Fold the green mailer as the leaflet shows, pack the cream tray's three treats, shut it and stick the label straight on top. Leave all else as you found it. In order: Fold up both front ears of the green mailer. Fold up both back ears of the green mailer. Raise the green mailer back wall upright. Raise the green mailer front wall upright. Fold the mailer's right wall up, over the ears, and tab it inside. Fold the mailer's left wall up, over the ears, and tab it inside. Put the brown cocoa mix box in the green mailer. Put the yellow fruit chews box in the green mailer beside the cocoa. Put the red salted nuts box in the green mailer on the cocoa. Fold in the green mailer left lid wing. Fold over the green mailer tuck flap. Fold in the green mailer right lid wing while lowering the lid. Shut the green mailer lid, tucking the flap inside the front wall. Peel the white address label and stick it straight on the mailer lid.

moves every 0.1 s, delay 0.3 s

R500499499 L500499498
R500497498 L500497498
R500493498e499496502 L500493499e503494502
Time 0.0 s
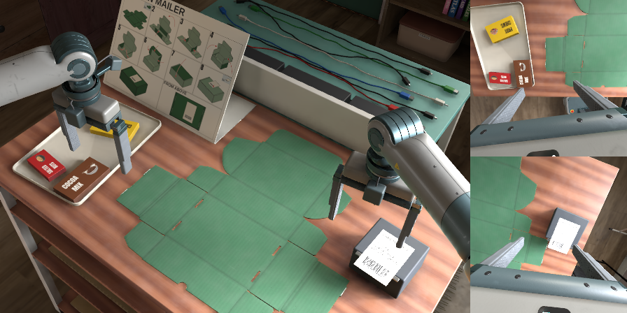C547 R564724405500600500587500451128e592668325 L427717448500600500587500451128e354662406

R500487498e499489502 L501486499e503488502
R501480499e499482502 L501479499e503480502
R501475499e499477502 L501474498e503475502
R500469499e498472502 L500468498e503471501
R500465498e497471502 L500465498e503470501
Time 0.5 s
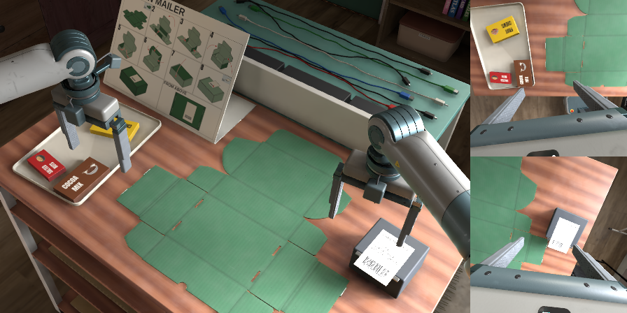C547 R564721405500600500587500451128e592664325 L427715448500600500587500451128e354659406

R500469498e498473502 L500469499e503473501
R500472498e498475502 L500472499e503475502
R500474499e499476502 L500473499e503475502
R500473499e499475502 L501472499e503474502
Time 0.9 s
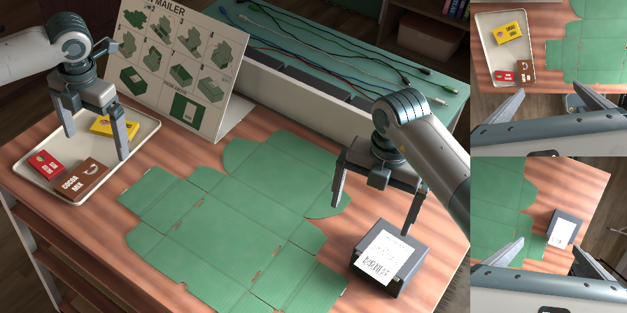C547 R564712405500600500587500451128e592656325 L427706448500600500587500451128e354651406

R501472499e499475502 L500472498e503473502
R501472498e499475502 L500472498e503473501
R501474498e499476502 L500474498e502474501
R500474498e499476502 L501474498e503474502
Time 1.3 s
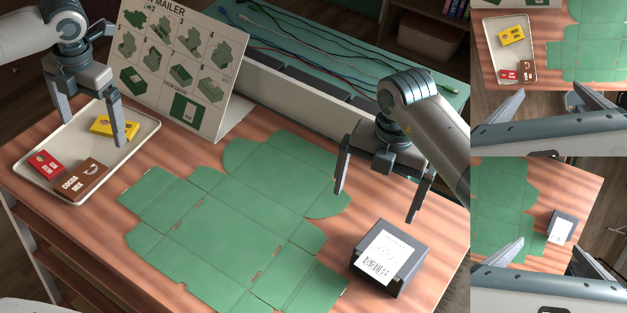C547 R564702405500600500587500451128e592645325 L427695448500600500587500451128e354640406

R500473499e499475502 L501472499e503473502
R500472499e498474502 L500471499e503472502
R500472499e498474502 L500471498e503473501
R500474498e498476502 L500474498e503475502
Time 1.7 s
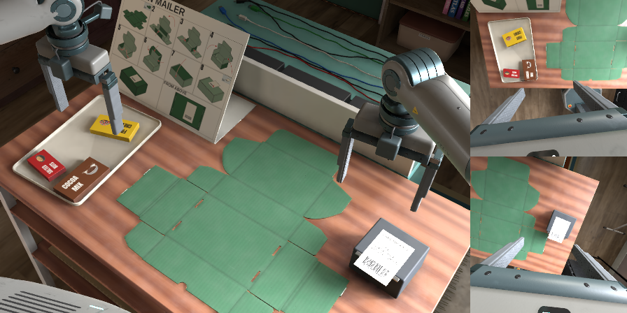C547 R564693405500600500587500451128e592636325 L427686448500600500587500451128e354630406

R500474498e499477502 L501474498e503476502
R501475498e499477502 L501474499e503475502
R501477499e499478502 L500477498e502476502
R501482498e500481502 L500482498e502478502
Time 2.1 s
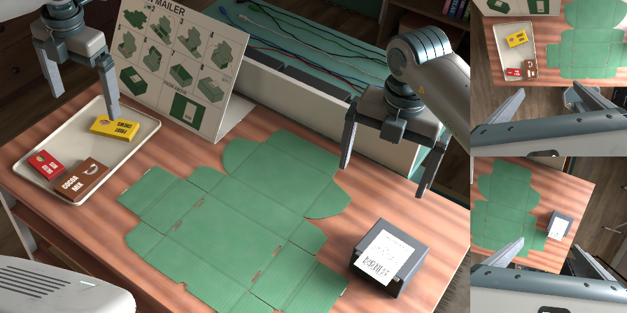C547 R564683405500600500587500451128e592627325 L427677448500600500587500451128e354621406

R500489498e499488503 L500489498
hold
hold
hold
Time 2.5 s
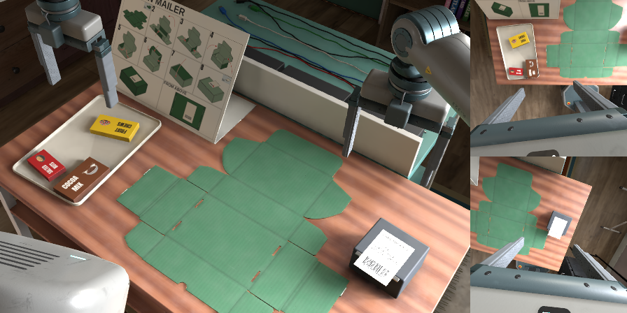C547 R564677405500600500587500451128e592621325 L427670448500600500587500451128e354615406

hold
hold
B500501500
B502507499
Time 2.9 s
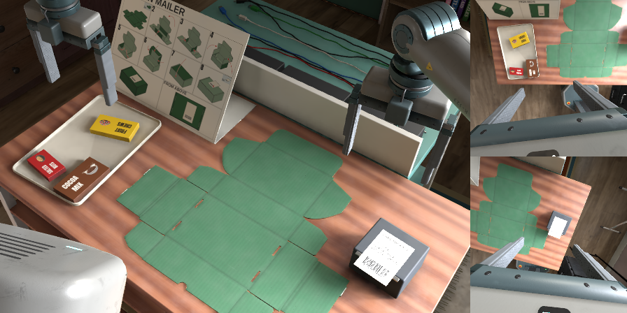C547 R564676405500600500587500451128e592619325 L427669448500600500587500451128e354614406

B505519497
B509532495
B511543494
B514552493
B516558492
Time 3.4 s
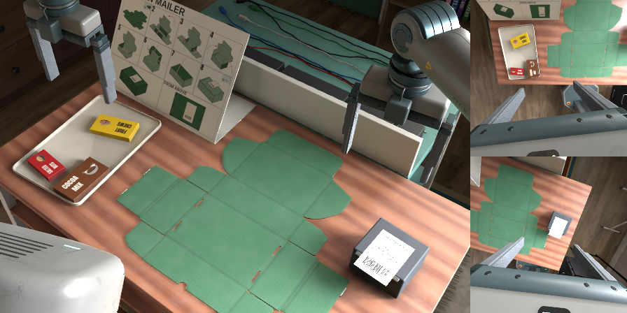C547 R562676407499600500587501450128e587619329 L426668450499600500587501451128e350614412

B517562492
B516562492
B516560491
B515555492
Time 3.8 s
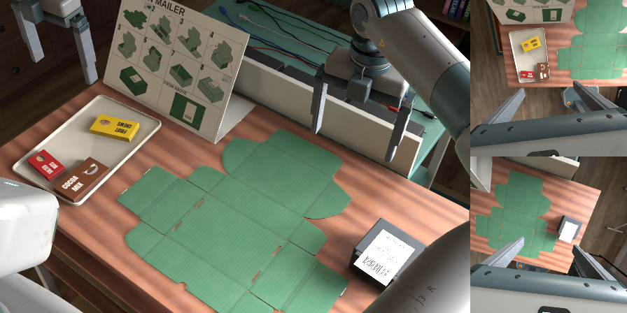C547 R547676422500600500586500449128e571619344 L411669469500600500586500449128e335614431

B513547493
B510537495
B507526496
B503514498
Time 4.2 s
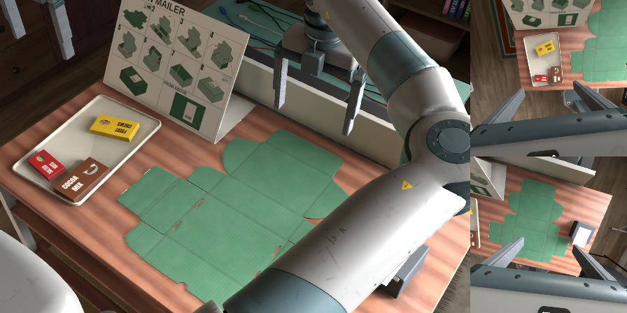C547 R532676438500600499585500447128e555619358 L398669488500600500585500447128e321614451

hold
hold
hold
hold
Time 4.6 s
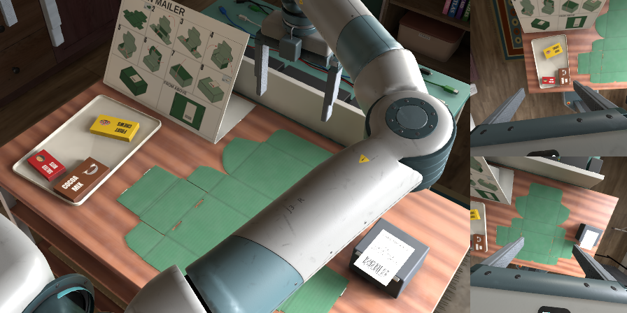C547 R527676444500600499584500446128e551619362 L393669495500600499584500446128e317613457

hold
hold
hold
hold
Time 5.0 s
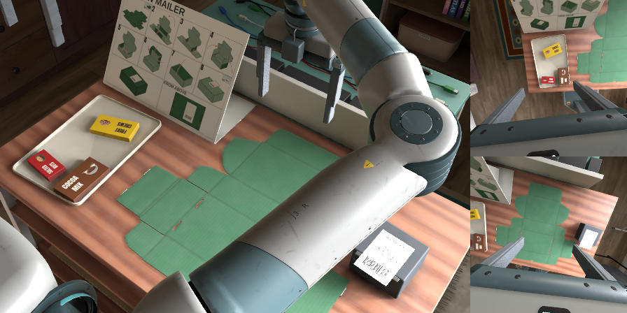C547 R527676443500600500584500446128e550619362 L393669494500600500584500446128e317614457

hold
L501498498
R500499499
hold
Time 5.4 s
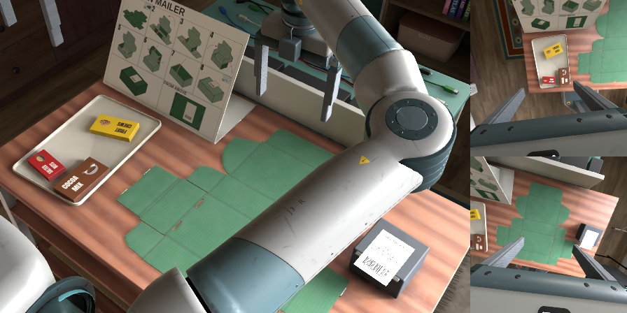C547 R527676444500600500584500446128e550619362 L393669495500600500584500446128e317614457

hold
R499500498
R496501499501501502500
R492502500502503505500
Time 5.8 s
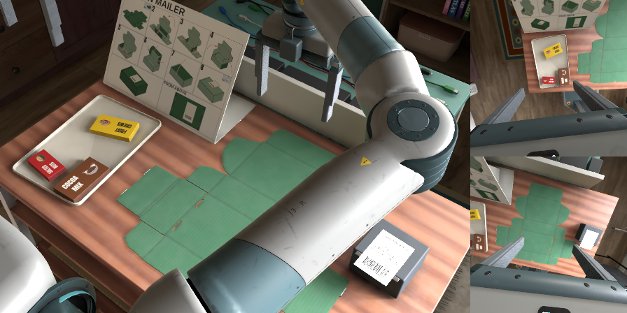C547 R527676444500600500584500446128e550619362 L393669495500600500584500446128e317614457

R486503502503504507500
R481505504503506510500e502508500
R475506505504507513500e503510500
R470505506504509516500e505512496
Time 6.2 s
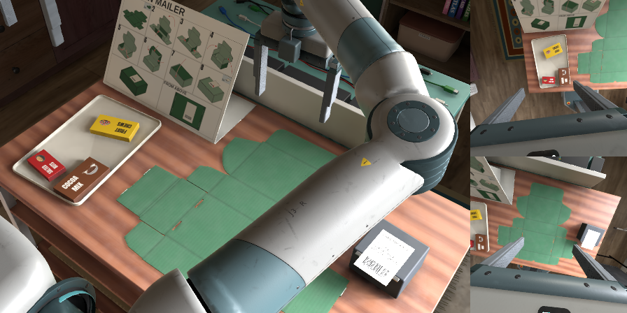C547 R525676444497600501583503444128e551621362 L393669495500600500584500446128e317614457

R465503507505511519500e506514496
R461500508505514522500
R457496508504516525500
R454492509502518528500e508521493
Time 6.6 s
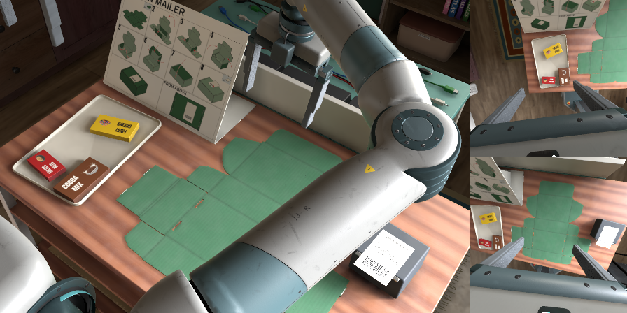C547 R518678446485599505577515439128e552623361 L393669495500600500584500446128e317614457

R453486509501520531500e509522491
R453479510499522534500e509522490
R455472510497523537500e509526490
R460464511495525540500e510528487
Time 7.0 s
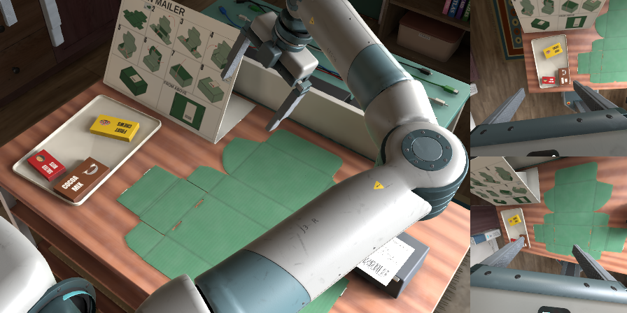C547 R501677450456588516554540426128e556630357 L393669495500600500584500446128e317614457

R466457512492526543500e510531486
R474451513488527545500e510530484
R484446513485527548500e509532483
R495444514482526551500e509531481
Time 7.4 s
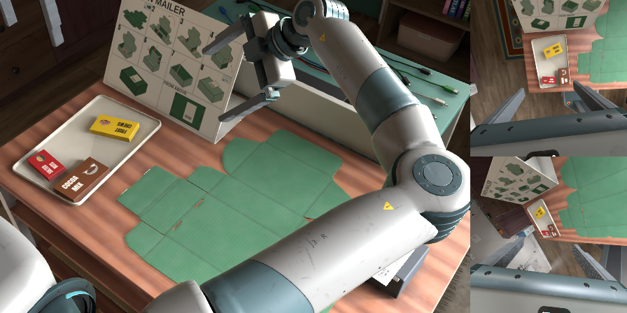C547 R486668454429564530510551415128e559639353 L393669495500600500584500446128e317614457

R506442514479526553500e508531481
R517444514476525555500e507530481
R523449513472523556500e506526482
R527457513469520557500e505520484
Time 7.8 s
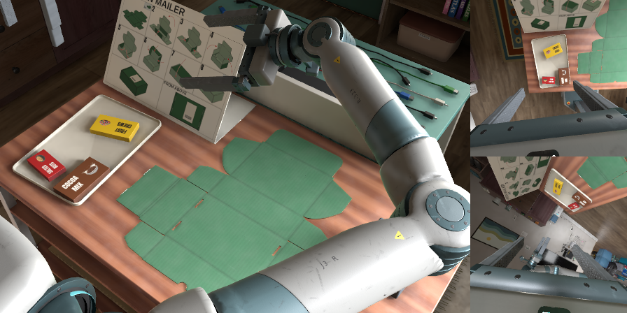C547 R481650460416526547458525412128e563648346 L393669495500600500584500446128e317614457

R527466512466517558500e504515486
R526477511464514557500
R525490510463512557500
R524502509462511556500
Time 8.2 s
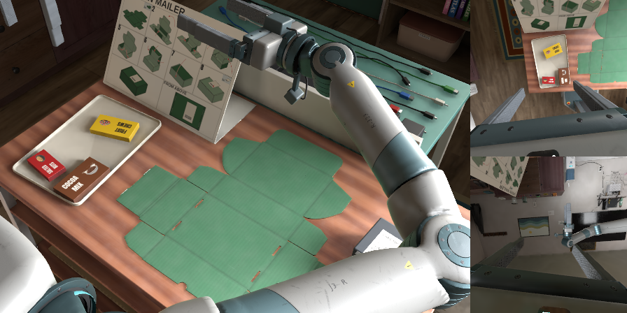C547 R488633465426492567441460430128e565654339 L393669494500600500584500446128e317614457

R524514508461511556500
R523525505461511555500
R522537501460512554500e503505490
R520548495460513553500e503503490
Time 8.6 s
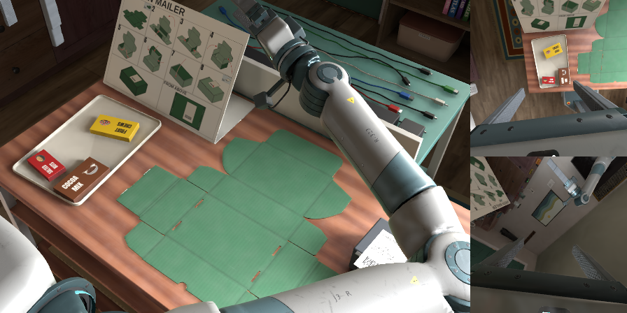C547 R497630469447482583481407468128e567655335 L393669494500600500584500446128e317614457

R516557489460515551500e503499491
R513564482460517548500e503499491
R509569474460518546500e503497491
R505572466460519543500e502499492
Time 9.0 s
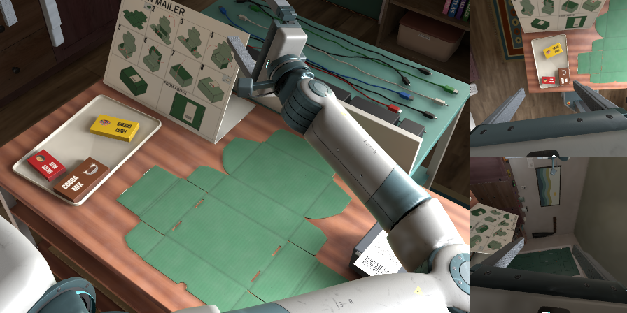C547 R504641470465495594535407508128e567657332 L393669495500600500584500446128e317614457

R501573458460520540500e502500492
R499573450461521535500e502499492
R497571443461522531500e502498493
R495567437462523527500e502497494
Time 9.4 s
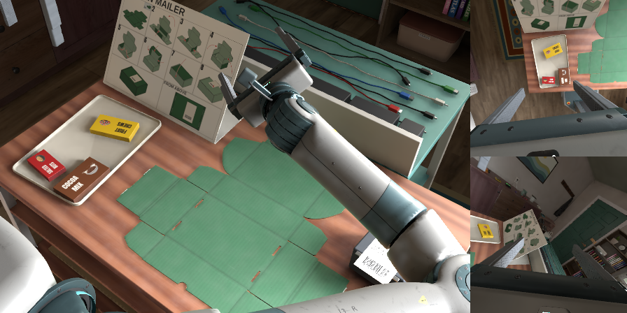C547 R507664462480525595582452530128e568657329 L393669494500600500584500446128e317614457

R493560433463523524500e502498494
R493554429465523520500e501497495
R494548427467522516500
R494541427468521512500
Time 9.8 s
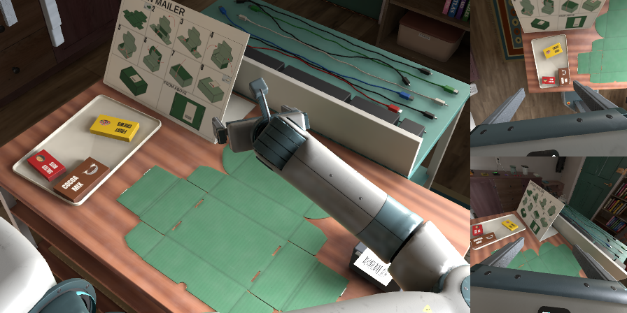C547 R506692441487563577599505513128e569657324 L393669494500600500584500446128e317614457

R496534429470520509500
R497528431472518506500
R498523435475517504500
R499518439477515502500
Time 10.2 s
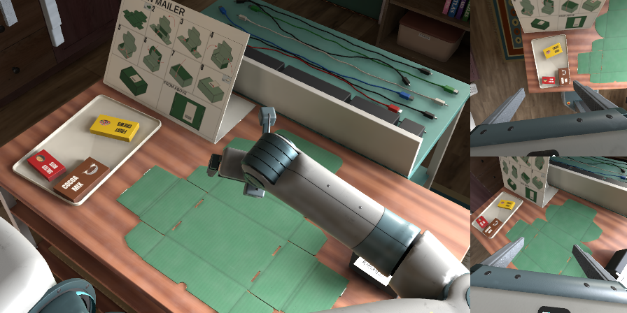C547 R504707420489584554596523484128e570657322 L393669494500600500584500446128e317614457

R499513445480513501500
R500509451482511500500
R501506457485510499500
R501504464487508499500
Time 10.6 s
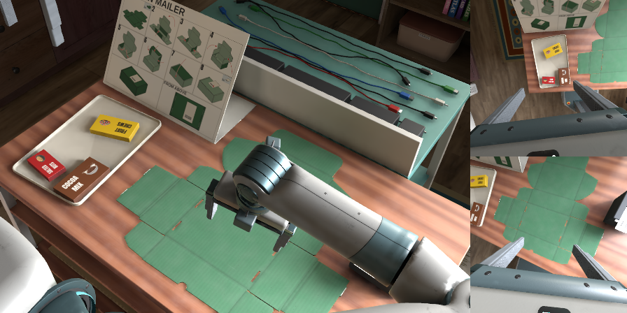C547 R503717394493597525587518455128e570657320 L393669494500600500584500446128e318614457

R501502471490506499500e500504498
R501501478492504499500e499503501
R501500485495503499500
R500500491
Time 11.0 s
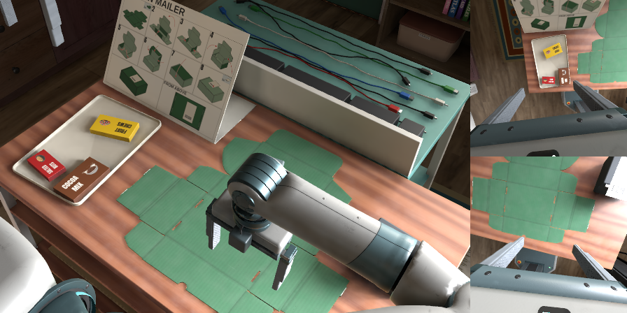C547 R503719380495600508582509443128e571656319 L393669494500600500584500446128e318614457

hold
hold
hold
hold
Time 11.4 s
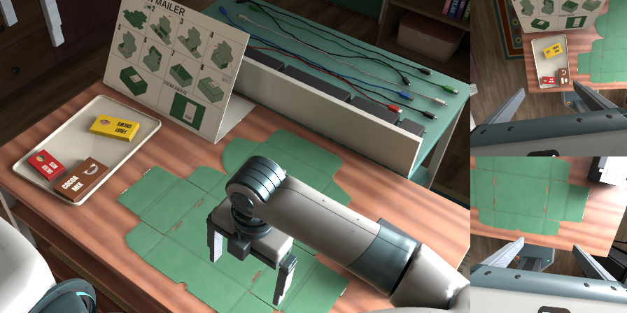C547 R504719375496600503580505440128e571657318 L393669494500600500584500446128e318614457

hold
R500499499
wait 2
R504516504500500500476 L511513484500500500495
R508533510500500500460 L522527470500501500490
R511547513500500500460 L531539459
R512551513500500500481 L534541457500502499494e514507509
R509552509 L534541457e518506510
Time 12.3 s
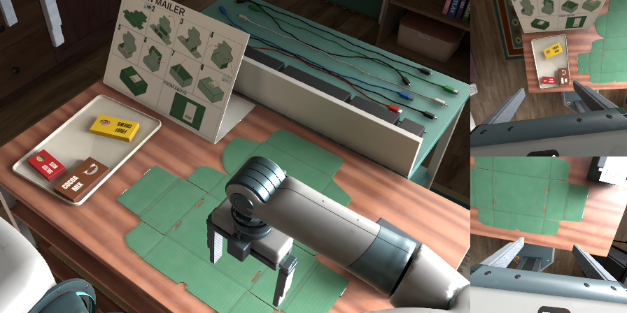C547 R504722376496600503580505440115e570660318 L395671492500600500584500446118e318615458

R505550505 L533541456499502498495e521506511
R502535501 L533541456
R500518500 L533541457499501499495
L534541457499501499500
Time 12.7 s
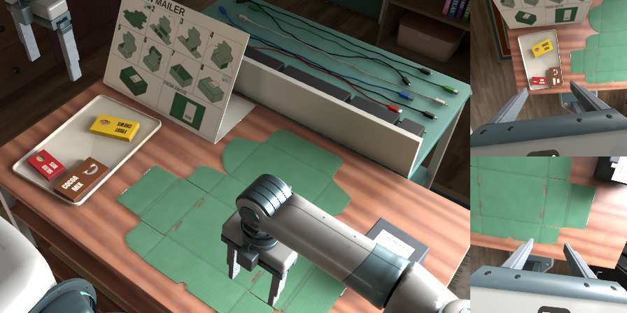C547 R508740380496600502580504440080e568669317 L407686478500600500583500444107e324617461

L534541457499502499495
L533541457499502498500e541512514
L533541456499502498495
L533541457
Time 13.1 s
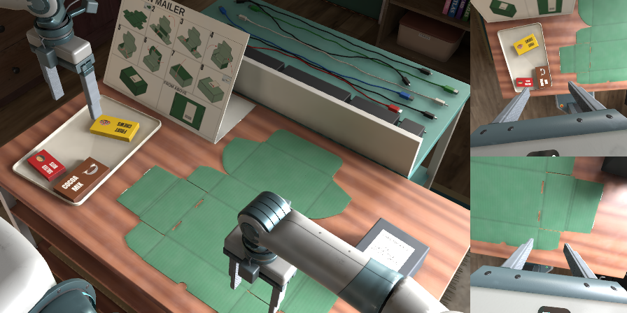C547 R508747381496600502580504440080e568672317 L418700463501600499582499443097e335620466

L533542456499501499494
R500499499 L533541457499501499500
L533541457499502499495e555524507
L532542458e557525504
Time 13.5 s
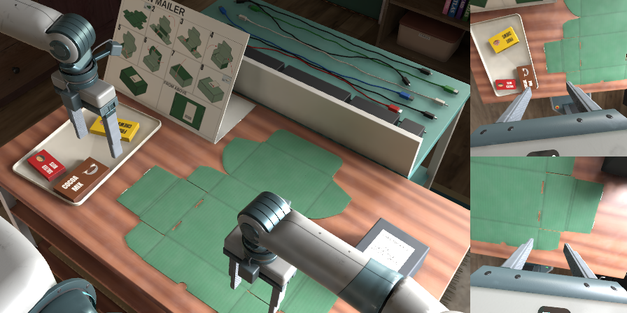C547 R508747381496600502580504440080e568672317 L430715449502600499581498442086e352625471

L530545460500502498500
L523551468
L516553478
L507540489
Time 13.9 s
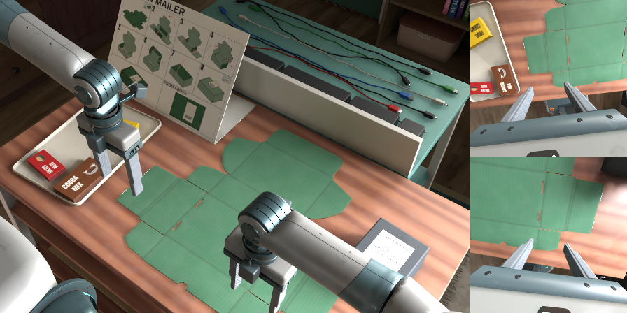C547 R508747381496600502580504440080e568671317 L441730435502600498580497440081e371634472

L502520495
hold
hold
hold
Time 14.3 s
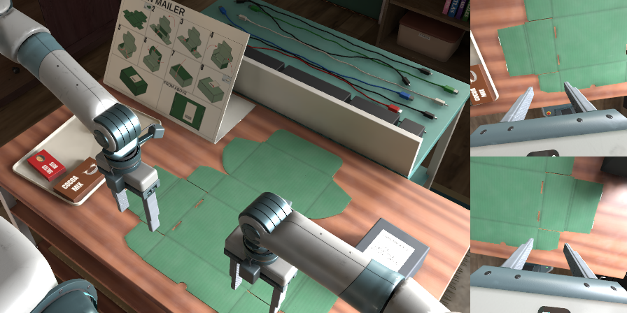C547 R509747381496600502580504440080e568671317 L447746427503600498580496440081e380646472

hold
hold
hold
R498499500
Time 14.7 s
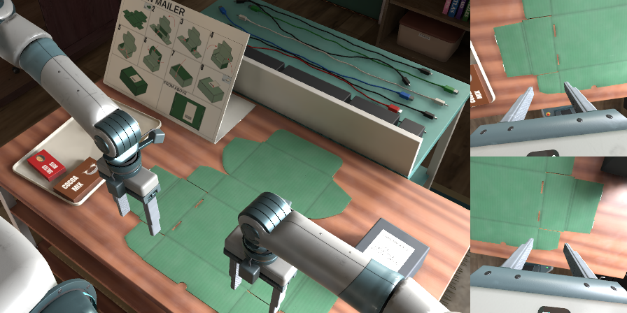C547 R508747381496600502580504440080e568671317 L447746427504600498580496440081e380646472

hold
hold
L499499500
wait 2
R499511499 L498511500
R499522499500500499500 L498523500499500500500
R499532499 L498532500e505520498
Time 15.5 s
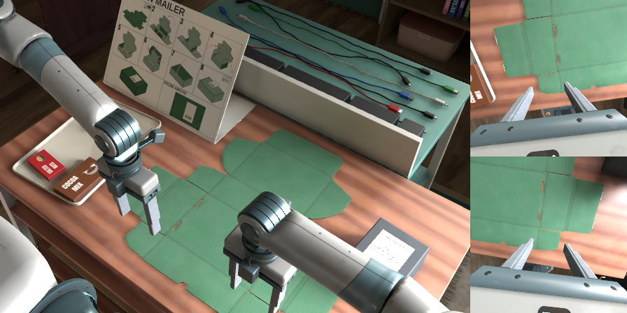C547 R508747381496600502580504440080e568672317 L447746427504600498580496440081e379646472

R500533500 L499533500e505520498
R500528500 L499528500e504518498
R500521499 L499521499
R499512499 L499512499
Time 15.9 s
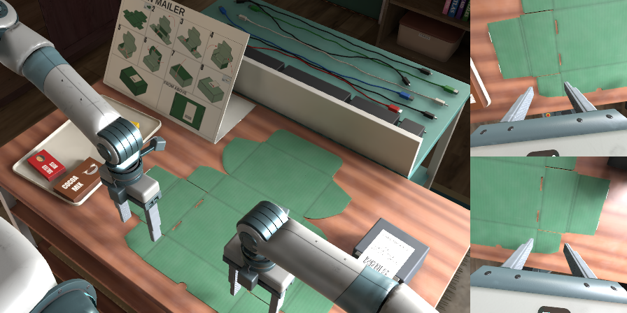C547 R508756381497600502580504440080e566677317 L447756428503600497580496440081e381651471

hold
hold
hold
R495502503 L503503496
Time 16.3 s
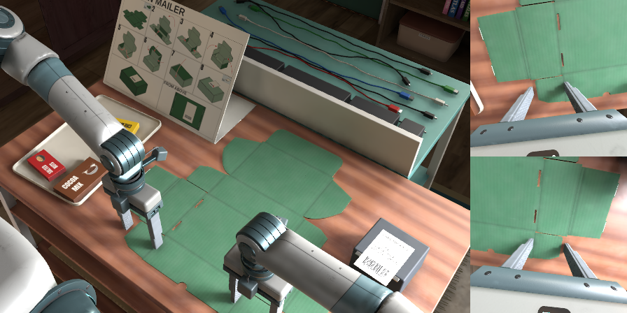C547 R508760381498600502580503440080e566679317 L447760428503600498580496440081e381655471

R491501505 L506501494
R490500506 L507500493
R491499506 L507500493
R495497503 L504498496499500499497
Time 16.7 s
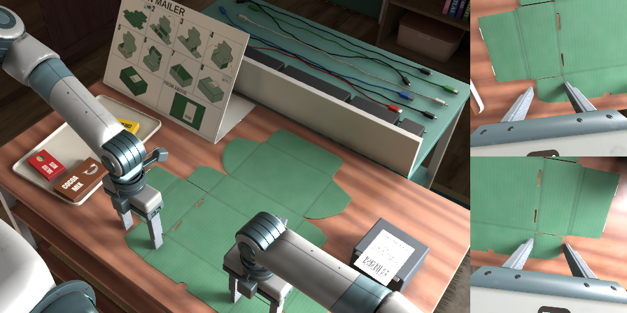C547 R508760381498600502580503440077e565679317 L447760427502600498580497440078e382655471

R498494501 L502495497
R497491501 L502491497
R496487502 L502487496
R495484503 L503484496
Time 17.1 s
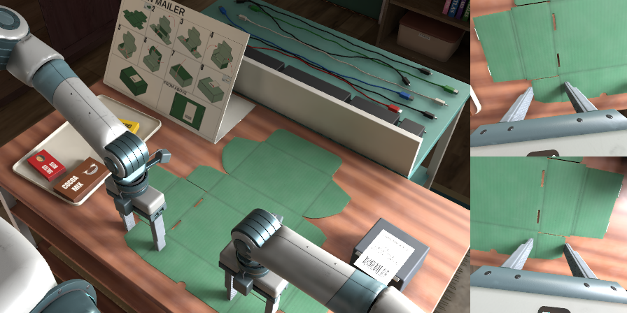C547 R506760382497600502580503440082e565680319 L448760426502600498580497440082e384655471

R494481504 L504481495
R491479506e501491510 L508478493
R488477507501500501478e501489513 L510477491499500499478
R487476508 L511476490
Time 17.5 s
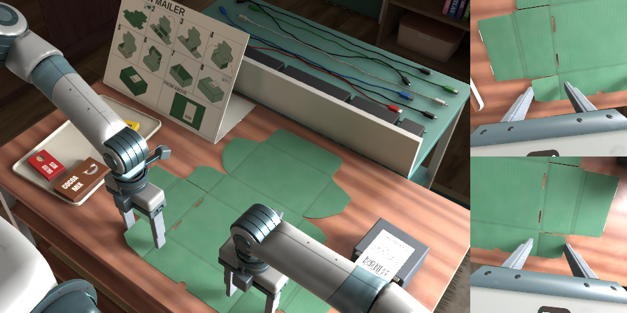C547 R506756382498600502580503439082e565678320 L449756426502600498580497440082e384652471

R483477511503500503465 L515477487498501497468
R481483513505500507500 L517483486495501493500
R478490516509500512477 L521490483491501488477e485505503
R477497516512500516500 L521497483488501484500e475512504
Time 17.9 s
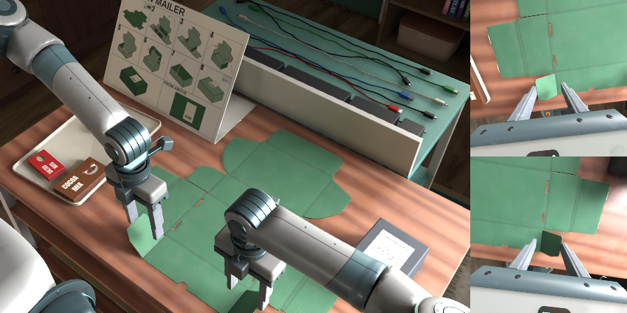C547 R504746384500600501579500439048e566673325 L450746425501600499580499440047e387646471

R476505517513500517500 L522505482486501483500e471522504
R475511517513500517500 L523511481487501483500
R475517518512500516488 L524518480488500484489
R478525515510500514500 L520526483489500487500
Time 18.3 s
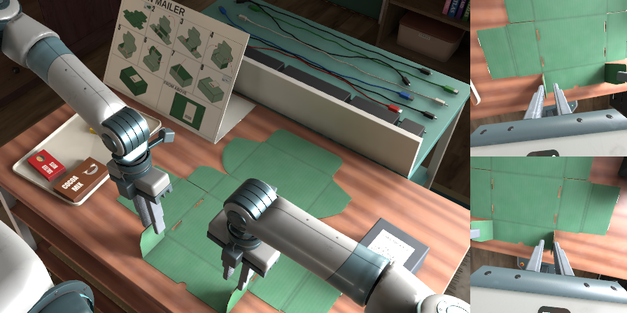C547 R497742389486598511578518440024e566673322 L458742419515598489578481441023e382647471

R483527512509500511500 L515528487491500489500
R487529508 L510529490
R489525507 L509524491
R491520504 L507520493
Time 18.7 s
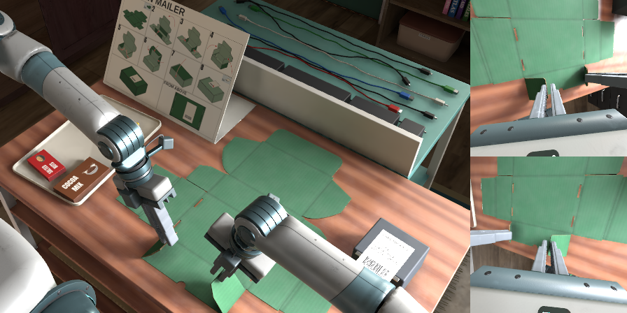C547 R489749395469592523573539444011e565681315 L465749413530592476573461444012e376659471

R494515503 L504516495
R496509502 L502509498
hold
hold
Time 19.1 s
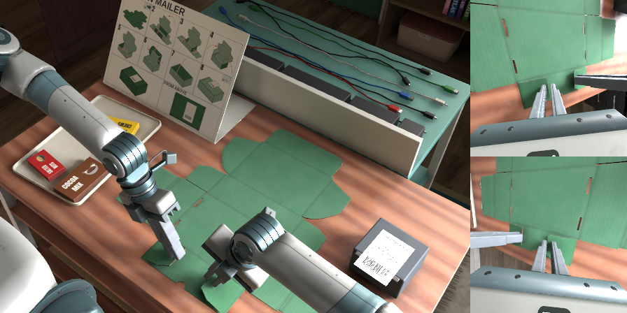C547 R487757397467591525572542445012e563686315 L468756411533591474572458445012e377666470

R498500500 L500501499e504497500
R500483499497500497500 L499483500502500504500
R502462497494500492500e505476527 L496463502506500508500
R508444495491500488503 L493444507510500512500
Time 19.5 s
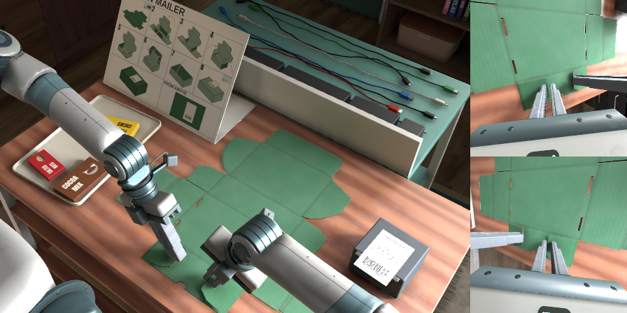C547 R487757397468591526573541445012e563687315 L468757411533591475572458445012e378667469

R516441495489500486514 L489441514511500514514
R531455504490500488500 L495455530509500512500
R544472516492500490513 L502474546507500510523
R553488526494500493500 L510489558505500507500e504480499
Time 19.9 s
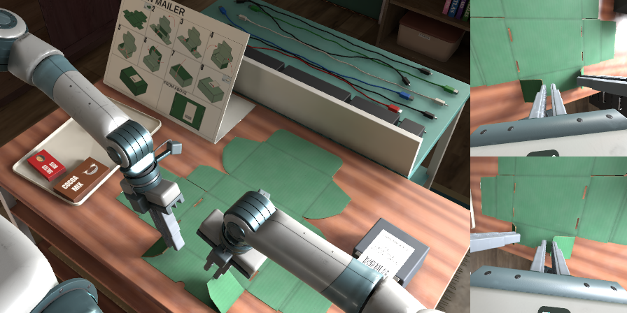C547 R489742396478596517576528442026e564677325 L467742413522596483576472442016e385651471

R555495530496500495514 L514495562504500505514e504488499
R556498531497500495500 L515497563504500504500e504493499
R556498531497500495513 L515498563504500504513e509498498
R555498532497500495500 L515499563504500504500e510500498
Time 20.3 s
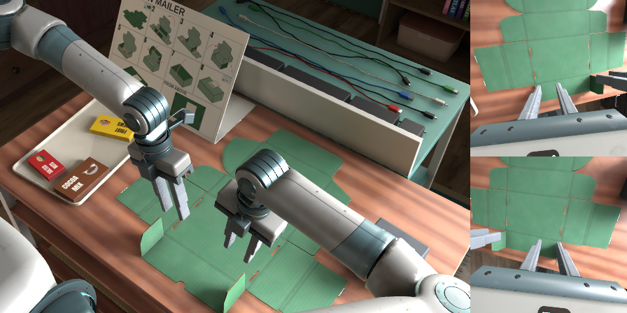C547 R503736402487599510578516440051e566670330 L468736428513599489578483440051e387643471

R556498532497500495512 L515499563504500504513e514503497
R555500532498500495500 L515501562504500504500e517505496
R553506530498500495500 L514506558503500504500e522508495
R539522522499500496500 L510523544503500503500
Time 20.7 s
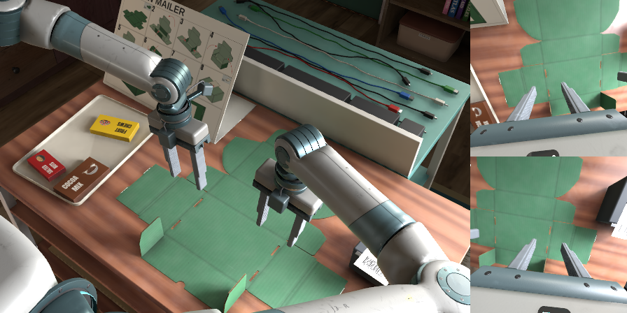C547 R525735415492600505579509440078e565664334 L475735453507600493579490440079e390641470

R523538513499500497500 L505538526
R509535505 L501535510
R502520501500500498503 L500520503
R499505500501500499500 L499505500
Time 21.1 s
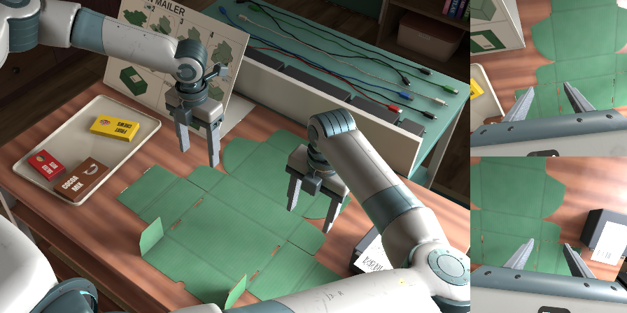C547 R540739423495600503580505440078e564664338 L479739469503600495579495439079e395643469

hold
hold
hold
hold
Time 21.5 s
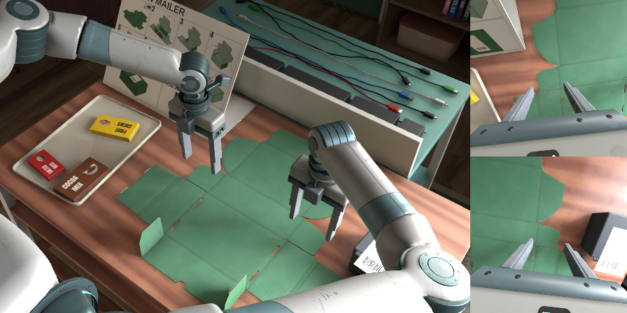C547 R541747424497600503580504440081e562669339 L479747470503600497579495439079e397649468

R498521499500501500500 L499521501
R496540499e492519506 L498540502e509526495
R495544499 L498545500
R496530502 L500531500
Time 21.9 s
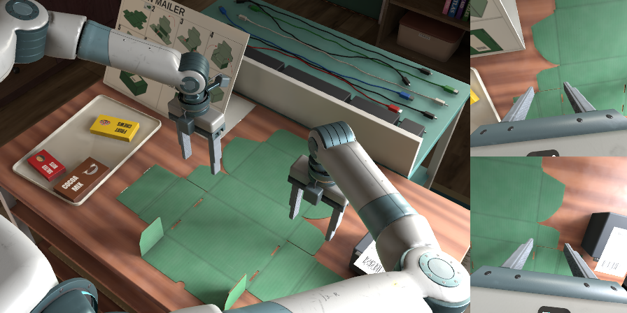C547 R541747424497600503580504440081e562669339 L479747471503600497579495439079e397649468

R494514503 L504514496
R492505504 L505504494
R493501504 L505501493
R494500503 L504500495
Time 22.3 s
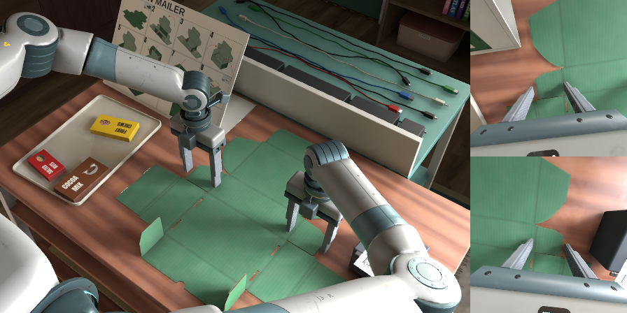C547 R540760424496600502579504439081e560674340 L479760471503600496579495439079e399657466

R495497502 L502498497
R496494502 L501495498
R496490502 L501491498
R496487502 L502487497
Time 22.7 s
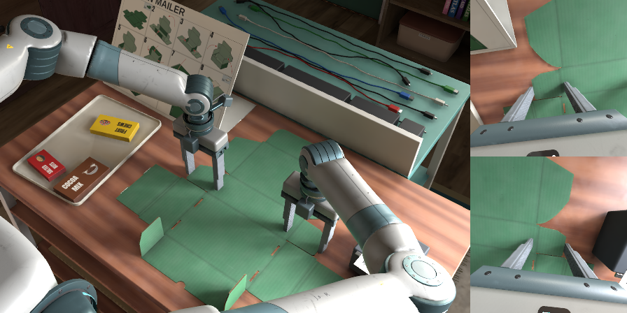C547 R539760425498600502579503439082e559675342 L481760470502600498579497439080e401658466

R494484502 L503483496
R493481504 L505481495
R490478506 L507478493
R488476508501500501478 L509476491499501499480
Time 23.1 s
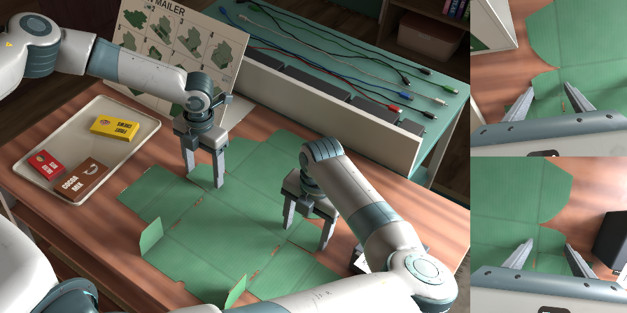C547 R538757425497600502579503439082e560674342 L481757470503600497579496439080e401656466

R486475509 L511475489e509486498
R483476511502500502470 L514476487498501497463e509487498
R481483513505500506500 L517484484495501494500e500498500
R478491515508499511480e501504496 L520492482491501489480e491509503
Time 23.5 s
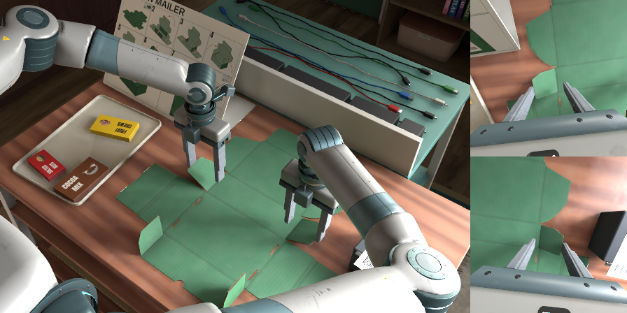C547 R537749426499600502579502438064e560670344 L482749469502600498579498439064e401651466

R478498516511499515500e504510487 L520498482488500486500
R476505517512500517500 L521505481487500484500
R475511518513500517500 L523512480487500484500
R475517518512500516489 L523518480488500484489
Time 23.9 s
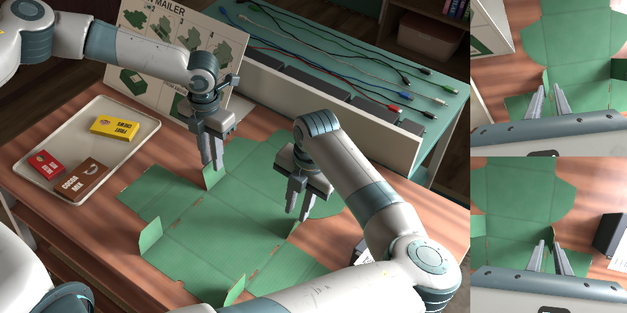C547 R532742430493600506579510439025e560668345 L487742465508599494579490439025e402648466

R479525515510500513500 L520526483489500487500
R483528512508500510500 L515528487491500489500
R487530508505500506500 L510529490
R488525507 L508525491e507520493
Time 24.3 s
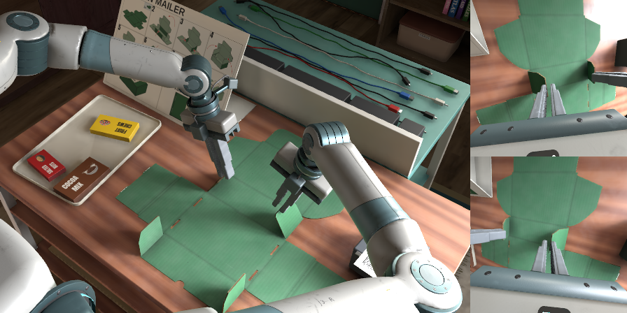C547 R523745437474594520575533442010e561674341 L496745458526594480574467442010e397656467

R491519504 L506520493e510513493
R494515503 L504515495e509510494
L502508497e506507496
R497505500
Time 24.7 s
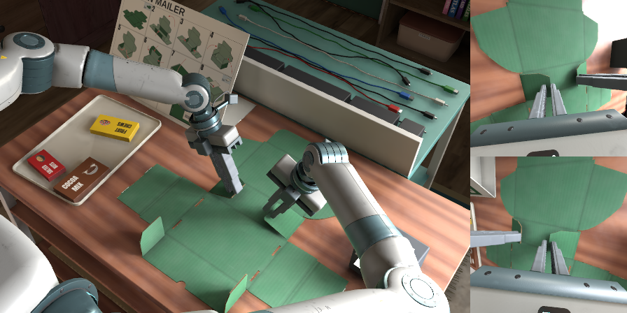C547 R519756440467591525572542444012e558683340 L500756455533591474572458444013e397667465

hold
R498501500 L500501498
R499484499497500497500 L498482499503500504500
R501464497494500492500 L496461501507500508503
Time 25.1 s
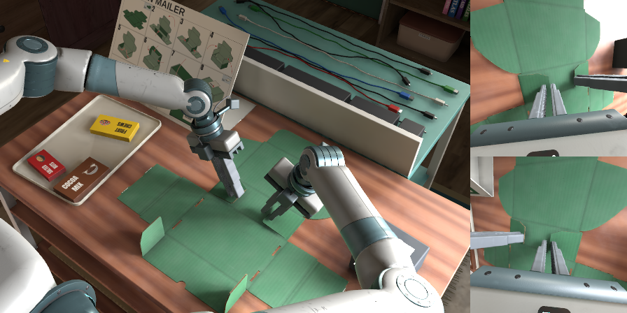C547 R519757440468591526572541444012e557683340 L500757455533591474572458444012e398668465

R506446494490500489500 L491443505511500511503e513445505
R511443489487500488508e503456524 L483441508514499512508
R515458488484499492500 L478455509517498509500
R517475489481498496508 L475471510520498505515
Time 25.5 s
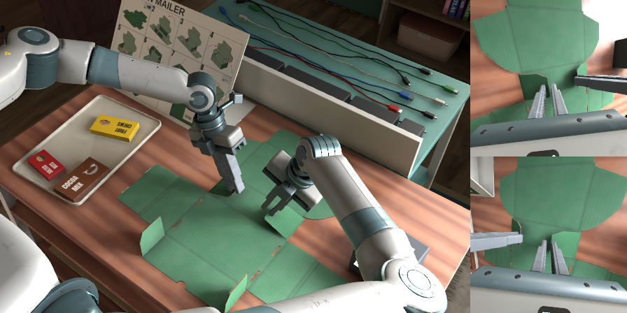C547 R519748440474594520575533442012e558677344 L500747455526594480574467442015e400658466

R517492490479498501500 L474485509522498501500
R517500491478498504508 L474491508523498498510
R516503491479498505500 L475493507522498496500
R515503490479498505508 L476493505521498496500
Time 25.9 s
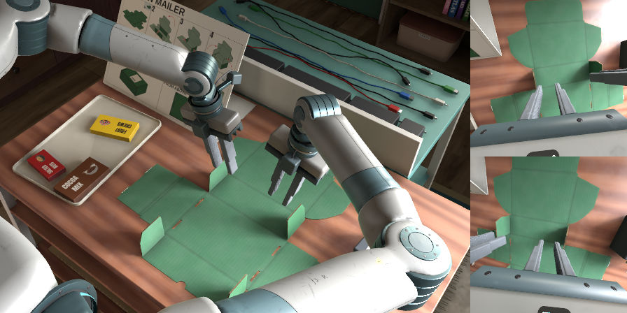C547 R525737436480598500577516439028e556667353 L492735459519598503578487438034e399641467

R515502490479497505500 L483494503515499497500
R514502491480497505500
R510501494486498503500
hold
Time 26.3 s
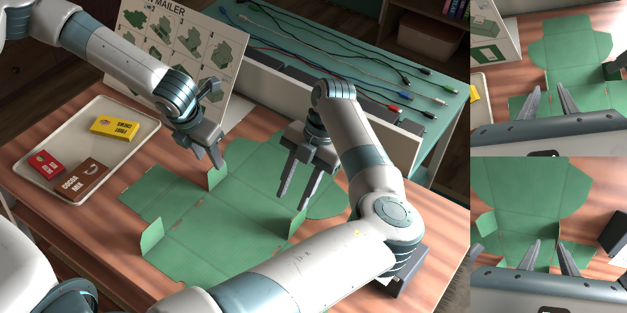C547 R531738433474593474578505438044e548666365 L484733461523593527579499438044e395635468

hold
hold
hold
hold
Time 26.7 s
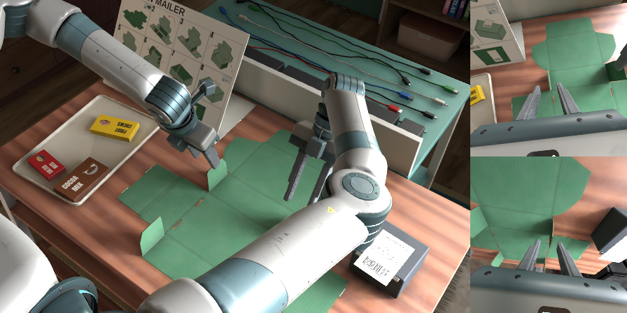C547 R534739432471588463579500439044e542666373 L483733461523593529579500438044e395635468

R499499499
R500509499
R501527498
R501540497
R501542497500501500500
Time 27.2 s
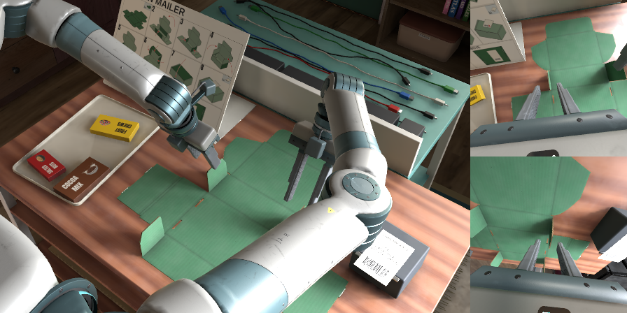C547 R534739432472588463579500439044e542666373 L483733461523593529579500438044e395635468

R500531498
R499517498
R499505498
hold
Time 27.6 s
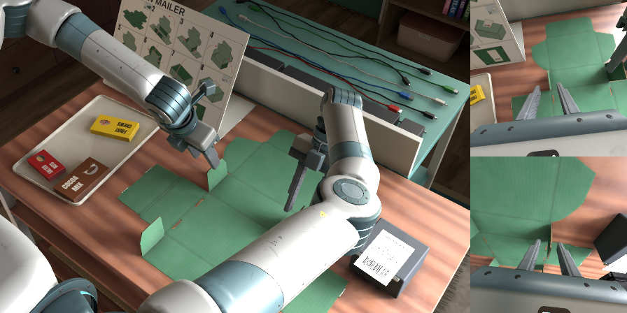C547 R534750431471588462579500439044e538672374 L483733461523593529579500438044e395635468

R500499499501500500460
R499499499500500500460
R499499499500500500460
R499499499500500500488
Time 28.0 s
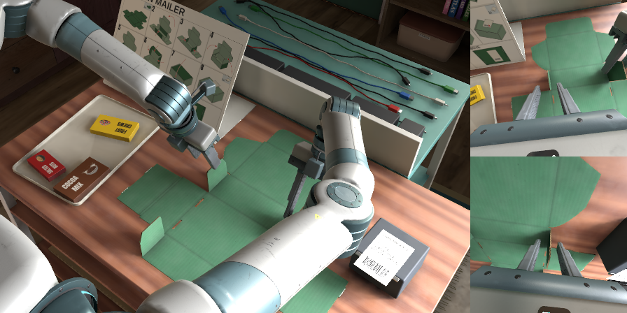C547 R535754431471588463579500438044e537674375 L483733461523593529579500438044e395635468

hold
R499499498
hold
hold
hold
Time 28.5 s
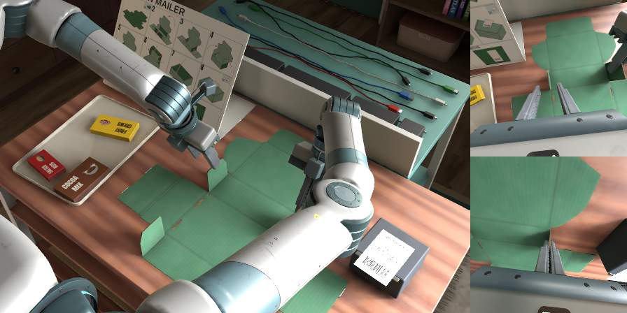C547 R535754431471588463579500438002e537674375 L483733461523593529579500438044e395635468

hold
R499498498503500497500e507495496
R498495497507500494500
R497493496512500490500
R496492495515500489500
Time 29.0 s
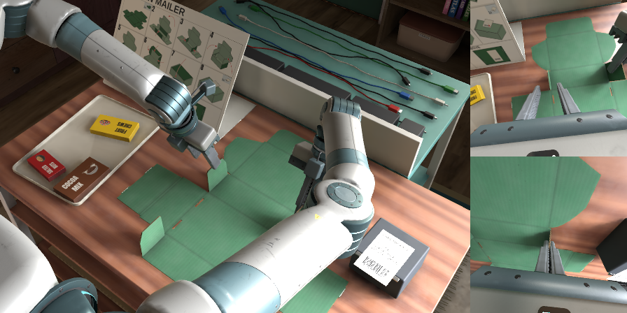C547 R535754431471588463579500438002e537674375 L483733461523593529579500438044e395635468

R495491494517500488500
R492491496518500487500
R488491499519500486500 L498499500501499499500
R483493502519499485500 L493500499506499495500
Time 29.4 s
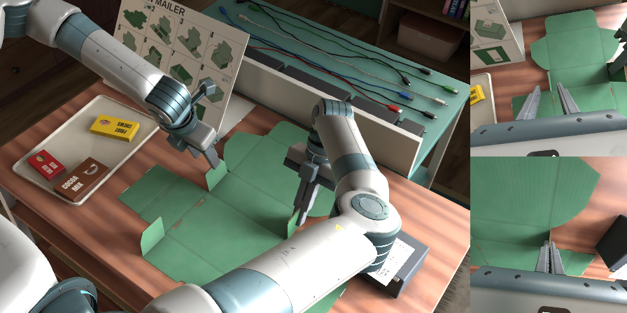C547 R534753430482595475579499438002e550670361 L483733461523593529579500438044e395635468

R480494506519499485500 L488502497512500491500
R480495510519500486500 L485502496515500489500
R483495515519500486500 L485502495516500487500e491517503
R491495520519500486500 L485501495517500487500e492522503
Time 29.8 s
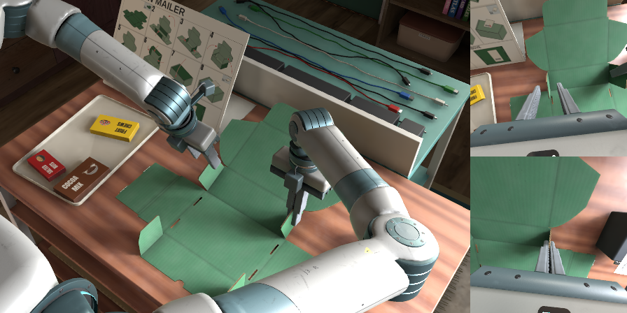C547 R530750430499600496579499438002e557669352 L483733461525591533579500439044e393636469

R499496525519499486500e497503504 L485501495517501487500e492526501
R508497527518500487500 L484500495517500487500e493532501
R514497528518500487500 L485499495517500486500e494533500
R518499527516500488500 L484499494517500486500e497535498
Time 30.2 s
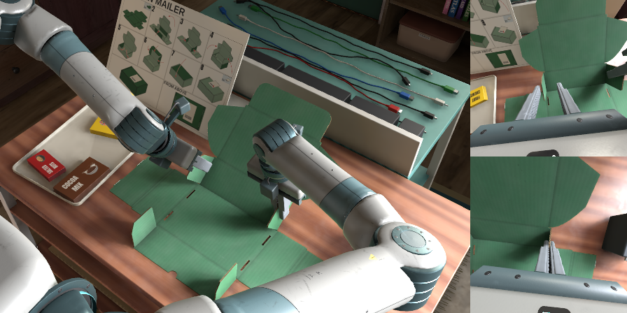C547 R525748436515597518578499438002e557670351 L477734460538578549579500439044e390643470

R519498526515499488500 L485499493517500487500e497538497
R519499523514500489500 L484499493517500487500e493543496
R516499520513500489500 L484499493517500487500e487551494
R512500514511500491500 L483499493517500487500e482554492
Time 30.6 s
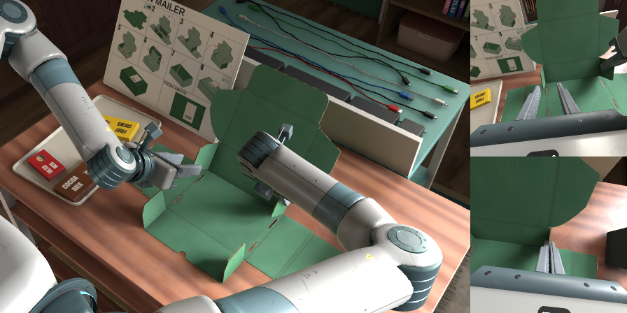C547 R529748444527590534578500438002e556671351 L473734458548563561579500438044e388651470

R507500509509500493500 L484499494516500487500e480551491
L488498495511500491500e486534493
R501499501
hold
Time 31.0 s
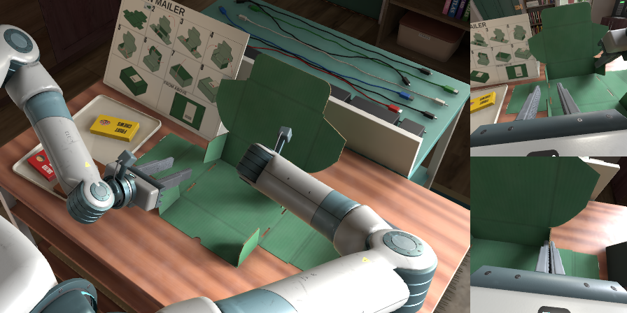C547 R535748451537580546579500438002e555674351 L467734456556541572579500438044e385668468

R500499500501500499500 L500500500501500500500
hold
hold
L499515499e489518495
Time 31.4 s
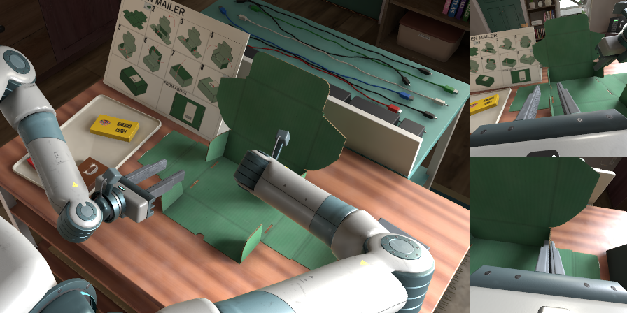C547 R536748453539577550578500438002e555675350 L464734455559530575579500438044e381676466

L499531499e480536489
L498539499e475544485
L498534499e477537487
L498520499e485522491
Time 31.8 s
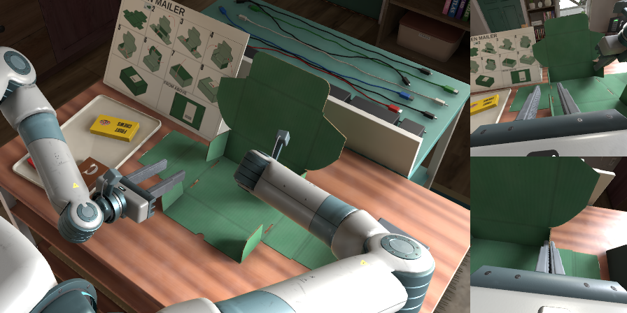C547 R536748453540577550579500438002e555675350 L465736455559530575579500438044e379681465

L499510499
R500499499
L500500499500501500460
L499499499500501500460
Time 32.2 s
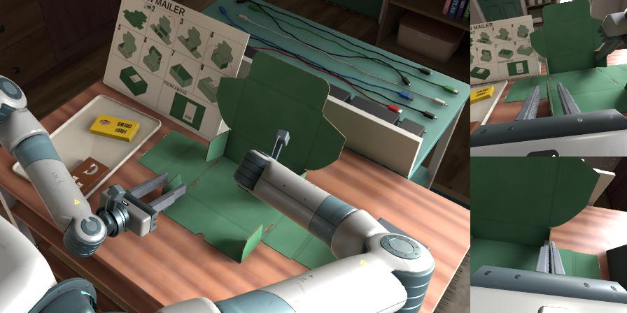C547 R536748453540577550578500438002e555675350 L464747455559530575579500438044e373691461

L499499499500500500466
hold
L499499499500500500500
hold
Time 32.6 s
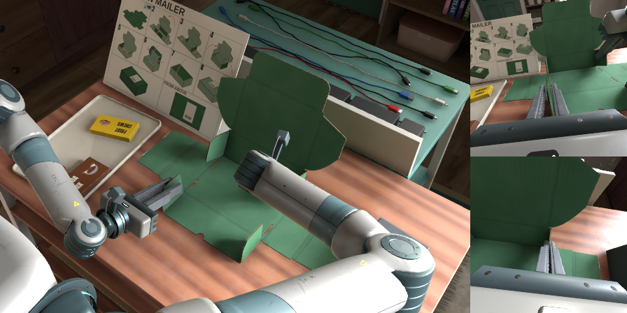C547 R536748453539577550579500438002e555675350 L464748455559530575578500438003e373691461

L499499500499500501500
L501498503494500505500
L504496505488500510500
L506495508483500514500e501465516
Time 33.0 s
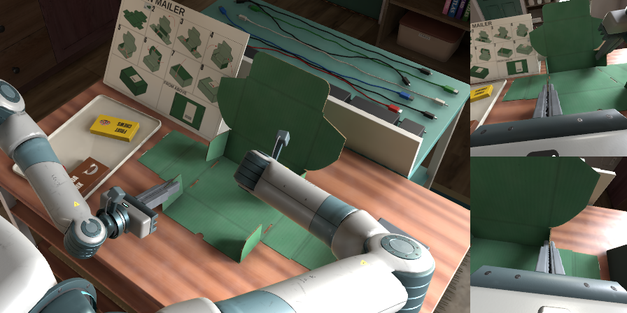C547 R536748453539577550579500438002e555675350 L464748455559529575578500438002e372692461

L506496508481500515500e503460516
L506496508481500515500e504459515
L506497508481499515500e506460513
L506499507481499516500e508460512
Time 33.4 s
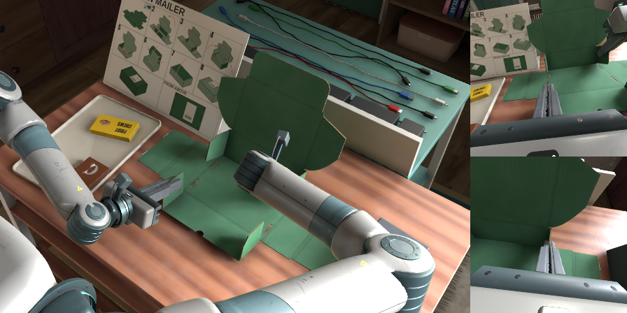C547 R536748453540577550578500438002e555676350 L466747457555546569578500438002e372682465

L506500508480499516500
L506501508480499516500
L505501508481499516500
L505502507481500516500
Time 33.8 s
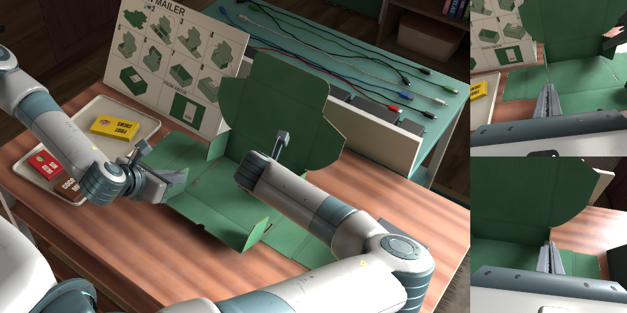C547 R536748453540577550578500438002e555676350 L468746460547567558578500438002e373672469

L505503507481499516500
L505504507481499516500e523478500
L505505507481499516500
L505506507481499515500
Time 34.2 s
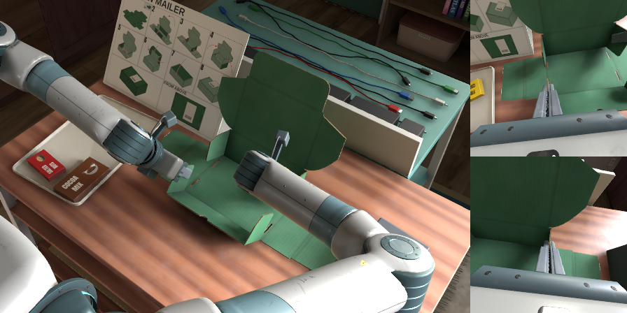C547 R536748453540577550578500438002e555676350 L471747464531587538578500437003e378658471

L504507506481499515500
L504508505481499516500
R499499499501500499500 L503509505481500516500
R498500497506500495500 L503510505482500516500
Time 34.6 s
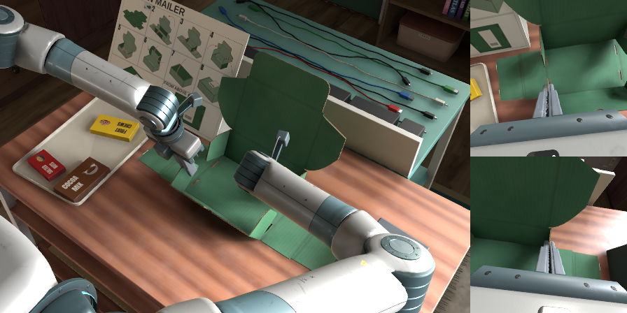C547 R536748453540577550578500438002e555676350 L473748466516597519578499438002e384654471

R496501494511500491500 L503510504482500515500
R495502493515500487500 L502511503483500515500
R494502492517500486500 L502511502484500513500
R495502493517500486500e491527493 L501508501489500509500
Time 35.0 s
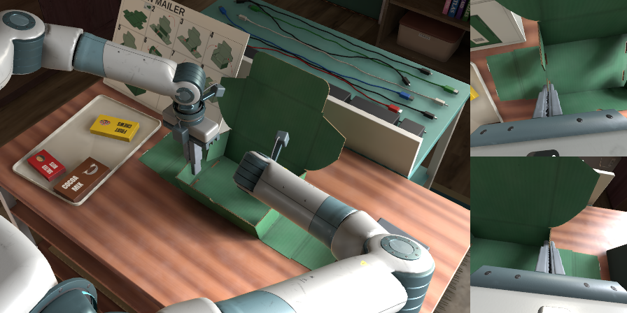C547 R536748453541576551578500438002e555676350 L475751469498600496579499438002e395657468

R494503493517500486500 L499505500494500505500
R495502495513500490500
R496501497
hold
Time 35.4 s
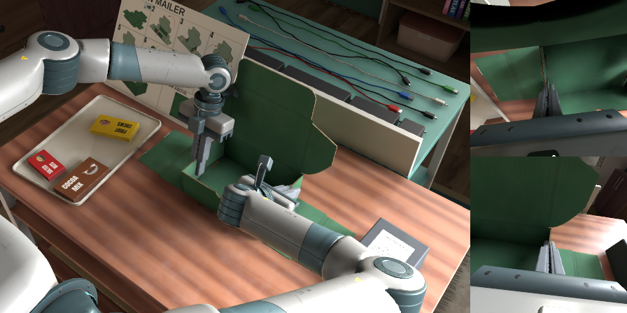C547 R534749450552555565578500437002e552687346 L476754470481595475579500438002e413664459

R498500500502499498500
hold
L498502500501500500528
hold
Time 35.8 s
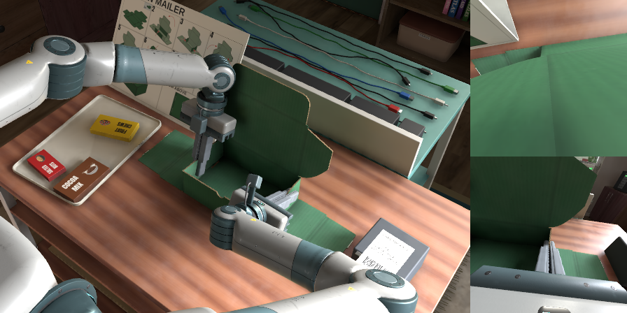C547 R533750449555547569578500437002e552690345 L476754470480595474579500438002e413665459

hold
hold
hold
L500500502505500496500
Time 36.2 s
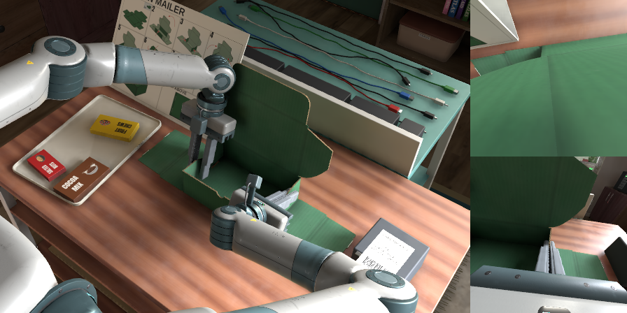C547 R533750449555547569578500437002e552690345 L476755470480595475579500438030e413665459

L502501504511500491500e479490513
L503502506516500487500
L504502506517500486500
L505501506518500486500
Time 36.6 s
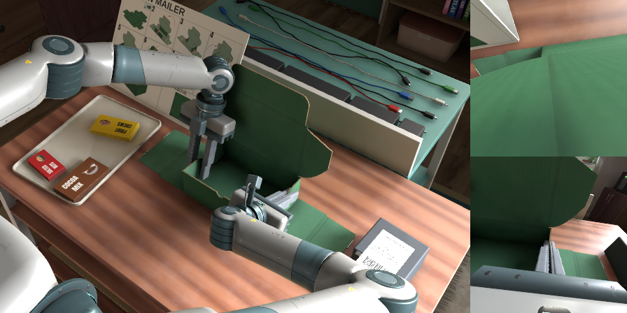C547 R533750449555547569578500438002e552690345 L476756471484597480579500438030e409664461

L506501506518500486500
L506501506518500485500
R499501500 L505501506517501485500
L504500506517501485500e480497506
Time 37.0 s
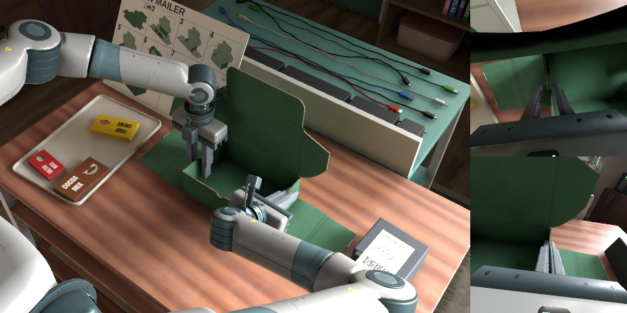C547 R533749449555546569578500438002e552690345 L478757473500600501579501438030e399659466

L505500506518500486500
L505499506518500486500
L505499506518500486500
L504498506518500485500
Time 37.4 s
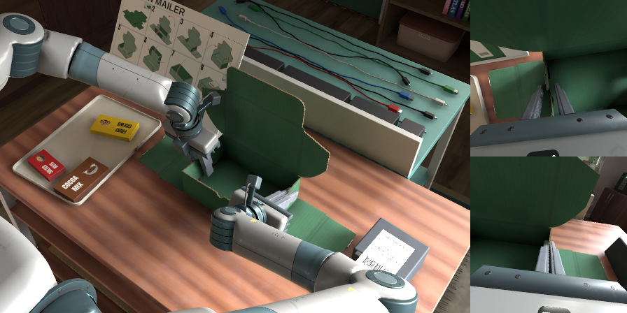C547 R533749449555546569578500438002e552690345 L480757475515597520578500438030e392658468

L505498506518500485500
L505498506518500485500e488526497
L505497505518501486500e490526496
L504497503514501489500e494521496
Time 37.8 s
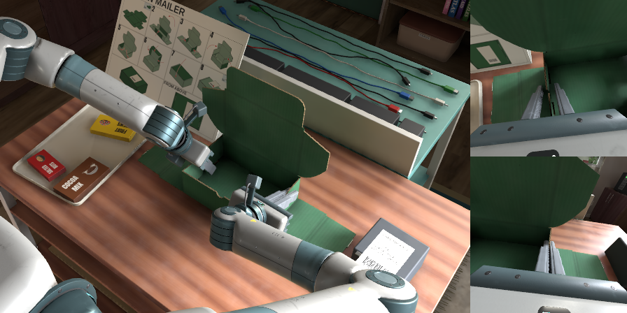C547 R533749449555547569578500438002e552690345 L482757478533585542579500438030e385663469

hold
hold
L499499500501500499470
L499499500500500500500
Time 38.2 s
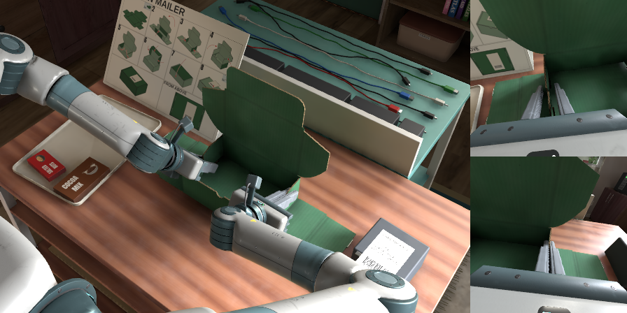C547 R533749449555547569578500438002e552690345 L483757479543572554578500438030e383669468

hold
hold
hold
L499499499
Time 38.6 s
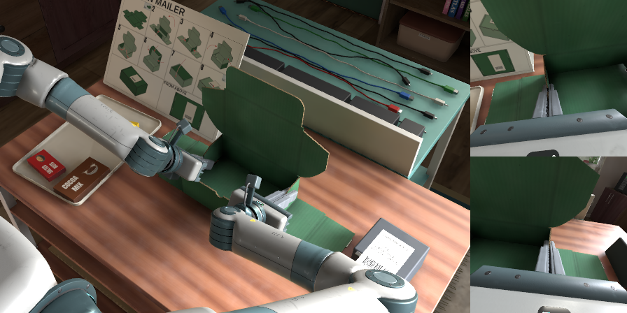C547 R533749449555547569578500438002e552690345 L483756479544571555578500438003e382670468

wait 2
R500501499502500499512
hold
R499501499501500499500
hold
R499500500
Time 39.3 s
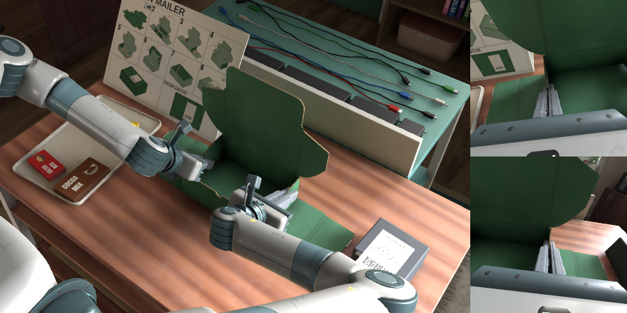C547 R533749449555546569578500438015e552690345 L483757479544571555578500438003e382670468

hold
R498498500
R497495499 L500500500500500500500
R491487493 L500500500499500500500
R480474481498501502500e505491501
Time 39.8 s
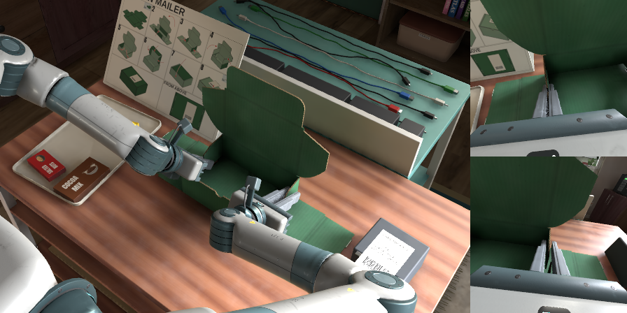C547 R533750449556545570578500438014e551690344 L483756479543572555578500438003e382670468

R471465467496501504500e507487499
R467462457495501505500e508488496
R471469450497501506500e510493487
R481486442501500507500e512501471
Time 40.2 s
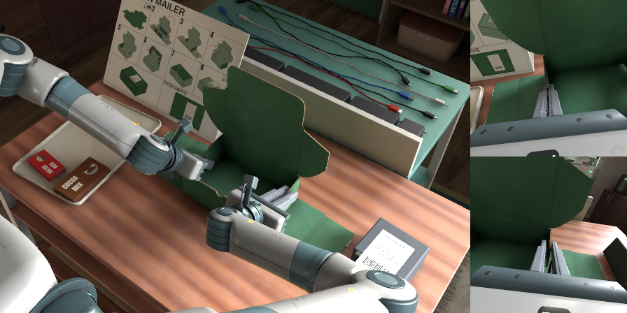C547 R530746447555546569578500438014e552690344 L483757480543572554578500438003e382670468

R492503437504500507497e515508453 L499494499
R498517435506500508500e514513441 L500481499
R501527444507500509486e509515441 L500466499
R505543465507501509500e504517451 L500456499
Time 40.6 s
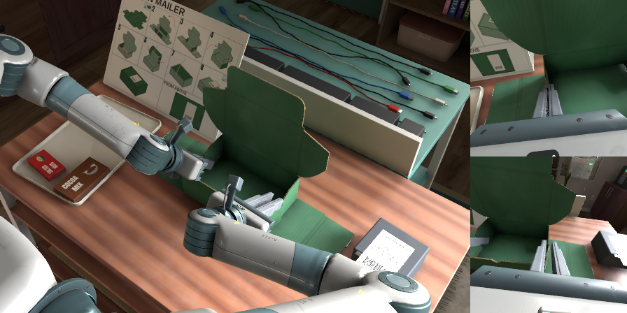C547 R520736428551553568578504437014e557688335 L483757480543572554578500438003e382670468

R512549492507500509500e499514467 L499459499
R524543520506500507500e500505485 L499473500
R529524532506500508500e503495494 L499491500
R519501528508500510500e507490493 L499509500
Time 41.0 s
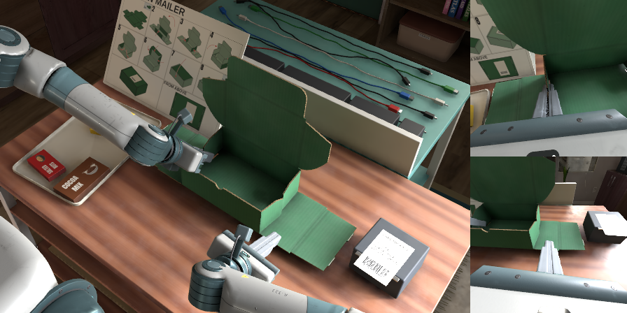C547 R521747411546552572576518438000e559693318 L483746479543572554578500438003e381662470

R505484516510500514515e507490487 L499522499
R495477507512499515500e506493483 L499531499
R491477506513499516531e504496483 L498533498
R489484507513499516500e501501485 L498530500
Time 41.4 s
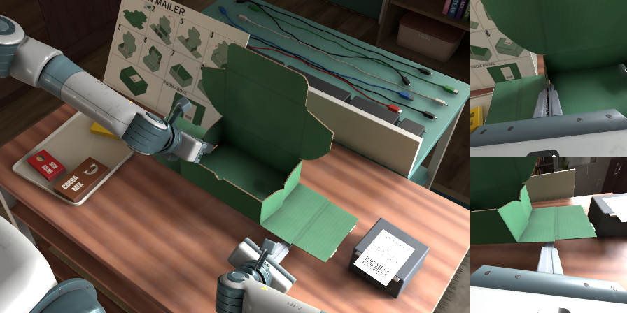C547 R529755420542550575574528439000e560692316 L483743480543572554578500438003e381660470

R489489508513499515516e499504487 L500523499
R491494506511500513500 L500514500
R500492505509500510518
R514484505507499508500
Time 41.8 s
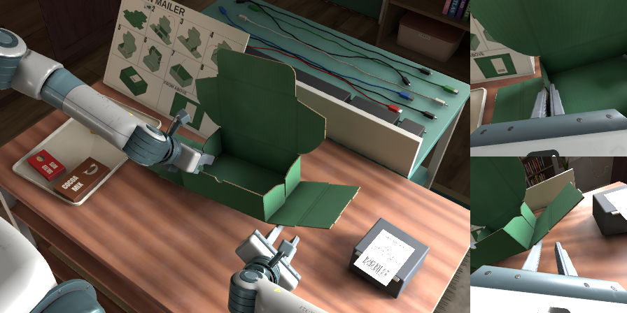C547 R527749422532546583566552446046e561691308 L483754480545573552578497437009e380668469

R527477511505499505508
R542474519e513473493
R549477528502500501500e511475502
R550482536e509478512
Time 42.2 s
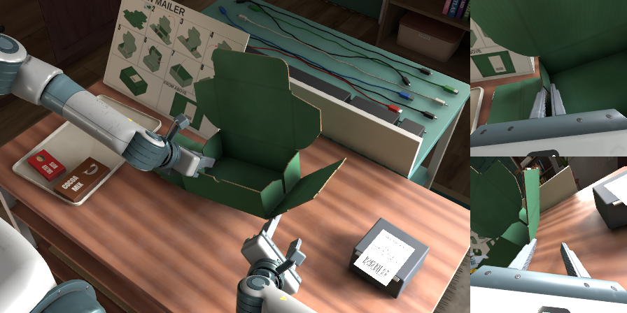C547 R528747423528541587559564451065e562691305 L483755480547571553577496437011e380669469

R541489535e505486516
R525494525
hold
hold
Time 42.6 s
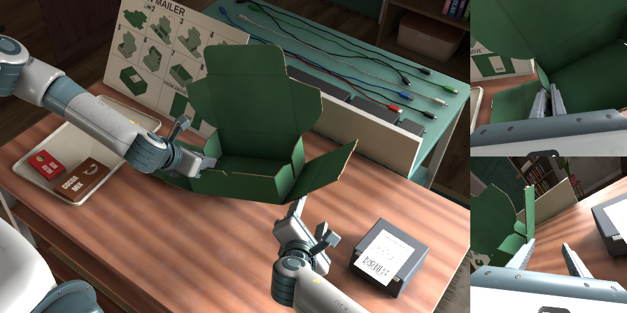C547 R545740433526540588558567453071e566681305 L484754480545570555579498439012e382670468

hold
R497504493498500498492 L496505496
R495509486496500495479 L496501496
R492515477493501492500 L497498496
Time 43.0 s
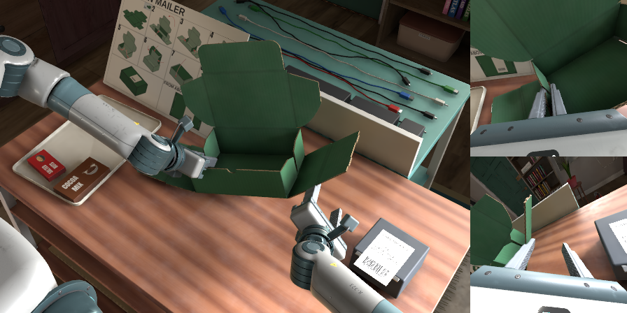C547 R550739438526539588558567453071e566681307 L484754480543570557581499441012e383670468

R489517471491501490486e500500497 L498496496
R488519467490501489500e500501497
R488520465490500488486e499502497
R487521464490500488500e498505497 L499499499
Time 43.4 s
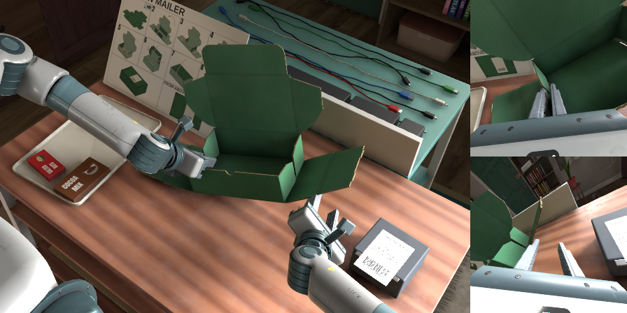C547 R549742433528542586562561450038e566681305 L483754480543572555579500439011e382669468

R487521463490500488487e497506497 L499500500
R488520465490501488500e497508498 L499502500
R489518467491501488492e496510499 L499503499
R490516471492500490500e496509500 L499503499
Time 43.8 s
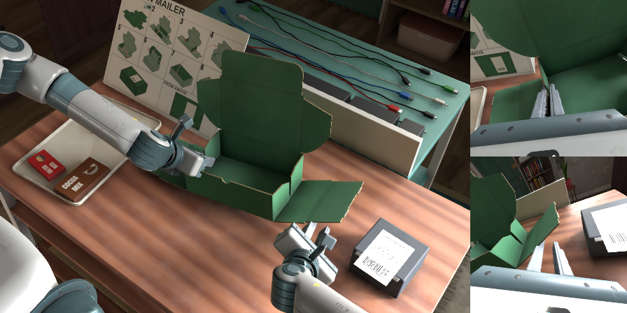C547 R545749422534547581569546444010e566682303 L483754480542572555579500439006e382668468

R491513476493500492500
R494508485495500495500 L499503499
hold
R499501498 L499503499
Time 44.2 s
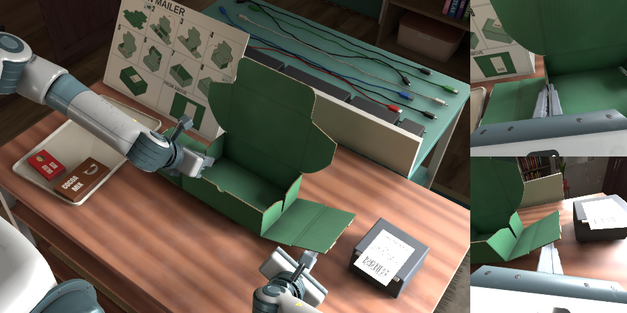C547 R541755410541550576574530440000e564685302 L483754480543571555579500438003e382669468

hold
hold
L498503499503500497500
R499499501 L497504498507500494500
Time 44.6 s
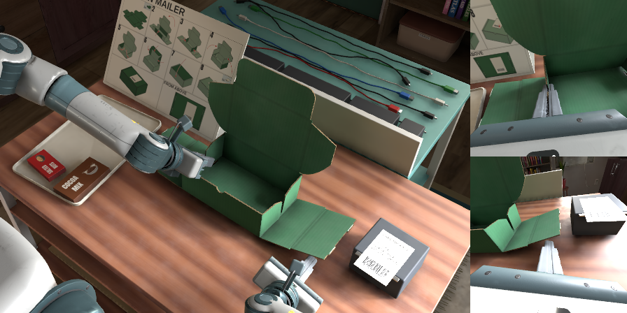C547 R540757408543551574575526439000e564685302 L484754480544571555578500438003e382669468

R500499510501499501500 L497505498507500494500
R500497519503499503500 L498506499e501509497
R496489520506499506500
R491481515508499509510
R487475509509499512500e504492493
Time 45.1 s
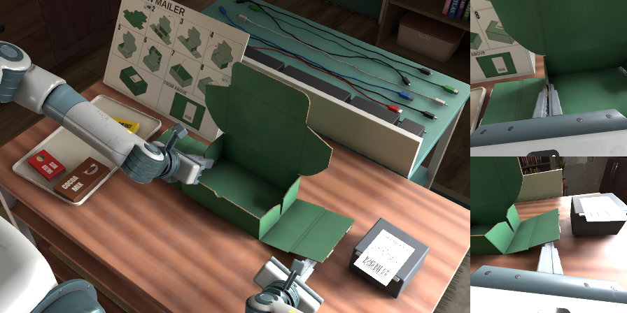C547 R541757409542551575575527440000e564686303 L483755479547564560579500438003e380674467

R486473505510500513525
R486473503511500514500
R488475502512500515520
R486478505511500514500
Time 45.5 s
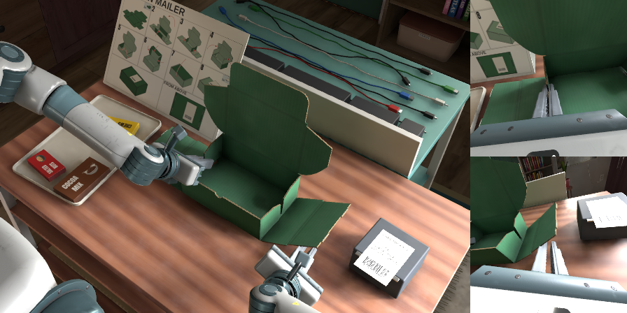C547 R538751414536548580572540443023e565684302 L483755479547564560579500438003e381673467

R482481510510499512510
R475487518508499509500e496510514
R474493521506500507507e494513522
R492497514e499504511
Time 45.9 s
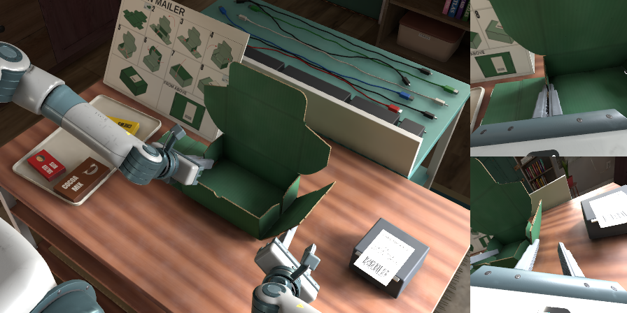C547 R534743416528543586563559449059e565684297 L483755479549564559578498437003e380674467

R518498504502500502506e503492493
R542498506e508481487
R554497517
R549497527
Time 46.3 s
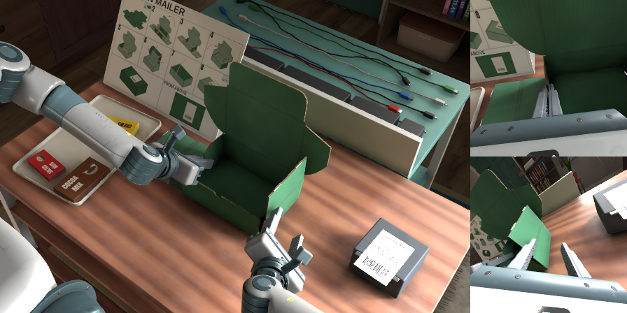C547 R527741421525540588559566453066e564687302 L483755479548564559578499438003e380673467

R538497531 L499504499
R526497531
R519496530e501495523
R512497521e501496519
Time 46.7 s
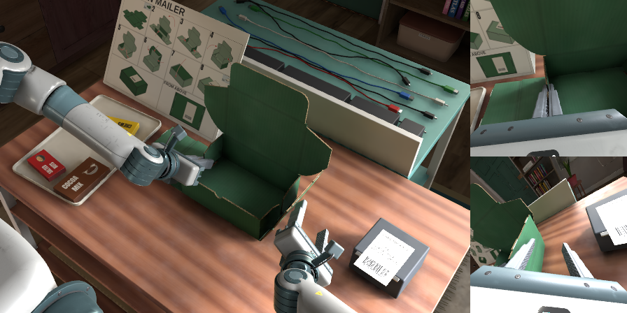C547 R545740427525539589558567454072e566680300 L483755479547564560579500438003e381674467

Re501496512
R501499503
hold
hold
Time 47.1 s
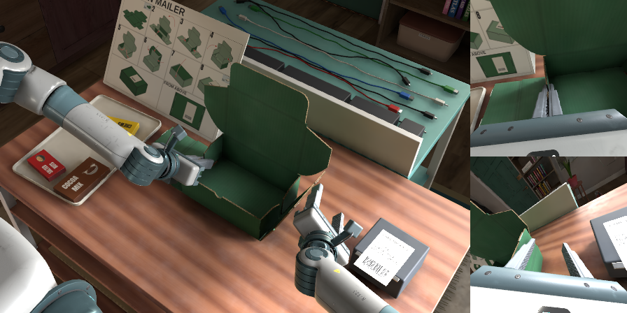C547 R552740436524539589558567454072e567679306 L483755479547564560579500438003e381674467

R485497511
R471494521501500501500
R463494528
R464497527500500500493e491511536
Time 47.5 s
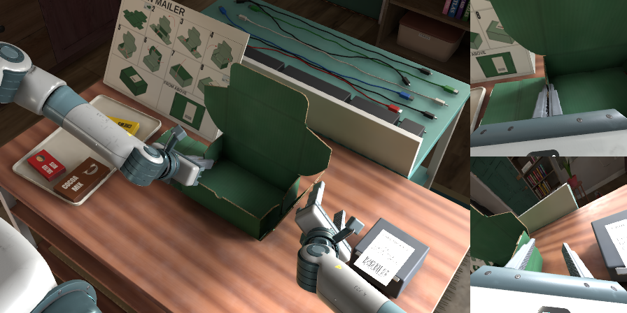C547 R552739437525539589558567454072e567679307 L483755479547564560579500438003e381674467

R468499524498500497500e491506539
R471501522495500494489
R473503519491500489500
R475506517488499485504
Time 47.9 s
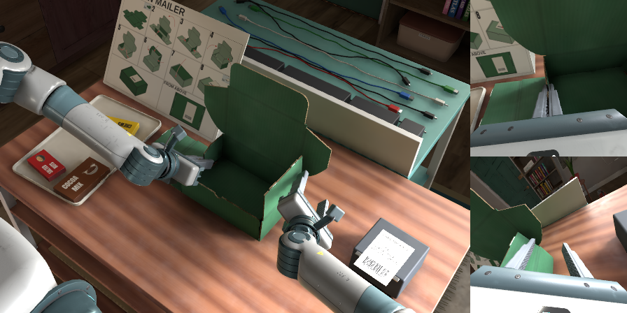C547 R541738446524539589558568455064e564683318 L483756479548564560578500438003e381674467

R481510513486499482500e488492547
R487513510485500481503e487491546
R492515506484500482500e487491541
R495518502483500483494e486492538
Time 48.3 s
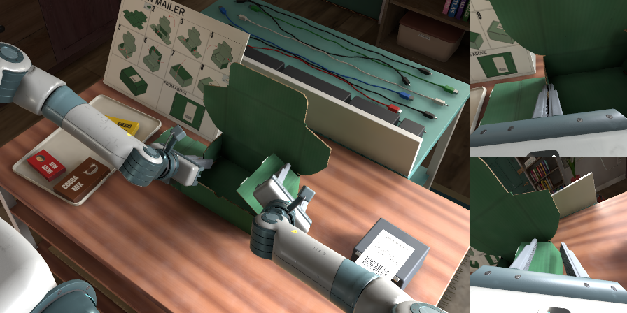C547 R532739452530544585566555448064e560682333 L483756480548564560579500438003e381674467

R498519500482499483500e486493534
R500519498482499484490e486492533
R501519498482499484500e485493532
R502519497482500485490e484494531
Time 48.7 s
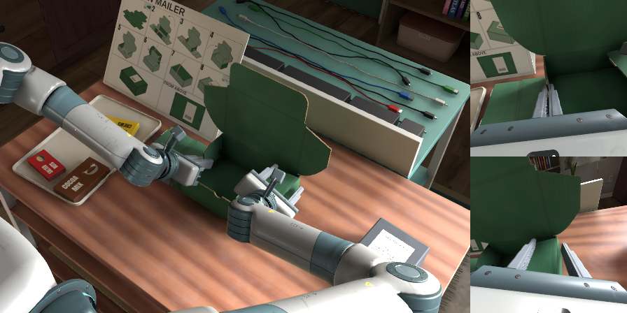C547 R529745454540551576575529441061e556679346 L483756480548564561579500438003e381674467

R505515496484500485500e485495527
R506513494487500488490e488497520
R509509492492500492487
R508508492497501498490
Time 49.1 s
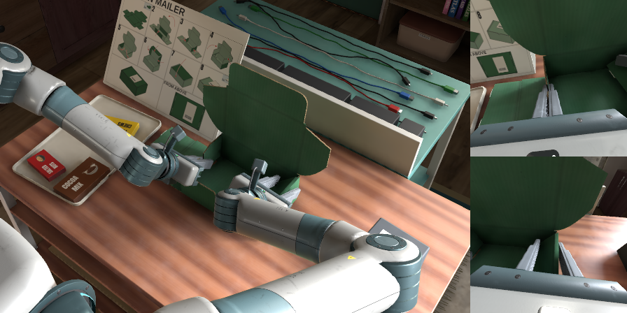C547 R530749454549556567579505438044e552677354 L483756480547564560579500438003e381674467

R506506494503501504490
R505506495506501509490
R503506497505501508490
R503505498502501505490
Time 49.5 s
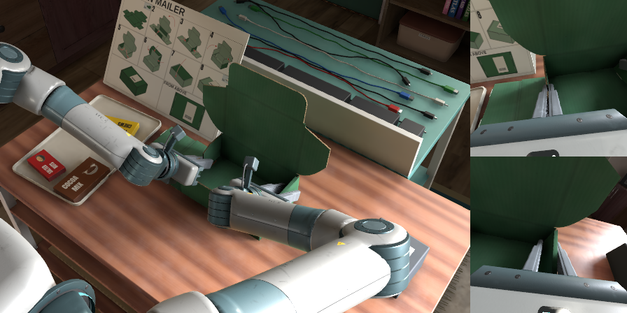C547 R532752452555558561579490439030e550676358 L483756480548564560579500438003e381674467

R502505498500501501491
R501505499500501500493
R501505499499501500494
R501505499499501500494
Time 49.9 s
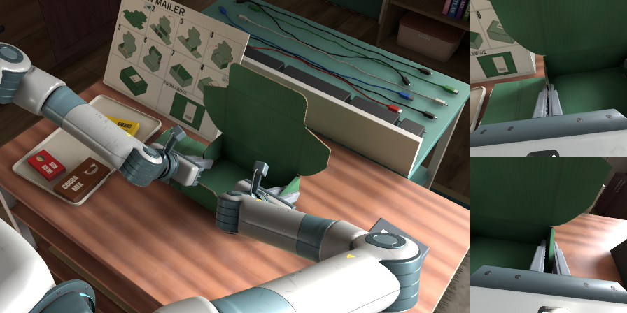C547 R533752451550558564579500439013e553677353 L483756480548564560579500438003e381674467

R501505499499501500494
R500505500500500500495
R500505500500500500495
hold
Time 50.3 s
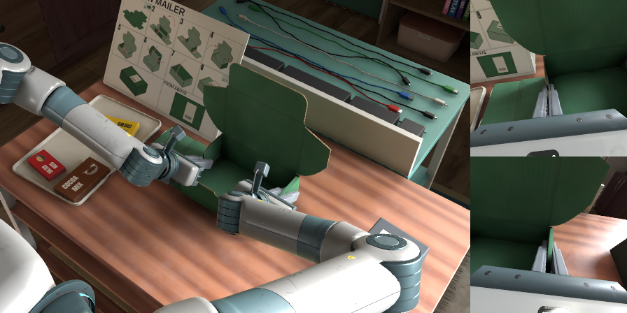C547 R533752451550558564579500438009e553677353 L483756480548564560579500438003e381674467

hold
R499507500500500501506
R499509501
R500511501502500499500
R500512502504500497500e494510503
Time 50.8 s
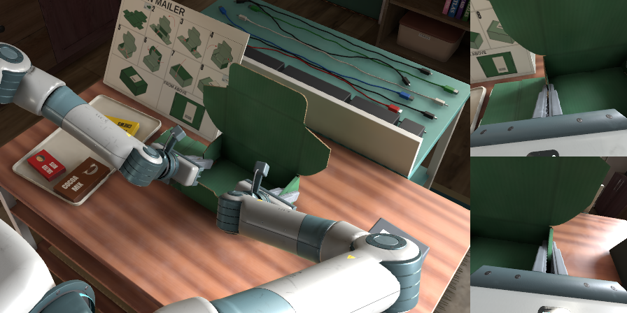C547 R533752451550558564579499439009e553677353 L483756480548564560579500438003e381674467

R501513502506501496500
R501515503507501495506
R501514502507501495500
R501513502508501495500
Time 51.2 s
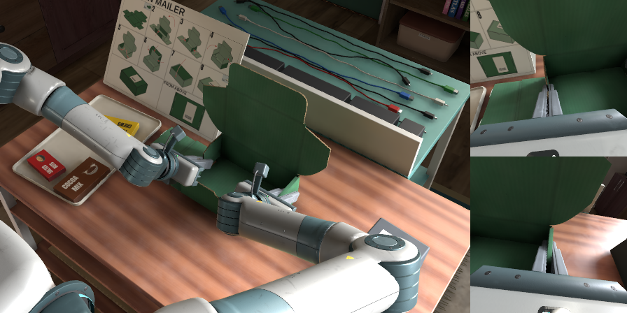C547 R533753451551557565579499439010e553678353 L483756480547564560579500438003e381674467

R502514502508501494500
R502515502508501494510
R502515502508501494506
hold
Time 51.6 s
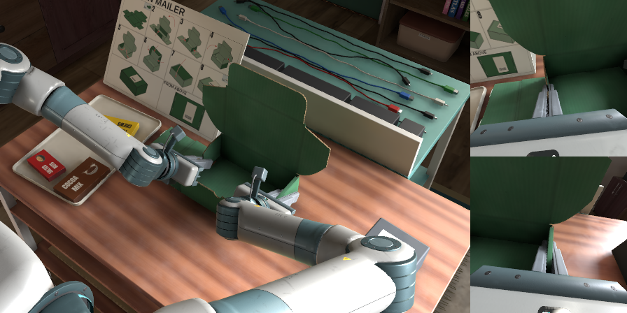C547 R533754452551555566579500439010e552679353 L483756480547564561579500438003e381674467

hold
hold
hold
R502507499502502497500 L501501499500501500511
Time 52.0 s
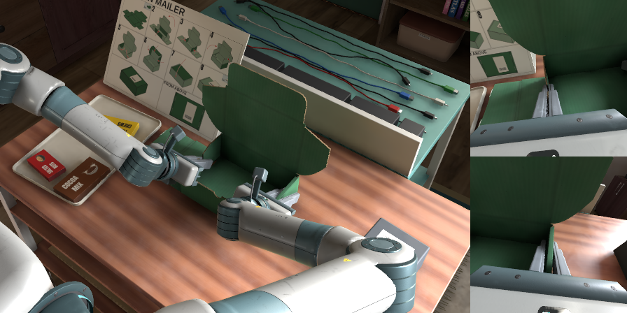C547 R533754452550555567580501439016e552679353 L482756480547564560579500438003e381674467

R501502497497502501500 L501498499
R501499498498502500500 L501496500
R501496499501501498484 L500494499
L499492496
L498488493
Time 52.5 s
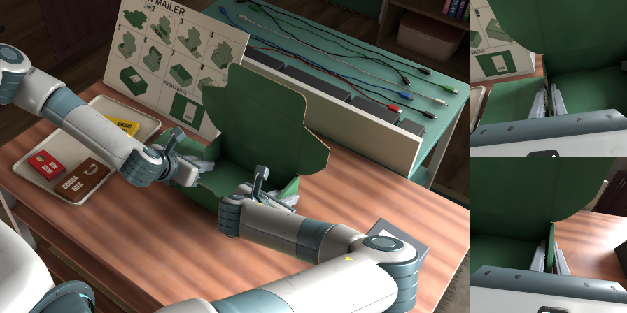C547 R533756452548561563579500439016e553678353 L483756480548564560578500438014e381674467

R500498499502501499500 L492474488503500497500
L486460482506499495500e488491504
L479450478508499493500e483489505
L473451477507499493500e480489505
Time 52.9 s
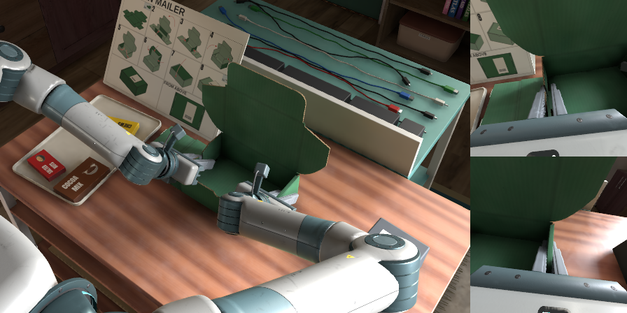C547 R533755451550559563579500439009e553678353 L483753478548564560578500438014e380672468

L462468481504499493500e467497503
L451488485500500493500e451503501
L443504488497500493500e439509497
R499498499 L440511490495500493496e433508494
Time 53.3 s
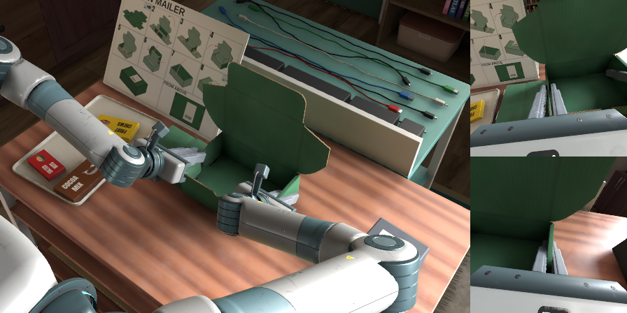C547 R533755451550559563578500438009e552679353 L475737471552555565579499438014e372669470

R499487499e502491502 L443518496495500493500e433509490
R499475499e505483502 L449527503495500492491e436509486
R500466500e507479502 L459537513495500493500e446511484
R500467500e507481500 L472542522495500493500e461511486
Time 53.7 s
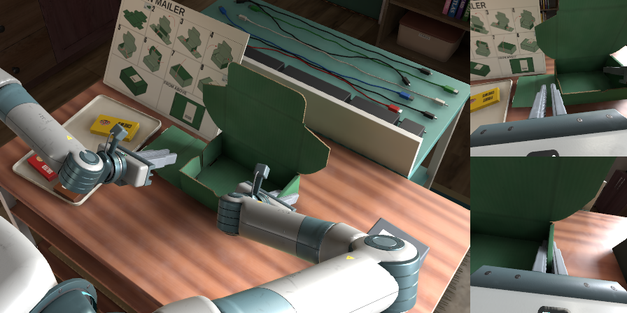C547 R533754451550559564579500438009e553678353 L456738467556553563578490439009e350671468

L491538533e484508493
R501494499 L507529538e504504500
R501512499 L512516530
R501523499 L509506516500500501500
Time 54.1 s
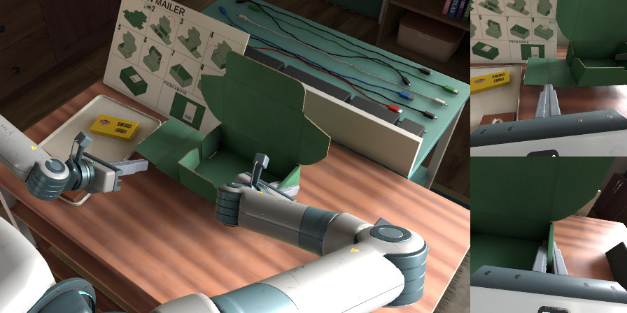C547 R533745451550558564579499438009e554673353 L444749471560552560577481439000e336674464

R500528498e493517501
R499525498 L501498501
R499519499502499499500 L503499502500500499500
R500513500502499498500 L505499505499500498500
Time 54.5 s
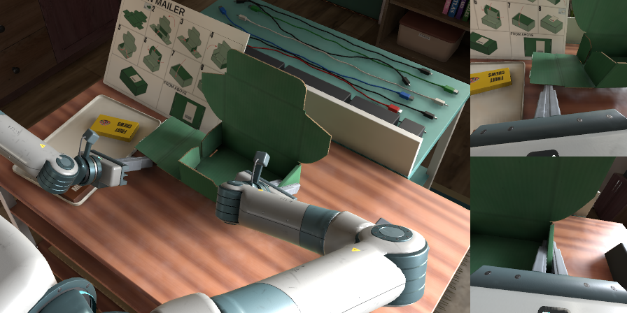C547 R533749452551559563578500437009e553676353 L446757482561552560577479440000e337675464

R500508500503498497500 L508498506498500497500
R500505500503498496500 L509496506496500496500
R499505500 L511490501494500492500
L511483495491500488510
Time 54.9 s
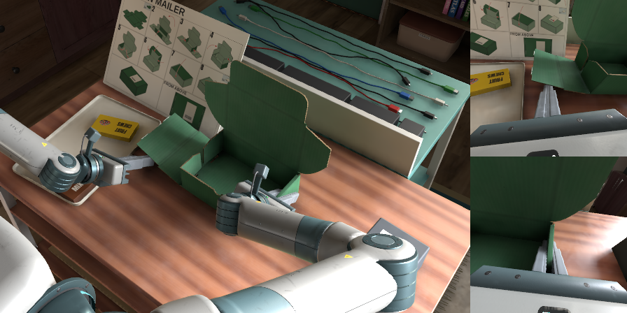C547 R533754452551558563577501437009e552679353 L447757483562552559577478440000e338675464

L510477489489500486500
L509473487489500485523e485496497
L507473488489500485500
L506475489489500485520
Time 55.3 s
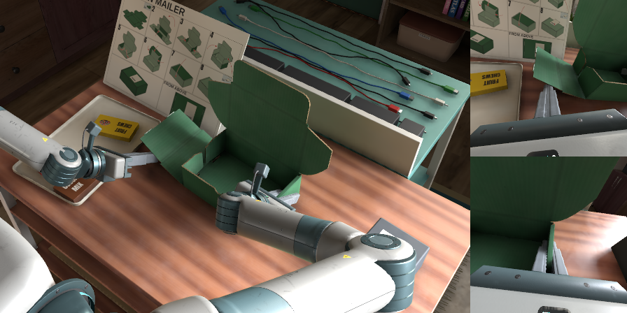C547 R533755452551559563577501437009e552679353 L450753483567550555574465442010e334675463

L509477488489500486500
L515481485490500487510
L524487480492500489500
L528493480495500492507e518514502
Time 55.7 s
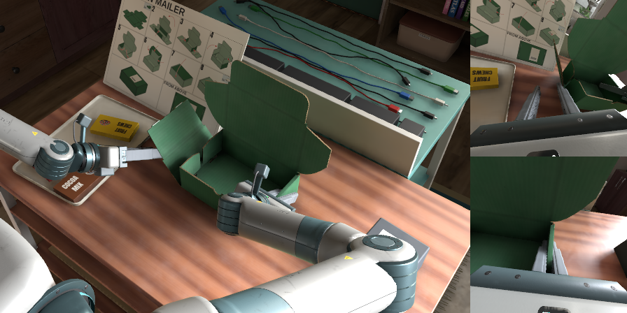C547 R533755452549558564579502438009e552679353 L453745480575545549566446449050e328674461

L516497495497501496500
L500499518499501498506
L496498543
L503498556500500500500e503488505
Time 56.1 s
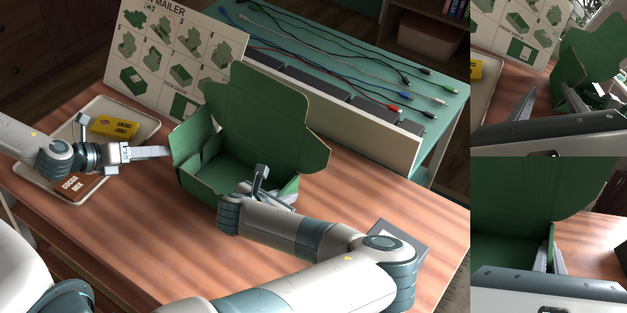C547 R533755452550558564579501438009e552679353 L460741474580540545559434454066e332678461

L514496554e516489509
L521497544e523493510
L524497533e526497509
L524497526e527499508
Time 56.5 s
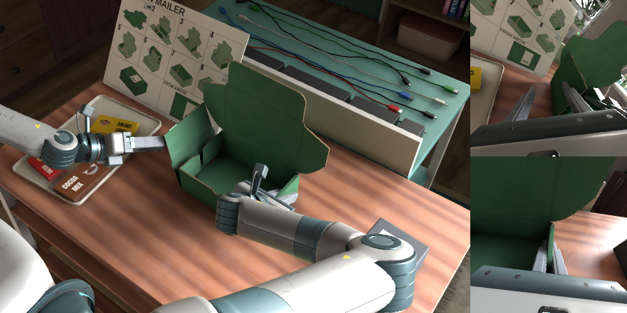C547 R533755452551558564578500438009e552679353 L460740485581539544558433454072e330676462

L518497517e520498506
R502504498505499496500
hold
hold
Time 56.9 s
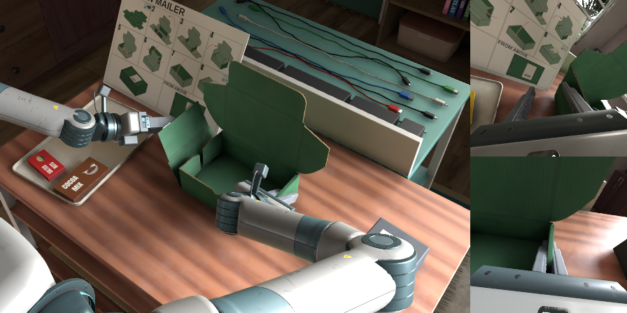C547 R533755452551558564578500438009e552679354 L467740499580539544558433454072e338674465

hold
hold
hold
hold
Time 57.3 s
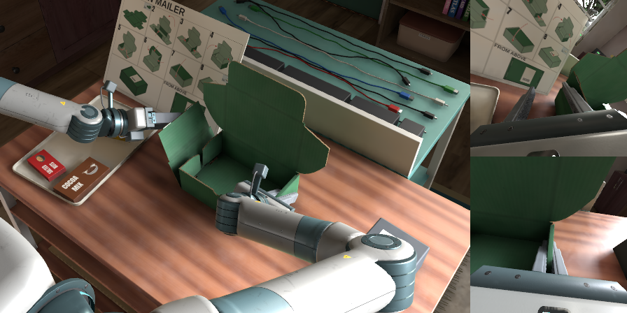C547 R533755452551558564578500438009e552679353 L469739501580539545558433454072e340674465

L502499498
hold
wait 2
R501504499 L515497492500501499500
R500504500 L529494485499501499497
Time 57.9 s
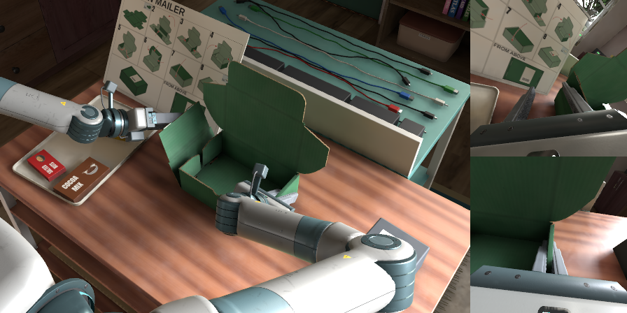C547 R533755452551558564578500438009e552679353 L470739501580539545558433454072e340674465

L537494478499501499500e533502506
R500505500 L536496476500500500495e534501506
L531499476502500503500e536498506
L528501477505500506496e539495506
L526504479509500511500
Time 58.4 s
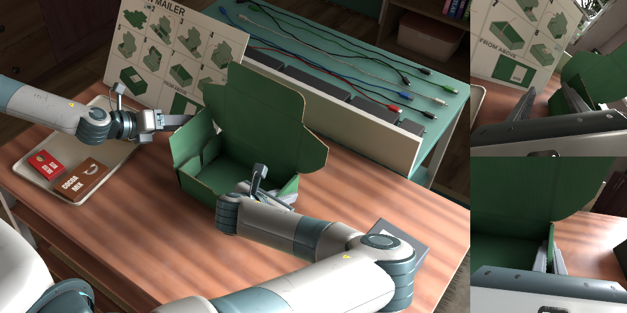C547 R533755452551558564578500438009e552679354 L479738496581539543557432454064e349674467

L523507481512501515504
L518511485514501518500
L512513489514500520503e550482503
L507516492514500520500e548483501
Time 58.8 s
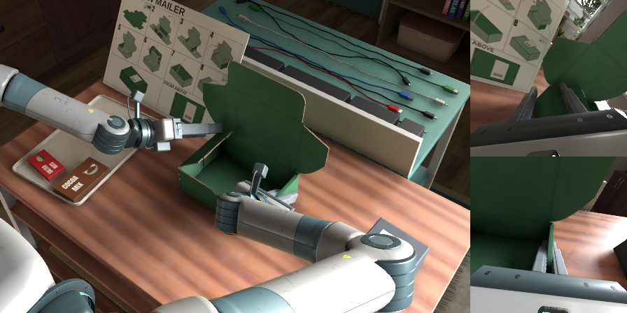C547 R533755452550559563578500438009e552679354 L488738489578542547562439450061e362672469

L504518496513500521494e546484499
L500520499512501521500e543486497
L499520499511501522490e542486496
L497519501511501521500e542488494
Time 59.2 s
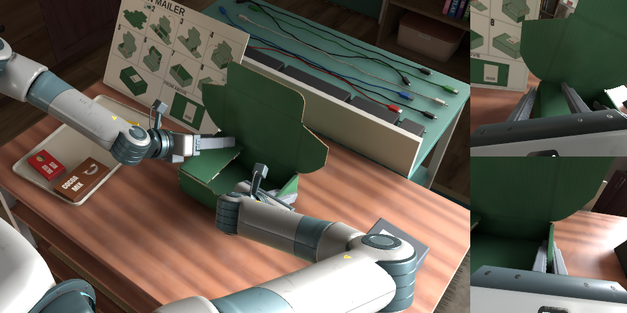C547 R532755452550558564579500438009e552679354 L492742485570549553571460442067e374668470

L497520500510501521490
L495516504510500519500e528499493
L493515504508500516490e517507494
L491511506505500510487e504510497
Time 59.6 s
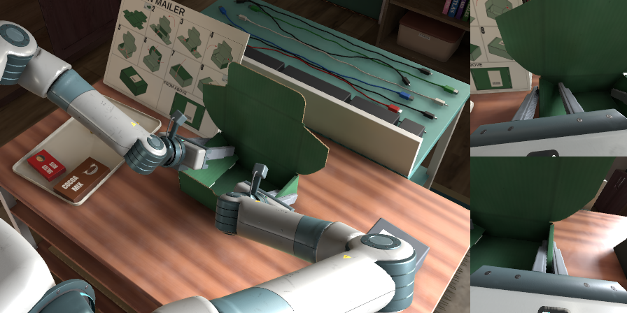C547 R533755452550559563578500438010e552679354 L492749486555556562578492438046e391661468

L491510505501500504490
L493508504496500497490
L494508503493499493490
L496507502493499493490
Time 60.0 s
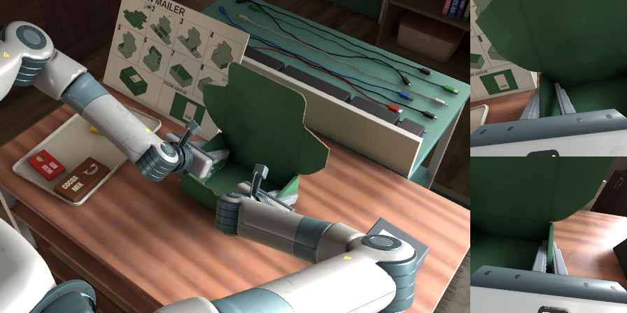C547 R533755452550558564578500438009e552679354 L490752487546558567577510438032e394663467

L496507502496499496490
L498506501498499499490
L498506501499499501492
L499506500499500501493
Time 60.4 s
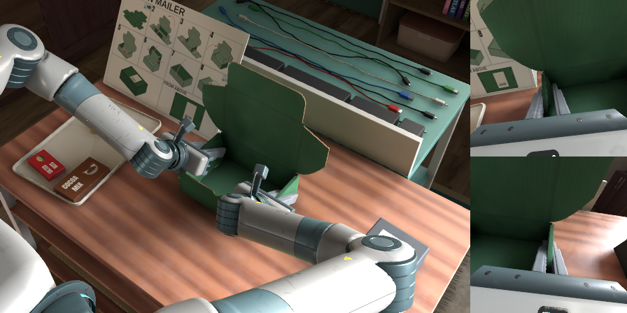C547 R533755452550558564579500438009e552679353 L489752488551558564578501437020e389664468

L499506500499500501494
L499506500499500501494
hold
hold
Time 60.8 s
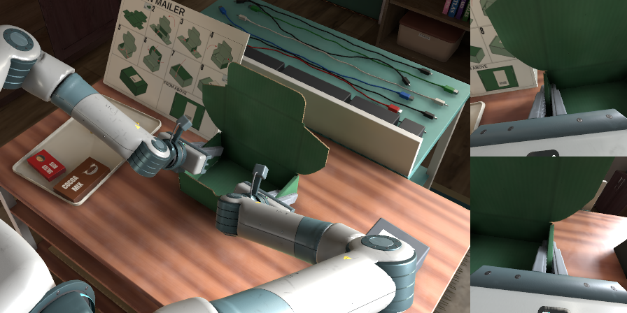C547 R533755452550558564579500438009e552679354 L488752488551558563578499437012e387665468

L500506499499501501495
L500506499499501500495
L500506499499500500495
hold
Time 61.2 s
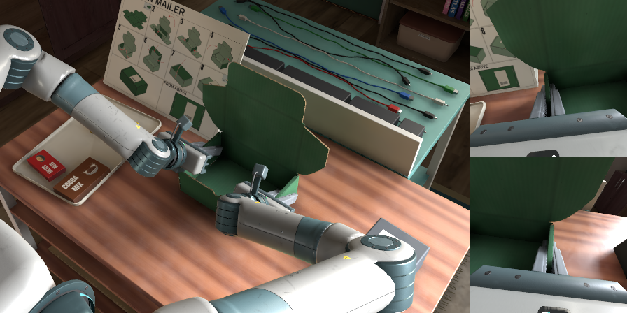C547 R533755452550558564578500438009e552679354 L488752488550558564578500438009e388665468

hold
hold
hold
L500508498499500500506
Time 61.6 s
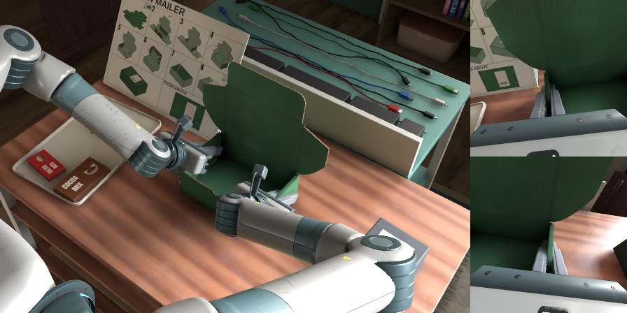C547 R533755452550558564578500438009e552679354 L488752488550558564578500438009e388665468

L499511498
L500513499501500499500e503510497
L500514500503500497500e502515496
L501514501505500495500
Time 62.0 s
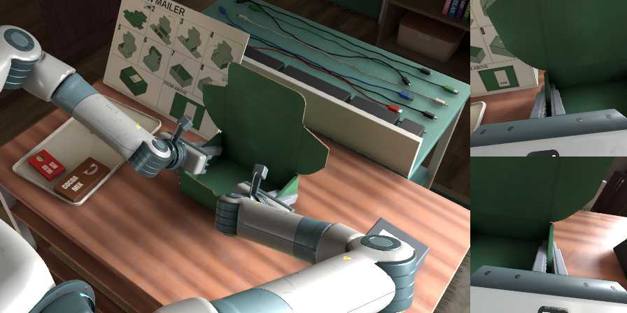C547 R533755452551558564578500438009e552679354 L488752488550558564578501438010e388665468

L501514501506500494500
L502513501506500494500
L502514501506500494500
L502515502507500494500
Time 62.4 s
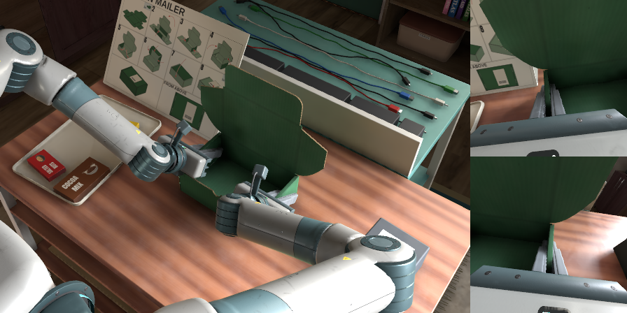C547 R533755452550558564578500438009e552679354 L488754488551556565578501438010e388667467

L501515502507500494510
L501516502507500494506
hold
hold
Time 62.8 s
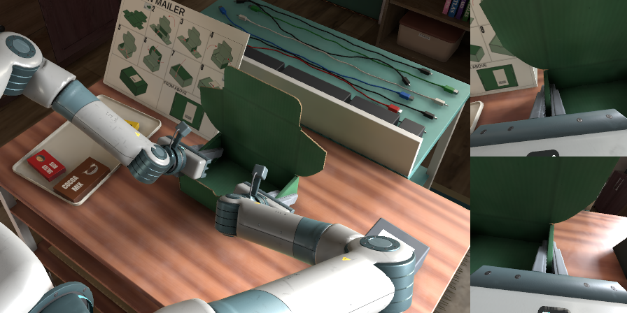C547 R533755451551558564578500438009e552679354 L489754488552555566578500438010e388668467

hold
hold
R501499503502500498513 L498506502503499498506
R500492501499500500515e501492503 L496497499498498503508e502490502
R494477494496500502500e507480502 L491479492495498505500e499473505
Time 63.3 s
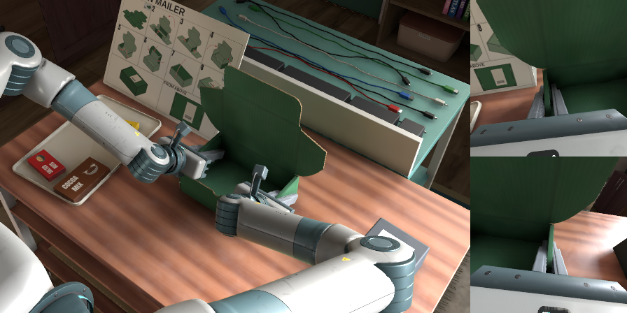C547 R533755452551558564578500438009e552679354 L489754488553556564578499437016e388668467

R488462485494500505500e511469499 L487460484494499505500e494459509
R483456479490500508500 L482454478490500508500
R485461478486500511500 L481459478486500511504
R491469479483500513500 L477467481483500513500
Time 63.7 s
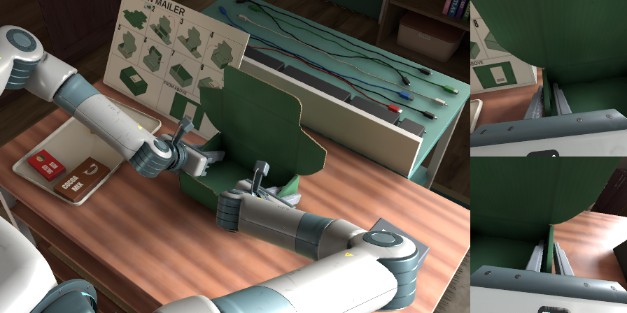C547 R532752452549562562578500438024e554674354 L487752487548563561578500438024e387660469

R499475478481500514503e507477495 L471472483482499513508e488449503
R511479473481500515500e516463483 L457477485483499513500e476454503
R523482467481500515500e519462473 L443480486484498512509e464460502
R534482462483500515500e520463466 L434484486485498511500e453468502
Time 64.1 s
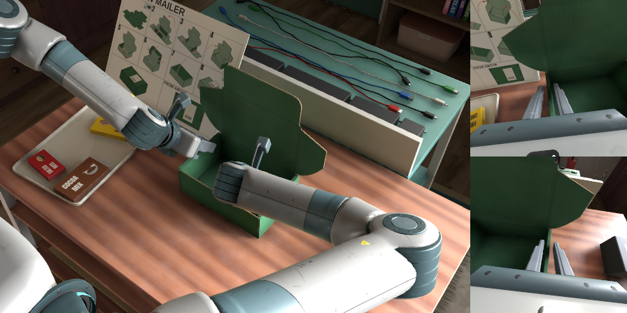C547 R528739444540576550578500438024e558662352 L480739480539577550578500438036e384642471

R538485460482500515503 L430487487485498510510e449473500
R541486459482500515500 L429493488486498510500e447481499
R540486462483500514500 L429498488486498510509e444493498
R528490473488500510500 L429506488486498510500e445503497
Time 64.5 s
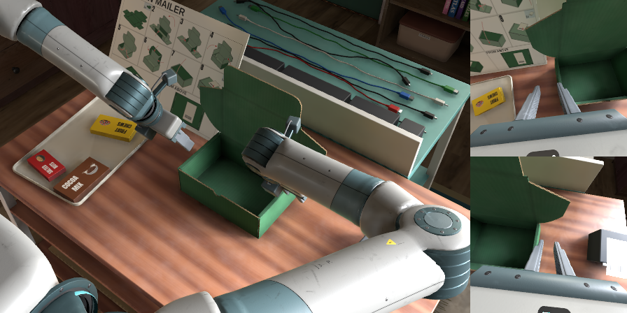C547 R536733433526591532578499438030e565650341 L462732476527590535579500439055e369629472

R514495485 L430512488486498510508e444516496
L431518489486498510500e449521494
L431522489486498509509e452518492
L433524489487499509500e456519491
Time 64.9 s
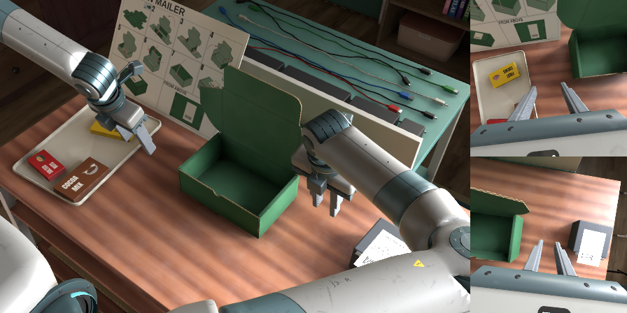C547 R548729422511598515579501438030e568645332 L438732472516597521581500441072e350629471

L438522489488499509500e458523490
L456516491492499507500e473519493
L477508495
hold
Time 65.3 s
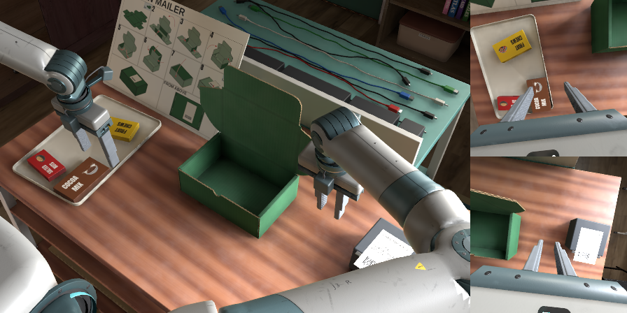C547 R549729421511598514579500438030e568645332 L414740469505600505582499442081e333636468

hold
hold
hold
hold
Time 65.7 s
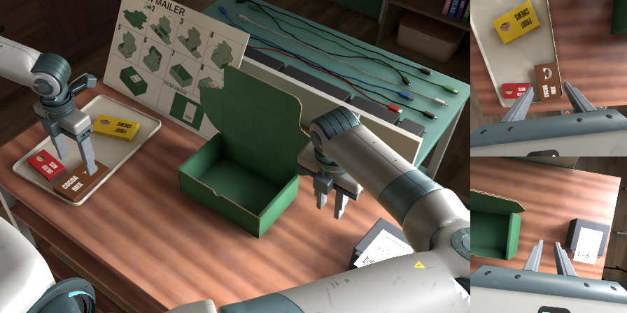C547 R549729421511598514579500438030e568645332 L406743467500600500582500443081e329638467

L499499499
R500499498 L498499500
hold
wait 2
L499511499
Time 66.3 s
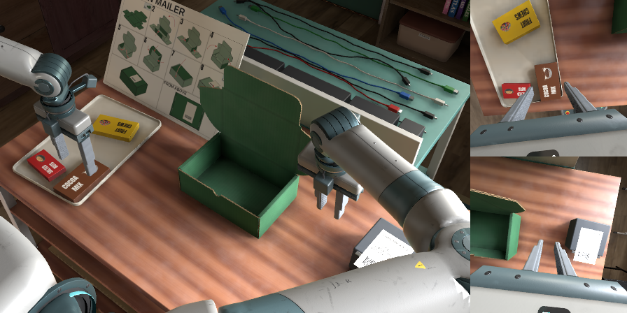C547 R549729421511598514579500438030e568645332 L406743467500600500582500443081e329638466

L498523499
L497529499
L498526500
L499522500
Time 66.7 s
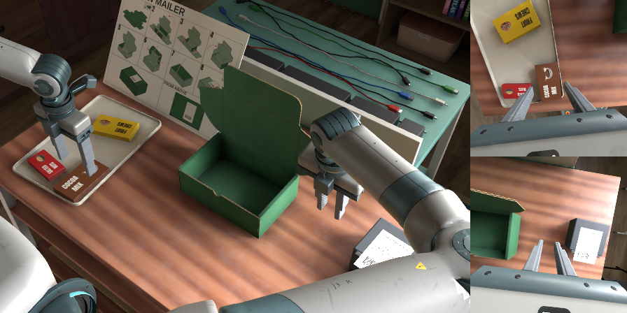C547 R549729421511598514579500438030e568645332 L405746467500600500582500443081e329640467

L500519499
L500513499
hold
hold
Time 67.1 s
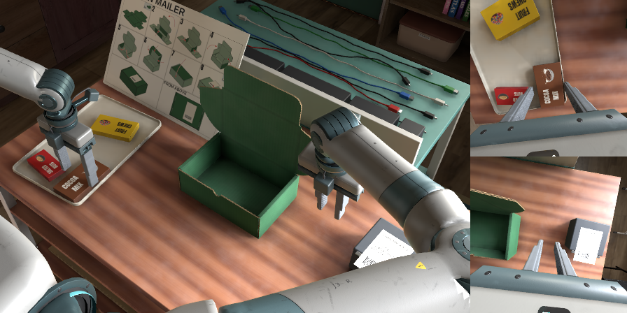C547 R549729421511598514579500438030e568645332 L405755468500600500582500443081e331645467

L500499499500500500495
hold
L500499499500500500495
hold
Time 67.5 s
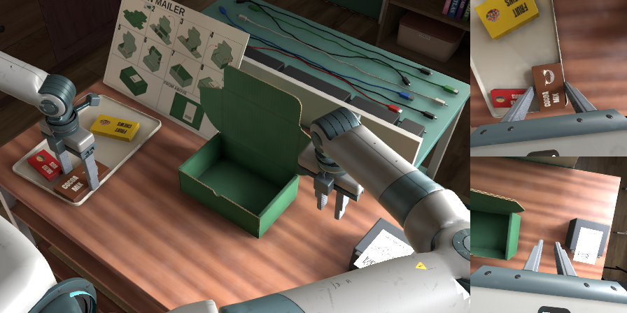C547 R549729421511598514579500438030e568645332 L405757467500600500582500443076e332646467

L499499499500500500495
hold
hold
hold
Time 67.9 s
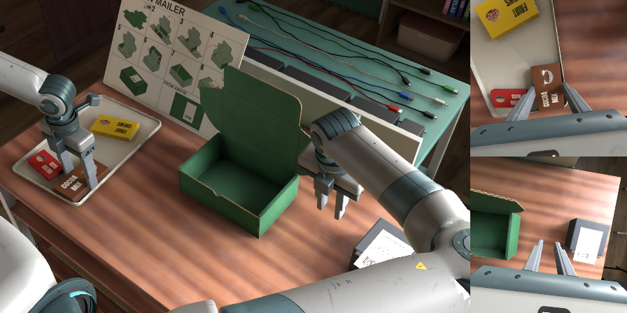C547 R549729421511598514579500438030e568645332 L405757467500600500582500443070e332646468

L500494499500500500495e502495501
L500489499e502491501
L500485499e499491500
L500485499e499493500
L500488499
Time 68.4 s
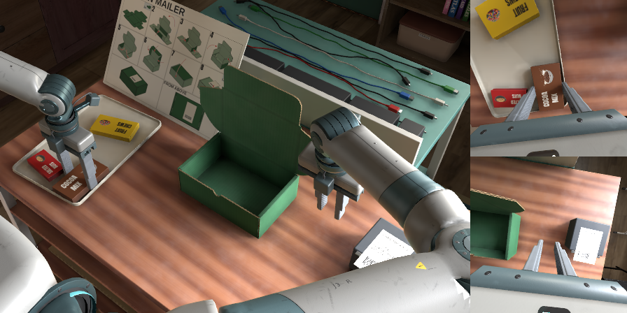C547 R549729421511598514579500438030e568645332 L405756467500600500582500443069e331645468

hold
hold
hold
L506479501
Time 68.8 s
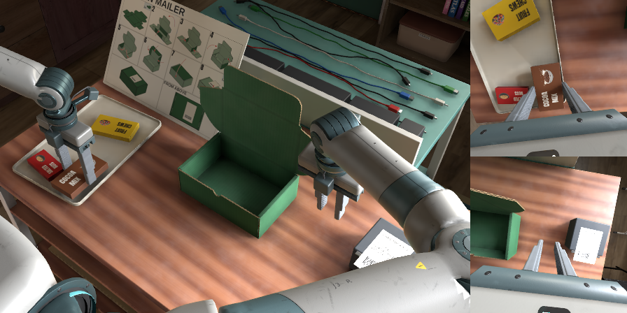C547 R549729421511598514579500438030e568645332 L405752467500600500582500443069e331643467

L514462503
L532458508
L547469512500501500500e543484511
L559480516500502500500e558488514
L562484518500502500500
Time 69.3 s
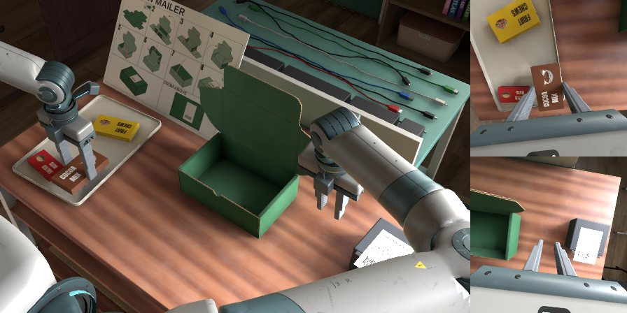C547 R549729421511598514579500438030e568645332 L408744468500600500582500443069e332639468

L563485517501502499500
L562487516501502499500
L562486516501502499500
L562485517500502500500e561499500
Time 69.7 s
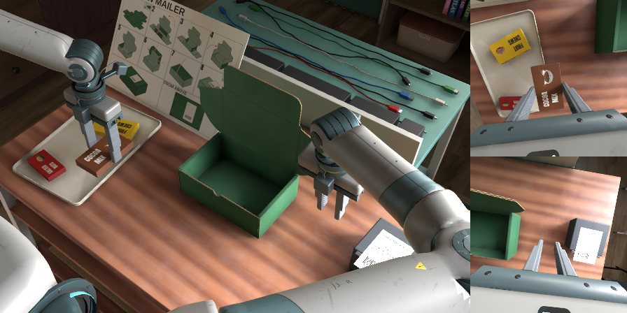C547 R549729421511598514579500438030e568645332 L425738473499600499581500442069e347635471

L562486516500502500500e563499497
L563487513501502499500
L562489501
L560493487501501499500
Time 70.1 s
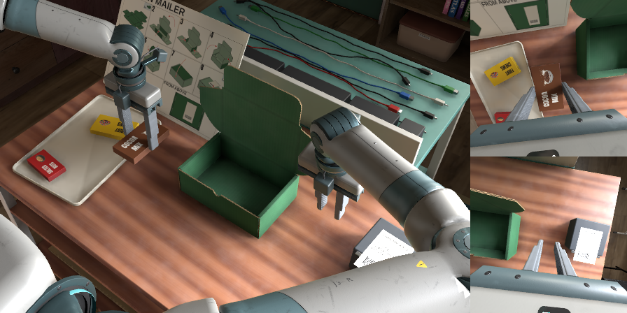C547 R549729421511598514579500438030e568645332 L446734479500600499580500440069e367635473

L557498474e558506487
L555500466e556507485
L554501462e556506482
L553501461e554509480
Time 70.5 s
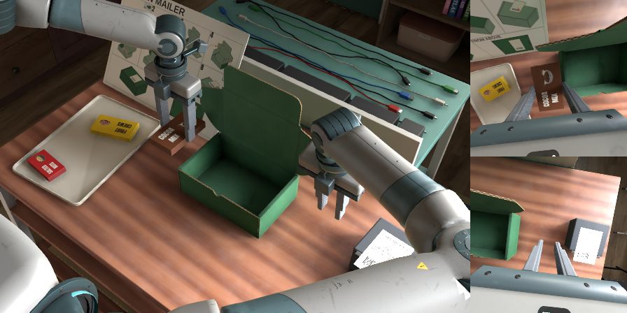C547 R549729421511598514579500438030e568645332 L468730481500600499579500438069e387636470

L553501461e554510477
L552501461e555509474
L553501461e555509470
L550501463
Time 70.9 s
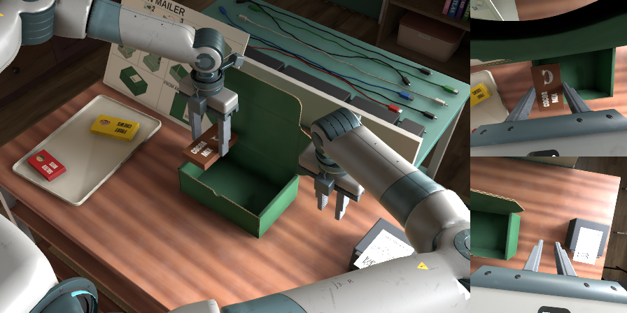C547 R549729421511598514579500438030e568645332 L487731469499600500579500438069e406637465

L534501473
L517499486
hold
hold
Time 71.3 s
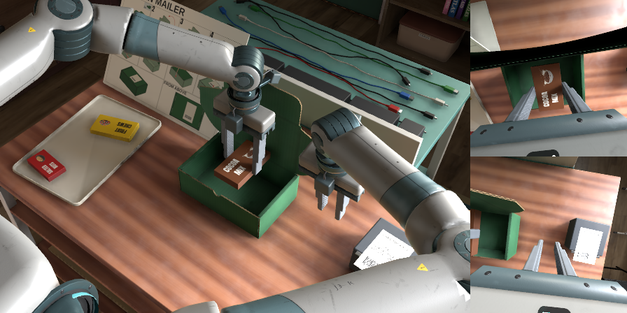C547 R549729421511598514579500438030e568646332 L506732456499600499579500438069e424640455

hold
hold
hold
L498519500
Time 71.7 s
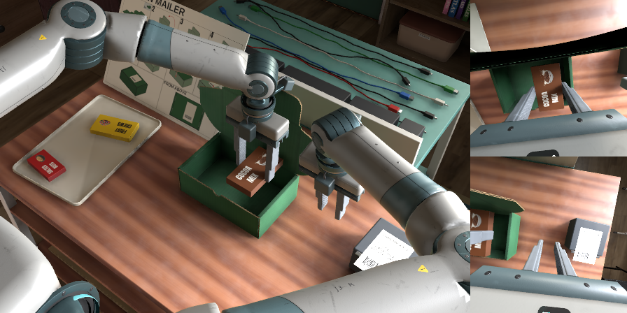C547 R549729421511598514579500438030e568646332 L510732452500600500579500438069e428641452

L497540500
L496555500
L498554500e510537491
L498543499
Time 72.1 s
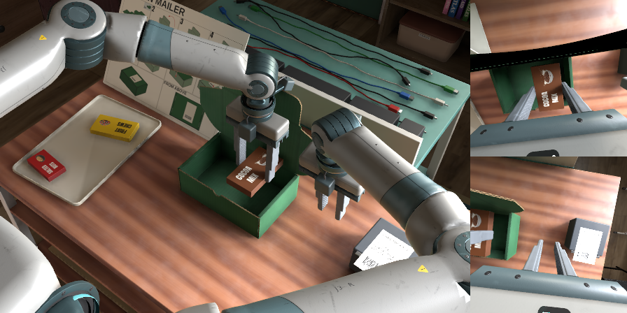C547 R549729421511598514579500438030e568646332 L511733452500600500579500438069e428641452

L498532499501500500510
L498518499500499500509
hold
hold
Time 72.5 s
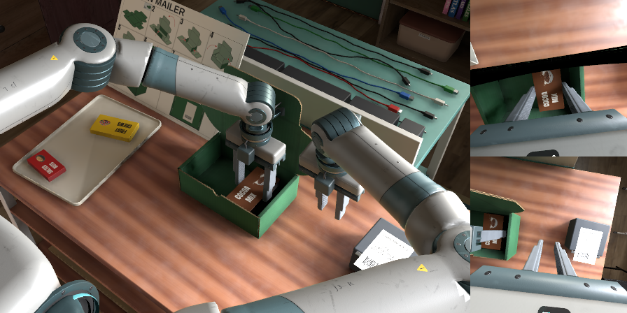C547 R549729421511598514579500438030e568646332 L510754453500600499579500438069e431655450

hold
hold
hold
hold
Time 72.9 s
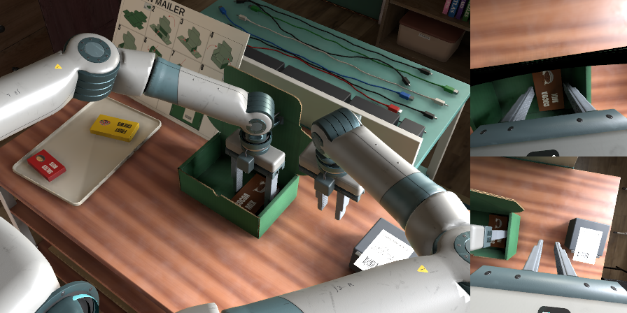C547 R549729421511598514579500438030e568646332 L510757453499600499579500439079e431657449

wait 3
L498499500
hold
hold
L498485500
L498469500
L498450500
L497441500500501499500e493464508
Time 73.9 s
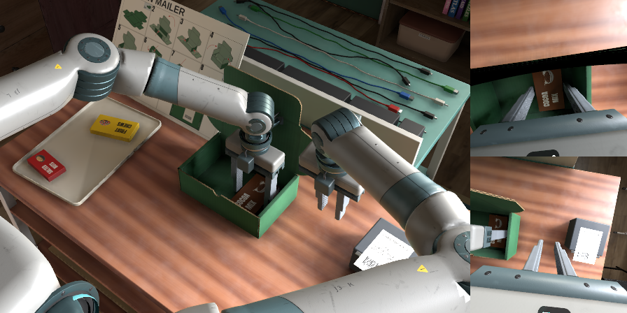C547 R549729421511598514579500438030e568646332 L510757453499600499579500439078e431657449

Re499501504 L491439504500503500500e489461509
L482444510500507500500e483463512
L466461521500512500500
L453477530500517500500
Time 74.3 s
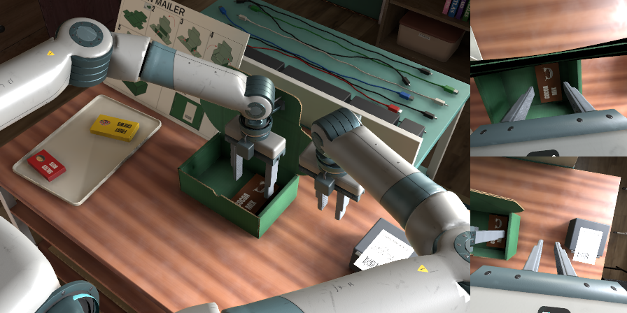C547 R549729421511598514579500438030e568646332 L510741453500600500579500438078e427644453

L444490536500520500500
L441494537500522500500e448496525
L441496537500522501500e448496521
L441496537500522501497e450496518
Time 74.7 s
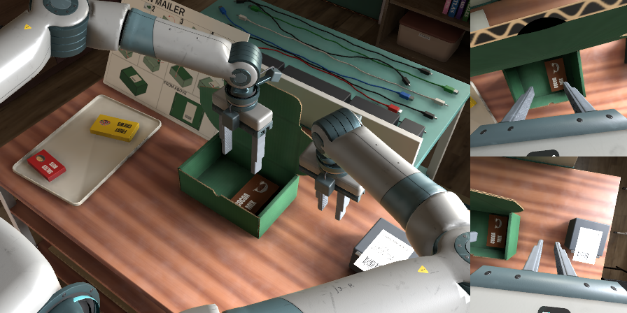C547 R549729421511598514579500438030e568646332 L498728460500600500569500427078e413637461

L441498537500522501497
L441500538500522500500
L441505538500522500500
L442509537500522500500e453509509
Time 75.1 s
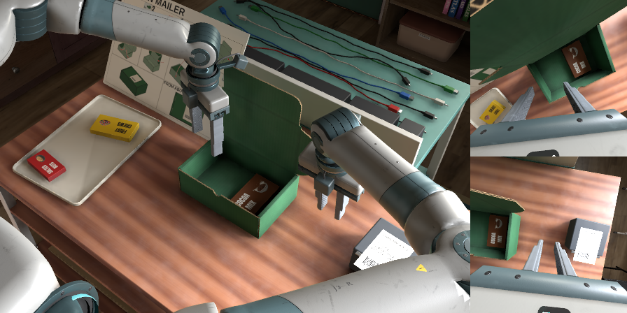C547 R549729421511598514579500438030e568646332 L478727473500600500547500412075e394635468

L443514536500522501500e456510506
L444518535500521501500e460510504
L444521535500521501500
L445521536500521500500
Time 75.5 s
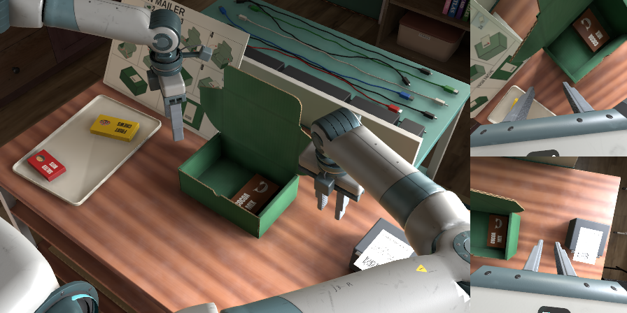C547 R549729421511598514579500438030e568646332 L461729485500600500525500403075e380637472

L445521536500521500500
L445522536500521500500e468515499
L445522535501521500500
L448521533501520500500
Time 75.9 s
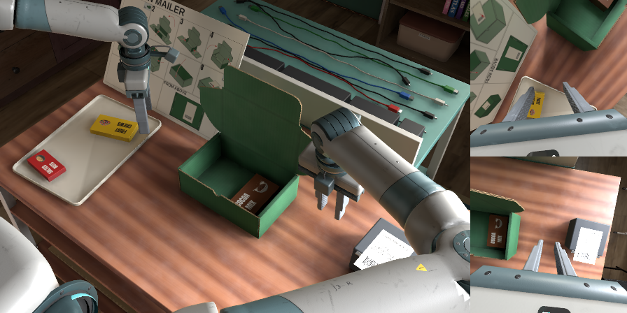C547 R549729421511598514579500438030e568645332 L442735498500600499500499400075e365641473

L463514522501514500500
L481506511
hold
hold
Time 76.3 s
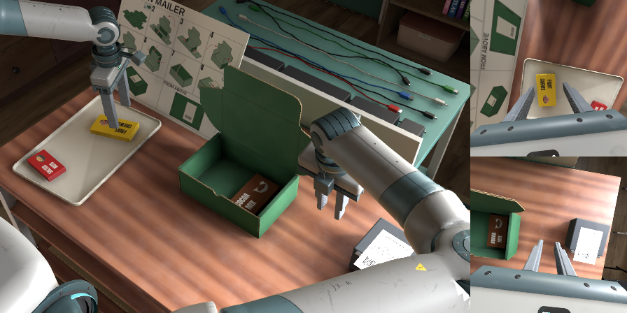C547 R549729421511598514579500438030e568646332 L421744512500600499473499404075e351647472

hold
L500499499
hold
L500499499
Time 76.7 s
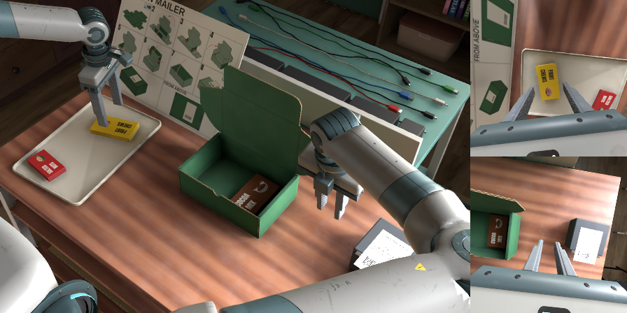C547 R549729421511598514579500438030e568646332 L419745513500600500469500405075e350647472

L501499499
hold
hold
hold
L500511499
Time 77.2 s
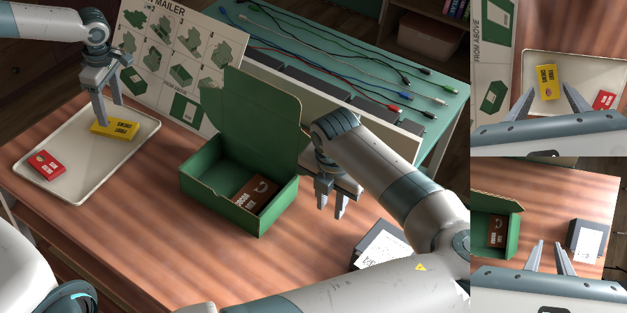C547 R549729421511598514579500438030e568646332 L419745513500600500469500405075e350647472

L500523499
L500529498
L500525499e512514501
L500521499500500500500
L500519499
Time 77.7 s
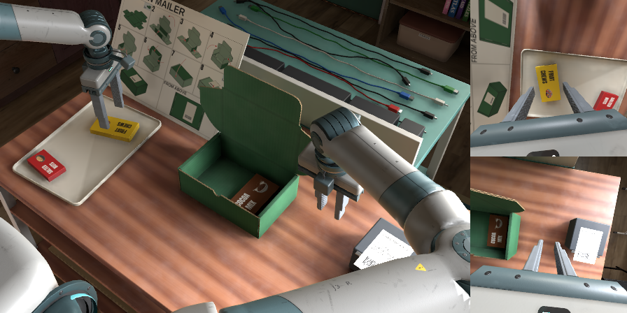C547 R549729421511598514579500438030e568646332 L419750513500600500469500405075e352651472

L499513499
L499506499
hold
L499499499500500500495
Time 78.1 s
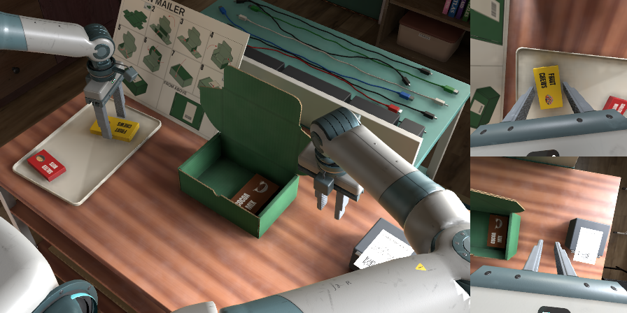C547 R549729421511598514579500438030e568646332 L419758513500600500469499405075e354654472

hold
L500499499500500500495
hold
L500499499500500500495
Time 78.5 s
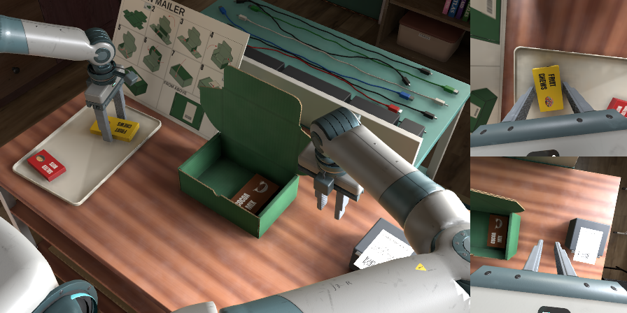C547 R549729421511598514579500438030e568646332 L419759513500600500469500405071e354654472

hold
L499499499500500500495
hold
L499499499500500500495
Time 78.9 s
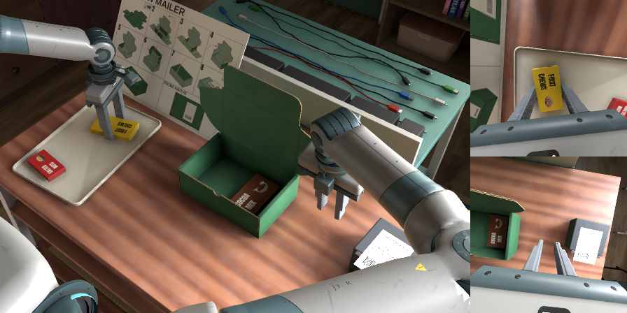C547 R549729421511598514579500438030e568646332 L419759513500600499469499405062e354654472

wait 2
L500490499
L500479498500499500505
L504463496501497500500
L509453493500494500500e499476501
L517458488500488500500e508476502
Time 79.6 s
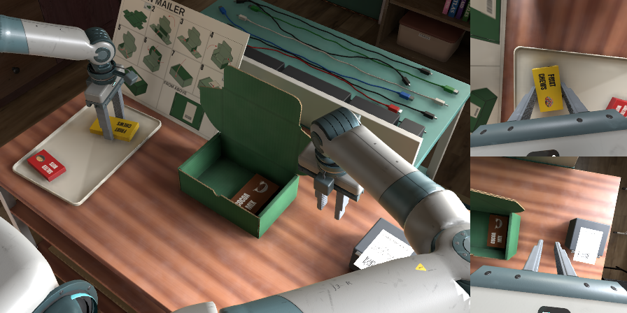C547 R549729421511598514579500438030e568646332 L419757513500600499469499405061e353653472

L523470484500482500500e514483502
L528482481500478500500
L530488480500477500500
L530490480500477500500
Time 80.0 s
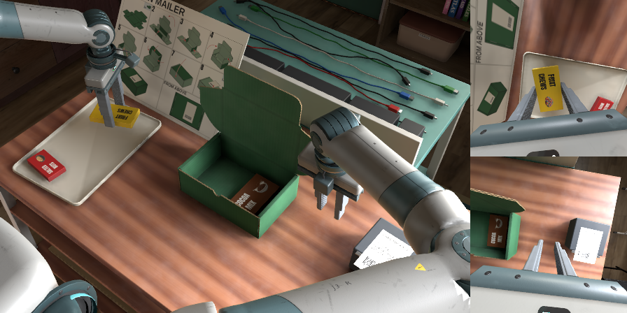C547 R549729421511598514579500438030e568646332 L424744510500600500481500402061e353645472

L530491479500477500500
L529490480500477500500
L530490480499477500500e526494500
L529490480499477500500
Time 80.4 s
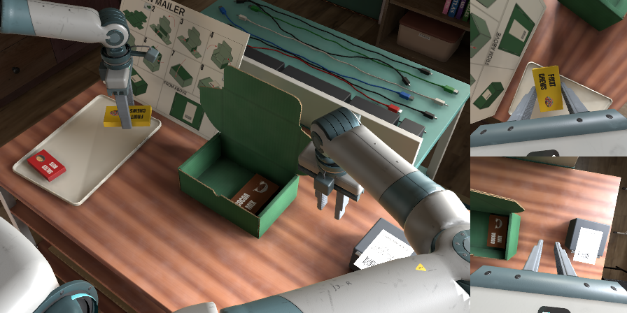C547 R549729421511598514579500438030e568646332 L434740504499600500509500400061e360643473

L530491480500477500500
L529491480500477500500
L529491480500477499500
L529491479500477499500
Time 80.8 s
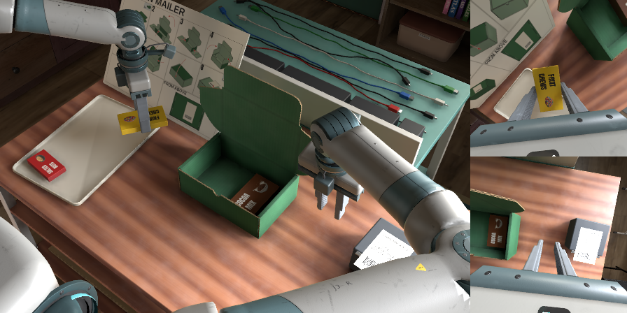C547 R549729421511598514579500438030e568646332 L444737497499600499536500407061e368641473

L530491479500477500500e530495497
L532491478500477500500
L536491476500477500500
L543494471500482500500
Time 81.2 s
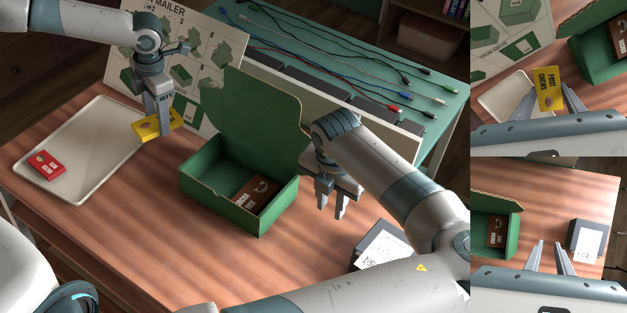C547 R549729421511598514579500438030e568646332 L455735490500600499560500420061e376640472

L550497466500487500500e549500489
L554500463
L555502463
L556502463
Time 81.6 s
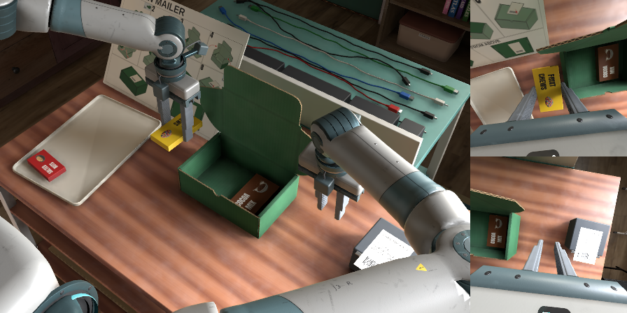C547 R549729421511598514579500438030e568646332 L469733481500600499577500436061e389639470

L552504464500500499500e553511480
L536502475e539505484
L518500486e521502491
Le507502497
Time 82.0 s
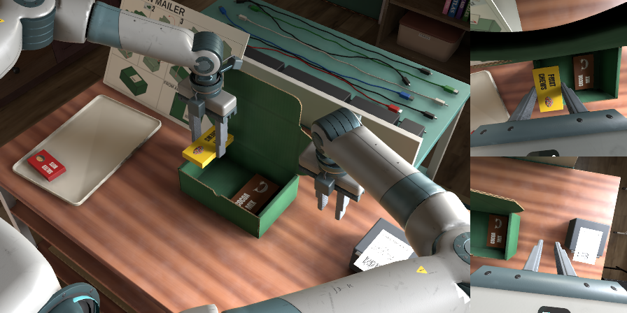C547 R549729421511598514579500438030e568646332 L489734469499600499579500438061e408641464

hold
hold
L499520500
L499541499
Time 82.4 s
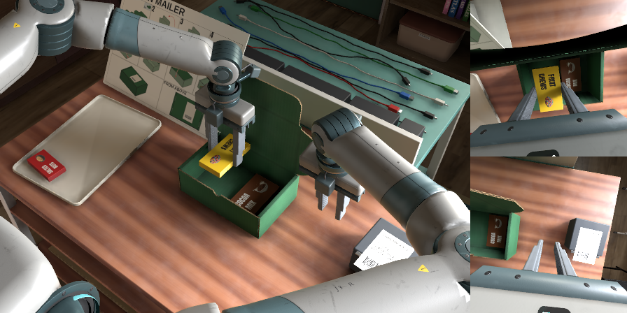C547 R549729421511598514579500438030e568646332 L493735465500600499579500438061e412640462

L499556499
L499554500
L498544500
L498533499501500500510e507522493
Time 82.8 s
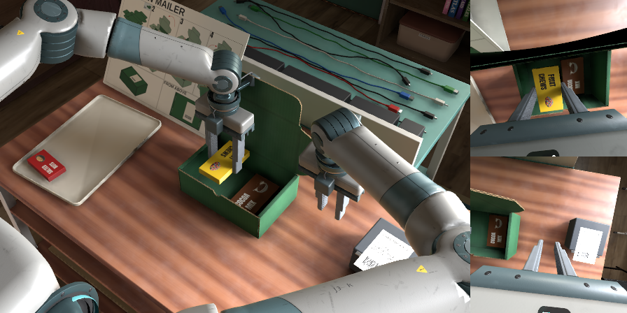C547 R549729421511598514579500438030e568646332 L494746465500600499579500438061e414648461

L499518499501500500509
hold
hold
hold
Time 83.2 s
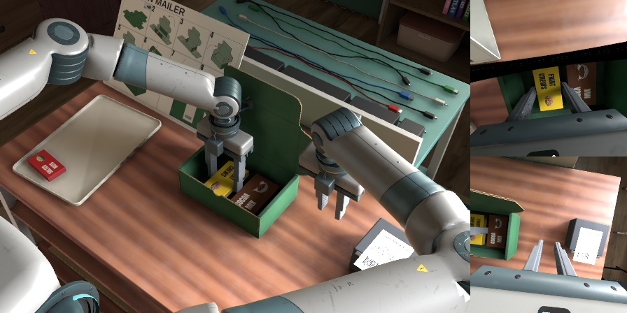C547 R549729421511598514579500438030e568646332 L493758465500600499579500438072e415656460

hold
hold
hold
L497498500
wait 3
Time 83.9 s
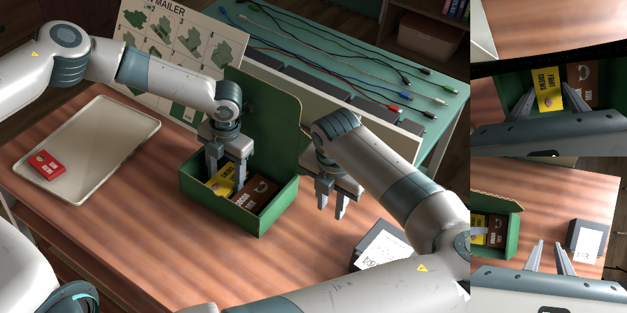C547 R549729421511598514579500438030e568646332 L494759465500600500579500438070e416657459

hold
L499485499
L499470499
L499451500
Re499501502 L497442499e492465506
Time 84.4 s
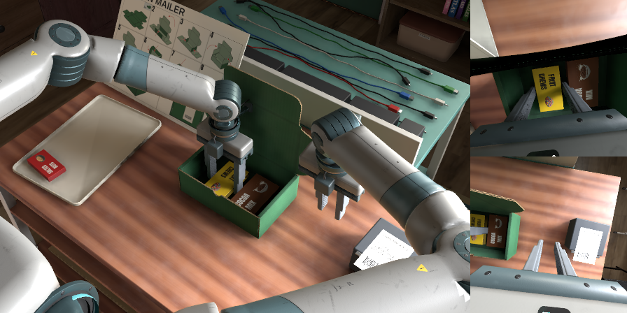C547 R549729421511598514579500438030e568646332 L493759465499600500579500438070e415656460

Re500501503 L490439500499497500500e486461508
L479444502499493500500e479463510
L463460504499486500500e464470514
L449477506500481500497
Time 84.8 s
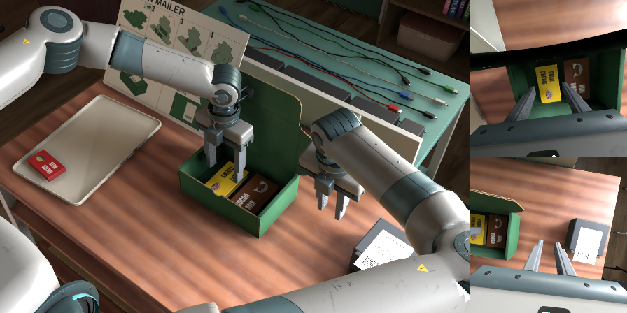C547 R549729421511598514579500438030e568645332 L493746465500600500579500438070e413648461

L439490507500477500500
L436494508499477500500
L436494508499476500500
L436494507499476501500e444490509
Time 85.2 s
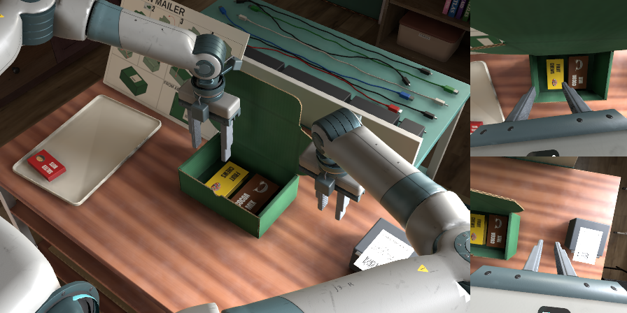C547 R549729421511598514579500438030e568646332 L481730467500600500588500452067e397635468

L436495507500476501500e444490506
L436496507500477501500e445491503
L436500507499477500500
L436502507499476500497
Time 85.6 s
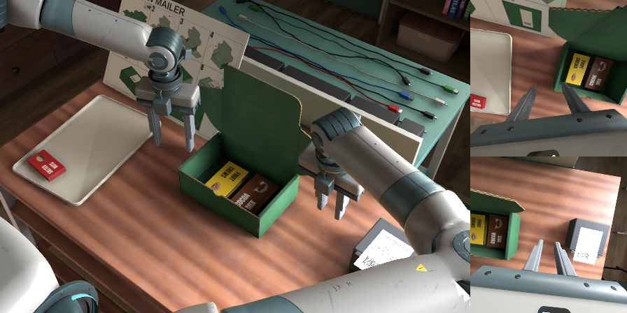C547 R549729421511598514579500438030e568646332 L459729470501600500598499479067e376631472

L436507507499476501500
L437510507500476501500
L437514507500477501500e446507492
L437516507500477500500e445507489
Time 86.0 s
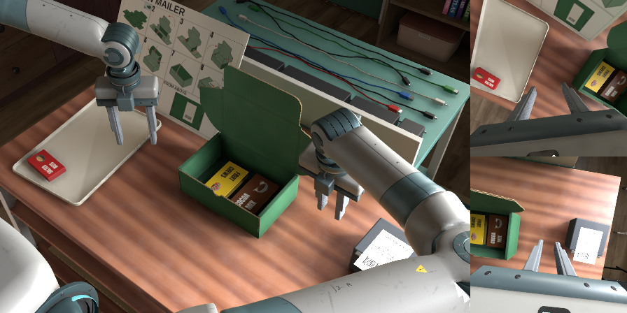C547 R549729421511598514579500438030e568646332 L437729473501600500600499508064e354631471

L437518507500477500500
L437519507500476500500
L437520507500476501500
L437519507500476501497e446523478
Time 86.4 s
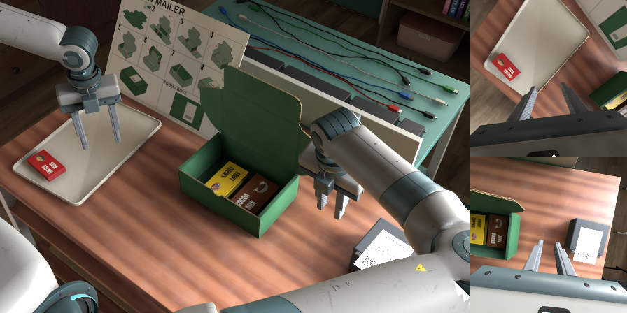C547 R549729421511598514579500438030e568646332 L415734476501600500594499535064e334633468

L437519507500477501500e449523476
L440518506500478501500e452518475
L458512504500484500500
L479506501
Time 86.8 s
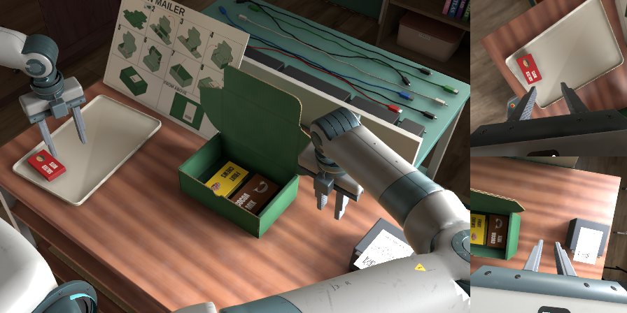C547 R549729421511598514579500438030e568646332 L394741478501600500580500561061e314640460

L495501500
hold
hold
hold
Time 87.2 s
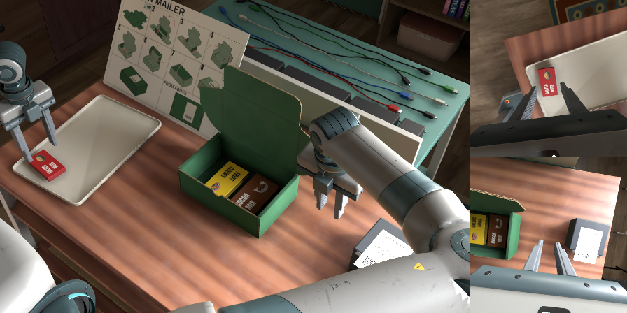C547 R549729421511598514579500438030e568645332 L380745480501600499568500573061e306643455

hold
hold
hold
L501499498
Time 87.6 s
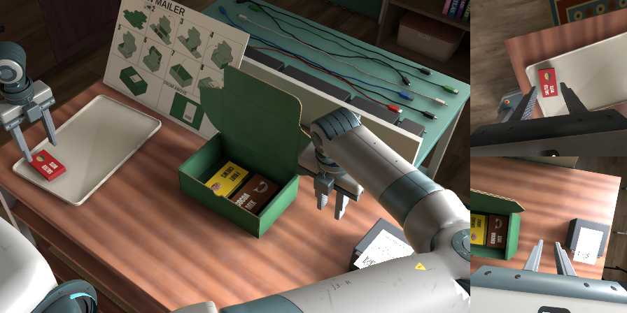C547 R549729421511598514579500438030e568645332 L380745480501600500568500573061e306643455

L502499498
hold
hold
hold
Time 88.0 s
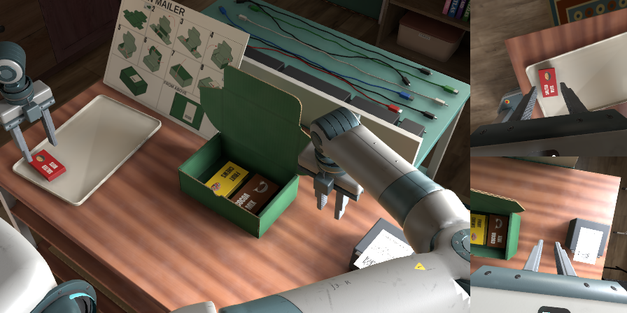C547 R549729421511598514579500438030e568645332 L380745480501600500568500573061e306643455

L500511499
L499522499
L499528499
L500525499
L500522499
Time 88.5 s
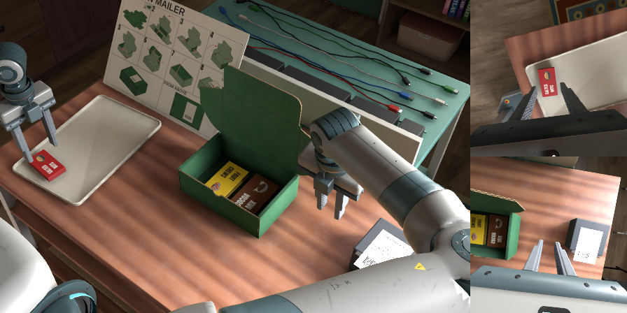C547 R549729421511598514579500438030e568645332 L381747480501600500568500573061e307644456

L500519499
L500513499
L500506499
hold
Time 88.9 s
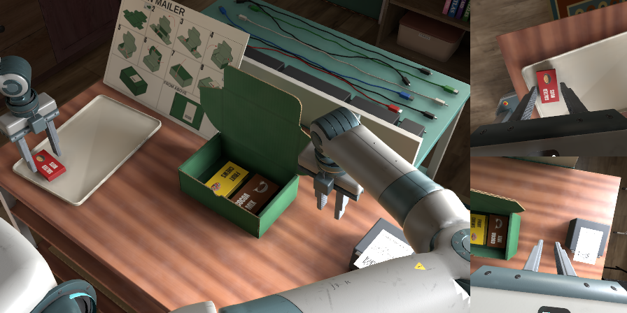C547 R549729421511598514579500438030e568645332 L381755480501600499568500573061e309646457

L500499499501500500495
L500499499
L500499499500500500495e505498503
hold
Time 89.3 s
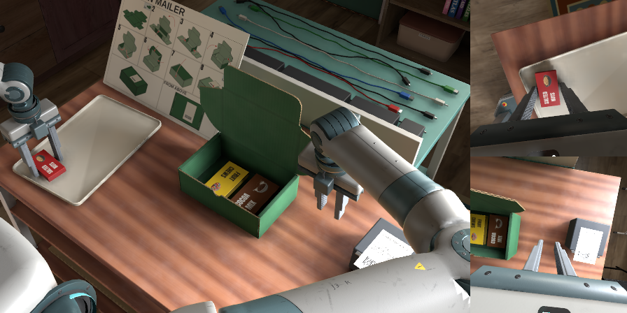C547 R549729421511598514579500438030e568645332 L381759480501600500568500573061e310648458

L500499499500500500495
hold
R500499499 L500498499500500500495
hold
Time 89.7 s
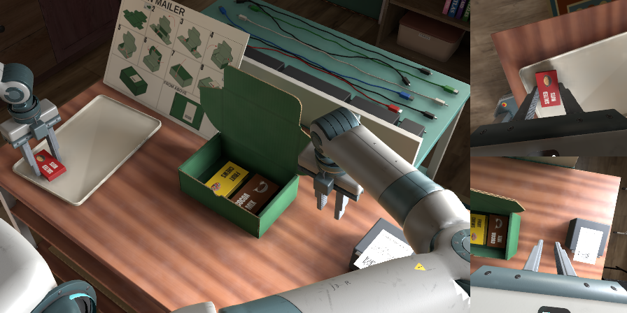C547 R549729421511598514579500438030e568646332 L381759480501600500568500573051e311647458

L500499499500500500505
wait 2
L500490499
L501479499
L505463500500503500500
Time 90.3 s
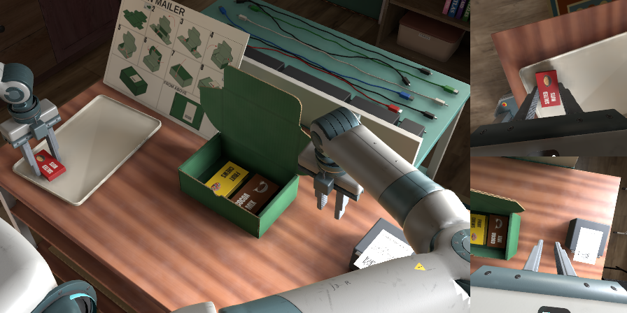C547 R549729421511598514579500438030e568645332 L381759480501600500568500574050e311647458

L511455499500506501500
L523460500500512501500e514485508
L535472500500517500500e529487516
L542484501500521500500e537488520
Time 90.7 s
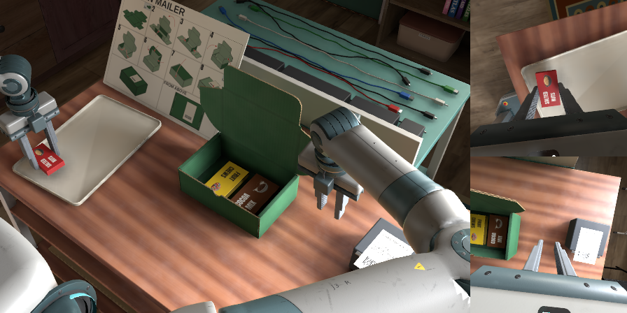C547 R549729421511598514579500438030e568645332 L381751480501600500569500572050e309646457

L545490501500523500500
L545492501500523500500
L545493500500523500500
L545492501500523499500
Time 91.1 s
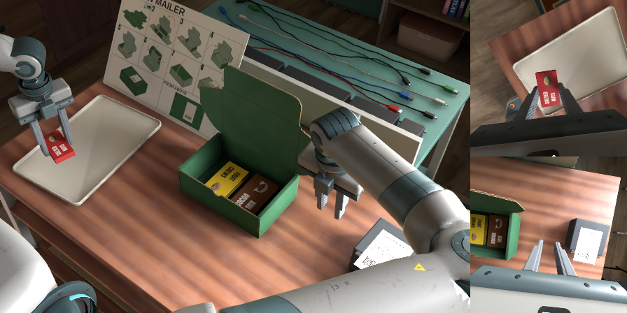C547 R549729421511598514579500438030e568645332 L395742481500600500584500554050e319640462

L545492501501523499500
L545492501501523499500
L545492501501523500500e545495511
L545492502500523500500e547496510
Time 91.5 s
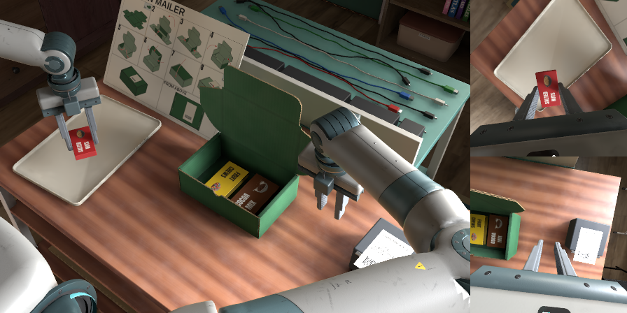C547 R549729421511598514579500438030e568645332 L411740481500600499596500529050e333639468

L545492502500523500500e546496508
L545492501500522500500
L544493501500522500500
L544492501500523499500
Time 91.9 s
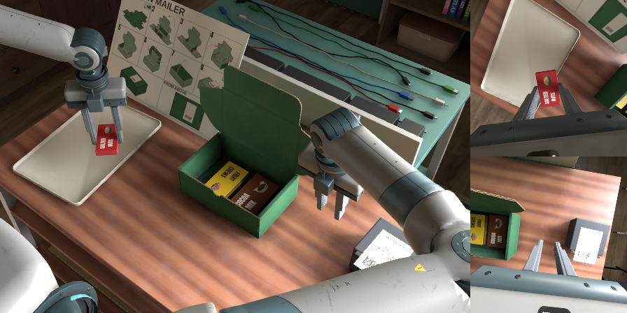C547 R549729421511598514579500438030e568646332 L426737482500600499600500501050e348637471

L544492501501523499500
L544493501501523499500
L544493501501523500500
L546492501500523500500e547501497
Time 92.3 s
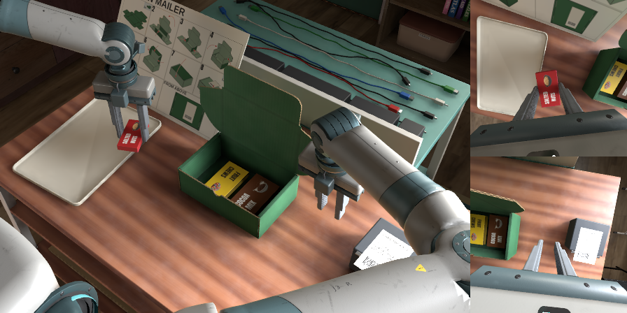C547 R549729421511598514579500438030e568646332 L442735483500600499597500474050e362638473

L548493498500522500500e549501495
L552494490500518499500e553502493
L555497480501513499500
L556499471501508499500
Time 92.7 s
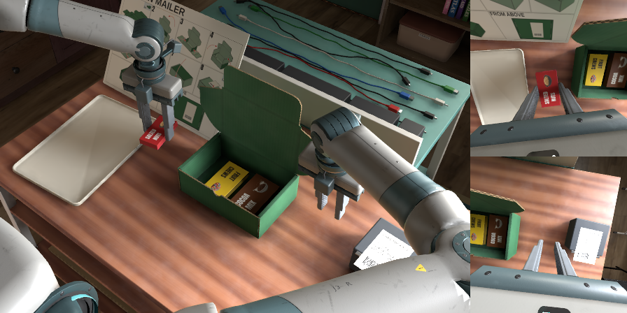C547 R549729421511598514579500438030e568646332 L458733483500600499586500449050e378638472

L555500465
L554501462e556508483
L554502461e556507479
L554502461e557508477
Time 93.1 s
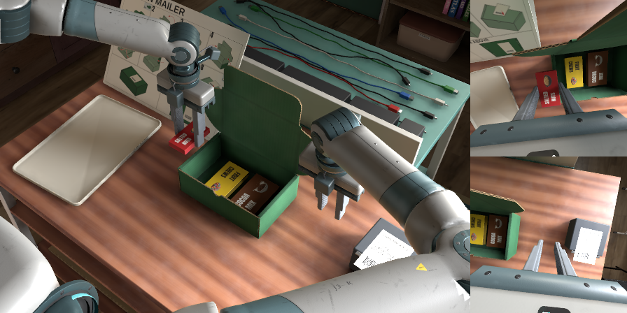C547 R549729421511598514579500438030e568645332 L477733475500600500579500438050e396639468

L553502461e556511474
L554500461e554510471
L549502463e552512470
L535500474e537509477
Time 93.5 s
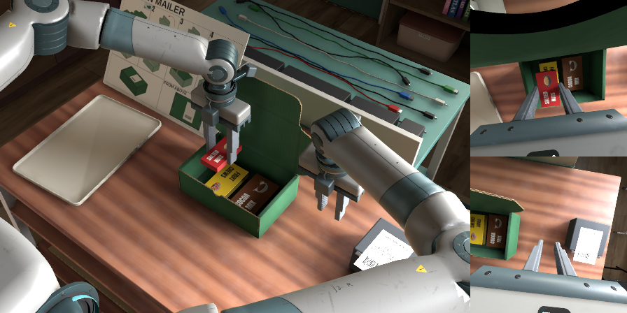C547 R549729421511598514579500438030e568646332 L494734464500600500579500438050e410641463

Le520506486
hold
L498499500
hold
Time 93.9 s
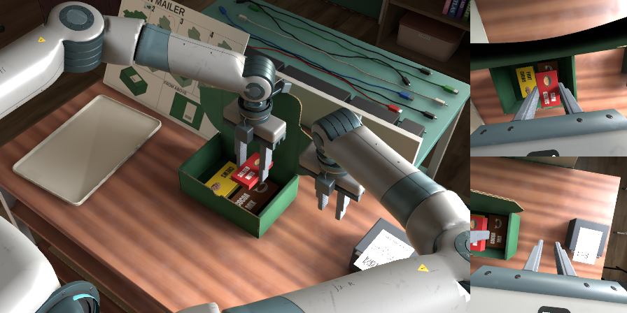C547 R549729421511598514579500438030e568645332 L510734452500600500579500438050e428644453

hold
hold
hold
hold
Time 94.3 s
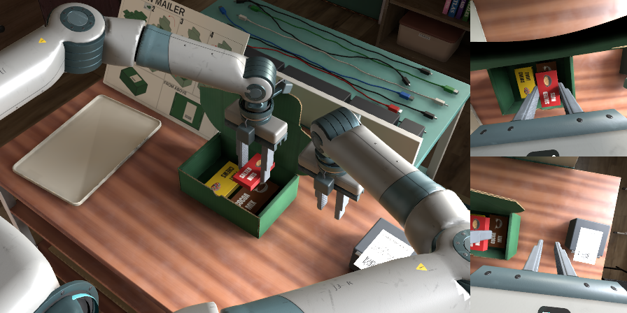C547 R549729421511598514579500438030e568645332 L510735452500600500579499438050e427644453

L497499500
hold
hold
hold
L499516499
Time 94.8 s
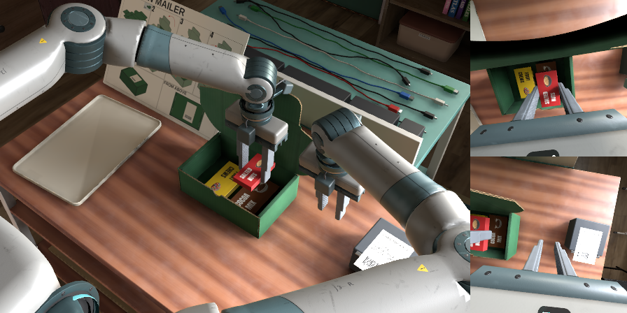C547 R549729421511598514579500438030e568645332 L510735452500600500579500438050e427644453

L498534499
L498545499e508531493
L498543501500500500500e508529492
L499534500
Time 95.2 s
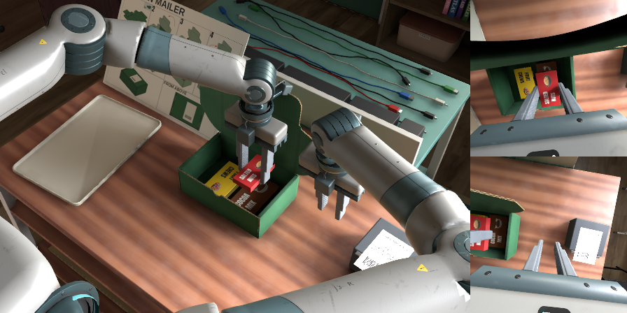C547 R549729421511598514579500438030e568645332 L510739452500600500579500438050e428647453

L499525500500500500510
L498514499500500500509
L498506500
hold
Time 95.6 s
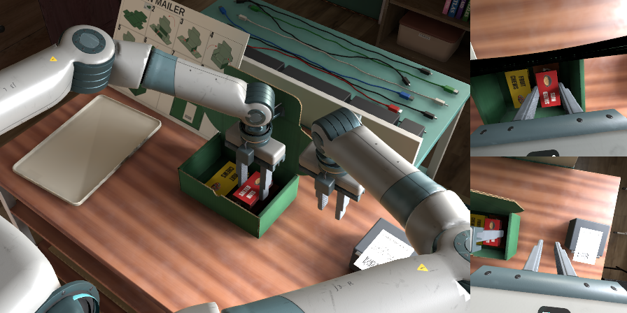C547 R549729421511598514579500438030e568645332 L510753452500600499579500438057e430655450

hold
hold
hold
hold
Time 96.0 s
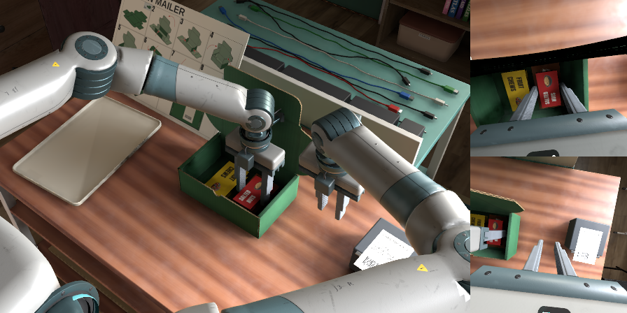C547 R549729421511598514579500438030e568645332 L510755452500600499579500438059e430657450

hold
L498498500
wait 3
R498490501499508501504 L498485499
R498482502498516503509 L498469499
R497475504497522504500 L498450500e495471506
R497474504497523505505 L496441502500501500497e494464507
R496473504497524505500 L484444510500505500500e482465513
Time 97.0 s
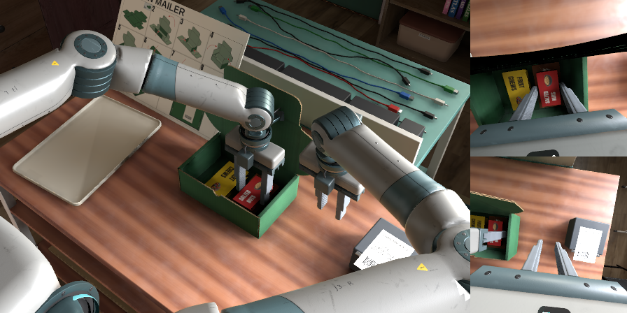C547 R549727421511599512574501432039e568645333 L510751452500600499579500438059e429654451

R497474504497524505505 L468454519500510500496e469470520
R497473504497524504500 L454467529500515500500e456479526
R496475505497523504504 L445478535500518500497e449486527
R496474506498522506500 L442482538499519500500e447489525
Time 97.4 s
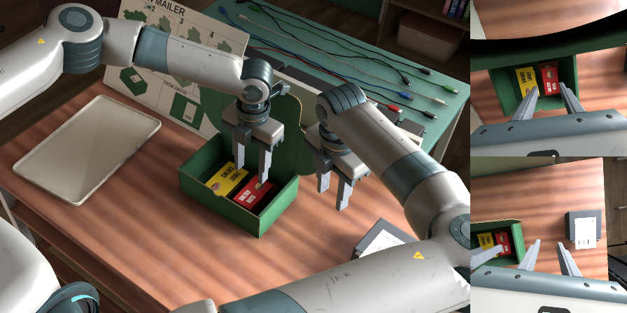C547 R549718423507600506551502414049e567640337 L506732455500600500576500435054e423641456

R496476506498522508500 L442483538499519501497
R495479507500520512500 L442483537500519501500
R494482508501519514503 L443483536500520501497
R493487510502516517500 L442484537500520500500e447492513
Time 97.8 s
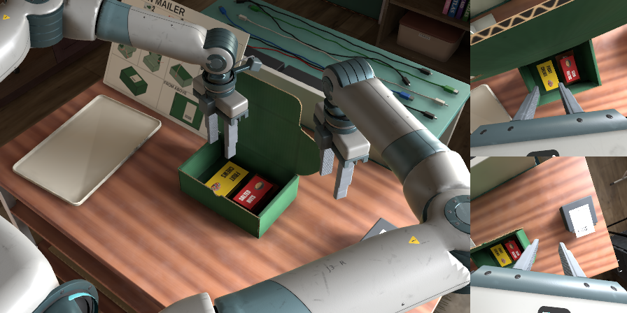C547 R548711424503600502529501404053e565638340 L489726466501600500562499421048e409637463

R492489511504513519500 L445484537500520499500
R492492512505511521500 L458485533500520497500
R493493512506509521500 L473487528499521494500
R493494513506509522500 L490488521499521491500
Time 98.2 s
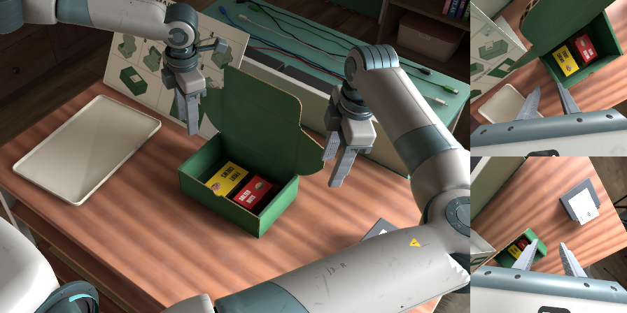C547 R546705428483598505505506400056e566639339 L468720481501600500539499408045e384633470

R493494513506509522500 L501489518498521489500
R493494513506509522500e500520498 L508490514498520487500
R494493513507508521500e500520497 L511490513498520487500
R494493512507508521500e500519499 L511490512498520486500
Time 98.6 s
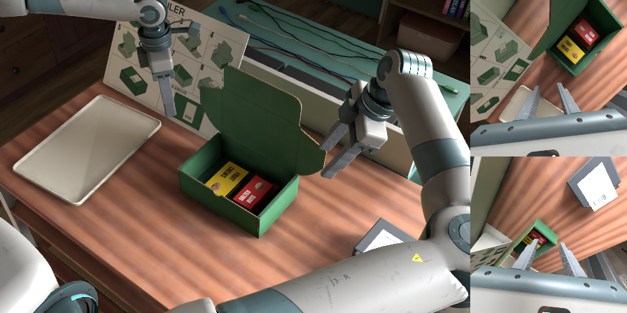C547 R544703433459590515491512401056e567645337 L461716490510599497514496401045e373634472

R494493512507509522500 L511491511498520486500
R495491513506509522500 L512490511498520486500
R495491513506509522500 L512490511498519486500
R495491513506509522500 L511490511498519487500
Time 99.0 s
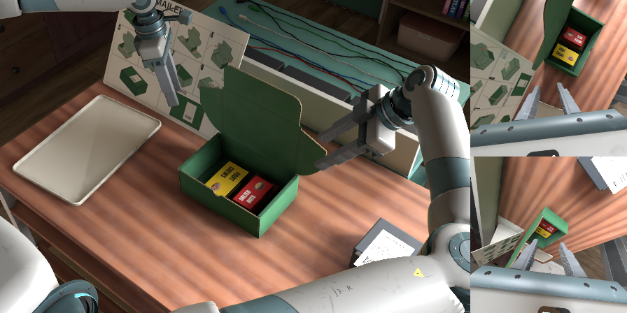C547 R542701437440576526478516404056e567652335 L465713494524597490489492401045e369638473

R495492513506509522500 L511490511498520486500
R496491513507509522500 L511489510498520486500
R496491513507508522500 L511489510497520486500
R496490513507509522500 L511489510497520486500e526513497
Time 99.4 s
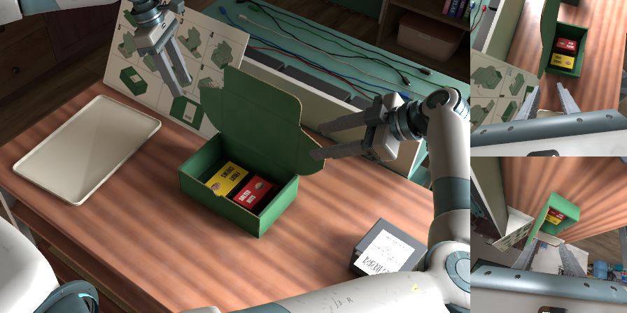C547 R540698442426555538464515408056e566660334 L470709498535591480465493407045e370644473

R497490513506509522500e490535502 L510490509498519487500e530510497
R497490512506509521500e487542503 L506493506499513491500
R498490512506509522500e483548505
R498490512506509522500e480549505
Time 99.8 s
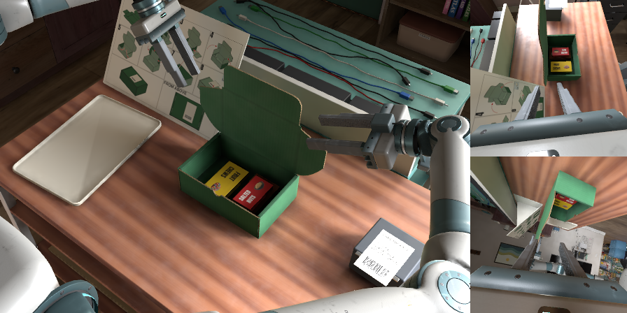C547 R539695447419532550451510413056e565670333 L474706502543584467443497418045e376648472

R499491511506508521500e478546507
R499493507505506515500e484532507
Re490517506
hold
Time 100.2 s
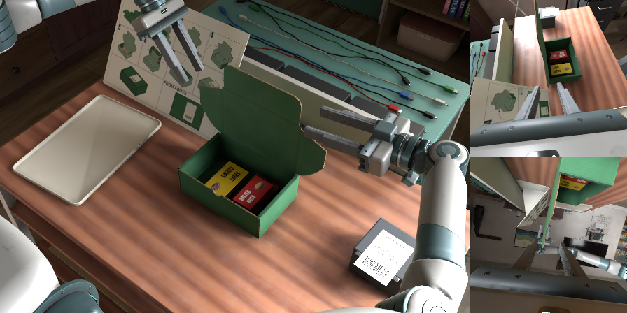C547 R539692451419510558442503419056e561682333 L475705503545582464438499421045e378649472

R498499499500500500500
hold
R496499501 L500501498
R488498509e492506513 L507513493
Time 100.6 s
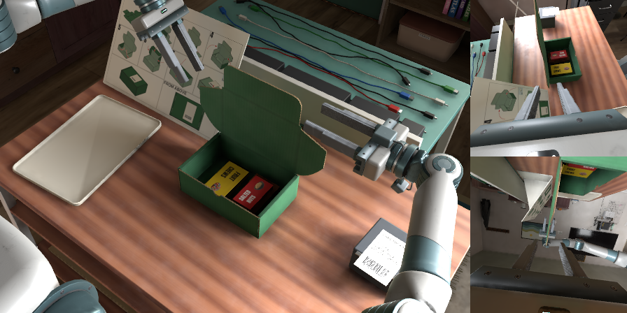C547 R539691453421500562438500421056e557691333 L475705503545582465438500421045e378649472

R478498518499500501500e487510520 L515526488499500501500
R469499525 L521537483
R468499525 L521538483
R476499517 L514527486
R487499508 L507512492
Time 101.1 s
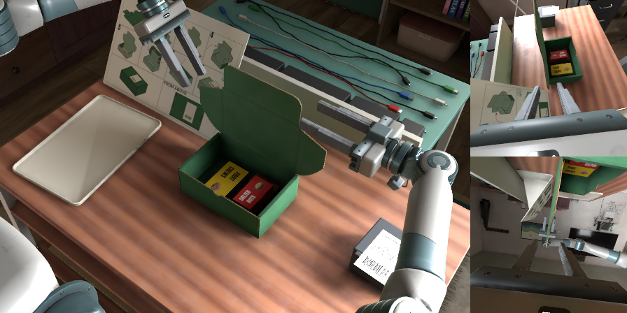C547 R535691456421500561439499421056e554693337 L478711501544582464438499421045e382653471

hold
R499499499500500500474 L500499498500500500485
L499499499
R499499499
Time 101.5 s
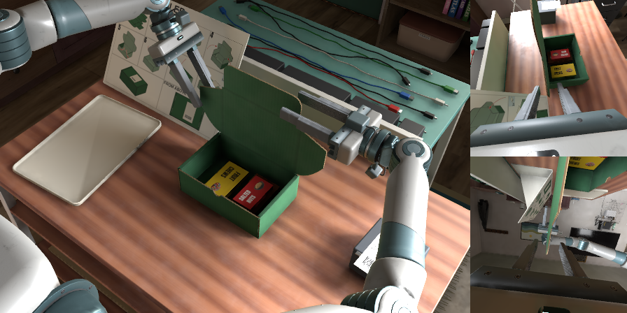C547 R528691463421500561439498421056e552695341 L483720497544582464438498421045e384657470

hold
hold
hold
R499498499500500500470 L499498499500500499470
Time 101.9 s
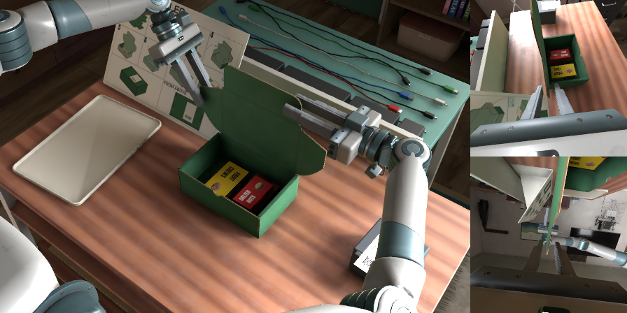C547 R528691463421500561439498421030e552694341 L483720497544582463438498421030e385657470

hold
R499499499
L499499498500500500500
hold
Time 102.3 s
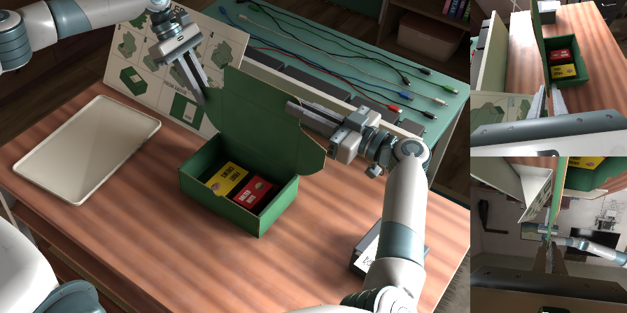C547 R528691463421500561439498421002e552694341 L483720497544582464438498421002e384657470

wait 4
L500499498
hold
hold
R497499496506500495500
R494499493513500489500
R491501489523500482500
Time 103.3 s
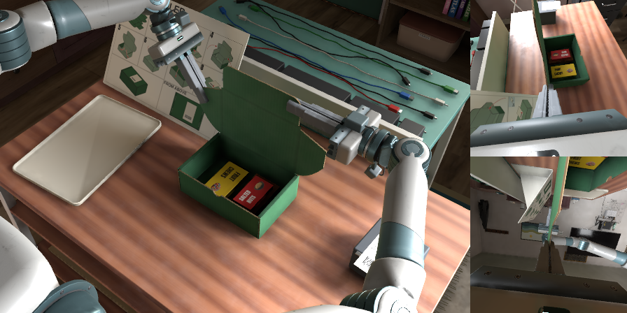C547 R528691463421500561439498421002e552695340 L483720497544582464438498421002e384657470

R489503486531500476500
R487507485537499471500e493517490
R487510484541499467500
R487515485544499465500
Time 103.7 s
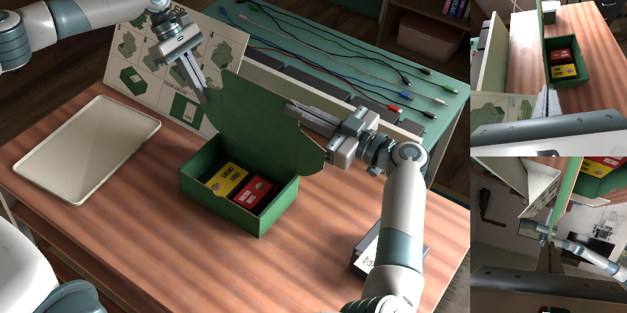C547 R526692460422500562440526424002e551698337 L483720497544582464438499421002e384657470

R488518487546500464500
R491521489546500463500
R493523492546500463500
R496524496546500463500e482518505
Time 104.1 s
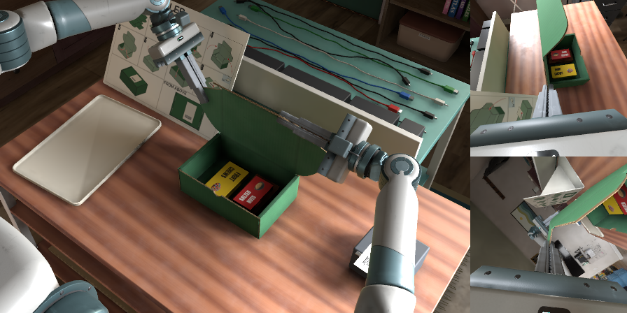C547 R522696454422500562462579452002e548706332 L483720497544582464438499421002e384657470

R498525499546500463500e483515508
R501524503546500463500e483512513
R503524506546501463500e483510517
R505522509546501463500e484506521
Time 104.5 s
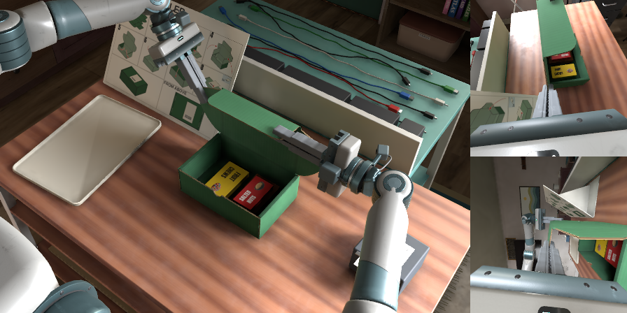C547 R520704452421500562502600503002e541714332 L483720497544582464439498421002e384657470

R507519511545501464500e486501523
R508515512541501468500e489498524
R507511512534501473500
R505506508522501482500
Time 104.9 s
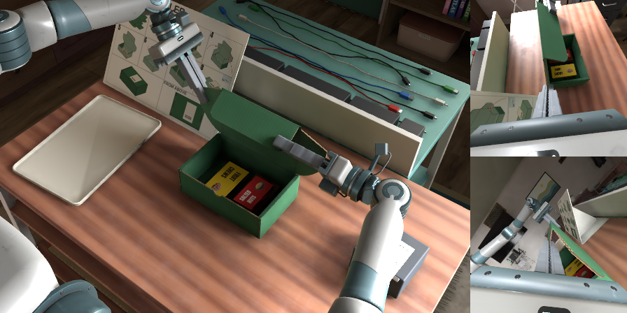C547 R522712455421500561541574553002e536716338 L483720497544582464439499421002e384657470

R501502504509501492500
R497497497492501506500
R493492492478501517500
R490487488466501526500
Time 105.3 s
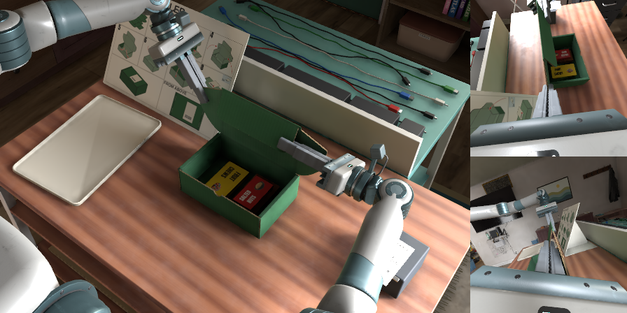C547 R524715458421500561555544571002e534716342 L483720497544582464438499421002e384657470

R490482487459500532500e511499481
R491479489455500535500e515494483
R493476491455500535500
R495477494458500533500
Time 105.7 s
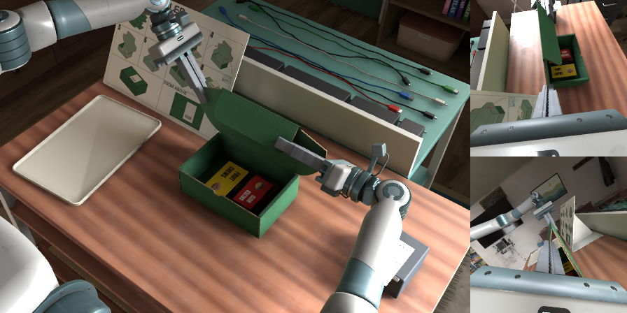C547 R522712455422500562540577550002e536717337 L483720497545582464439499421002e384657470

R497479497464500528500
R498486499476500519500
R499492499488500509528
R499497499
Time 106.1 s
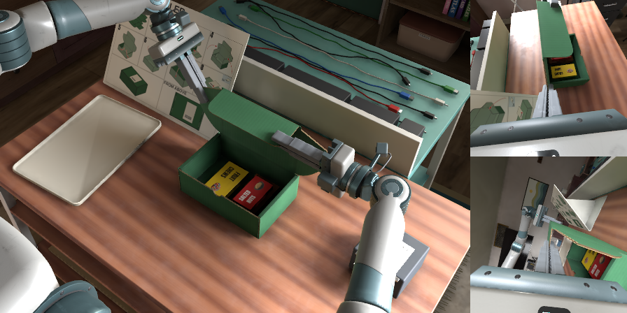C547 R520704453421500562503600504002e541714332 L483720497544582464439498421002e384657470

hold
hold
hold
hold
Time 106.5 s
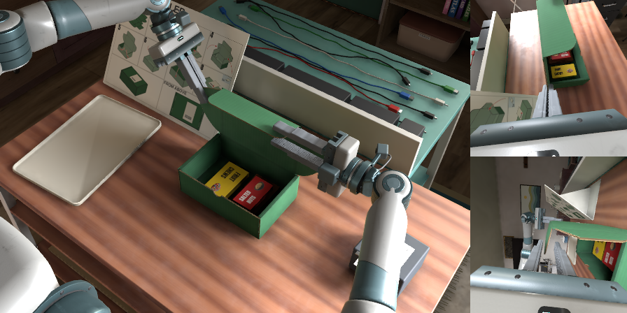C547 R520703453421500562495600493030e542713332 L483720497544582464438498421002e384657470

hold
R515501487503500498500
R530503476507500494500
R537506473517497483500
R532509479527494472500e509485506
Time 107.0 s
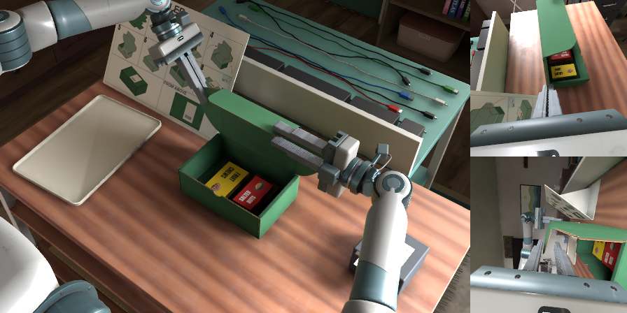C547 R520703452421500562495600493030e543713331 L483720497544582464438498421002e384657470

R526511487533492465500e508482515
R524512490535492462503e508482516
R524513491536492462500e507484514
R525512490536491461500
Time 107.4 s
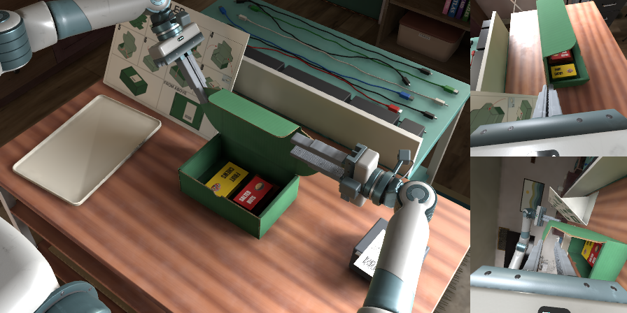C547 R531705445420503560512599510030e545711329 L483720497544582464438498421002e384657470

R525513491536491461500
R526512491536492461504
R526513492536492461500
R525511494532492462510
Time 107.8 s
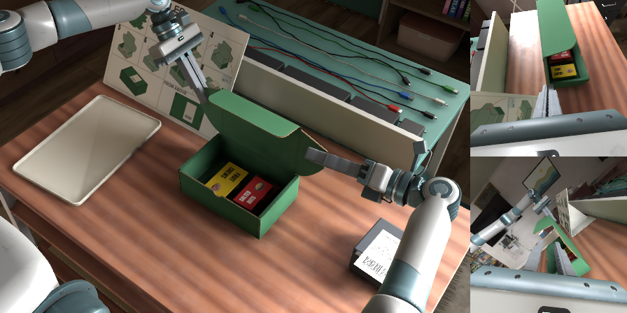C547 R541710441419517556551566555030e548704333 L483720497544582463438498421002e385657470

R517503504515492463500
R507495515495494464500
R493494523481497466500
R482502523477499468500e508460533
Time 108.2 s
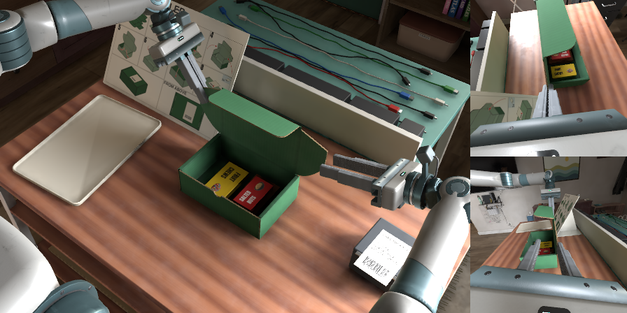C547 R550715439424530558563511577044e551702332 L483720497544582463438498421002e384657470

R476513520478500472500
R477519516482500477486
R484516510489500485500
hold
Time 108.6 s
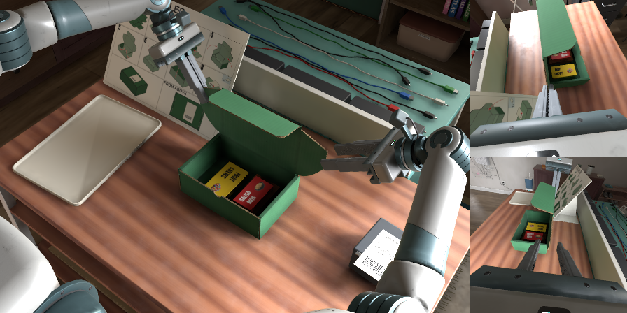C547 R547715447441567545561501579044e554689342 L483720497544582463438498421002e385657470

hold
R500499499500501500470
hold
R499499499500500500500
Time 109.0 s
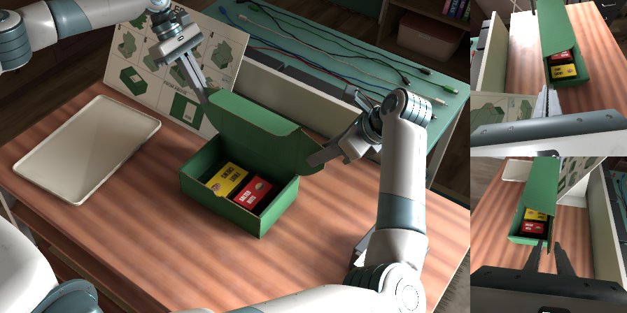C547 R543720450454582535562501579030e553686346 L483720497544582463438498421002e384657470

hold
hold
hold
hold
hold
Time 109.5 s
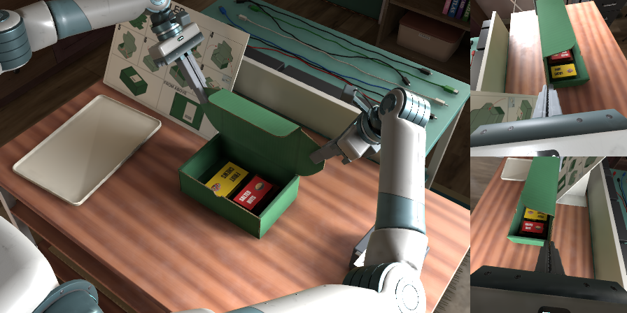C547 R543720450454582535562501579002e553686347 L483720497544582464438498421002e384657470

R498499499
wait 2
R496499498500508500500 L498500496500492500500
R494499496500516500500 L497499493500484500500
R492499494500522500500 L495499490500478500500e463495506
R490499493500523500500 L495499489500477500500
R490499494500523500500 L496499489500477501500
R491499495500523500500 L497499490500477501500
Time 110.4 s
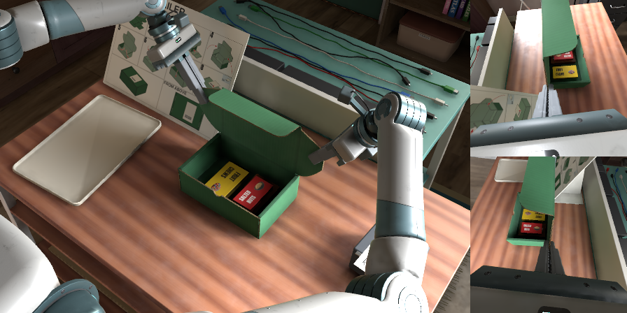C547 R542720449458582540570501571002e554688344 L482720496548582469448499415002e379657471

R491499496499523500500 L498499489499477501500
R490499497499523500500 L498499489499477501500
R490499497499524500500 L499499489499477501500
R490499497500524500500 L500499489500477501500
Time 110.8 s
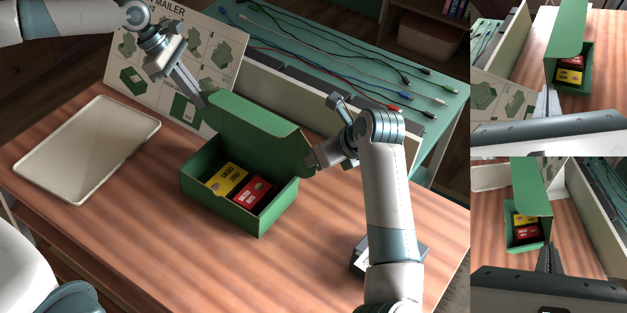C547 R539720447473582551589501546002e555695333 L481719493555582486477499403002e364652473

R490499498500523500500 L501499489500477501500
R490499498500523500500 L501499489499477501500e505485501
R489499499500523500500 L502499490499477501500
R489499500500523499500 L502499490500478500500
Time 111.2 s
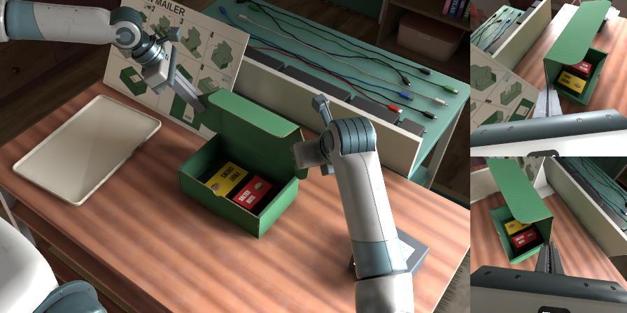C547 R537719446487582556598501522002e554698331 L481719490557582501502499400002e360649473

R489500500500523499500 L502500490500478500500
R489500501500523499500 L503500490500477500500
R489500501501523500500 L503500490500477499500
R489500501501522499500 L504500490500477499500
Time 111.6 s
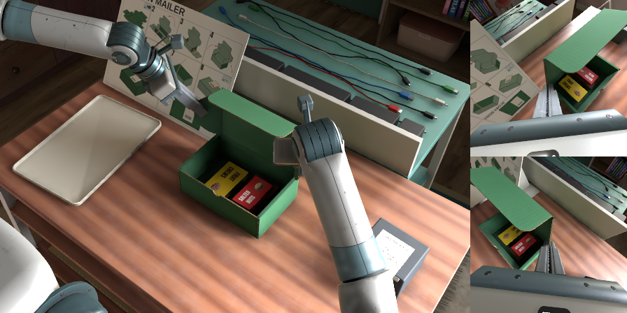C547 R533719446505582557600500490002e550702335 L481719486554582519533500406002e362644473

R489501500503522499500 L504501490501478498500
R489502500504522498500 L503502490503478497500
R488503499506521496500 L502504489504479495500
R488505497509520495500 L501505488506480493500
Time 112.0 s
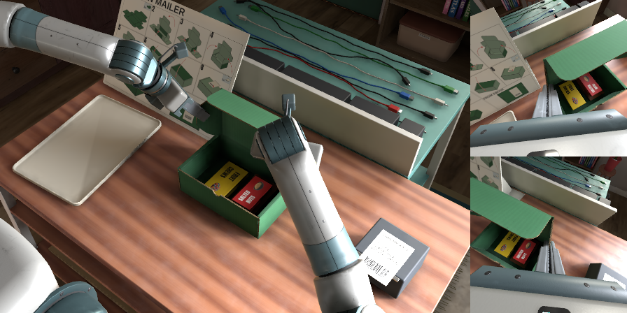C547 R530720446520581555594499466002e545705340 L482720484548581532555500417002e366645473

R487507495512517493500 L499507488509483490500e516525497
R488509493515513491500 L497509487511487488500
R489511491517508489500 L494511487514492487500
R490513490518504488500 L493513488516496486500
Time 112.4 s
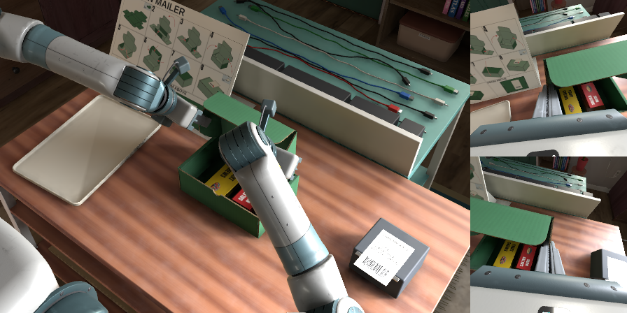C547 R526721446538575554583499444002e538711345 L483721480544575549574501433002e373651472

R491515489518502487500 L493514489517498486500e497543492
R492516489518501486500e493522464 L493515490517499486500e496542491
R493516490518500486500 L493515491517500486500e497541489
R493517491518500486500 L493516491518500486500e498542487
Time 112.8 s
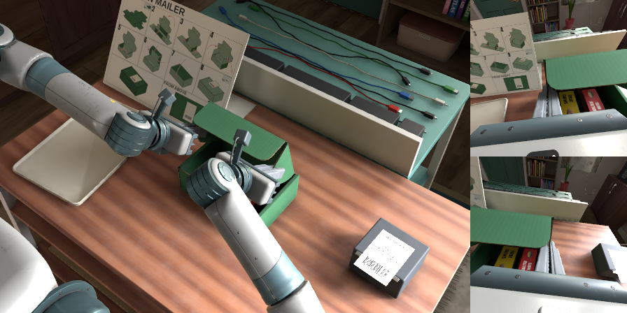C547 R522725443554554565576501436002e531722335 L480725475550554567580499441002e375667470

R494517492518500486500 L494516492518500486500e500542485
R494517493517500486500 L495516492517500487500e503540484
R496512495512500490500 L496511494512500490500
hold
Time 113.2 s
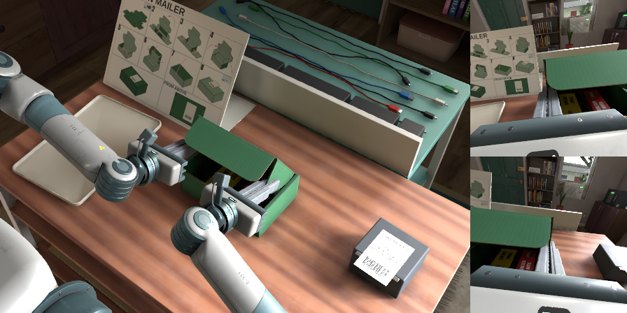C547 R520731440561528574577503436002e528728323 L478731473558529576580498440002e374681466

R499502498
hold
hold
L500498499
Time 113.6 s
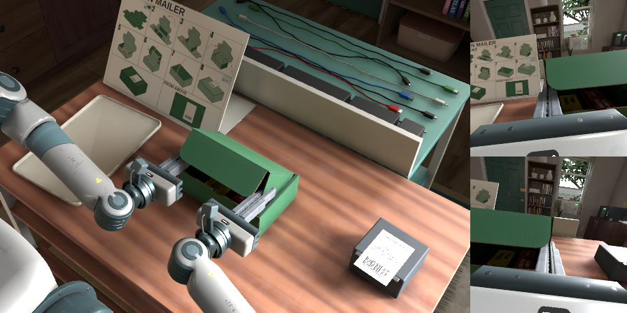C547 R519734439563515576577503436002e526731319 L477734471559516579580497440002e374689463

hold
hold
L501497500
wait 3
L499498499500500500516
hold
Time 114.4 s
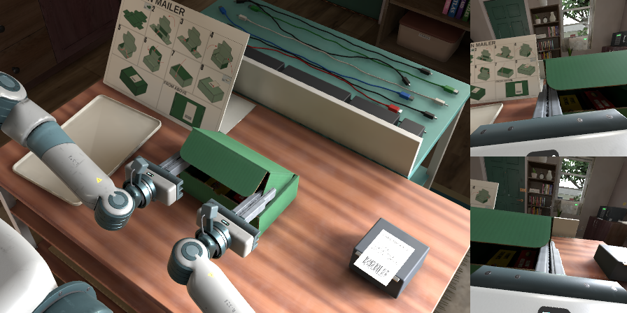C547 R519734439563515576577503436002e526731319 L478734472559516579580497440002e375688463

hold
hold
hold
hold
L498499497
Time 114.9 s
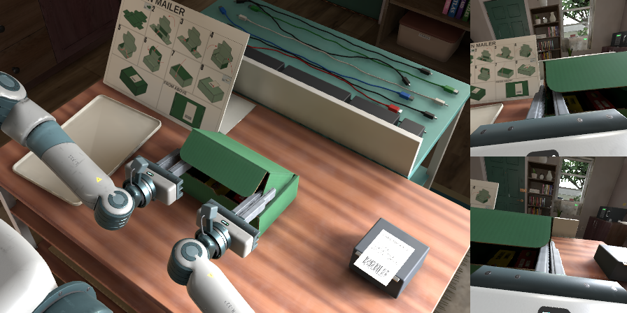C547 R519734439563515576577502436002e526731319 L478734472559516579580497440018e374688463

L487496483501501501500e495502500
L473492471501502502500e487502500
L462485476501503502500e473494504
L461477493500504501493e461480509
L477466513499509499500e454460515
L495459524497514499496e453445517
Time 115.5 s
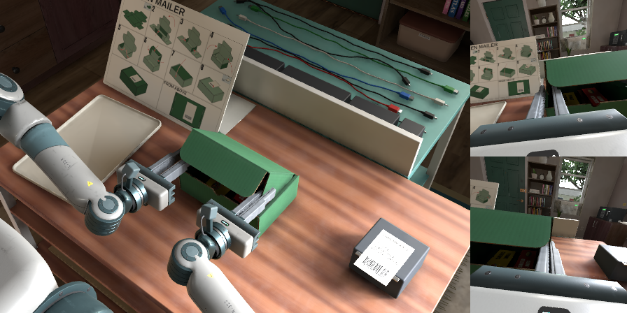C547 R519734439563515576577502436002e526732319 L471732465561517578579499439018e370688463

L510454528496519499500e454437515
L518454526496520499495e458437512
L525459515496521499500
L533467502496520498500
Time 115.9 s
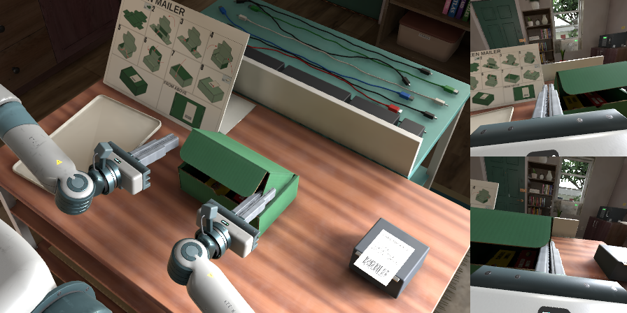C547 R519734439563515576577502436002e526731319 L466719471571518568569497428004e355672469

L541481484497517498500e512481505
L547492470498514498500e531496505
L550499460498512498500e544504504
L548503459498511499500e544511501
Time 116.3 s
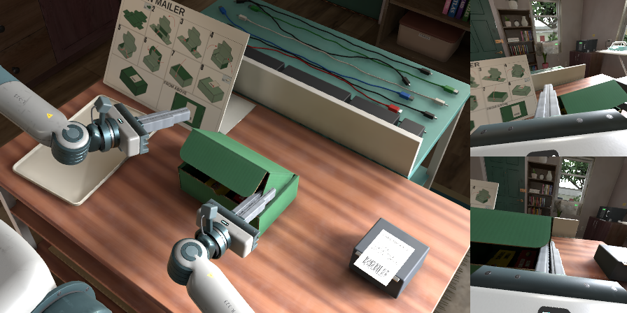C547 R519734439563515576577502436002e526731319 L477707474585519549551492414000e349658471

L533505470499507499500e531511500
R500500500500500501516 L516508483e516511499
L503509493e505509499
L498510497e501508499
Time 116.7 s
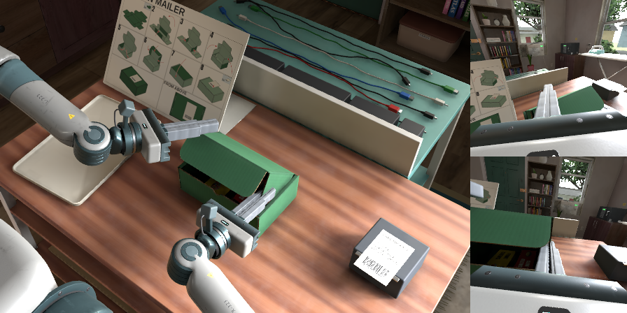C547 R519734439563515576577502436002e526731319 L491708462591519538540490409000e360659472

R499498499500500500500 L498508499
R498498497
R491496486499499499500
R481494473499498499500
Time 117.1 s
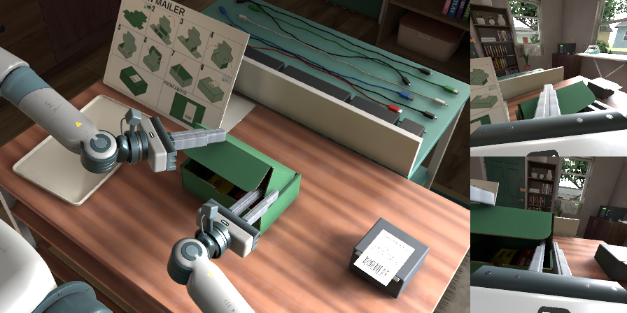C547 R519734439563515576577503436018e526732319 L493711460591518536538489408000e364663471

R474492464499498498500e497505480 L499501499
R473492463499497499496e498504479
R479493471499492501500e511495477
R486495481499486504495
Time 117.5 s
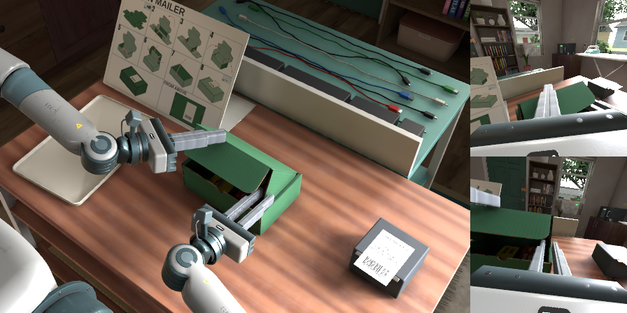C547 R514733432562516577578501437018e525733314 L493711460591518536538489408000e364664471

R492495488499482506500
R493495490498480507500
R493495490498480508500
R491495490498480508491
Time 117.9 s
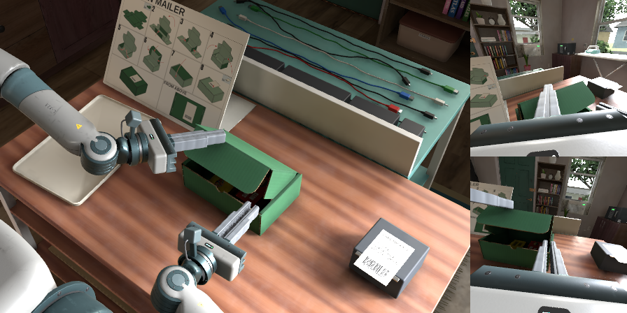C547 R508731424550519584586503448009e531729305 L493712459591518536538489408000e364664471

R490495491498480508500e537461475
R488493494499481507500e533462482
R482488508499485505500
R474483525499490504500 L499501499
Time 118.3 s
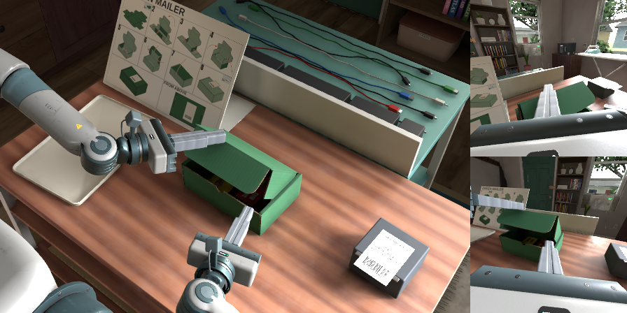C547 R505729421527524593595511470000e543718295 L493712459591518536539489408000e364664471

R468479539499494502500 L497505496
R468479542e488511560 L494509494
R476485530e490508545 L495509494
R487492515e494503525
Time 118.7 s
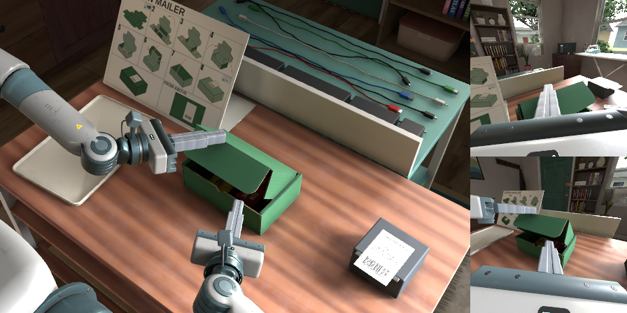C547 R498725427512526596597516483000e548713302 L493712459591518536539490408000e364664471

Re498500508
hold
hold
L499500499
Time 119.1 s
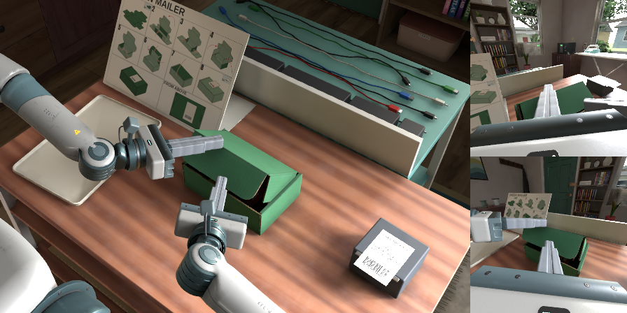C547 R492721435511527596598515484000e545716313 L492714458591518536539489408000e363666471

hold
R501499500
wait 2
R500499499
hold
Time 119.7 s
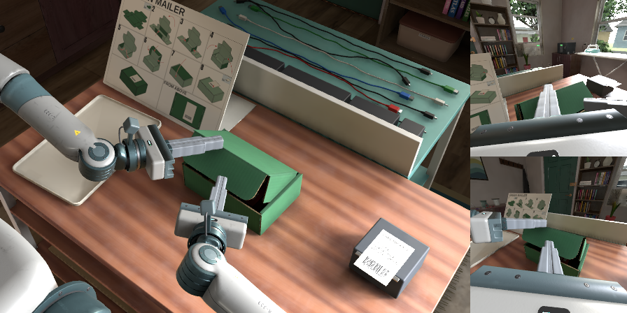C547 R492721435511527596598515484000e545715313 L492714458591518536539489408000e363666471

hold
L502496502
L505493506
L509492511
L511494514
L508496511e506494501
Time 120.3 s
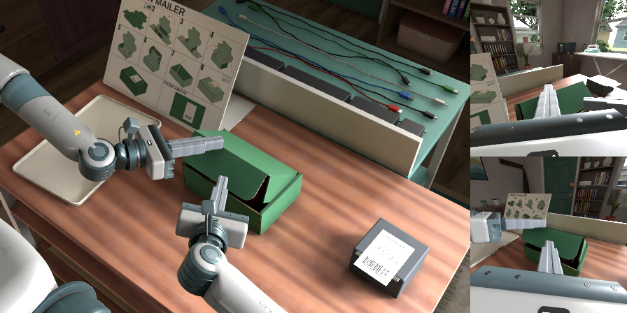C547 R492721435511527596598515484000e545715313 L492714458591518536539489408000e364665471

L504498506
hold
hold
R510486511498503502500
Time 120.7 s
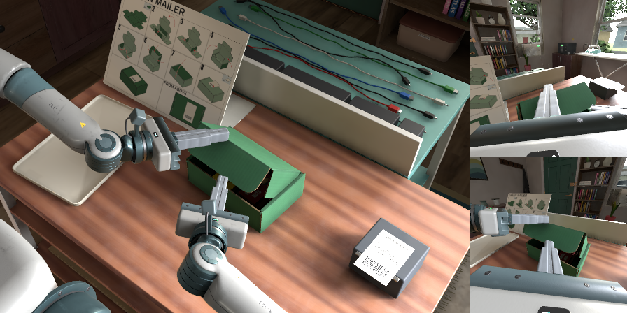C547 R492721435511527596598515484000e545715313 L495712462591518536539489408000e365664471

R521473523496505504500
R530463534495507505500e514471543
R531465537494507505500
R533480541
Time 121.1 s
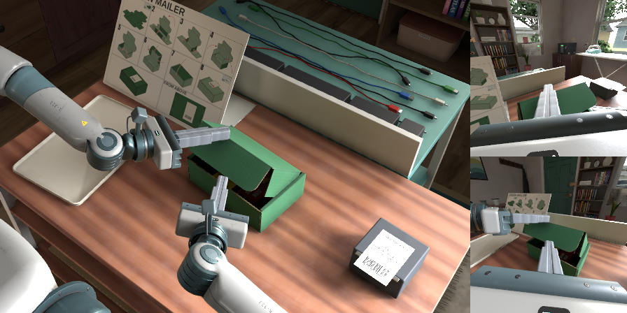C547 R493720436512527595597516483000e545715313 L496712463591518536539489408000e365663471

R532496541497503502500
R522507529
R510509513
R500510500
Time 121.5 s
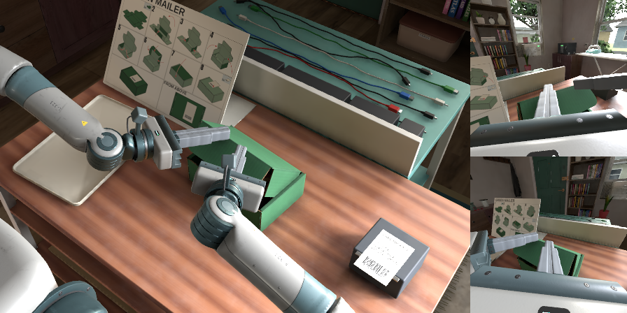C547 R505710451518534592595520475000e550705329 L496712463591518536538489408000e365663471

R496511495e498504496
R495511494 L498498497
R494510494 L494498493499501501500
R496508495 L484502485496505503500
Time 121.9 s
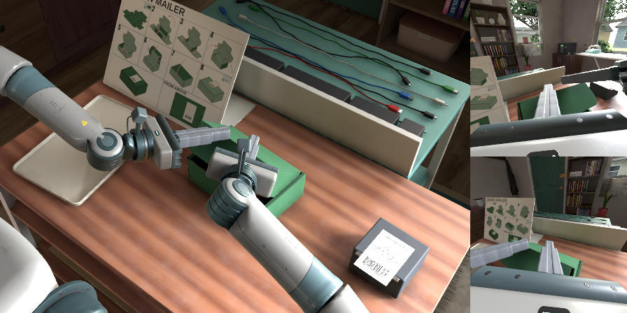C547 R509712456518535592594520474000e549705329 L496712463591518536539489408000e365663471

L474508477493509506500e475487501
L468520471493508506500e473498499
L470528470495506504500e478510497
R500501499 L480526478
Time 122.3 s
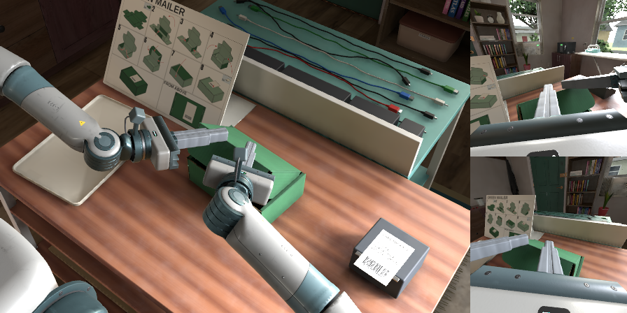C547 R508716454518535592594520474000e548707328 L493713460592521533536488408000e360662471

hold
L497504496
hold
hold
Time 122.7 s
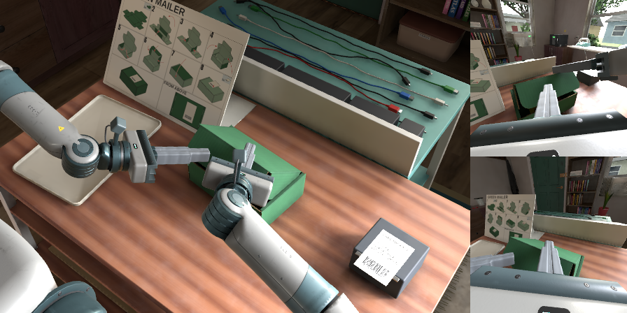C547 R507716454518535592594520474000e549707328 L484721451593527526531484406000e355665470

hold
hold
hold
L500500499
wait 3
R500502498500501500500 L509505502500501500500
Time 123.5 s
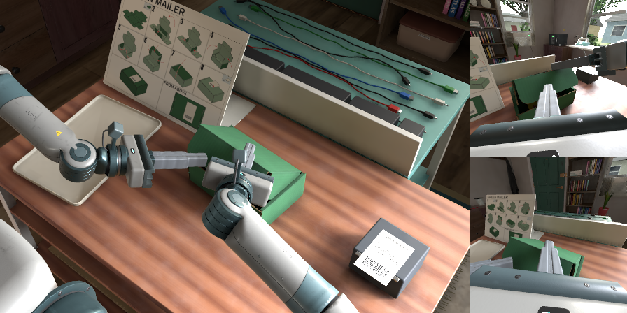C547 R507716454518535592594520474000e549707328 L483722451593527525530484406000e354665470

R499503497500502500500 L517511505500502500500
R498505497 L521515508
R498506497500502500500 L517516509e515509499
R497505496 L512519507500501500500e512511498
R496504496 L507522505
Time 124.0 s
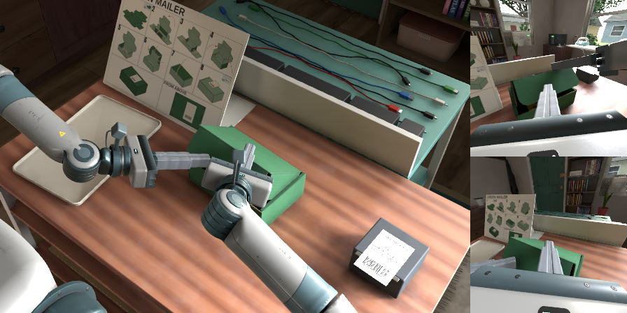C547 R507717454519535592594520473000e548708327 L487724452593527524529484406000e358668470

R497502497 L503517502
L501509500
hold
hold
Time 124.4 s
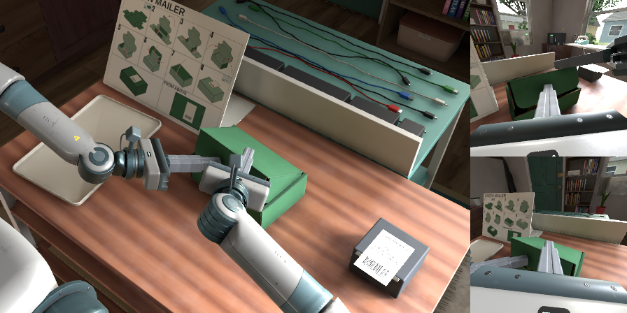C547 R506719453520535591594520471000e546710327 L491731455593527523528484405000e360672469

hold
R500501499496501504500 L500502499506501495500
R501502499492502507500 L499503499511502490500
R500503499493502507500 L499505500511502489500e492534488
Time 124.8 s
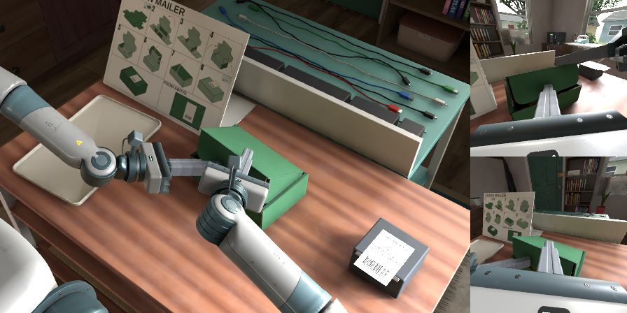C547 R506719453520535591594520471000e546710327 L491732455593527523528484405000e361672469

R498503498496501504500 L500505500508501491500e497525491
R497505497 L501506501
R497506496 L502507500502500498500
R497507496 L501506500
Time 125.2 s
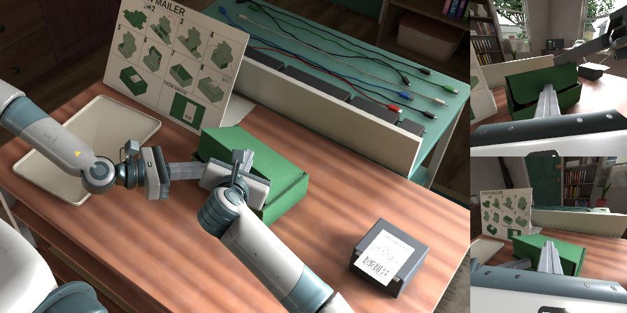C547 R507720453520542588592524468000e547708329 L491734455596516524525491404000e358682466

R497507496 L500504499
R497506496
L500500499
R499501498
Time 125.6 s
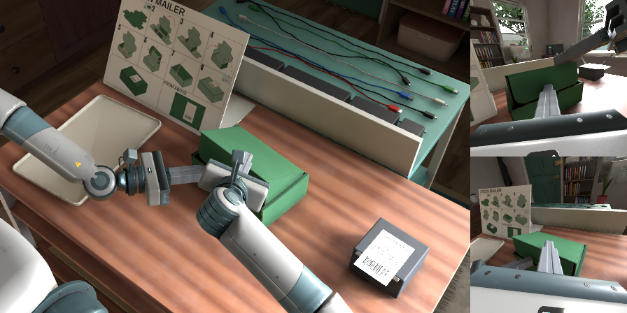C547 R506722452519543588591525468000e546710328 L491736455596512524525493403000e358685465

hold
hold
R498505497498502500500 L498498498
R497511496497505500500 L494497497500501500500
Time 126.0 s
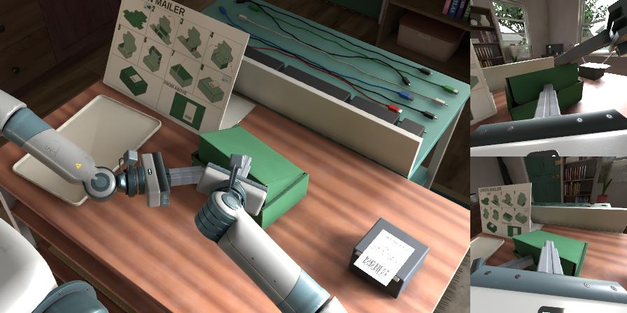C547 R505723451519543588591525468000e546710328 L491737455596513524525493403000e358685465

R495517494494508500500e487509515 L479491500500500501500
R494520495492510499500 L465485504499499502500
R494522495491511499500 L459483512496496506500e465470506
R495523496490512498500 L463484518494493510500e473460509
R497520496492511498500 L472487522492491513500e485457510
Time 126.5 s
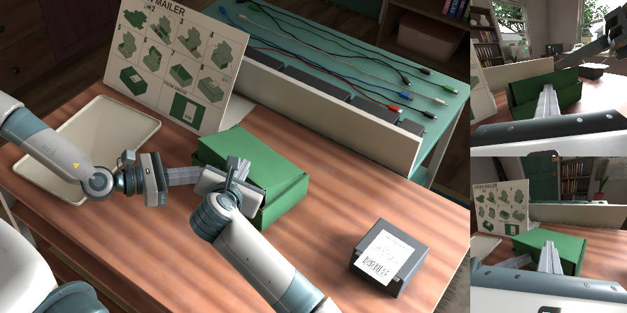C547 R504727450525546585589524461000e542713332 L488735455596513524525493403000e353682465

R500517498494509498500 L477491523491491514500e493455510
R500515498497506498500 L480493523491491515500e497456509
R500513498 L480493523492490515500e501453509
R500509498 L480493523492490515500
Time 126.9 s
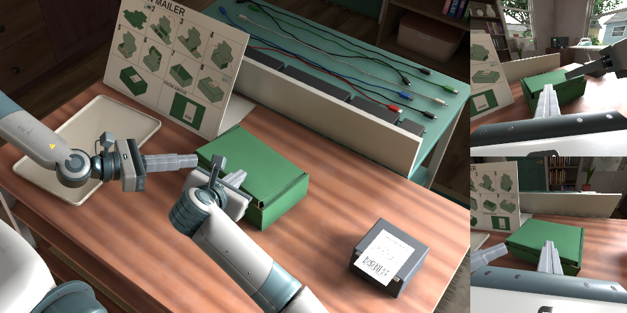C547 R503735449536554576584517448000e535717338 L475730461592526530533489406000e345669468

L480493521492490514500
R500501499 L486495514494493510500
L493497507
hold
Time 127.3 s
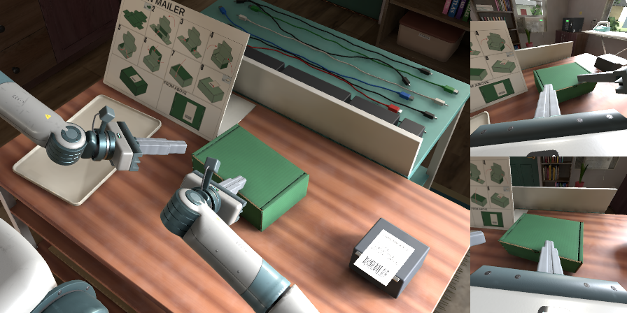C547 R503739449540555573582515444000e533719339 L468728470582544536546487412000e345653471

hold
hold
R504482489498498498500 L512501502495500506500
R509467479497497495510e509491499 L523503505490500512500e538470506
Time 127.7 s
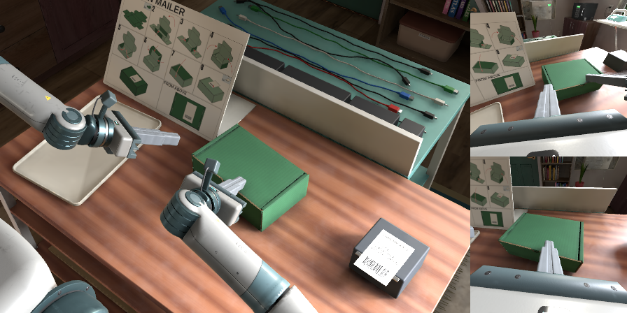C547 R503739449540555573582515444000e533719339 L466728473577551538551486415000e345649471

R517466471495495490506e527478493 L532502507487499516500e552461506
R523482467493493485506 L533502506485499517500e557461502
R527494467492491482500 L532501506485499517500e558460499
R526501468491491482500 L531501506486499516500e564455494
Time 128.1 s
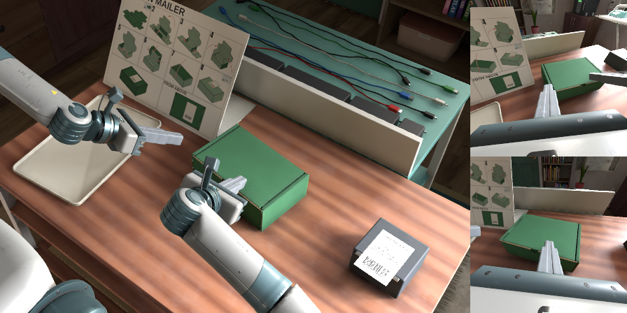C547 R504733445540555573584510446010e537716338 L470729474573560534552484416000e355642472

R522501472492492484500 L527500505488499514500e565454489
R518502477493494487500 L522500504490499512500
R516502481494495488500 L517499504491499510500
R514501483495495489504 L516499504492499509500e552470482
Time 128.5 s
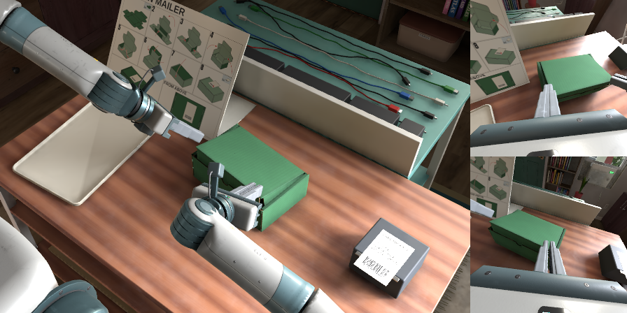C547 R512730436544553572588491454005e545709332 L480730476561576524556481419000e369631472

R514501482495495489500 L517499505492499509500e540488487
R514501481495495489500 L518499504492499510500e526511496
R514502481495495489500 L518499503491499510500e517527502
R518502478493494487500 L520500503490499512500e517544505
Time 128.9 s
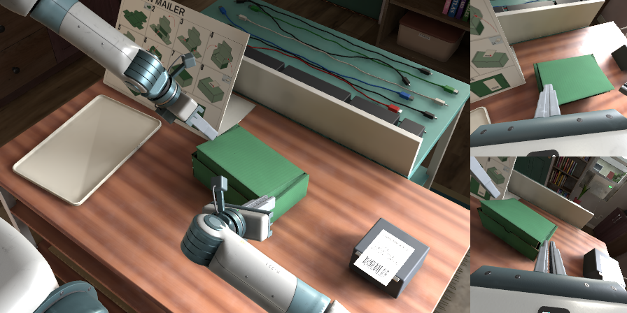C547 R519731428547552572588472462008e552704324 L488730479549586515559480422000e392616465

R521503474492492484503 L524501504488499514500e528550500
R523503472492492483500 L526501504486499515500e542548492
R523503472492492483500 L527500504486499514500
R522502472492492484500 L523499502488500512500
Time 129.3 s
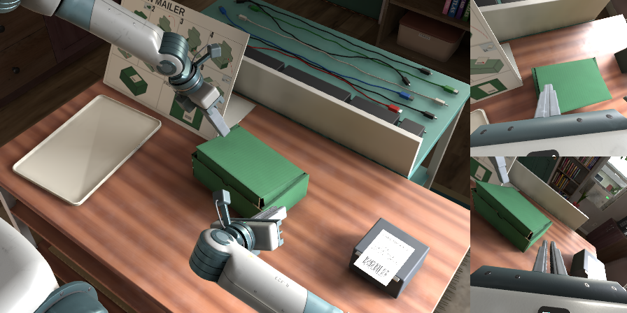C547 R524732422549550571586460469008e555701319 L495730480539592507562480424000e397622466

R523502471492491483500 L514498501
R524502470491491481504 L505498500
R524503469491491480500e511477466
R524502469491491480500
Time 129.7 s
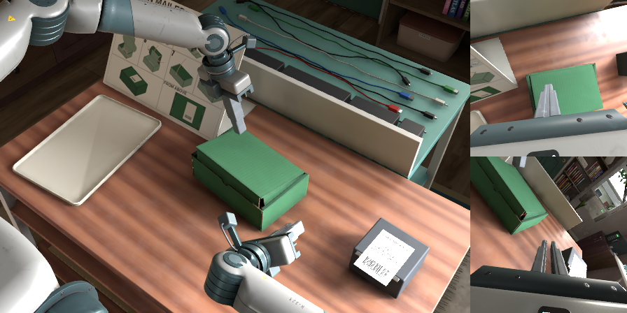C547 R533734411552547572577439484011e561693305 L505730482521597490567479428000e415638460

R525503468491491481500
R526503468490491481504
R525503468490491481500
R525503469490491480500
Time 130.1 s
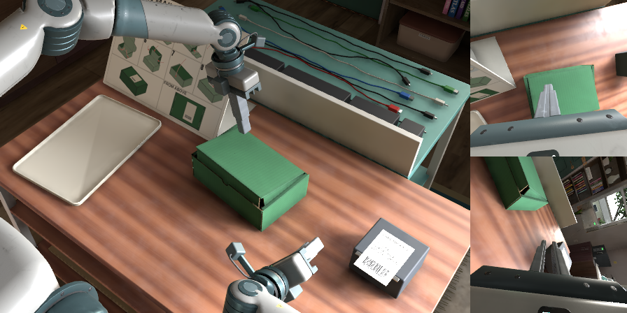C547 R541735401554542573562421499015e564685293 L505730482520597489567479429000e416639460

R525503469491491480500
R526506473491491481500 L498499500
R528513483492492484500e500485481
R527517495494493487503e501491493
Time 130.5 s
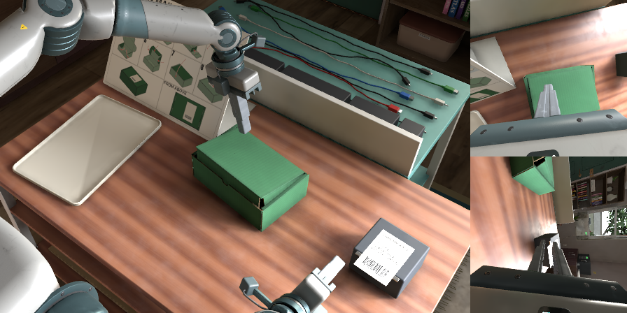C547 R551736390555538574541410515019e565678279 L506730482520598490567479429000e416639460

R519513501496496492500
hold
hold
hold
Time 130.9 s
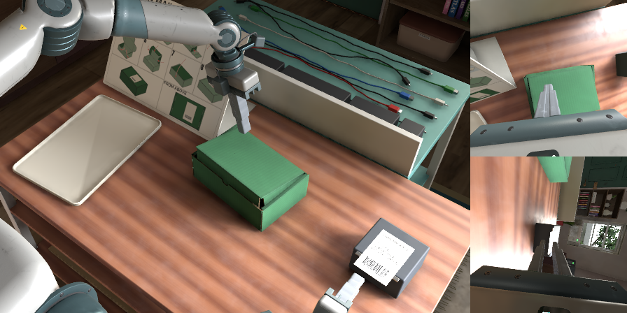C547 R559740384555535576523406526020e565674274 L506730482520598490567479429000e416639460

hold
hold
R499499500
hold
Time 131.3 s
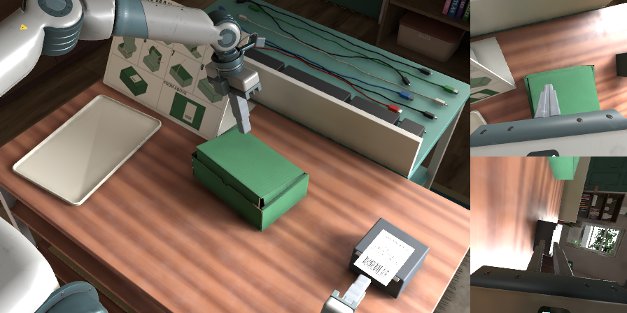C547 R562742385555534576520406528022e565674274 L506730482520598490567479429000e416639460

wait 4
R498498500 L497499500
hold
hold
R498499500 L498498499
hold
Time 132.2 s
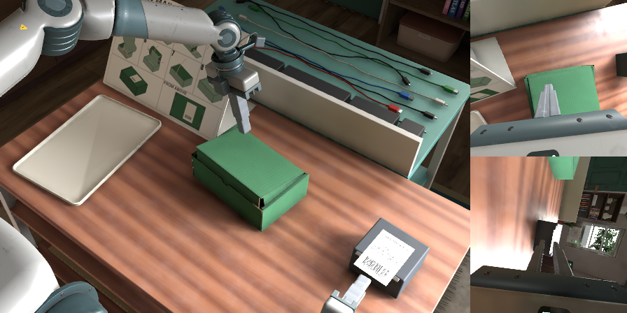C547 R562742385555534576520406528022e565674274 L505730482520598490567479429000e416639460

hold
L489498482503500504500
L479498465507500507500
L472497451510500509500e498457496
L469498448510499509500e499463495
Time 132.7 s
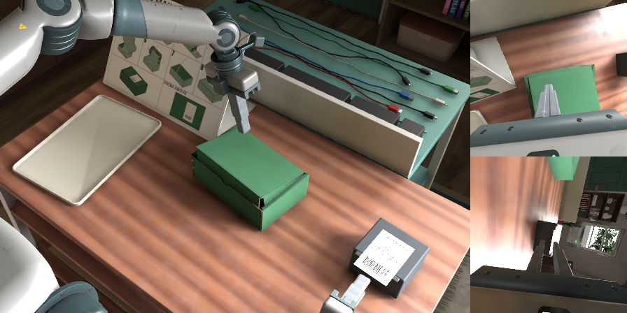C547 R561742385555534576520406528022e565674274 L505730482520598490567479429000e415638460

L474505455508499508500e505479494
L481513465505500507500e506498496
L489520479e509509497
L495523489501500502500
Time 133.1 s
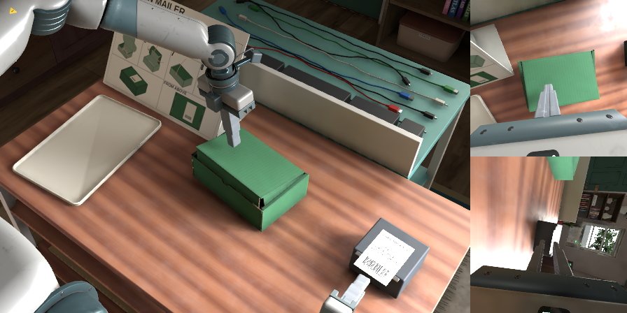C547 R561742385555534576520406528022e565674274 L498729469511599500568492428000e413626460

L497522495
L498520497e504522502
L498516498e500524504
L498514499e499523504
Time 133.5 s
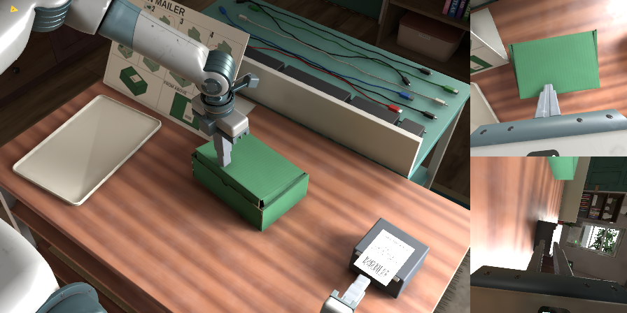C547 R562742385555534576520406528022e565674274 L493736460505600505569500428000e416627459

L498511500
L499510500
hold
hold
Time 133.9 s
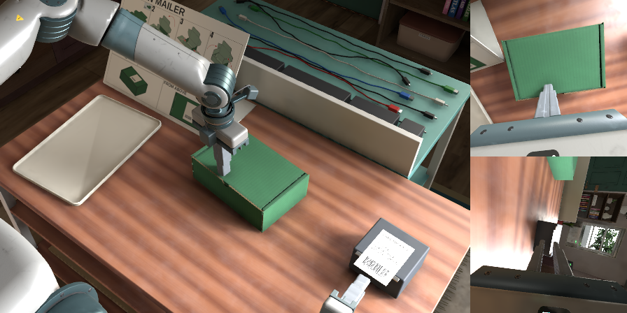C547 R561742385555534576520406528022e565674274 L493741459505600505569500428000e415632460

L498510500
hold
hold
L498511500
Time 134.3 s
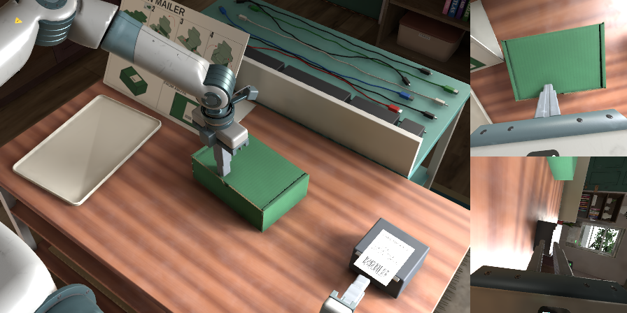C547 R561742384555534576520406528022e565674274 L493741459505600505569500428000e415633460

L498512500
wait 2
L498508500
L498505500
L498501500
L499499500
L499497500
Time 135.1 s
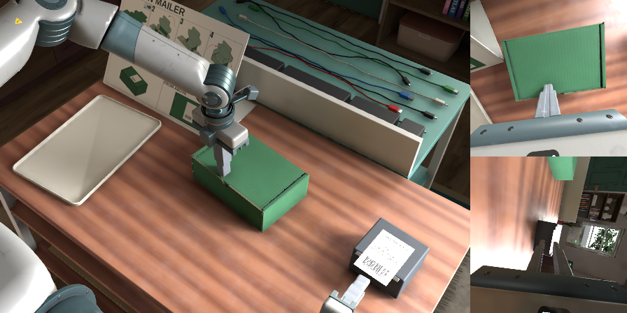C547 R561742385555534576520406528022e565674274 L493741459505600504569500428000e415633460

L499495500
L499493500
L499492499
L498492499
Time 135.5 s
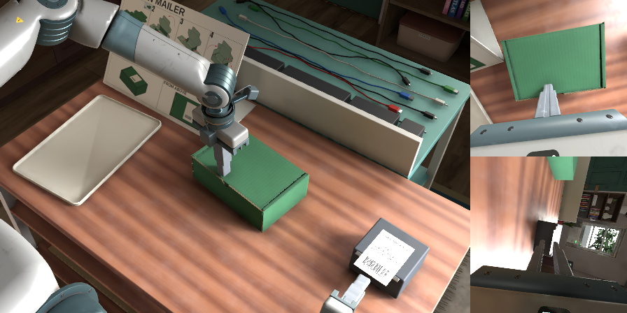C547 R562742385555534576520406528022e565674274 L493741459505600504569500428000e415633460

L498492499
L498491500
L499491500
L499489500
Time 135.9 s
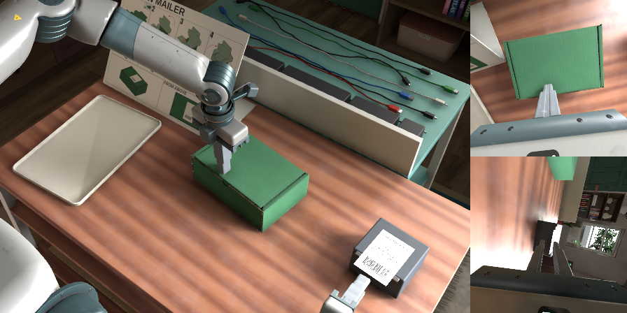C547 R561742385555534576520406528022e565674274 L493739459505600505569500428000e414631460

L499489499
L498491499
hold
hold
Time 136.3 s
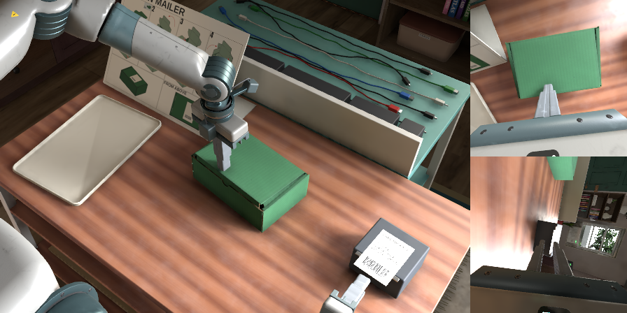C547 R561742385555534576520406528022e565674274 L493736459505600505569500428000e413629460

L499499500
hold
hold
hold
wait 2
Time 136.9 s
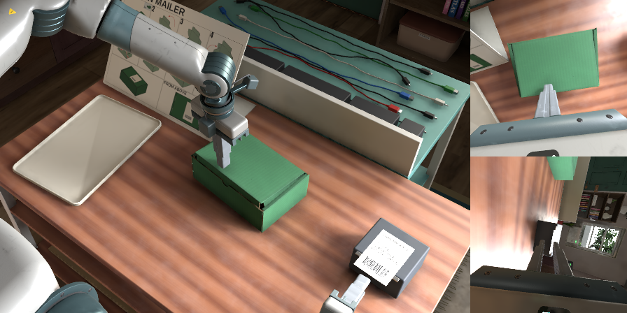C547 R561742385555534576520406528022e565674274 L493734459505600505569500428000e413629460

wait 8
L499507500e505504498
L499514500
L498519500
L498518499
L499515500
L499512500
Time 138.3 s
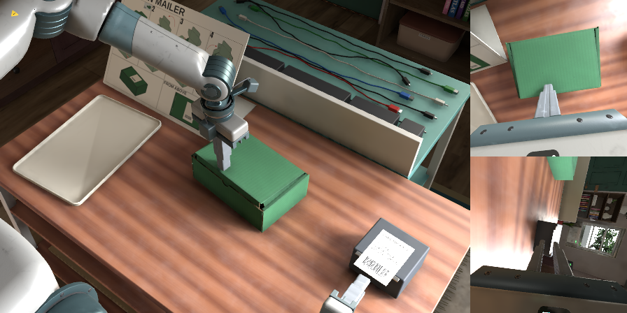C547 R561742385555534576520406528022e565674274 L493738459505600505569500428000e414630460

L499507500
hold
L498504500
L498501500
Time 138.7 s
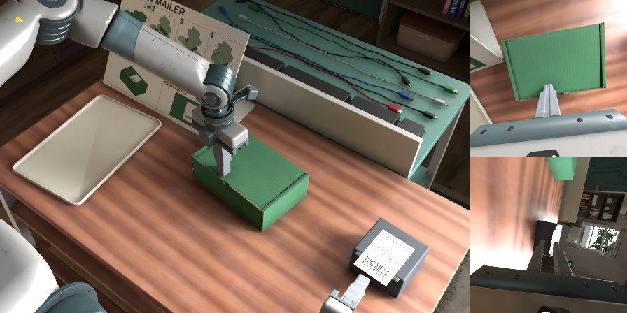C547 R561742385555534576520406528022e565674274 L493741459505600505569500428000e415633460

L498499500
L499498500
L499496500
L499495499
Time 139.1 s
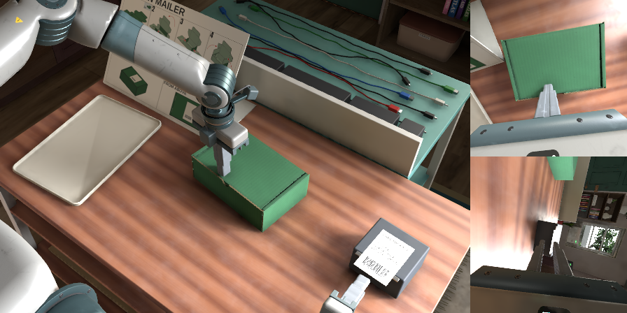C547 R562742385555534576520406528022e565674274 L493741459505600504569500428000e415633460

L498494499
L498494499
L499493500
L499493500
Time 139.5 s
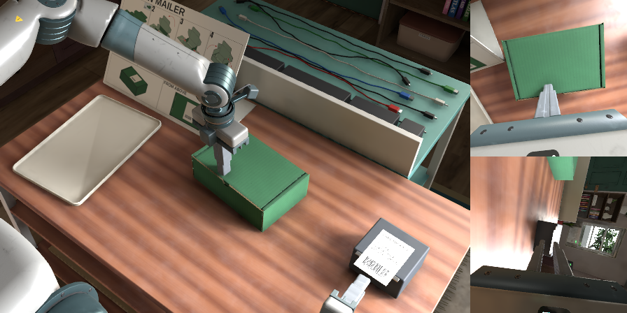C547 R561742385555534576520406528022e565674274 L493741459505600505569500428000e415633460

L499492500
L498492499
L498490499
L498489499e502492498
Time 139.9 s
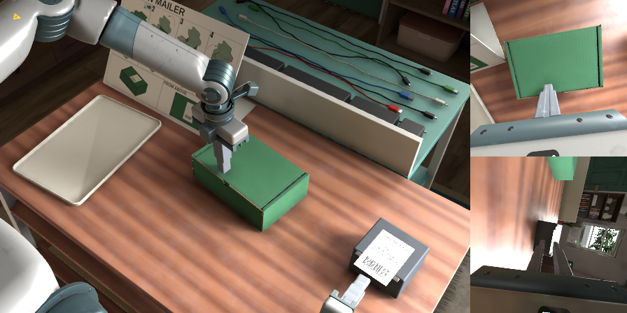C547 R561742385555534576520406528022e565674274 L493738459505600505569500428000e414631460

L499490500e502494498
L499494500
hold
hold
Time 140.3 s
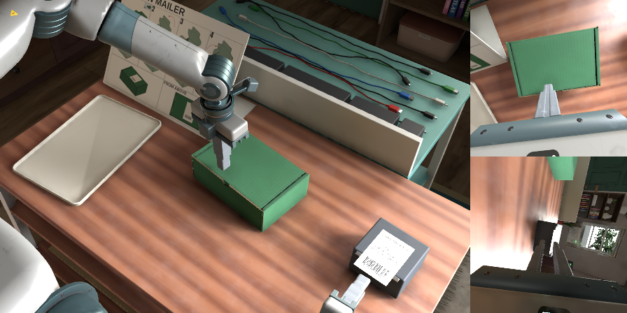C547 R561742385555534576520406528022e565674274 L493735459505600505569500428000e414628460

hold
R507500510
R516501520
R520501527
R519499525
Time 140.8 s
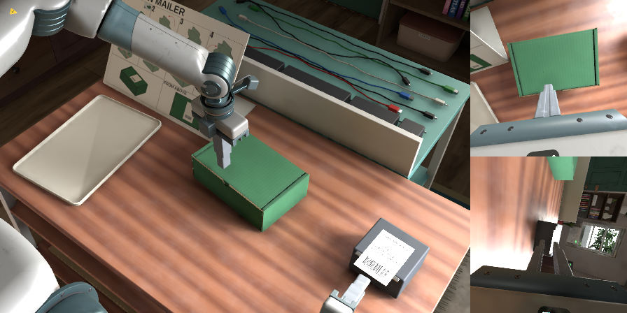C547 R562742385555534576520406528022e565674275 L493735459505600505569500428000e414628460

R512495516
R505491508
R500488501
R498488499
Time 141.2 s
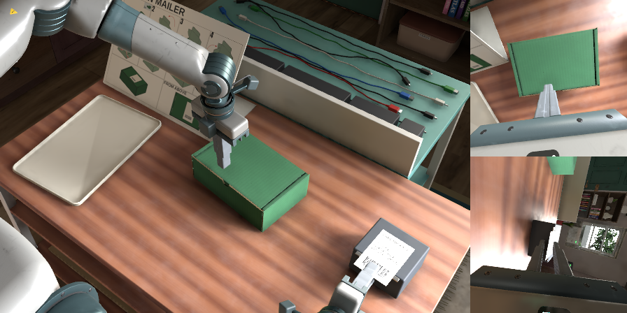C547 R569742394555534576520406528022e566675279 L493735459505600505569500428000e414628460

R498491499
hold
hold
R499498500500500500478
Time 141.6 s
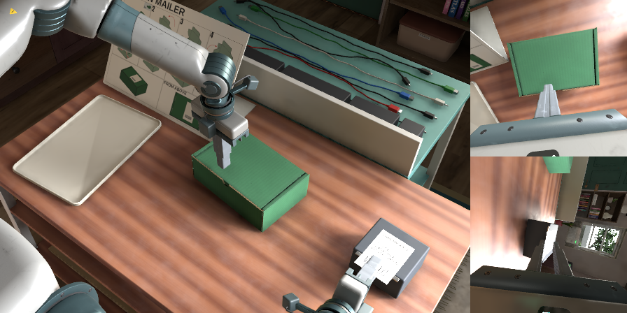C547 R569739394555534576520406528022e567673278 L493735459505600505569500428000e414628460

hold
hold
R500498500501500499500
hold
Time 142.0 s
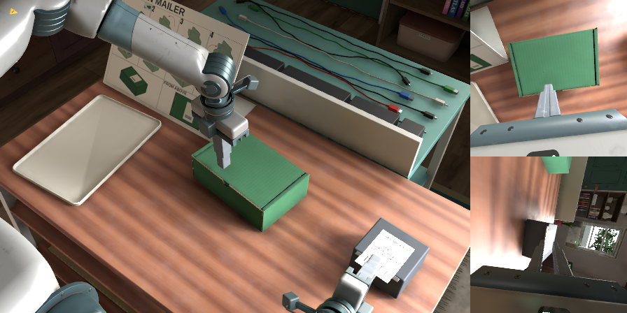C547 R569739394555535576521406528000e567673278 L493735459505600505569500428000e414628460

hold
R498497500
R498492500
R498484500e502492499
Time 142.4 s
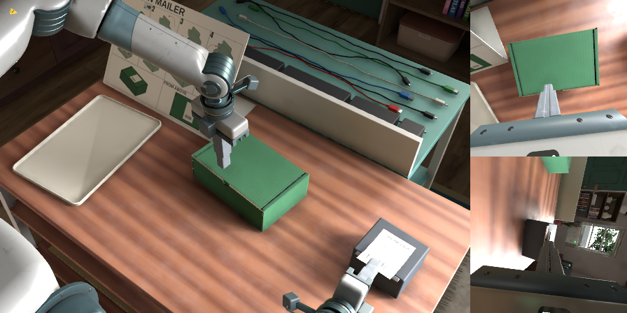C547 R569739394555534576520406527000e567673278 L493735459505600505569500428000e414628460

R498474498e503485496
R498465497
R497458497
R496456497
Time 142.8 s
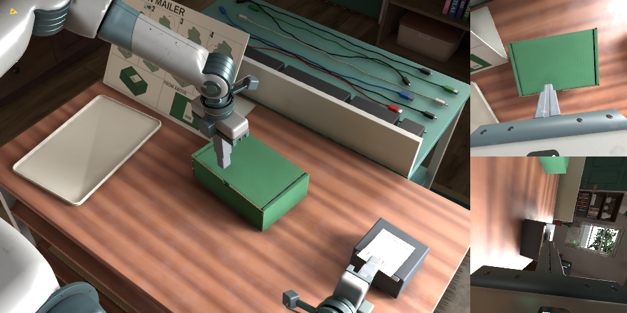C547 R569734394555534576520406527000e567671277 L493735459505600505569500428000e414628460

R497467498
hold
hold
hold
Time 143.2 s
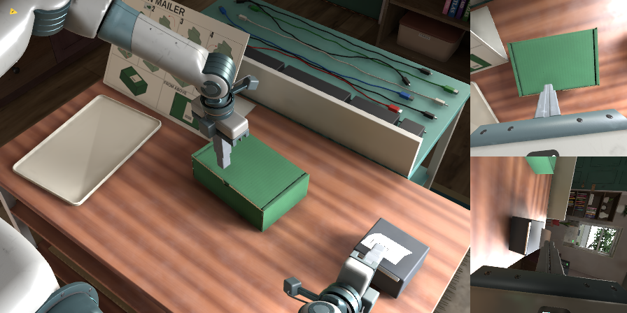C547 R568721393555534576520406527000e568664273 L493735459505600505569500428000e414628460

hold
R484499516 L506496514497500497500
R470499533501501499500 L514493529494500495500
R459499547e504530570 L520491542492500493500
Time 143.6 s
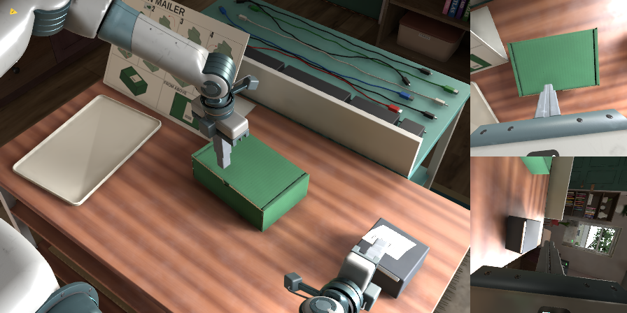C547 R569720393555534576520406527000e568664273 L493735459505600505569500428000e414628460

R457499551501502498500e501531576 L522491545492500492500
R457499550501502498500e496530576 L522490544492501491500
R457499548502502499500e490530574 L521490540493501491500
R457499548502502499500e486528573 L514492527495500494500
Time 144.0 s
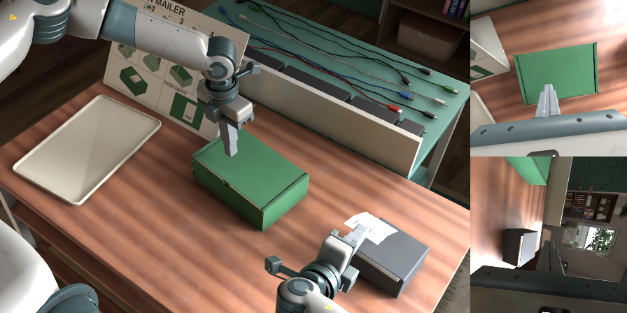C547 R558720407556533576519405526000e569672292 L499733471511599496569490428000e412635462

R457499548e481526572 L507495514
R456499549501501499500e477524570
R457499549502501499500e473521568
R457499549502501498500e470518566
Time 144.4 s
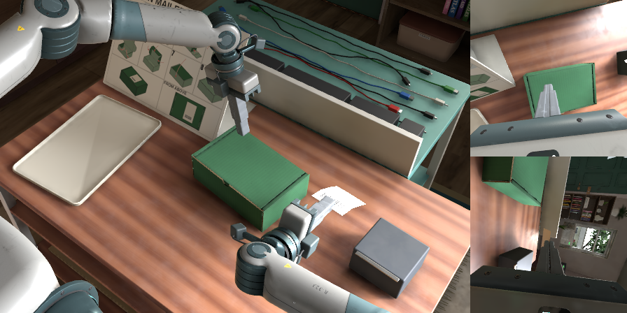C547 R543720424558530575519405524000e565682317 L505730482518598489567479429000e415642461

R457499549502501498500
R457499549
R457500548501501499500
R455504544501501499500e459513553
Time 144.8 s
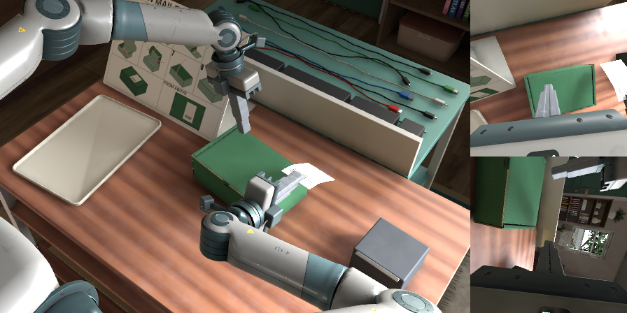C547 R531720439560528575518404522000e558688334 L505730482519598489567479429000e415642461

R455510537502501499500e458514546
R459521517
R466532497
R475538485500500500500
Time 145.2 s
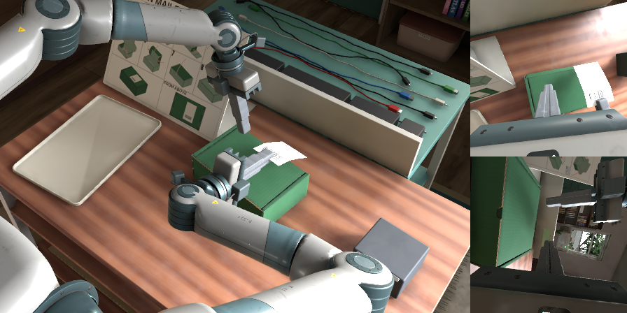C547 R514722457562526574517403520000e541694358 L505730482519598489567479429000e415642461

R483536484
R490524490
R495512495
hold
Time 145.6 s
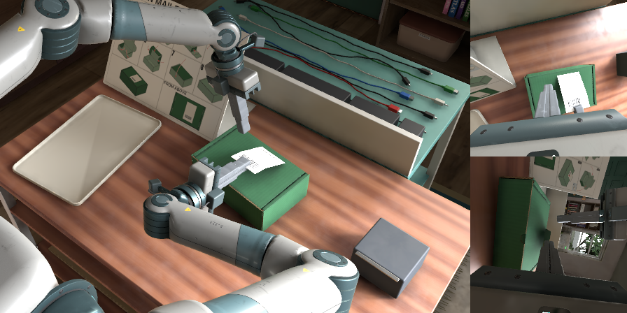C547 R504734455562525574516403520000e533703360 L505730482519598489567479429000e415642461

hold
hold
hold
hold
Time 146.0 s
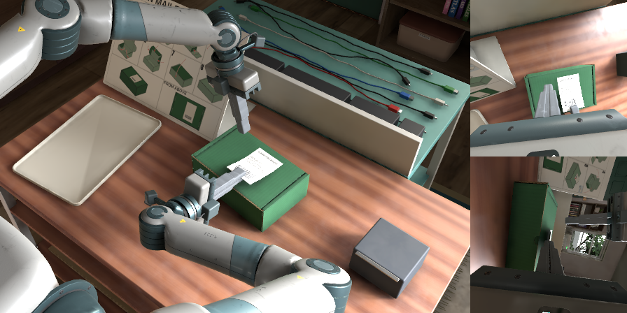C547 R503737454562525574516403519000e532705359 L505730482519598489567479429000e415642461

R501499499
L499499498
hold
R500498499
Re501497503
hold
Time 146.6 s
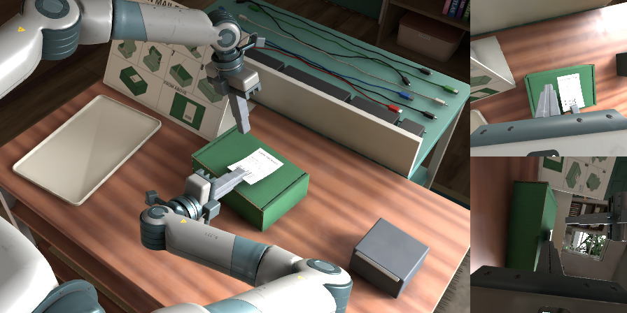C547 R503737454562526574516403520000e532705359 L505730482519598489567479429000e415642461

hold
R499500499 L512505486504500504500
L525511472508500508500
L536515460511500512500e563504459
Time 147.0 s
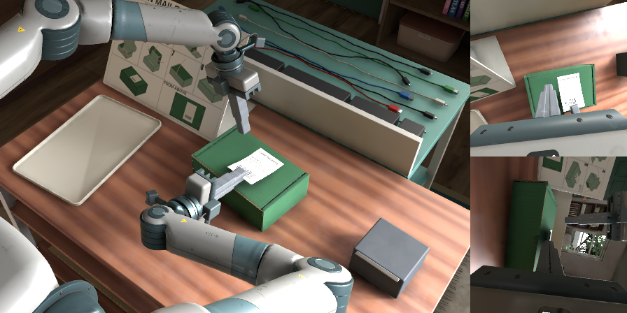C547 R504737454562525574516403520000e532704360 L505730482519598489567479429000e415642461

L535515460511499513500e563508454
R501496498 L524509471508499509500e547508464
R500494499500500500513 L511505485e525507480
R499493501 L501506496
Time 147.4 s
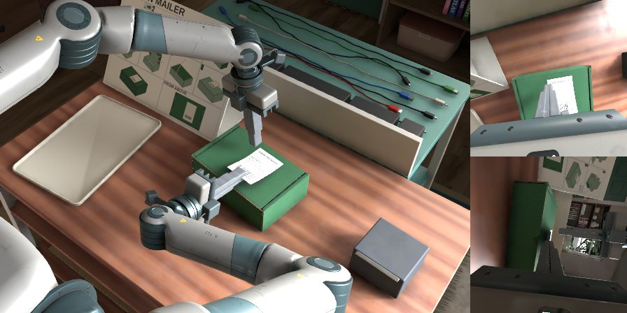C547 R504737454562526574516403520000e532704360 L515735471507600499569494428000e431642450

R498496502 L498511500
L498514499
L499514499
hold
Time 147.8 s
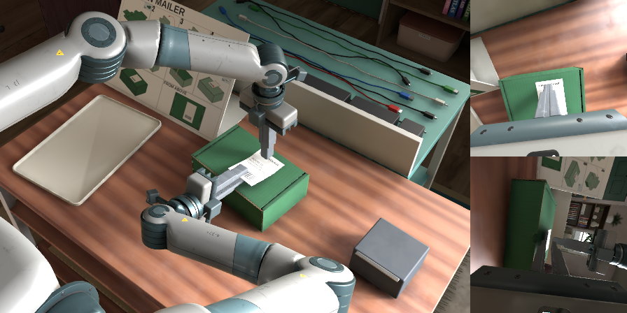C547 R504735454562526574516403520013e533704360 L518738468504600503570500428000e437644445

R498499498 L499504499
R491499490
R485497481500500500505 L499502499
R484492469498500502500 L498497498
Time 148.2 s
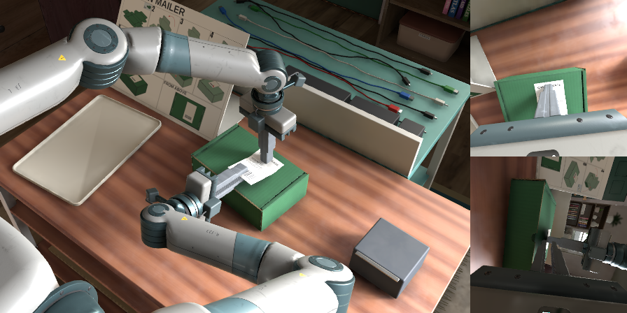C547 R504735454562526574516403520013e533704360 L518740468504600503570500428000e437646445

R488486461497500504506e507500491 L495492496
R492482457495501505500 L485491485
R493480456495501505505 L474493475e477477519
R493481458495501504500 L474501477e482483515
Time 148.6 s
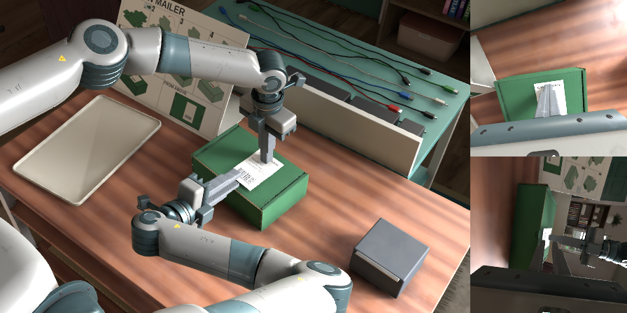C547 R499733445561528574519404521025e533706357 L518740468503600503570500428000e437646445

R493482460495500504500e501519476 L484508487e492498506
R495486469496500503500e495529471 L495510495
R499493481e493526476 L499507499
R500496492 L500499499
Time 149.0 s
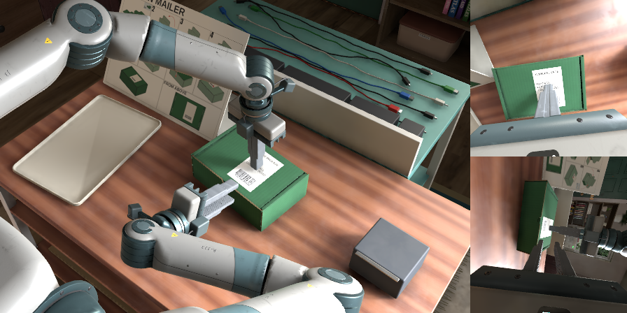C547 R497728433560535572523406526030e536705355 L511739461504600504569500428000e431639450

L499493499
L491490491
L477491479
L474499476
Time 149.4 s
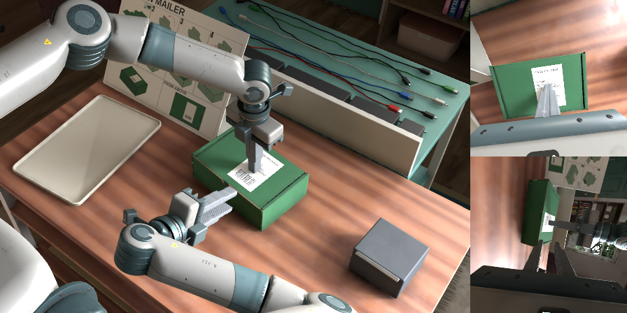C547 R497725426559539571526408529030e534713347 L511741461503600503569500428000e430640451

L481508483
L492511493
L498508498e504506498
hold
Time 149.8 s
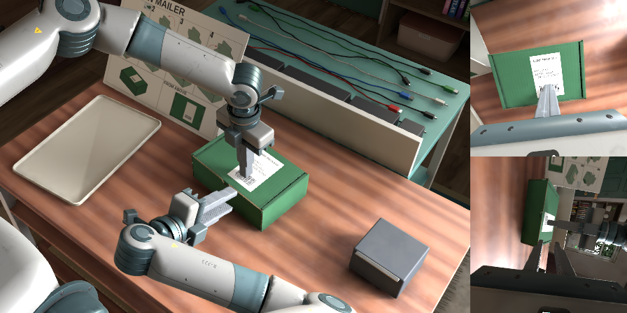C547 R496725426559539571526408529030e534713347 L504740455504600503569500428000e425635454

hold
hold
hold
hold
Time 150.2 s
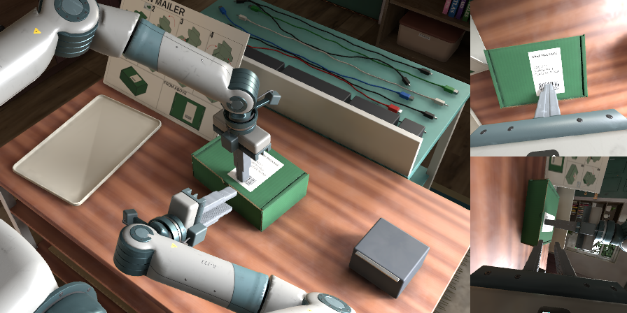C547 R497725426559539571526408529030e534713347 L504741454504600503570500428000e425635454

hold
R499500500
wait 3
R499499500500500500521 L500501500
L500500500
L500498500
L499497500
L499495499
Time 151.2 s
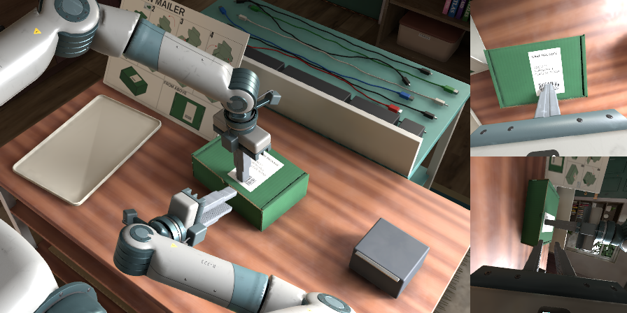C547 R496725426559539571526408529051e534713347 L504741454503600503570500428000e425635454

L498491500500500500510
L495480508
L489470518500500501516
L483468531499500501500
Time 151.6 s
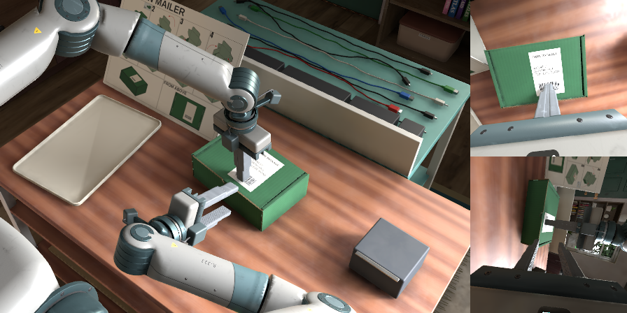C547 R497725427559539571526408529051e534713348 L504741454504600503570500428000e425635454

L478473540499500501517e479492512
L475479546498500501500e479496512
L474480548498500502516
L474480547
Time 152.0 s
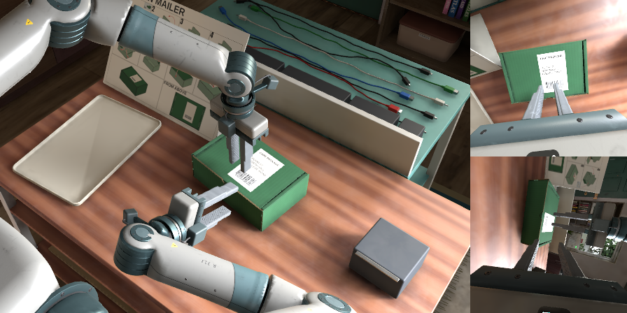C547 R496725426559539571526408529051e534713348 L501731461503600502569500428040e419630457

L475481544499500502500
L482486531
L490493516
hold
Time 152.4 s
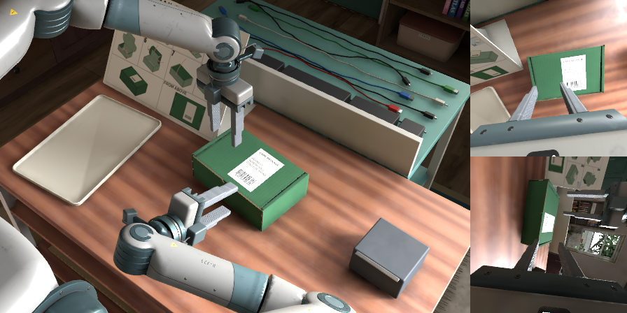C547 R496725427559539571526408529051e534713347 L492725478501600500569499428060e412629461

hold
hold
L499499499500500500500
hold
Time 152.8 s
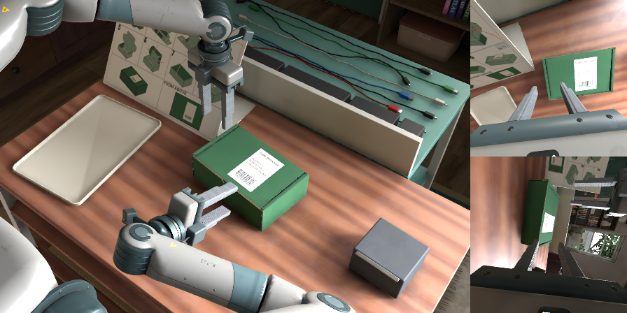C547 R496725427559539571526408529051e534713347 L489723484500600500569500428060e410629462

hold
hold
hold
hold
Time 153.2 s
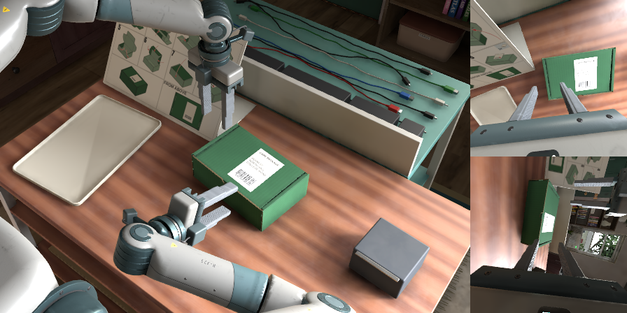C547 R496725427559539571526408529051e534713347 L489723484500600500569500428060e410629462

hold
hold
hold
hold
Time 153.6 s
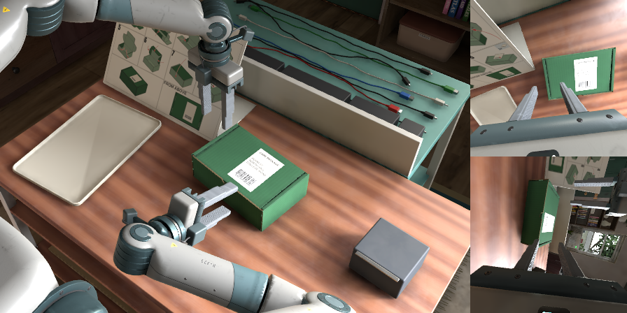C547 R496725427559539571526408529051e534713347 L489723484500600500569500428060e410629462

hold
hold
hold
hold
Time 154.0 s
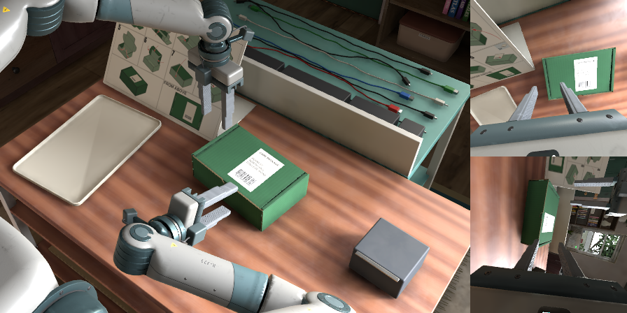C547 R496725427559539571526408529051e534713347 L489723484500600500569500428060e410629462

done
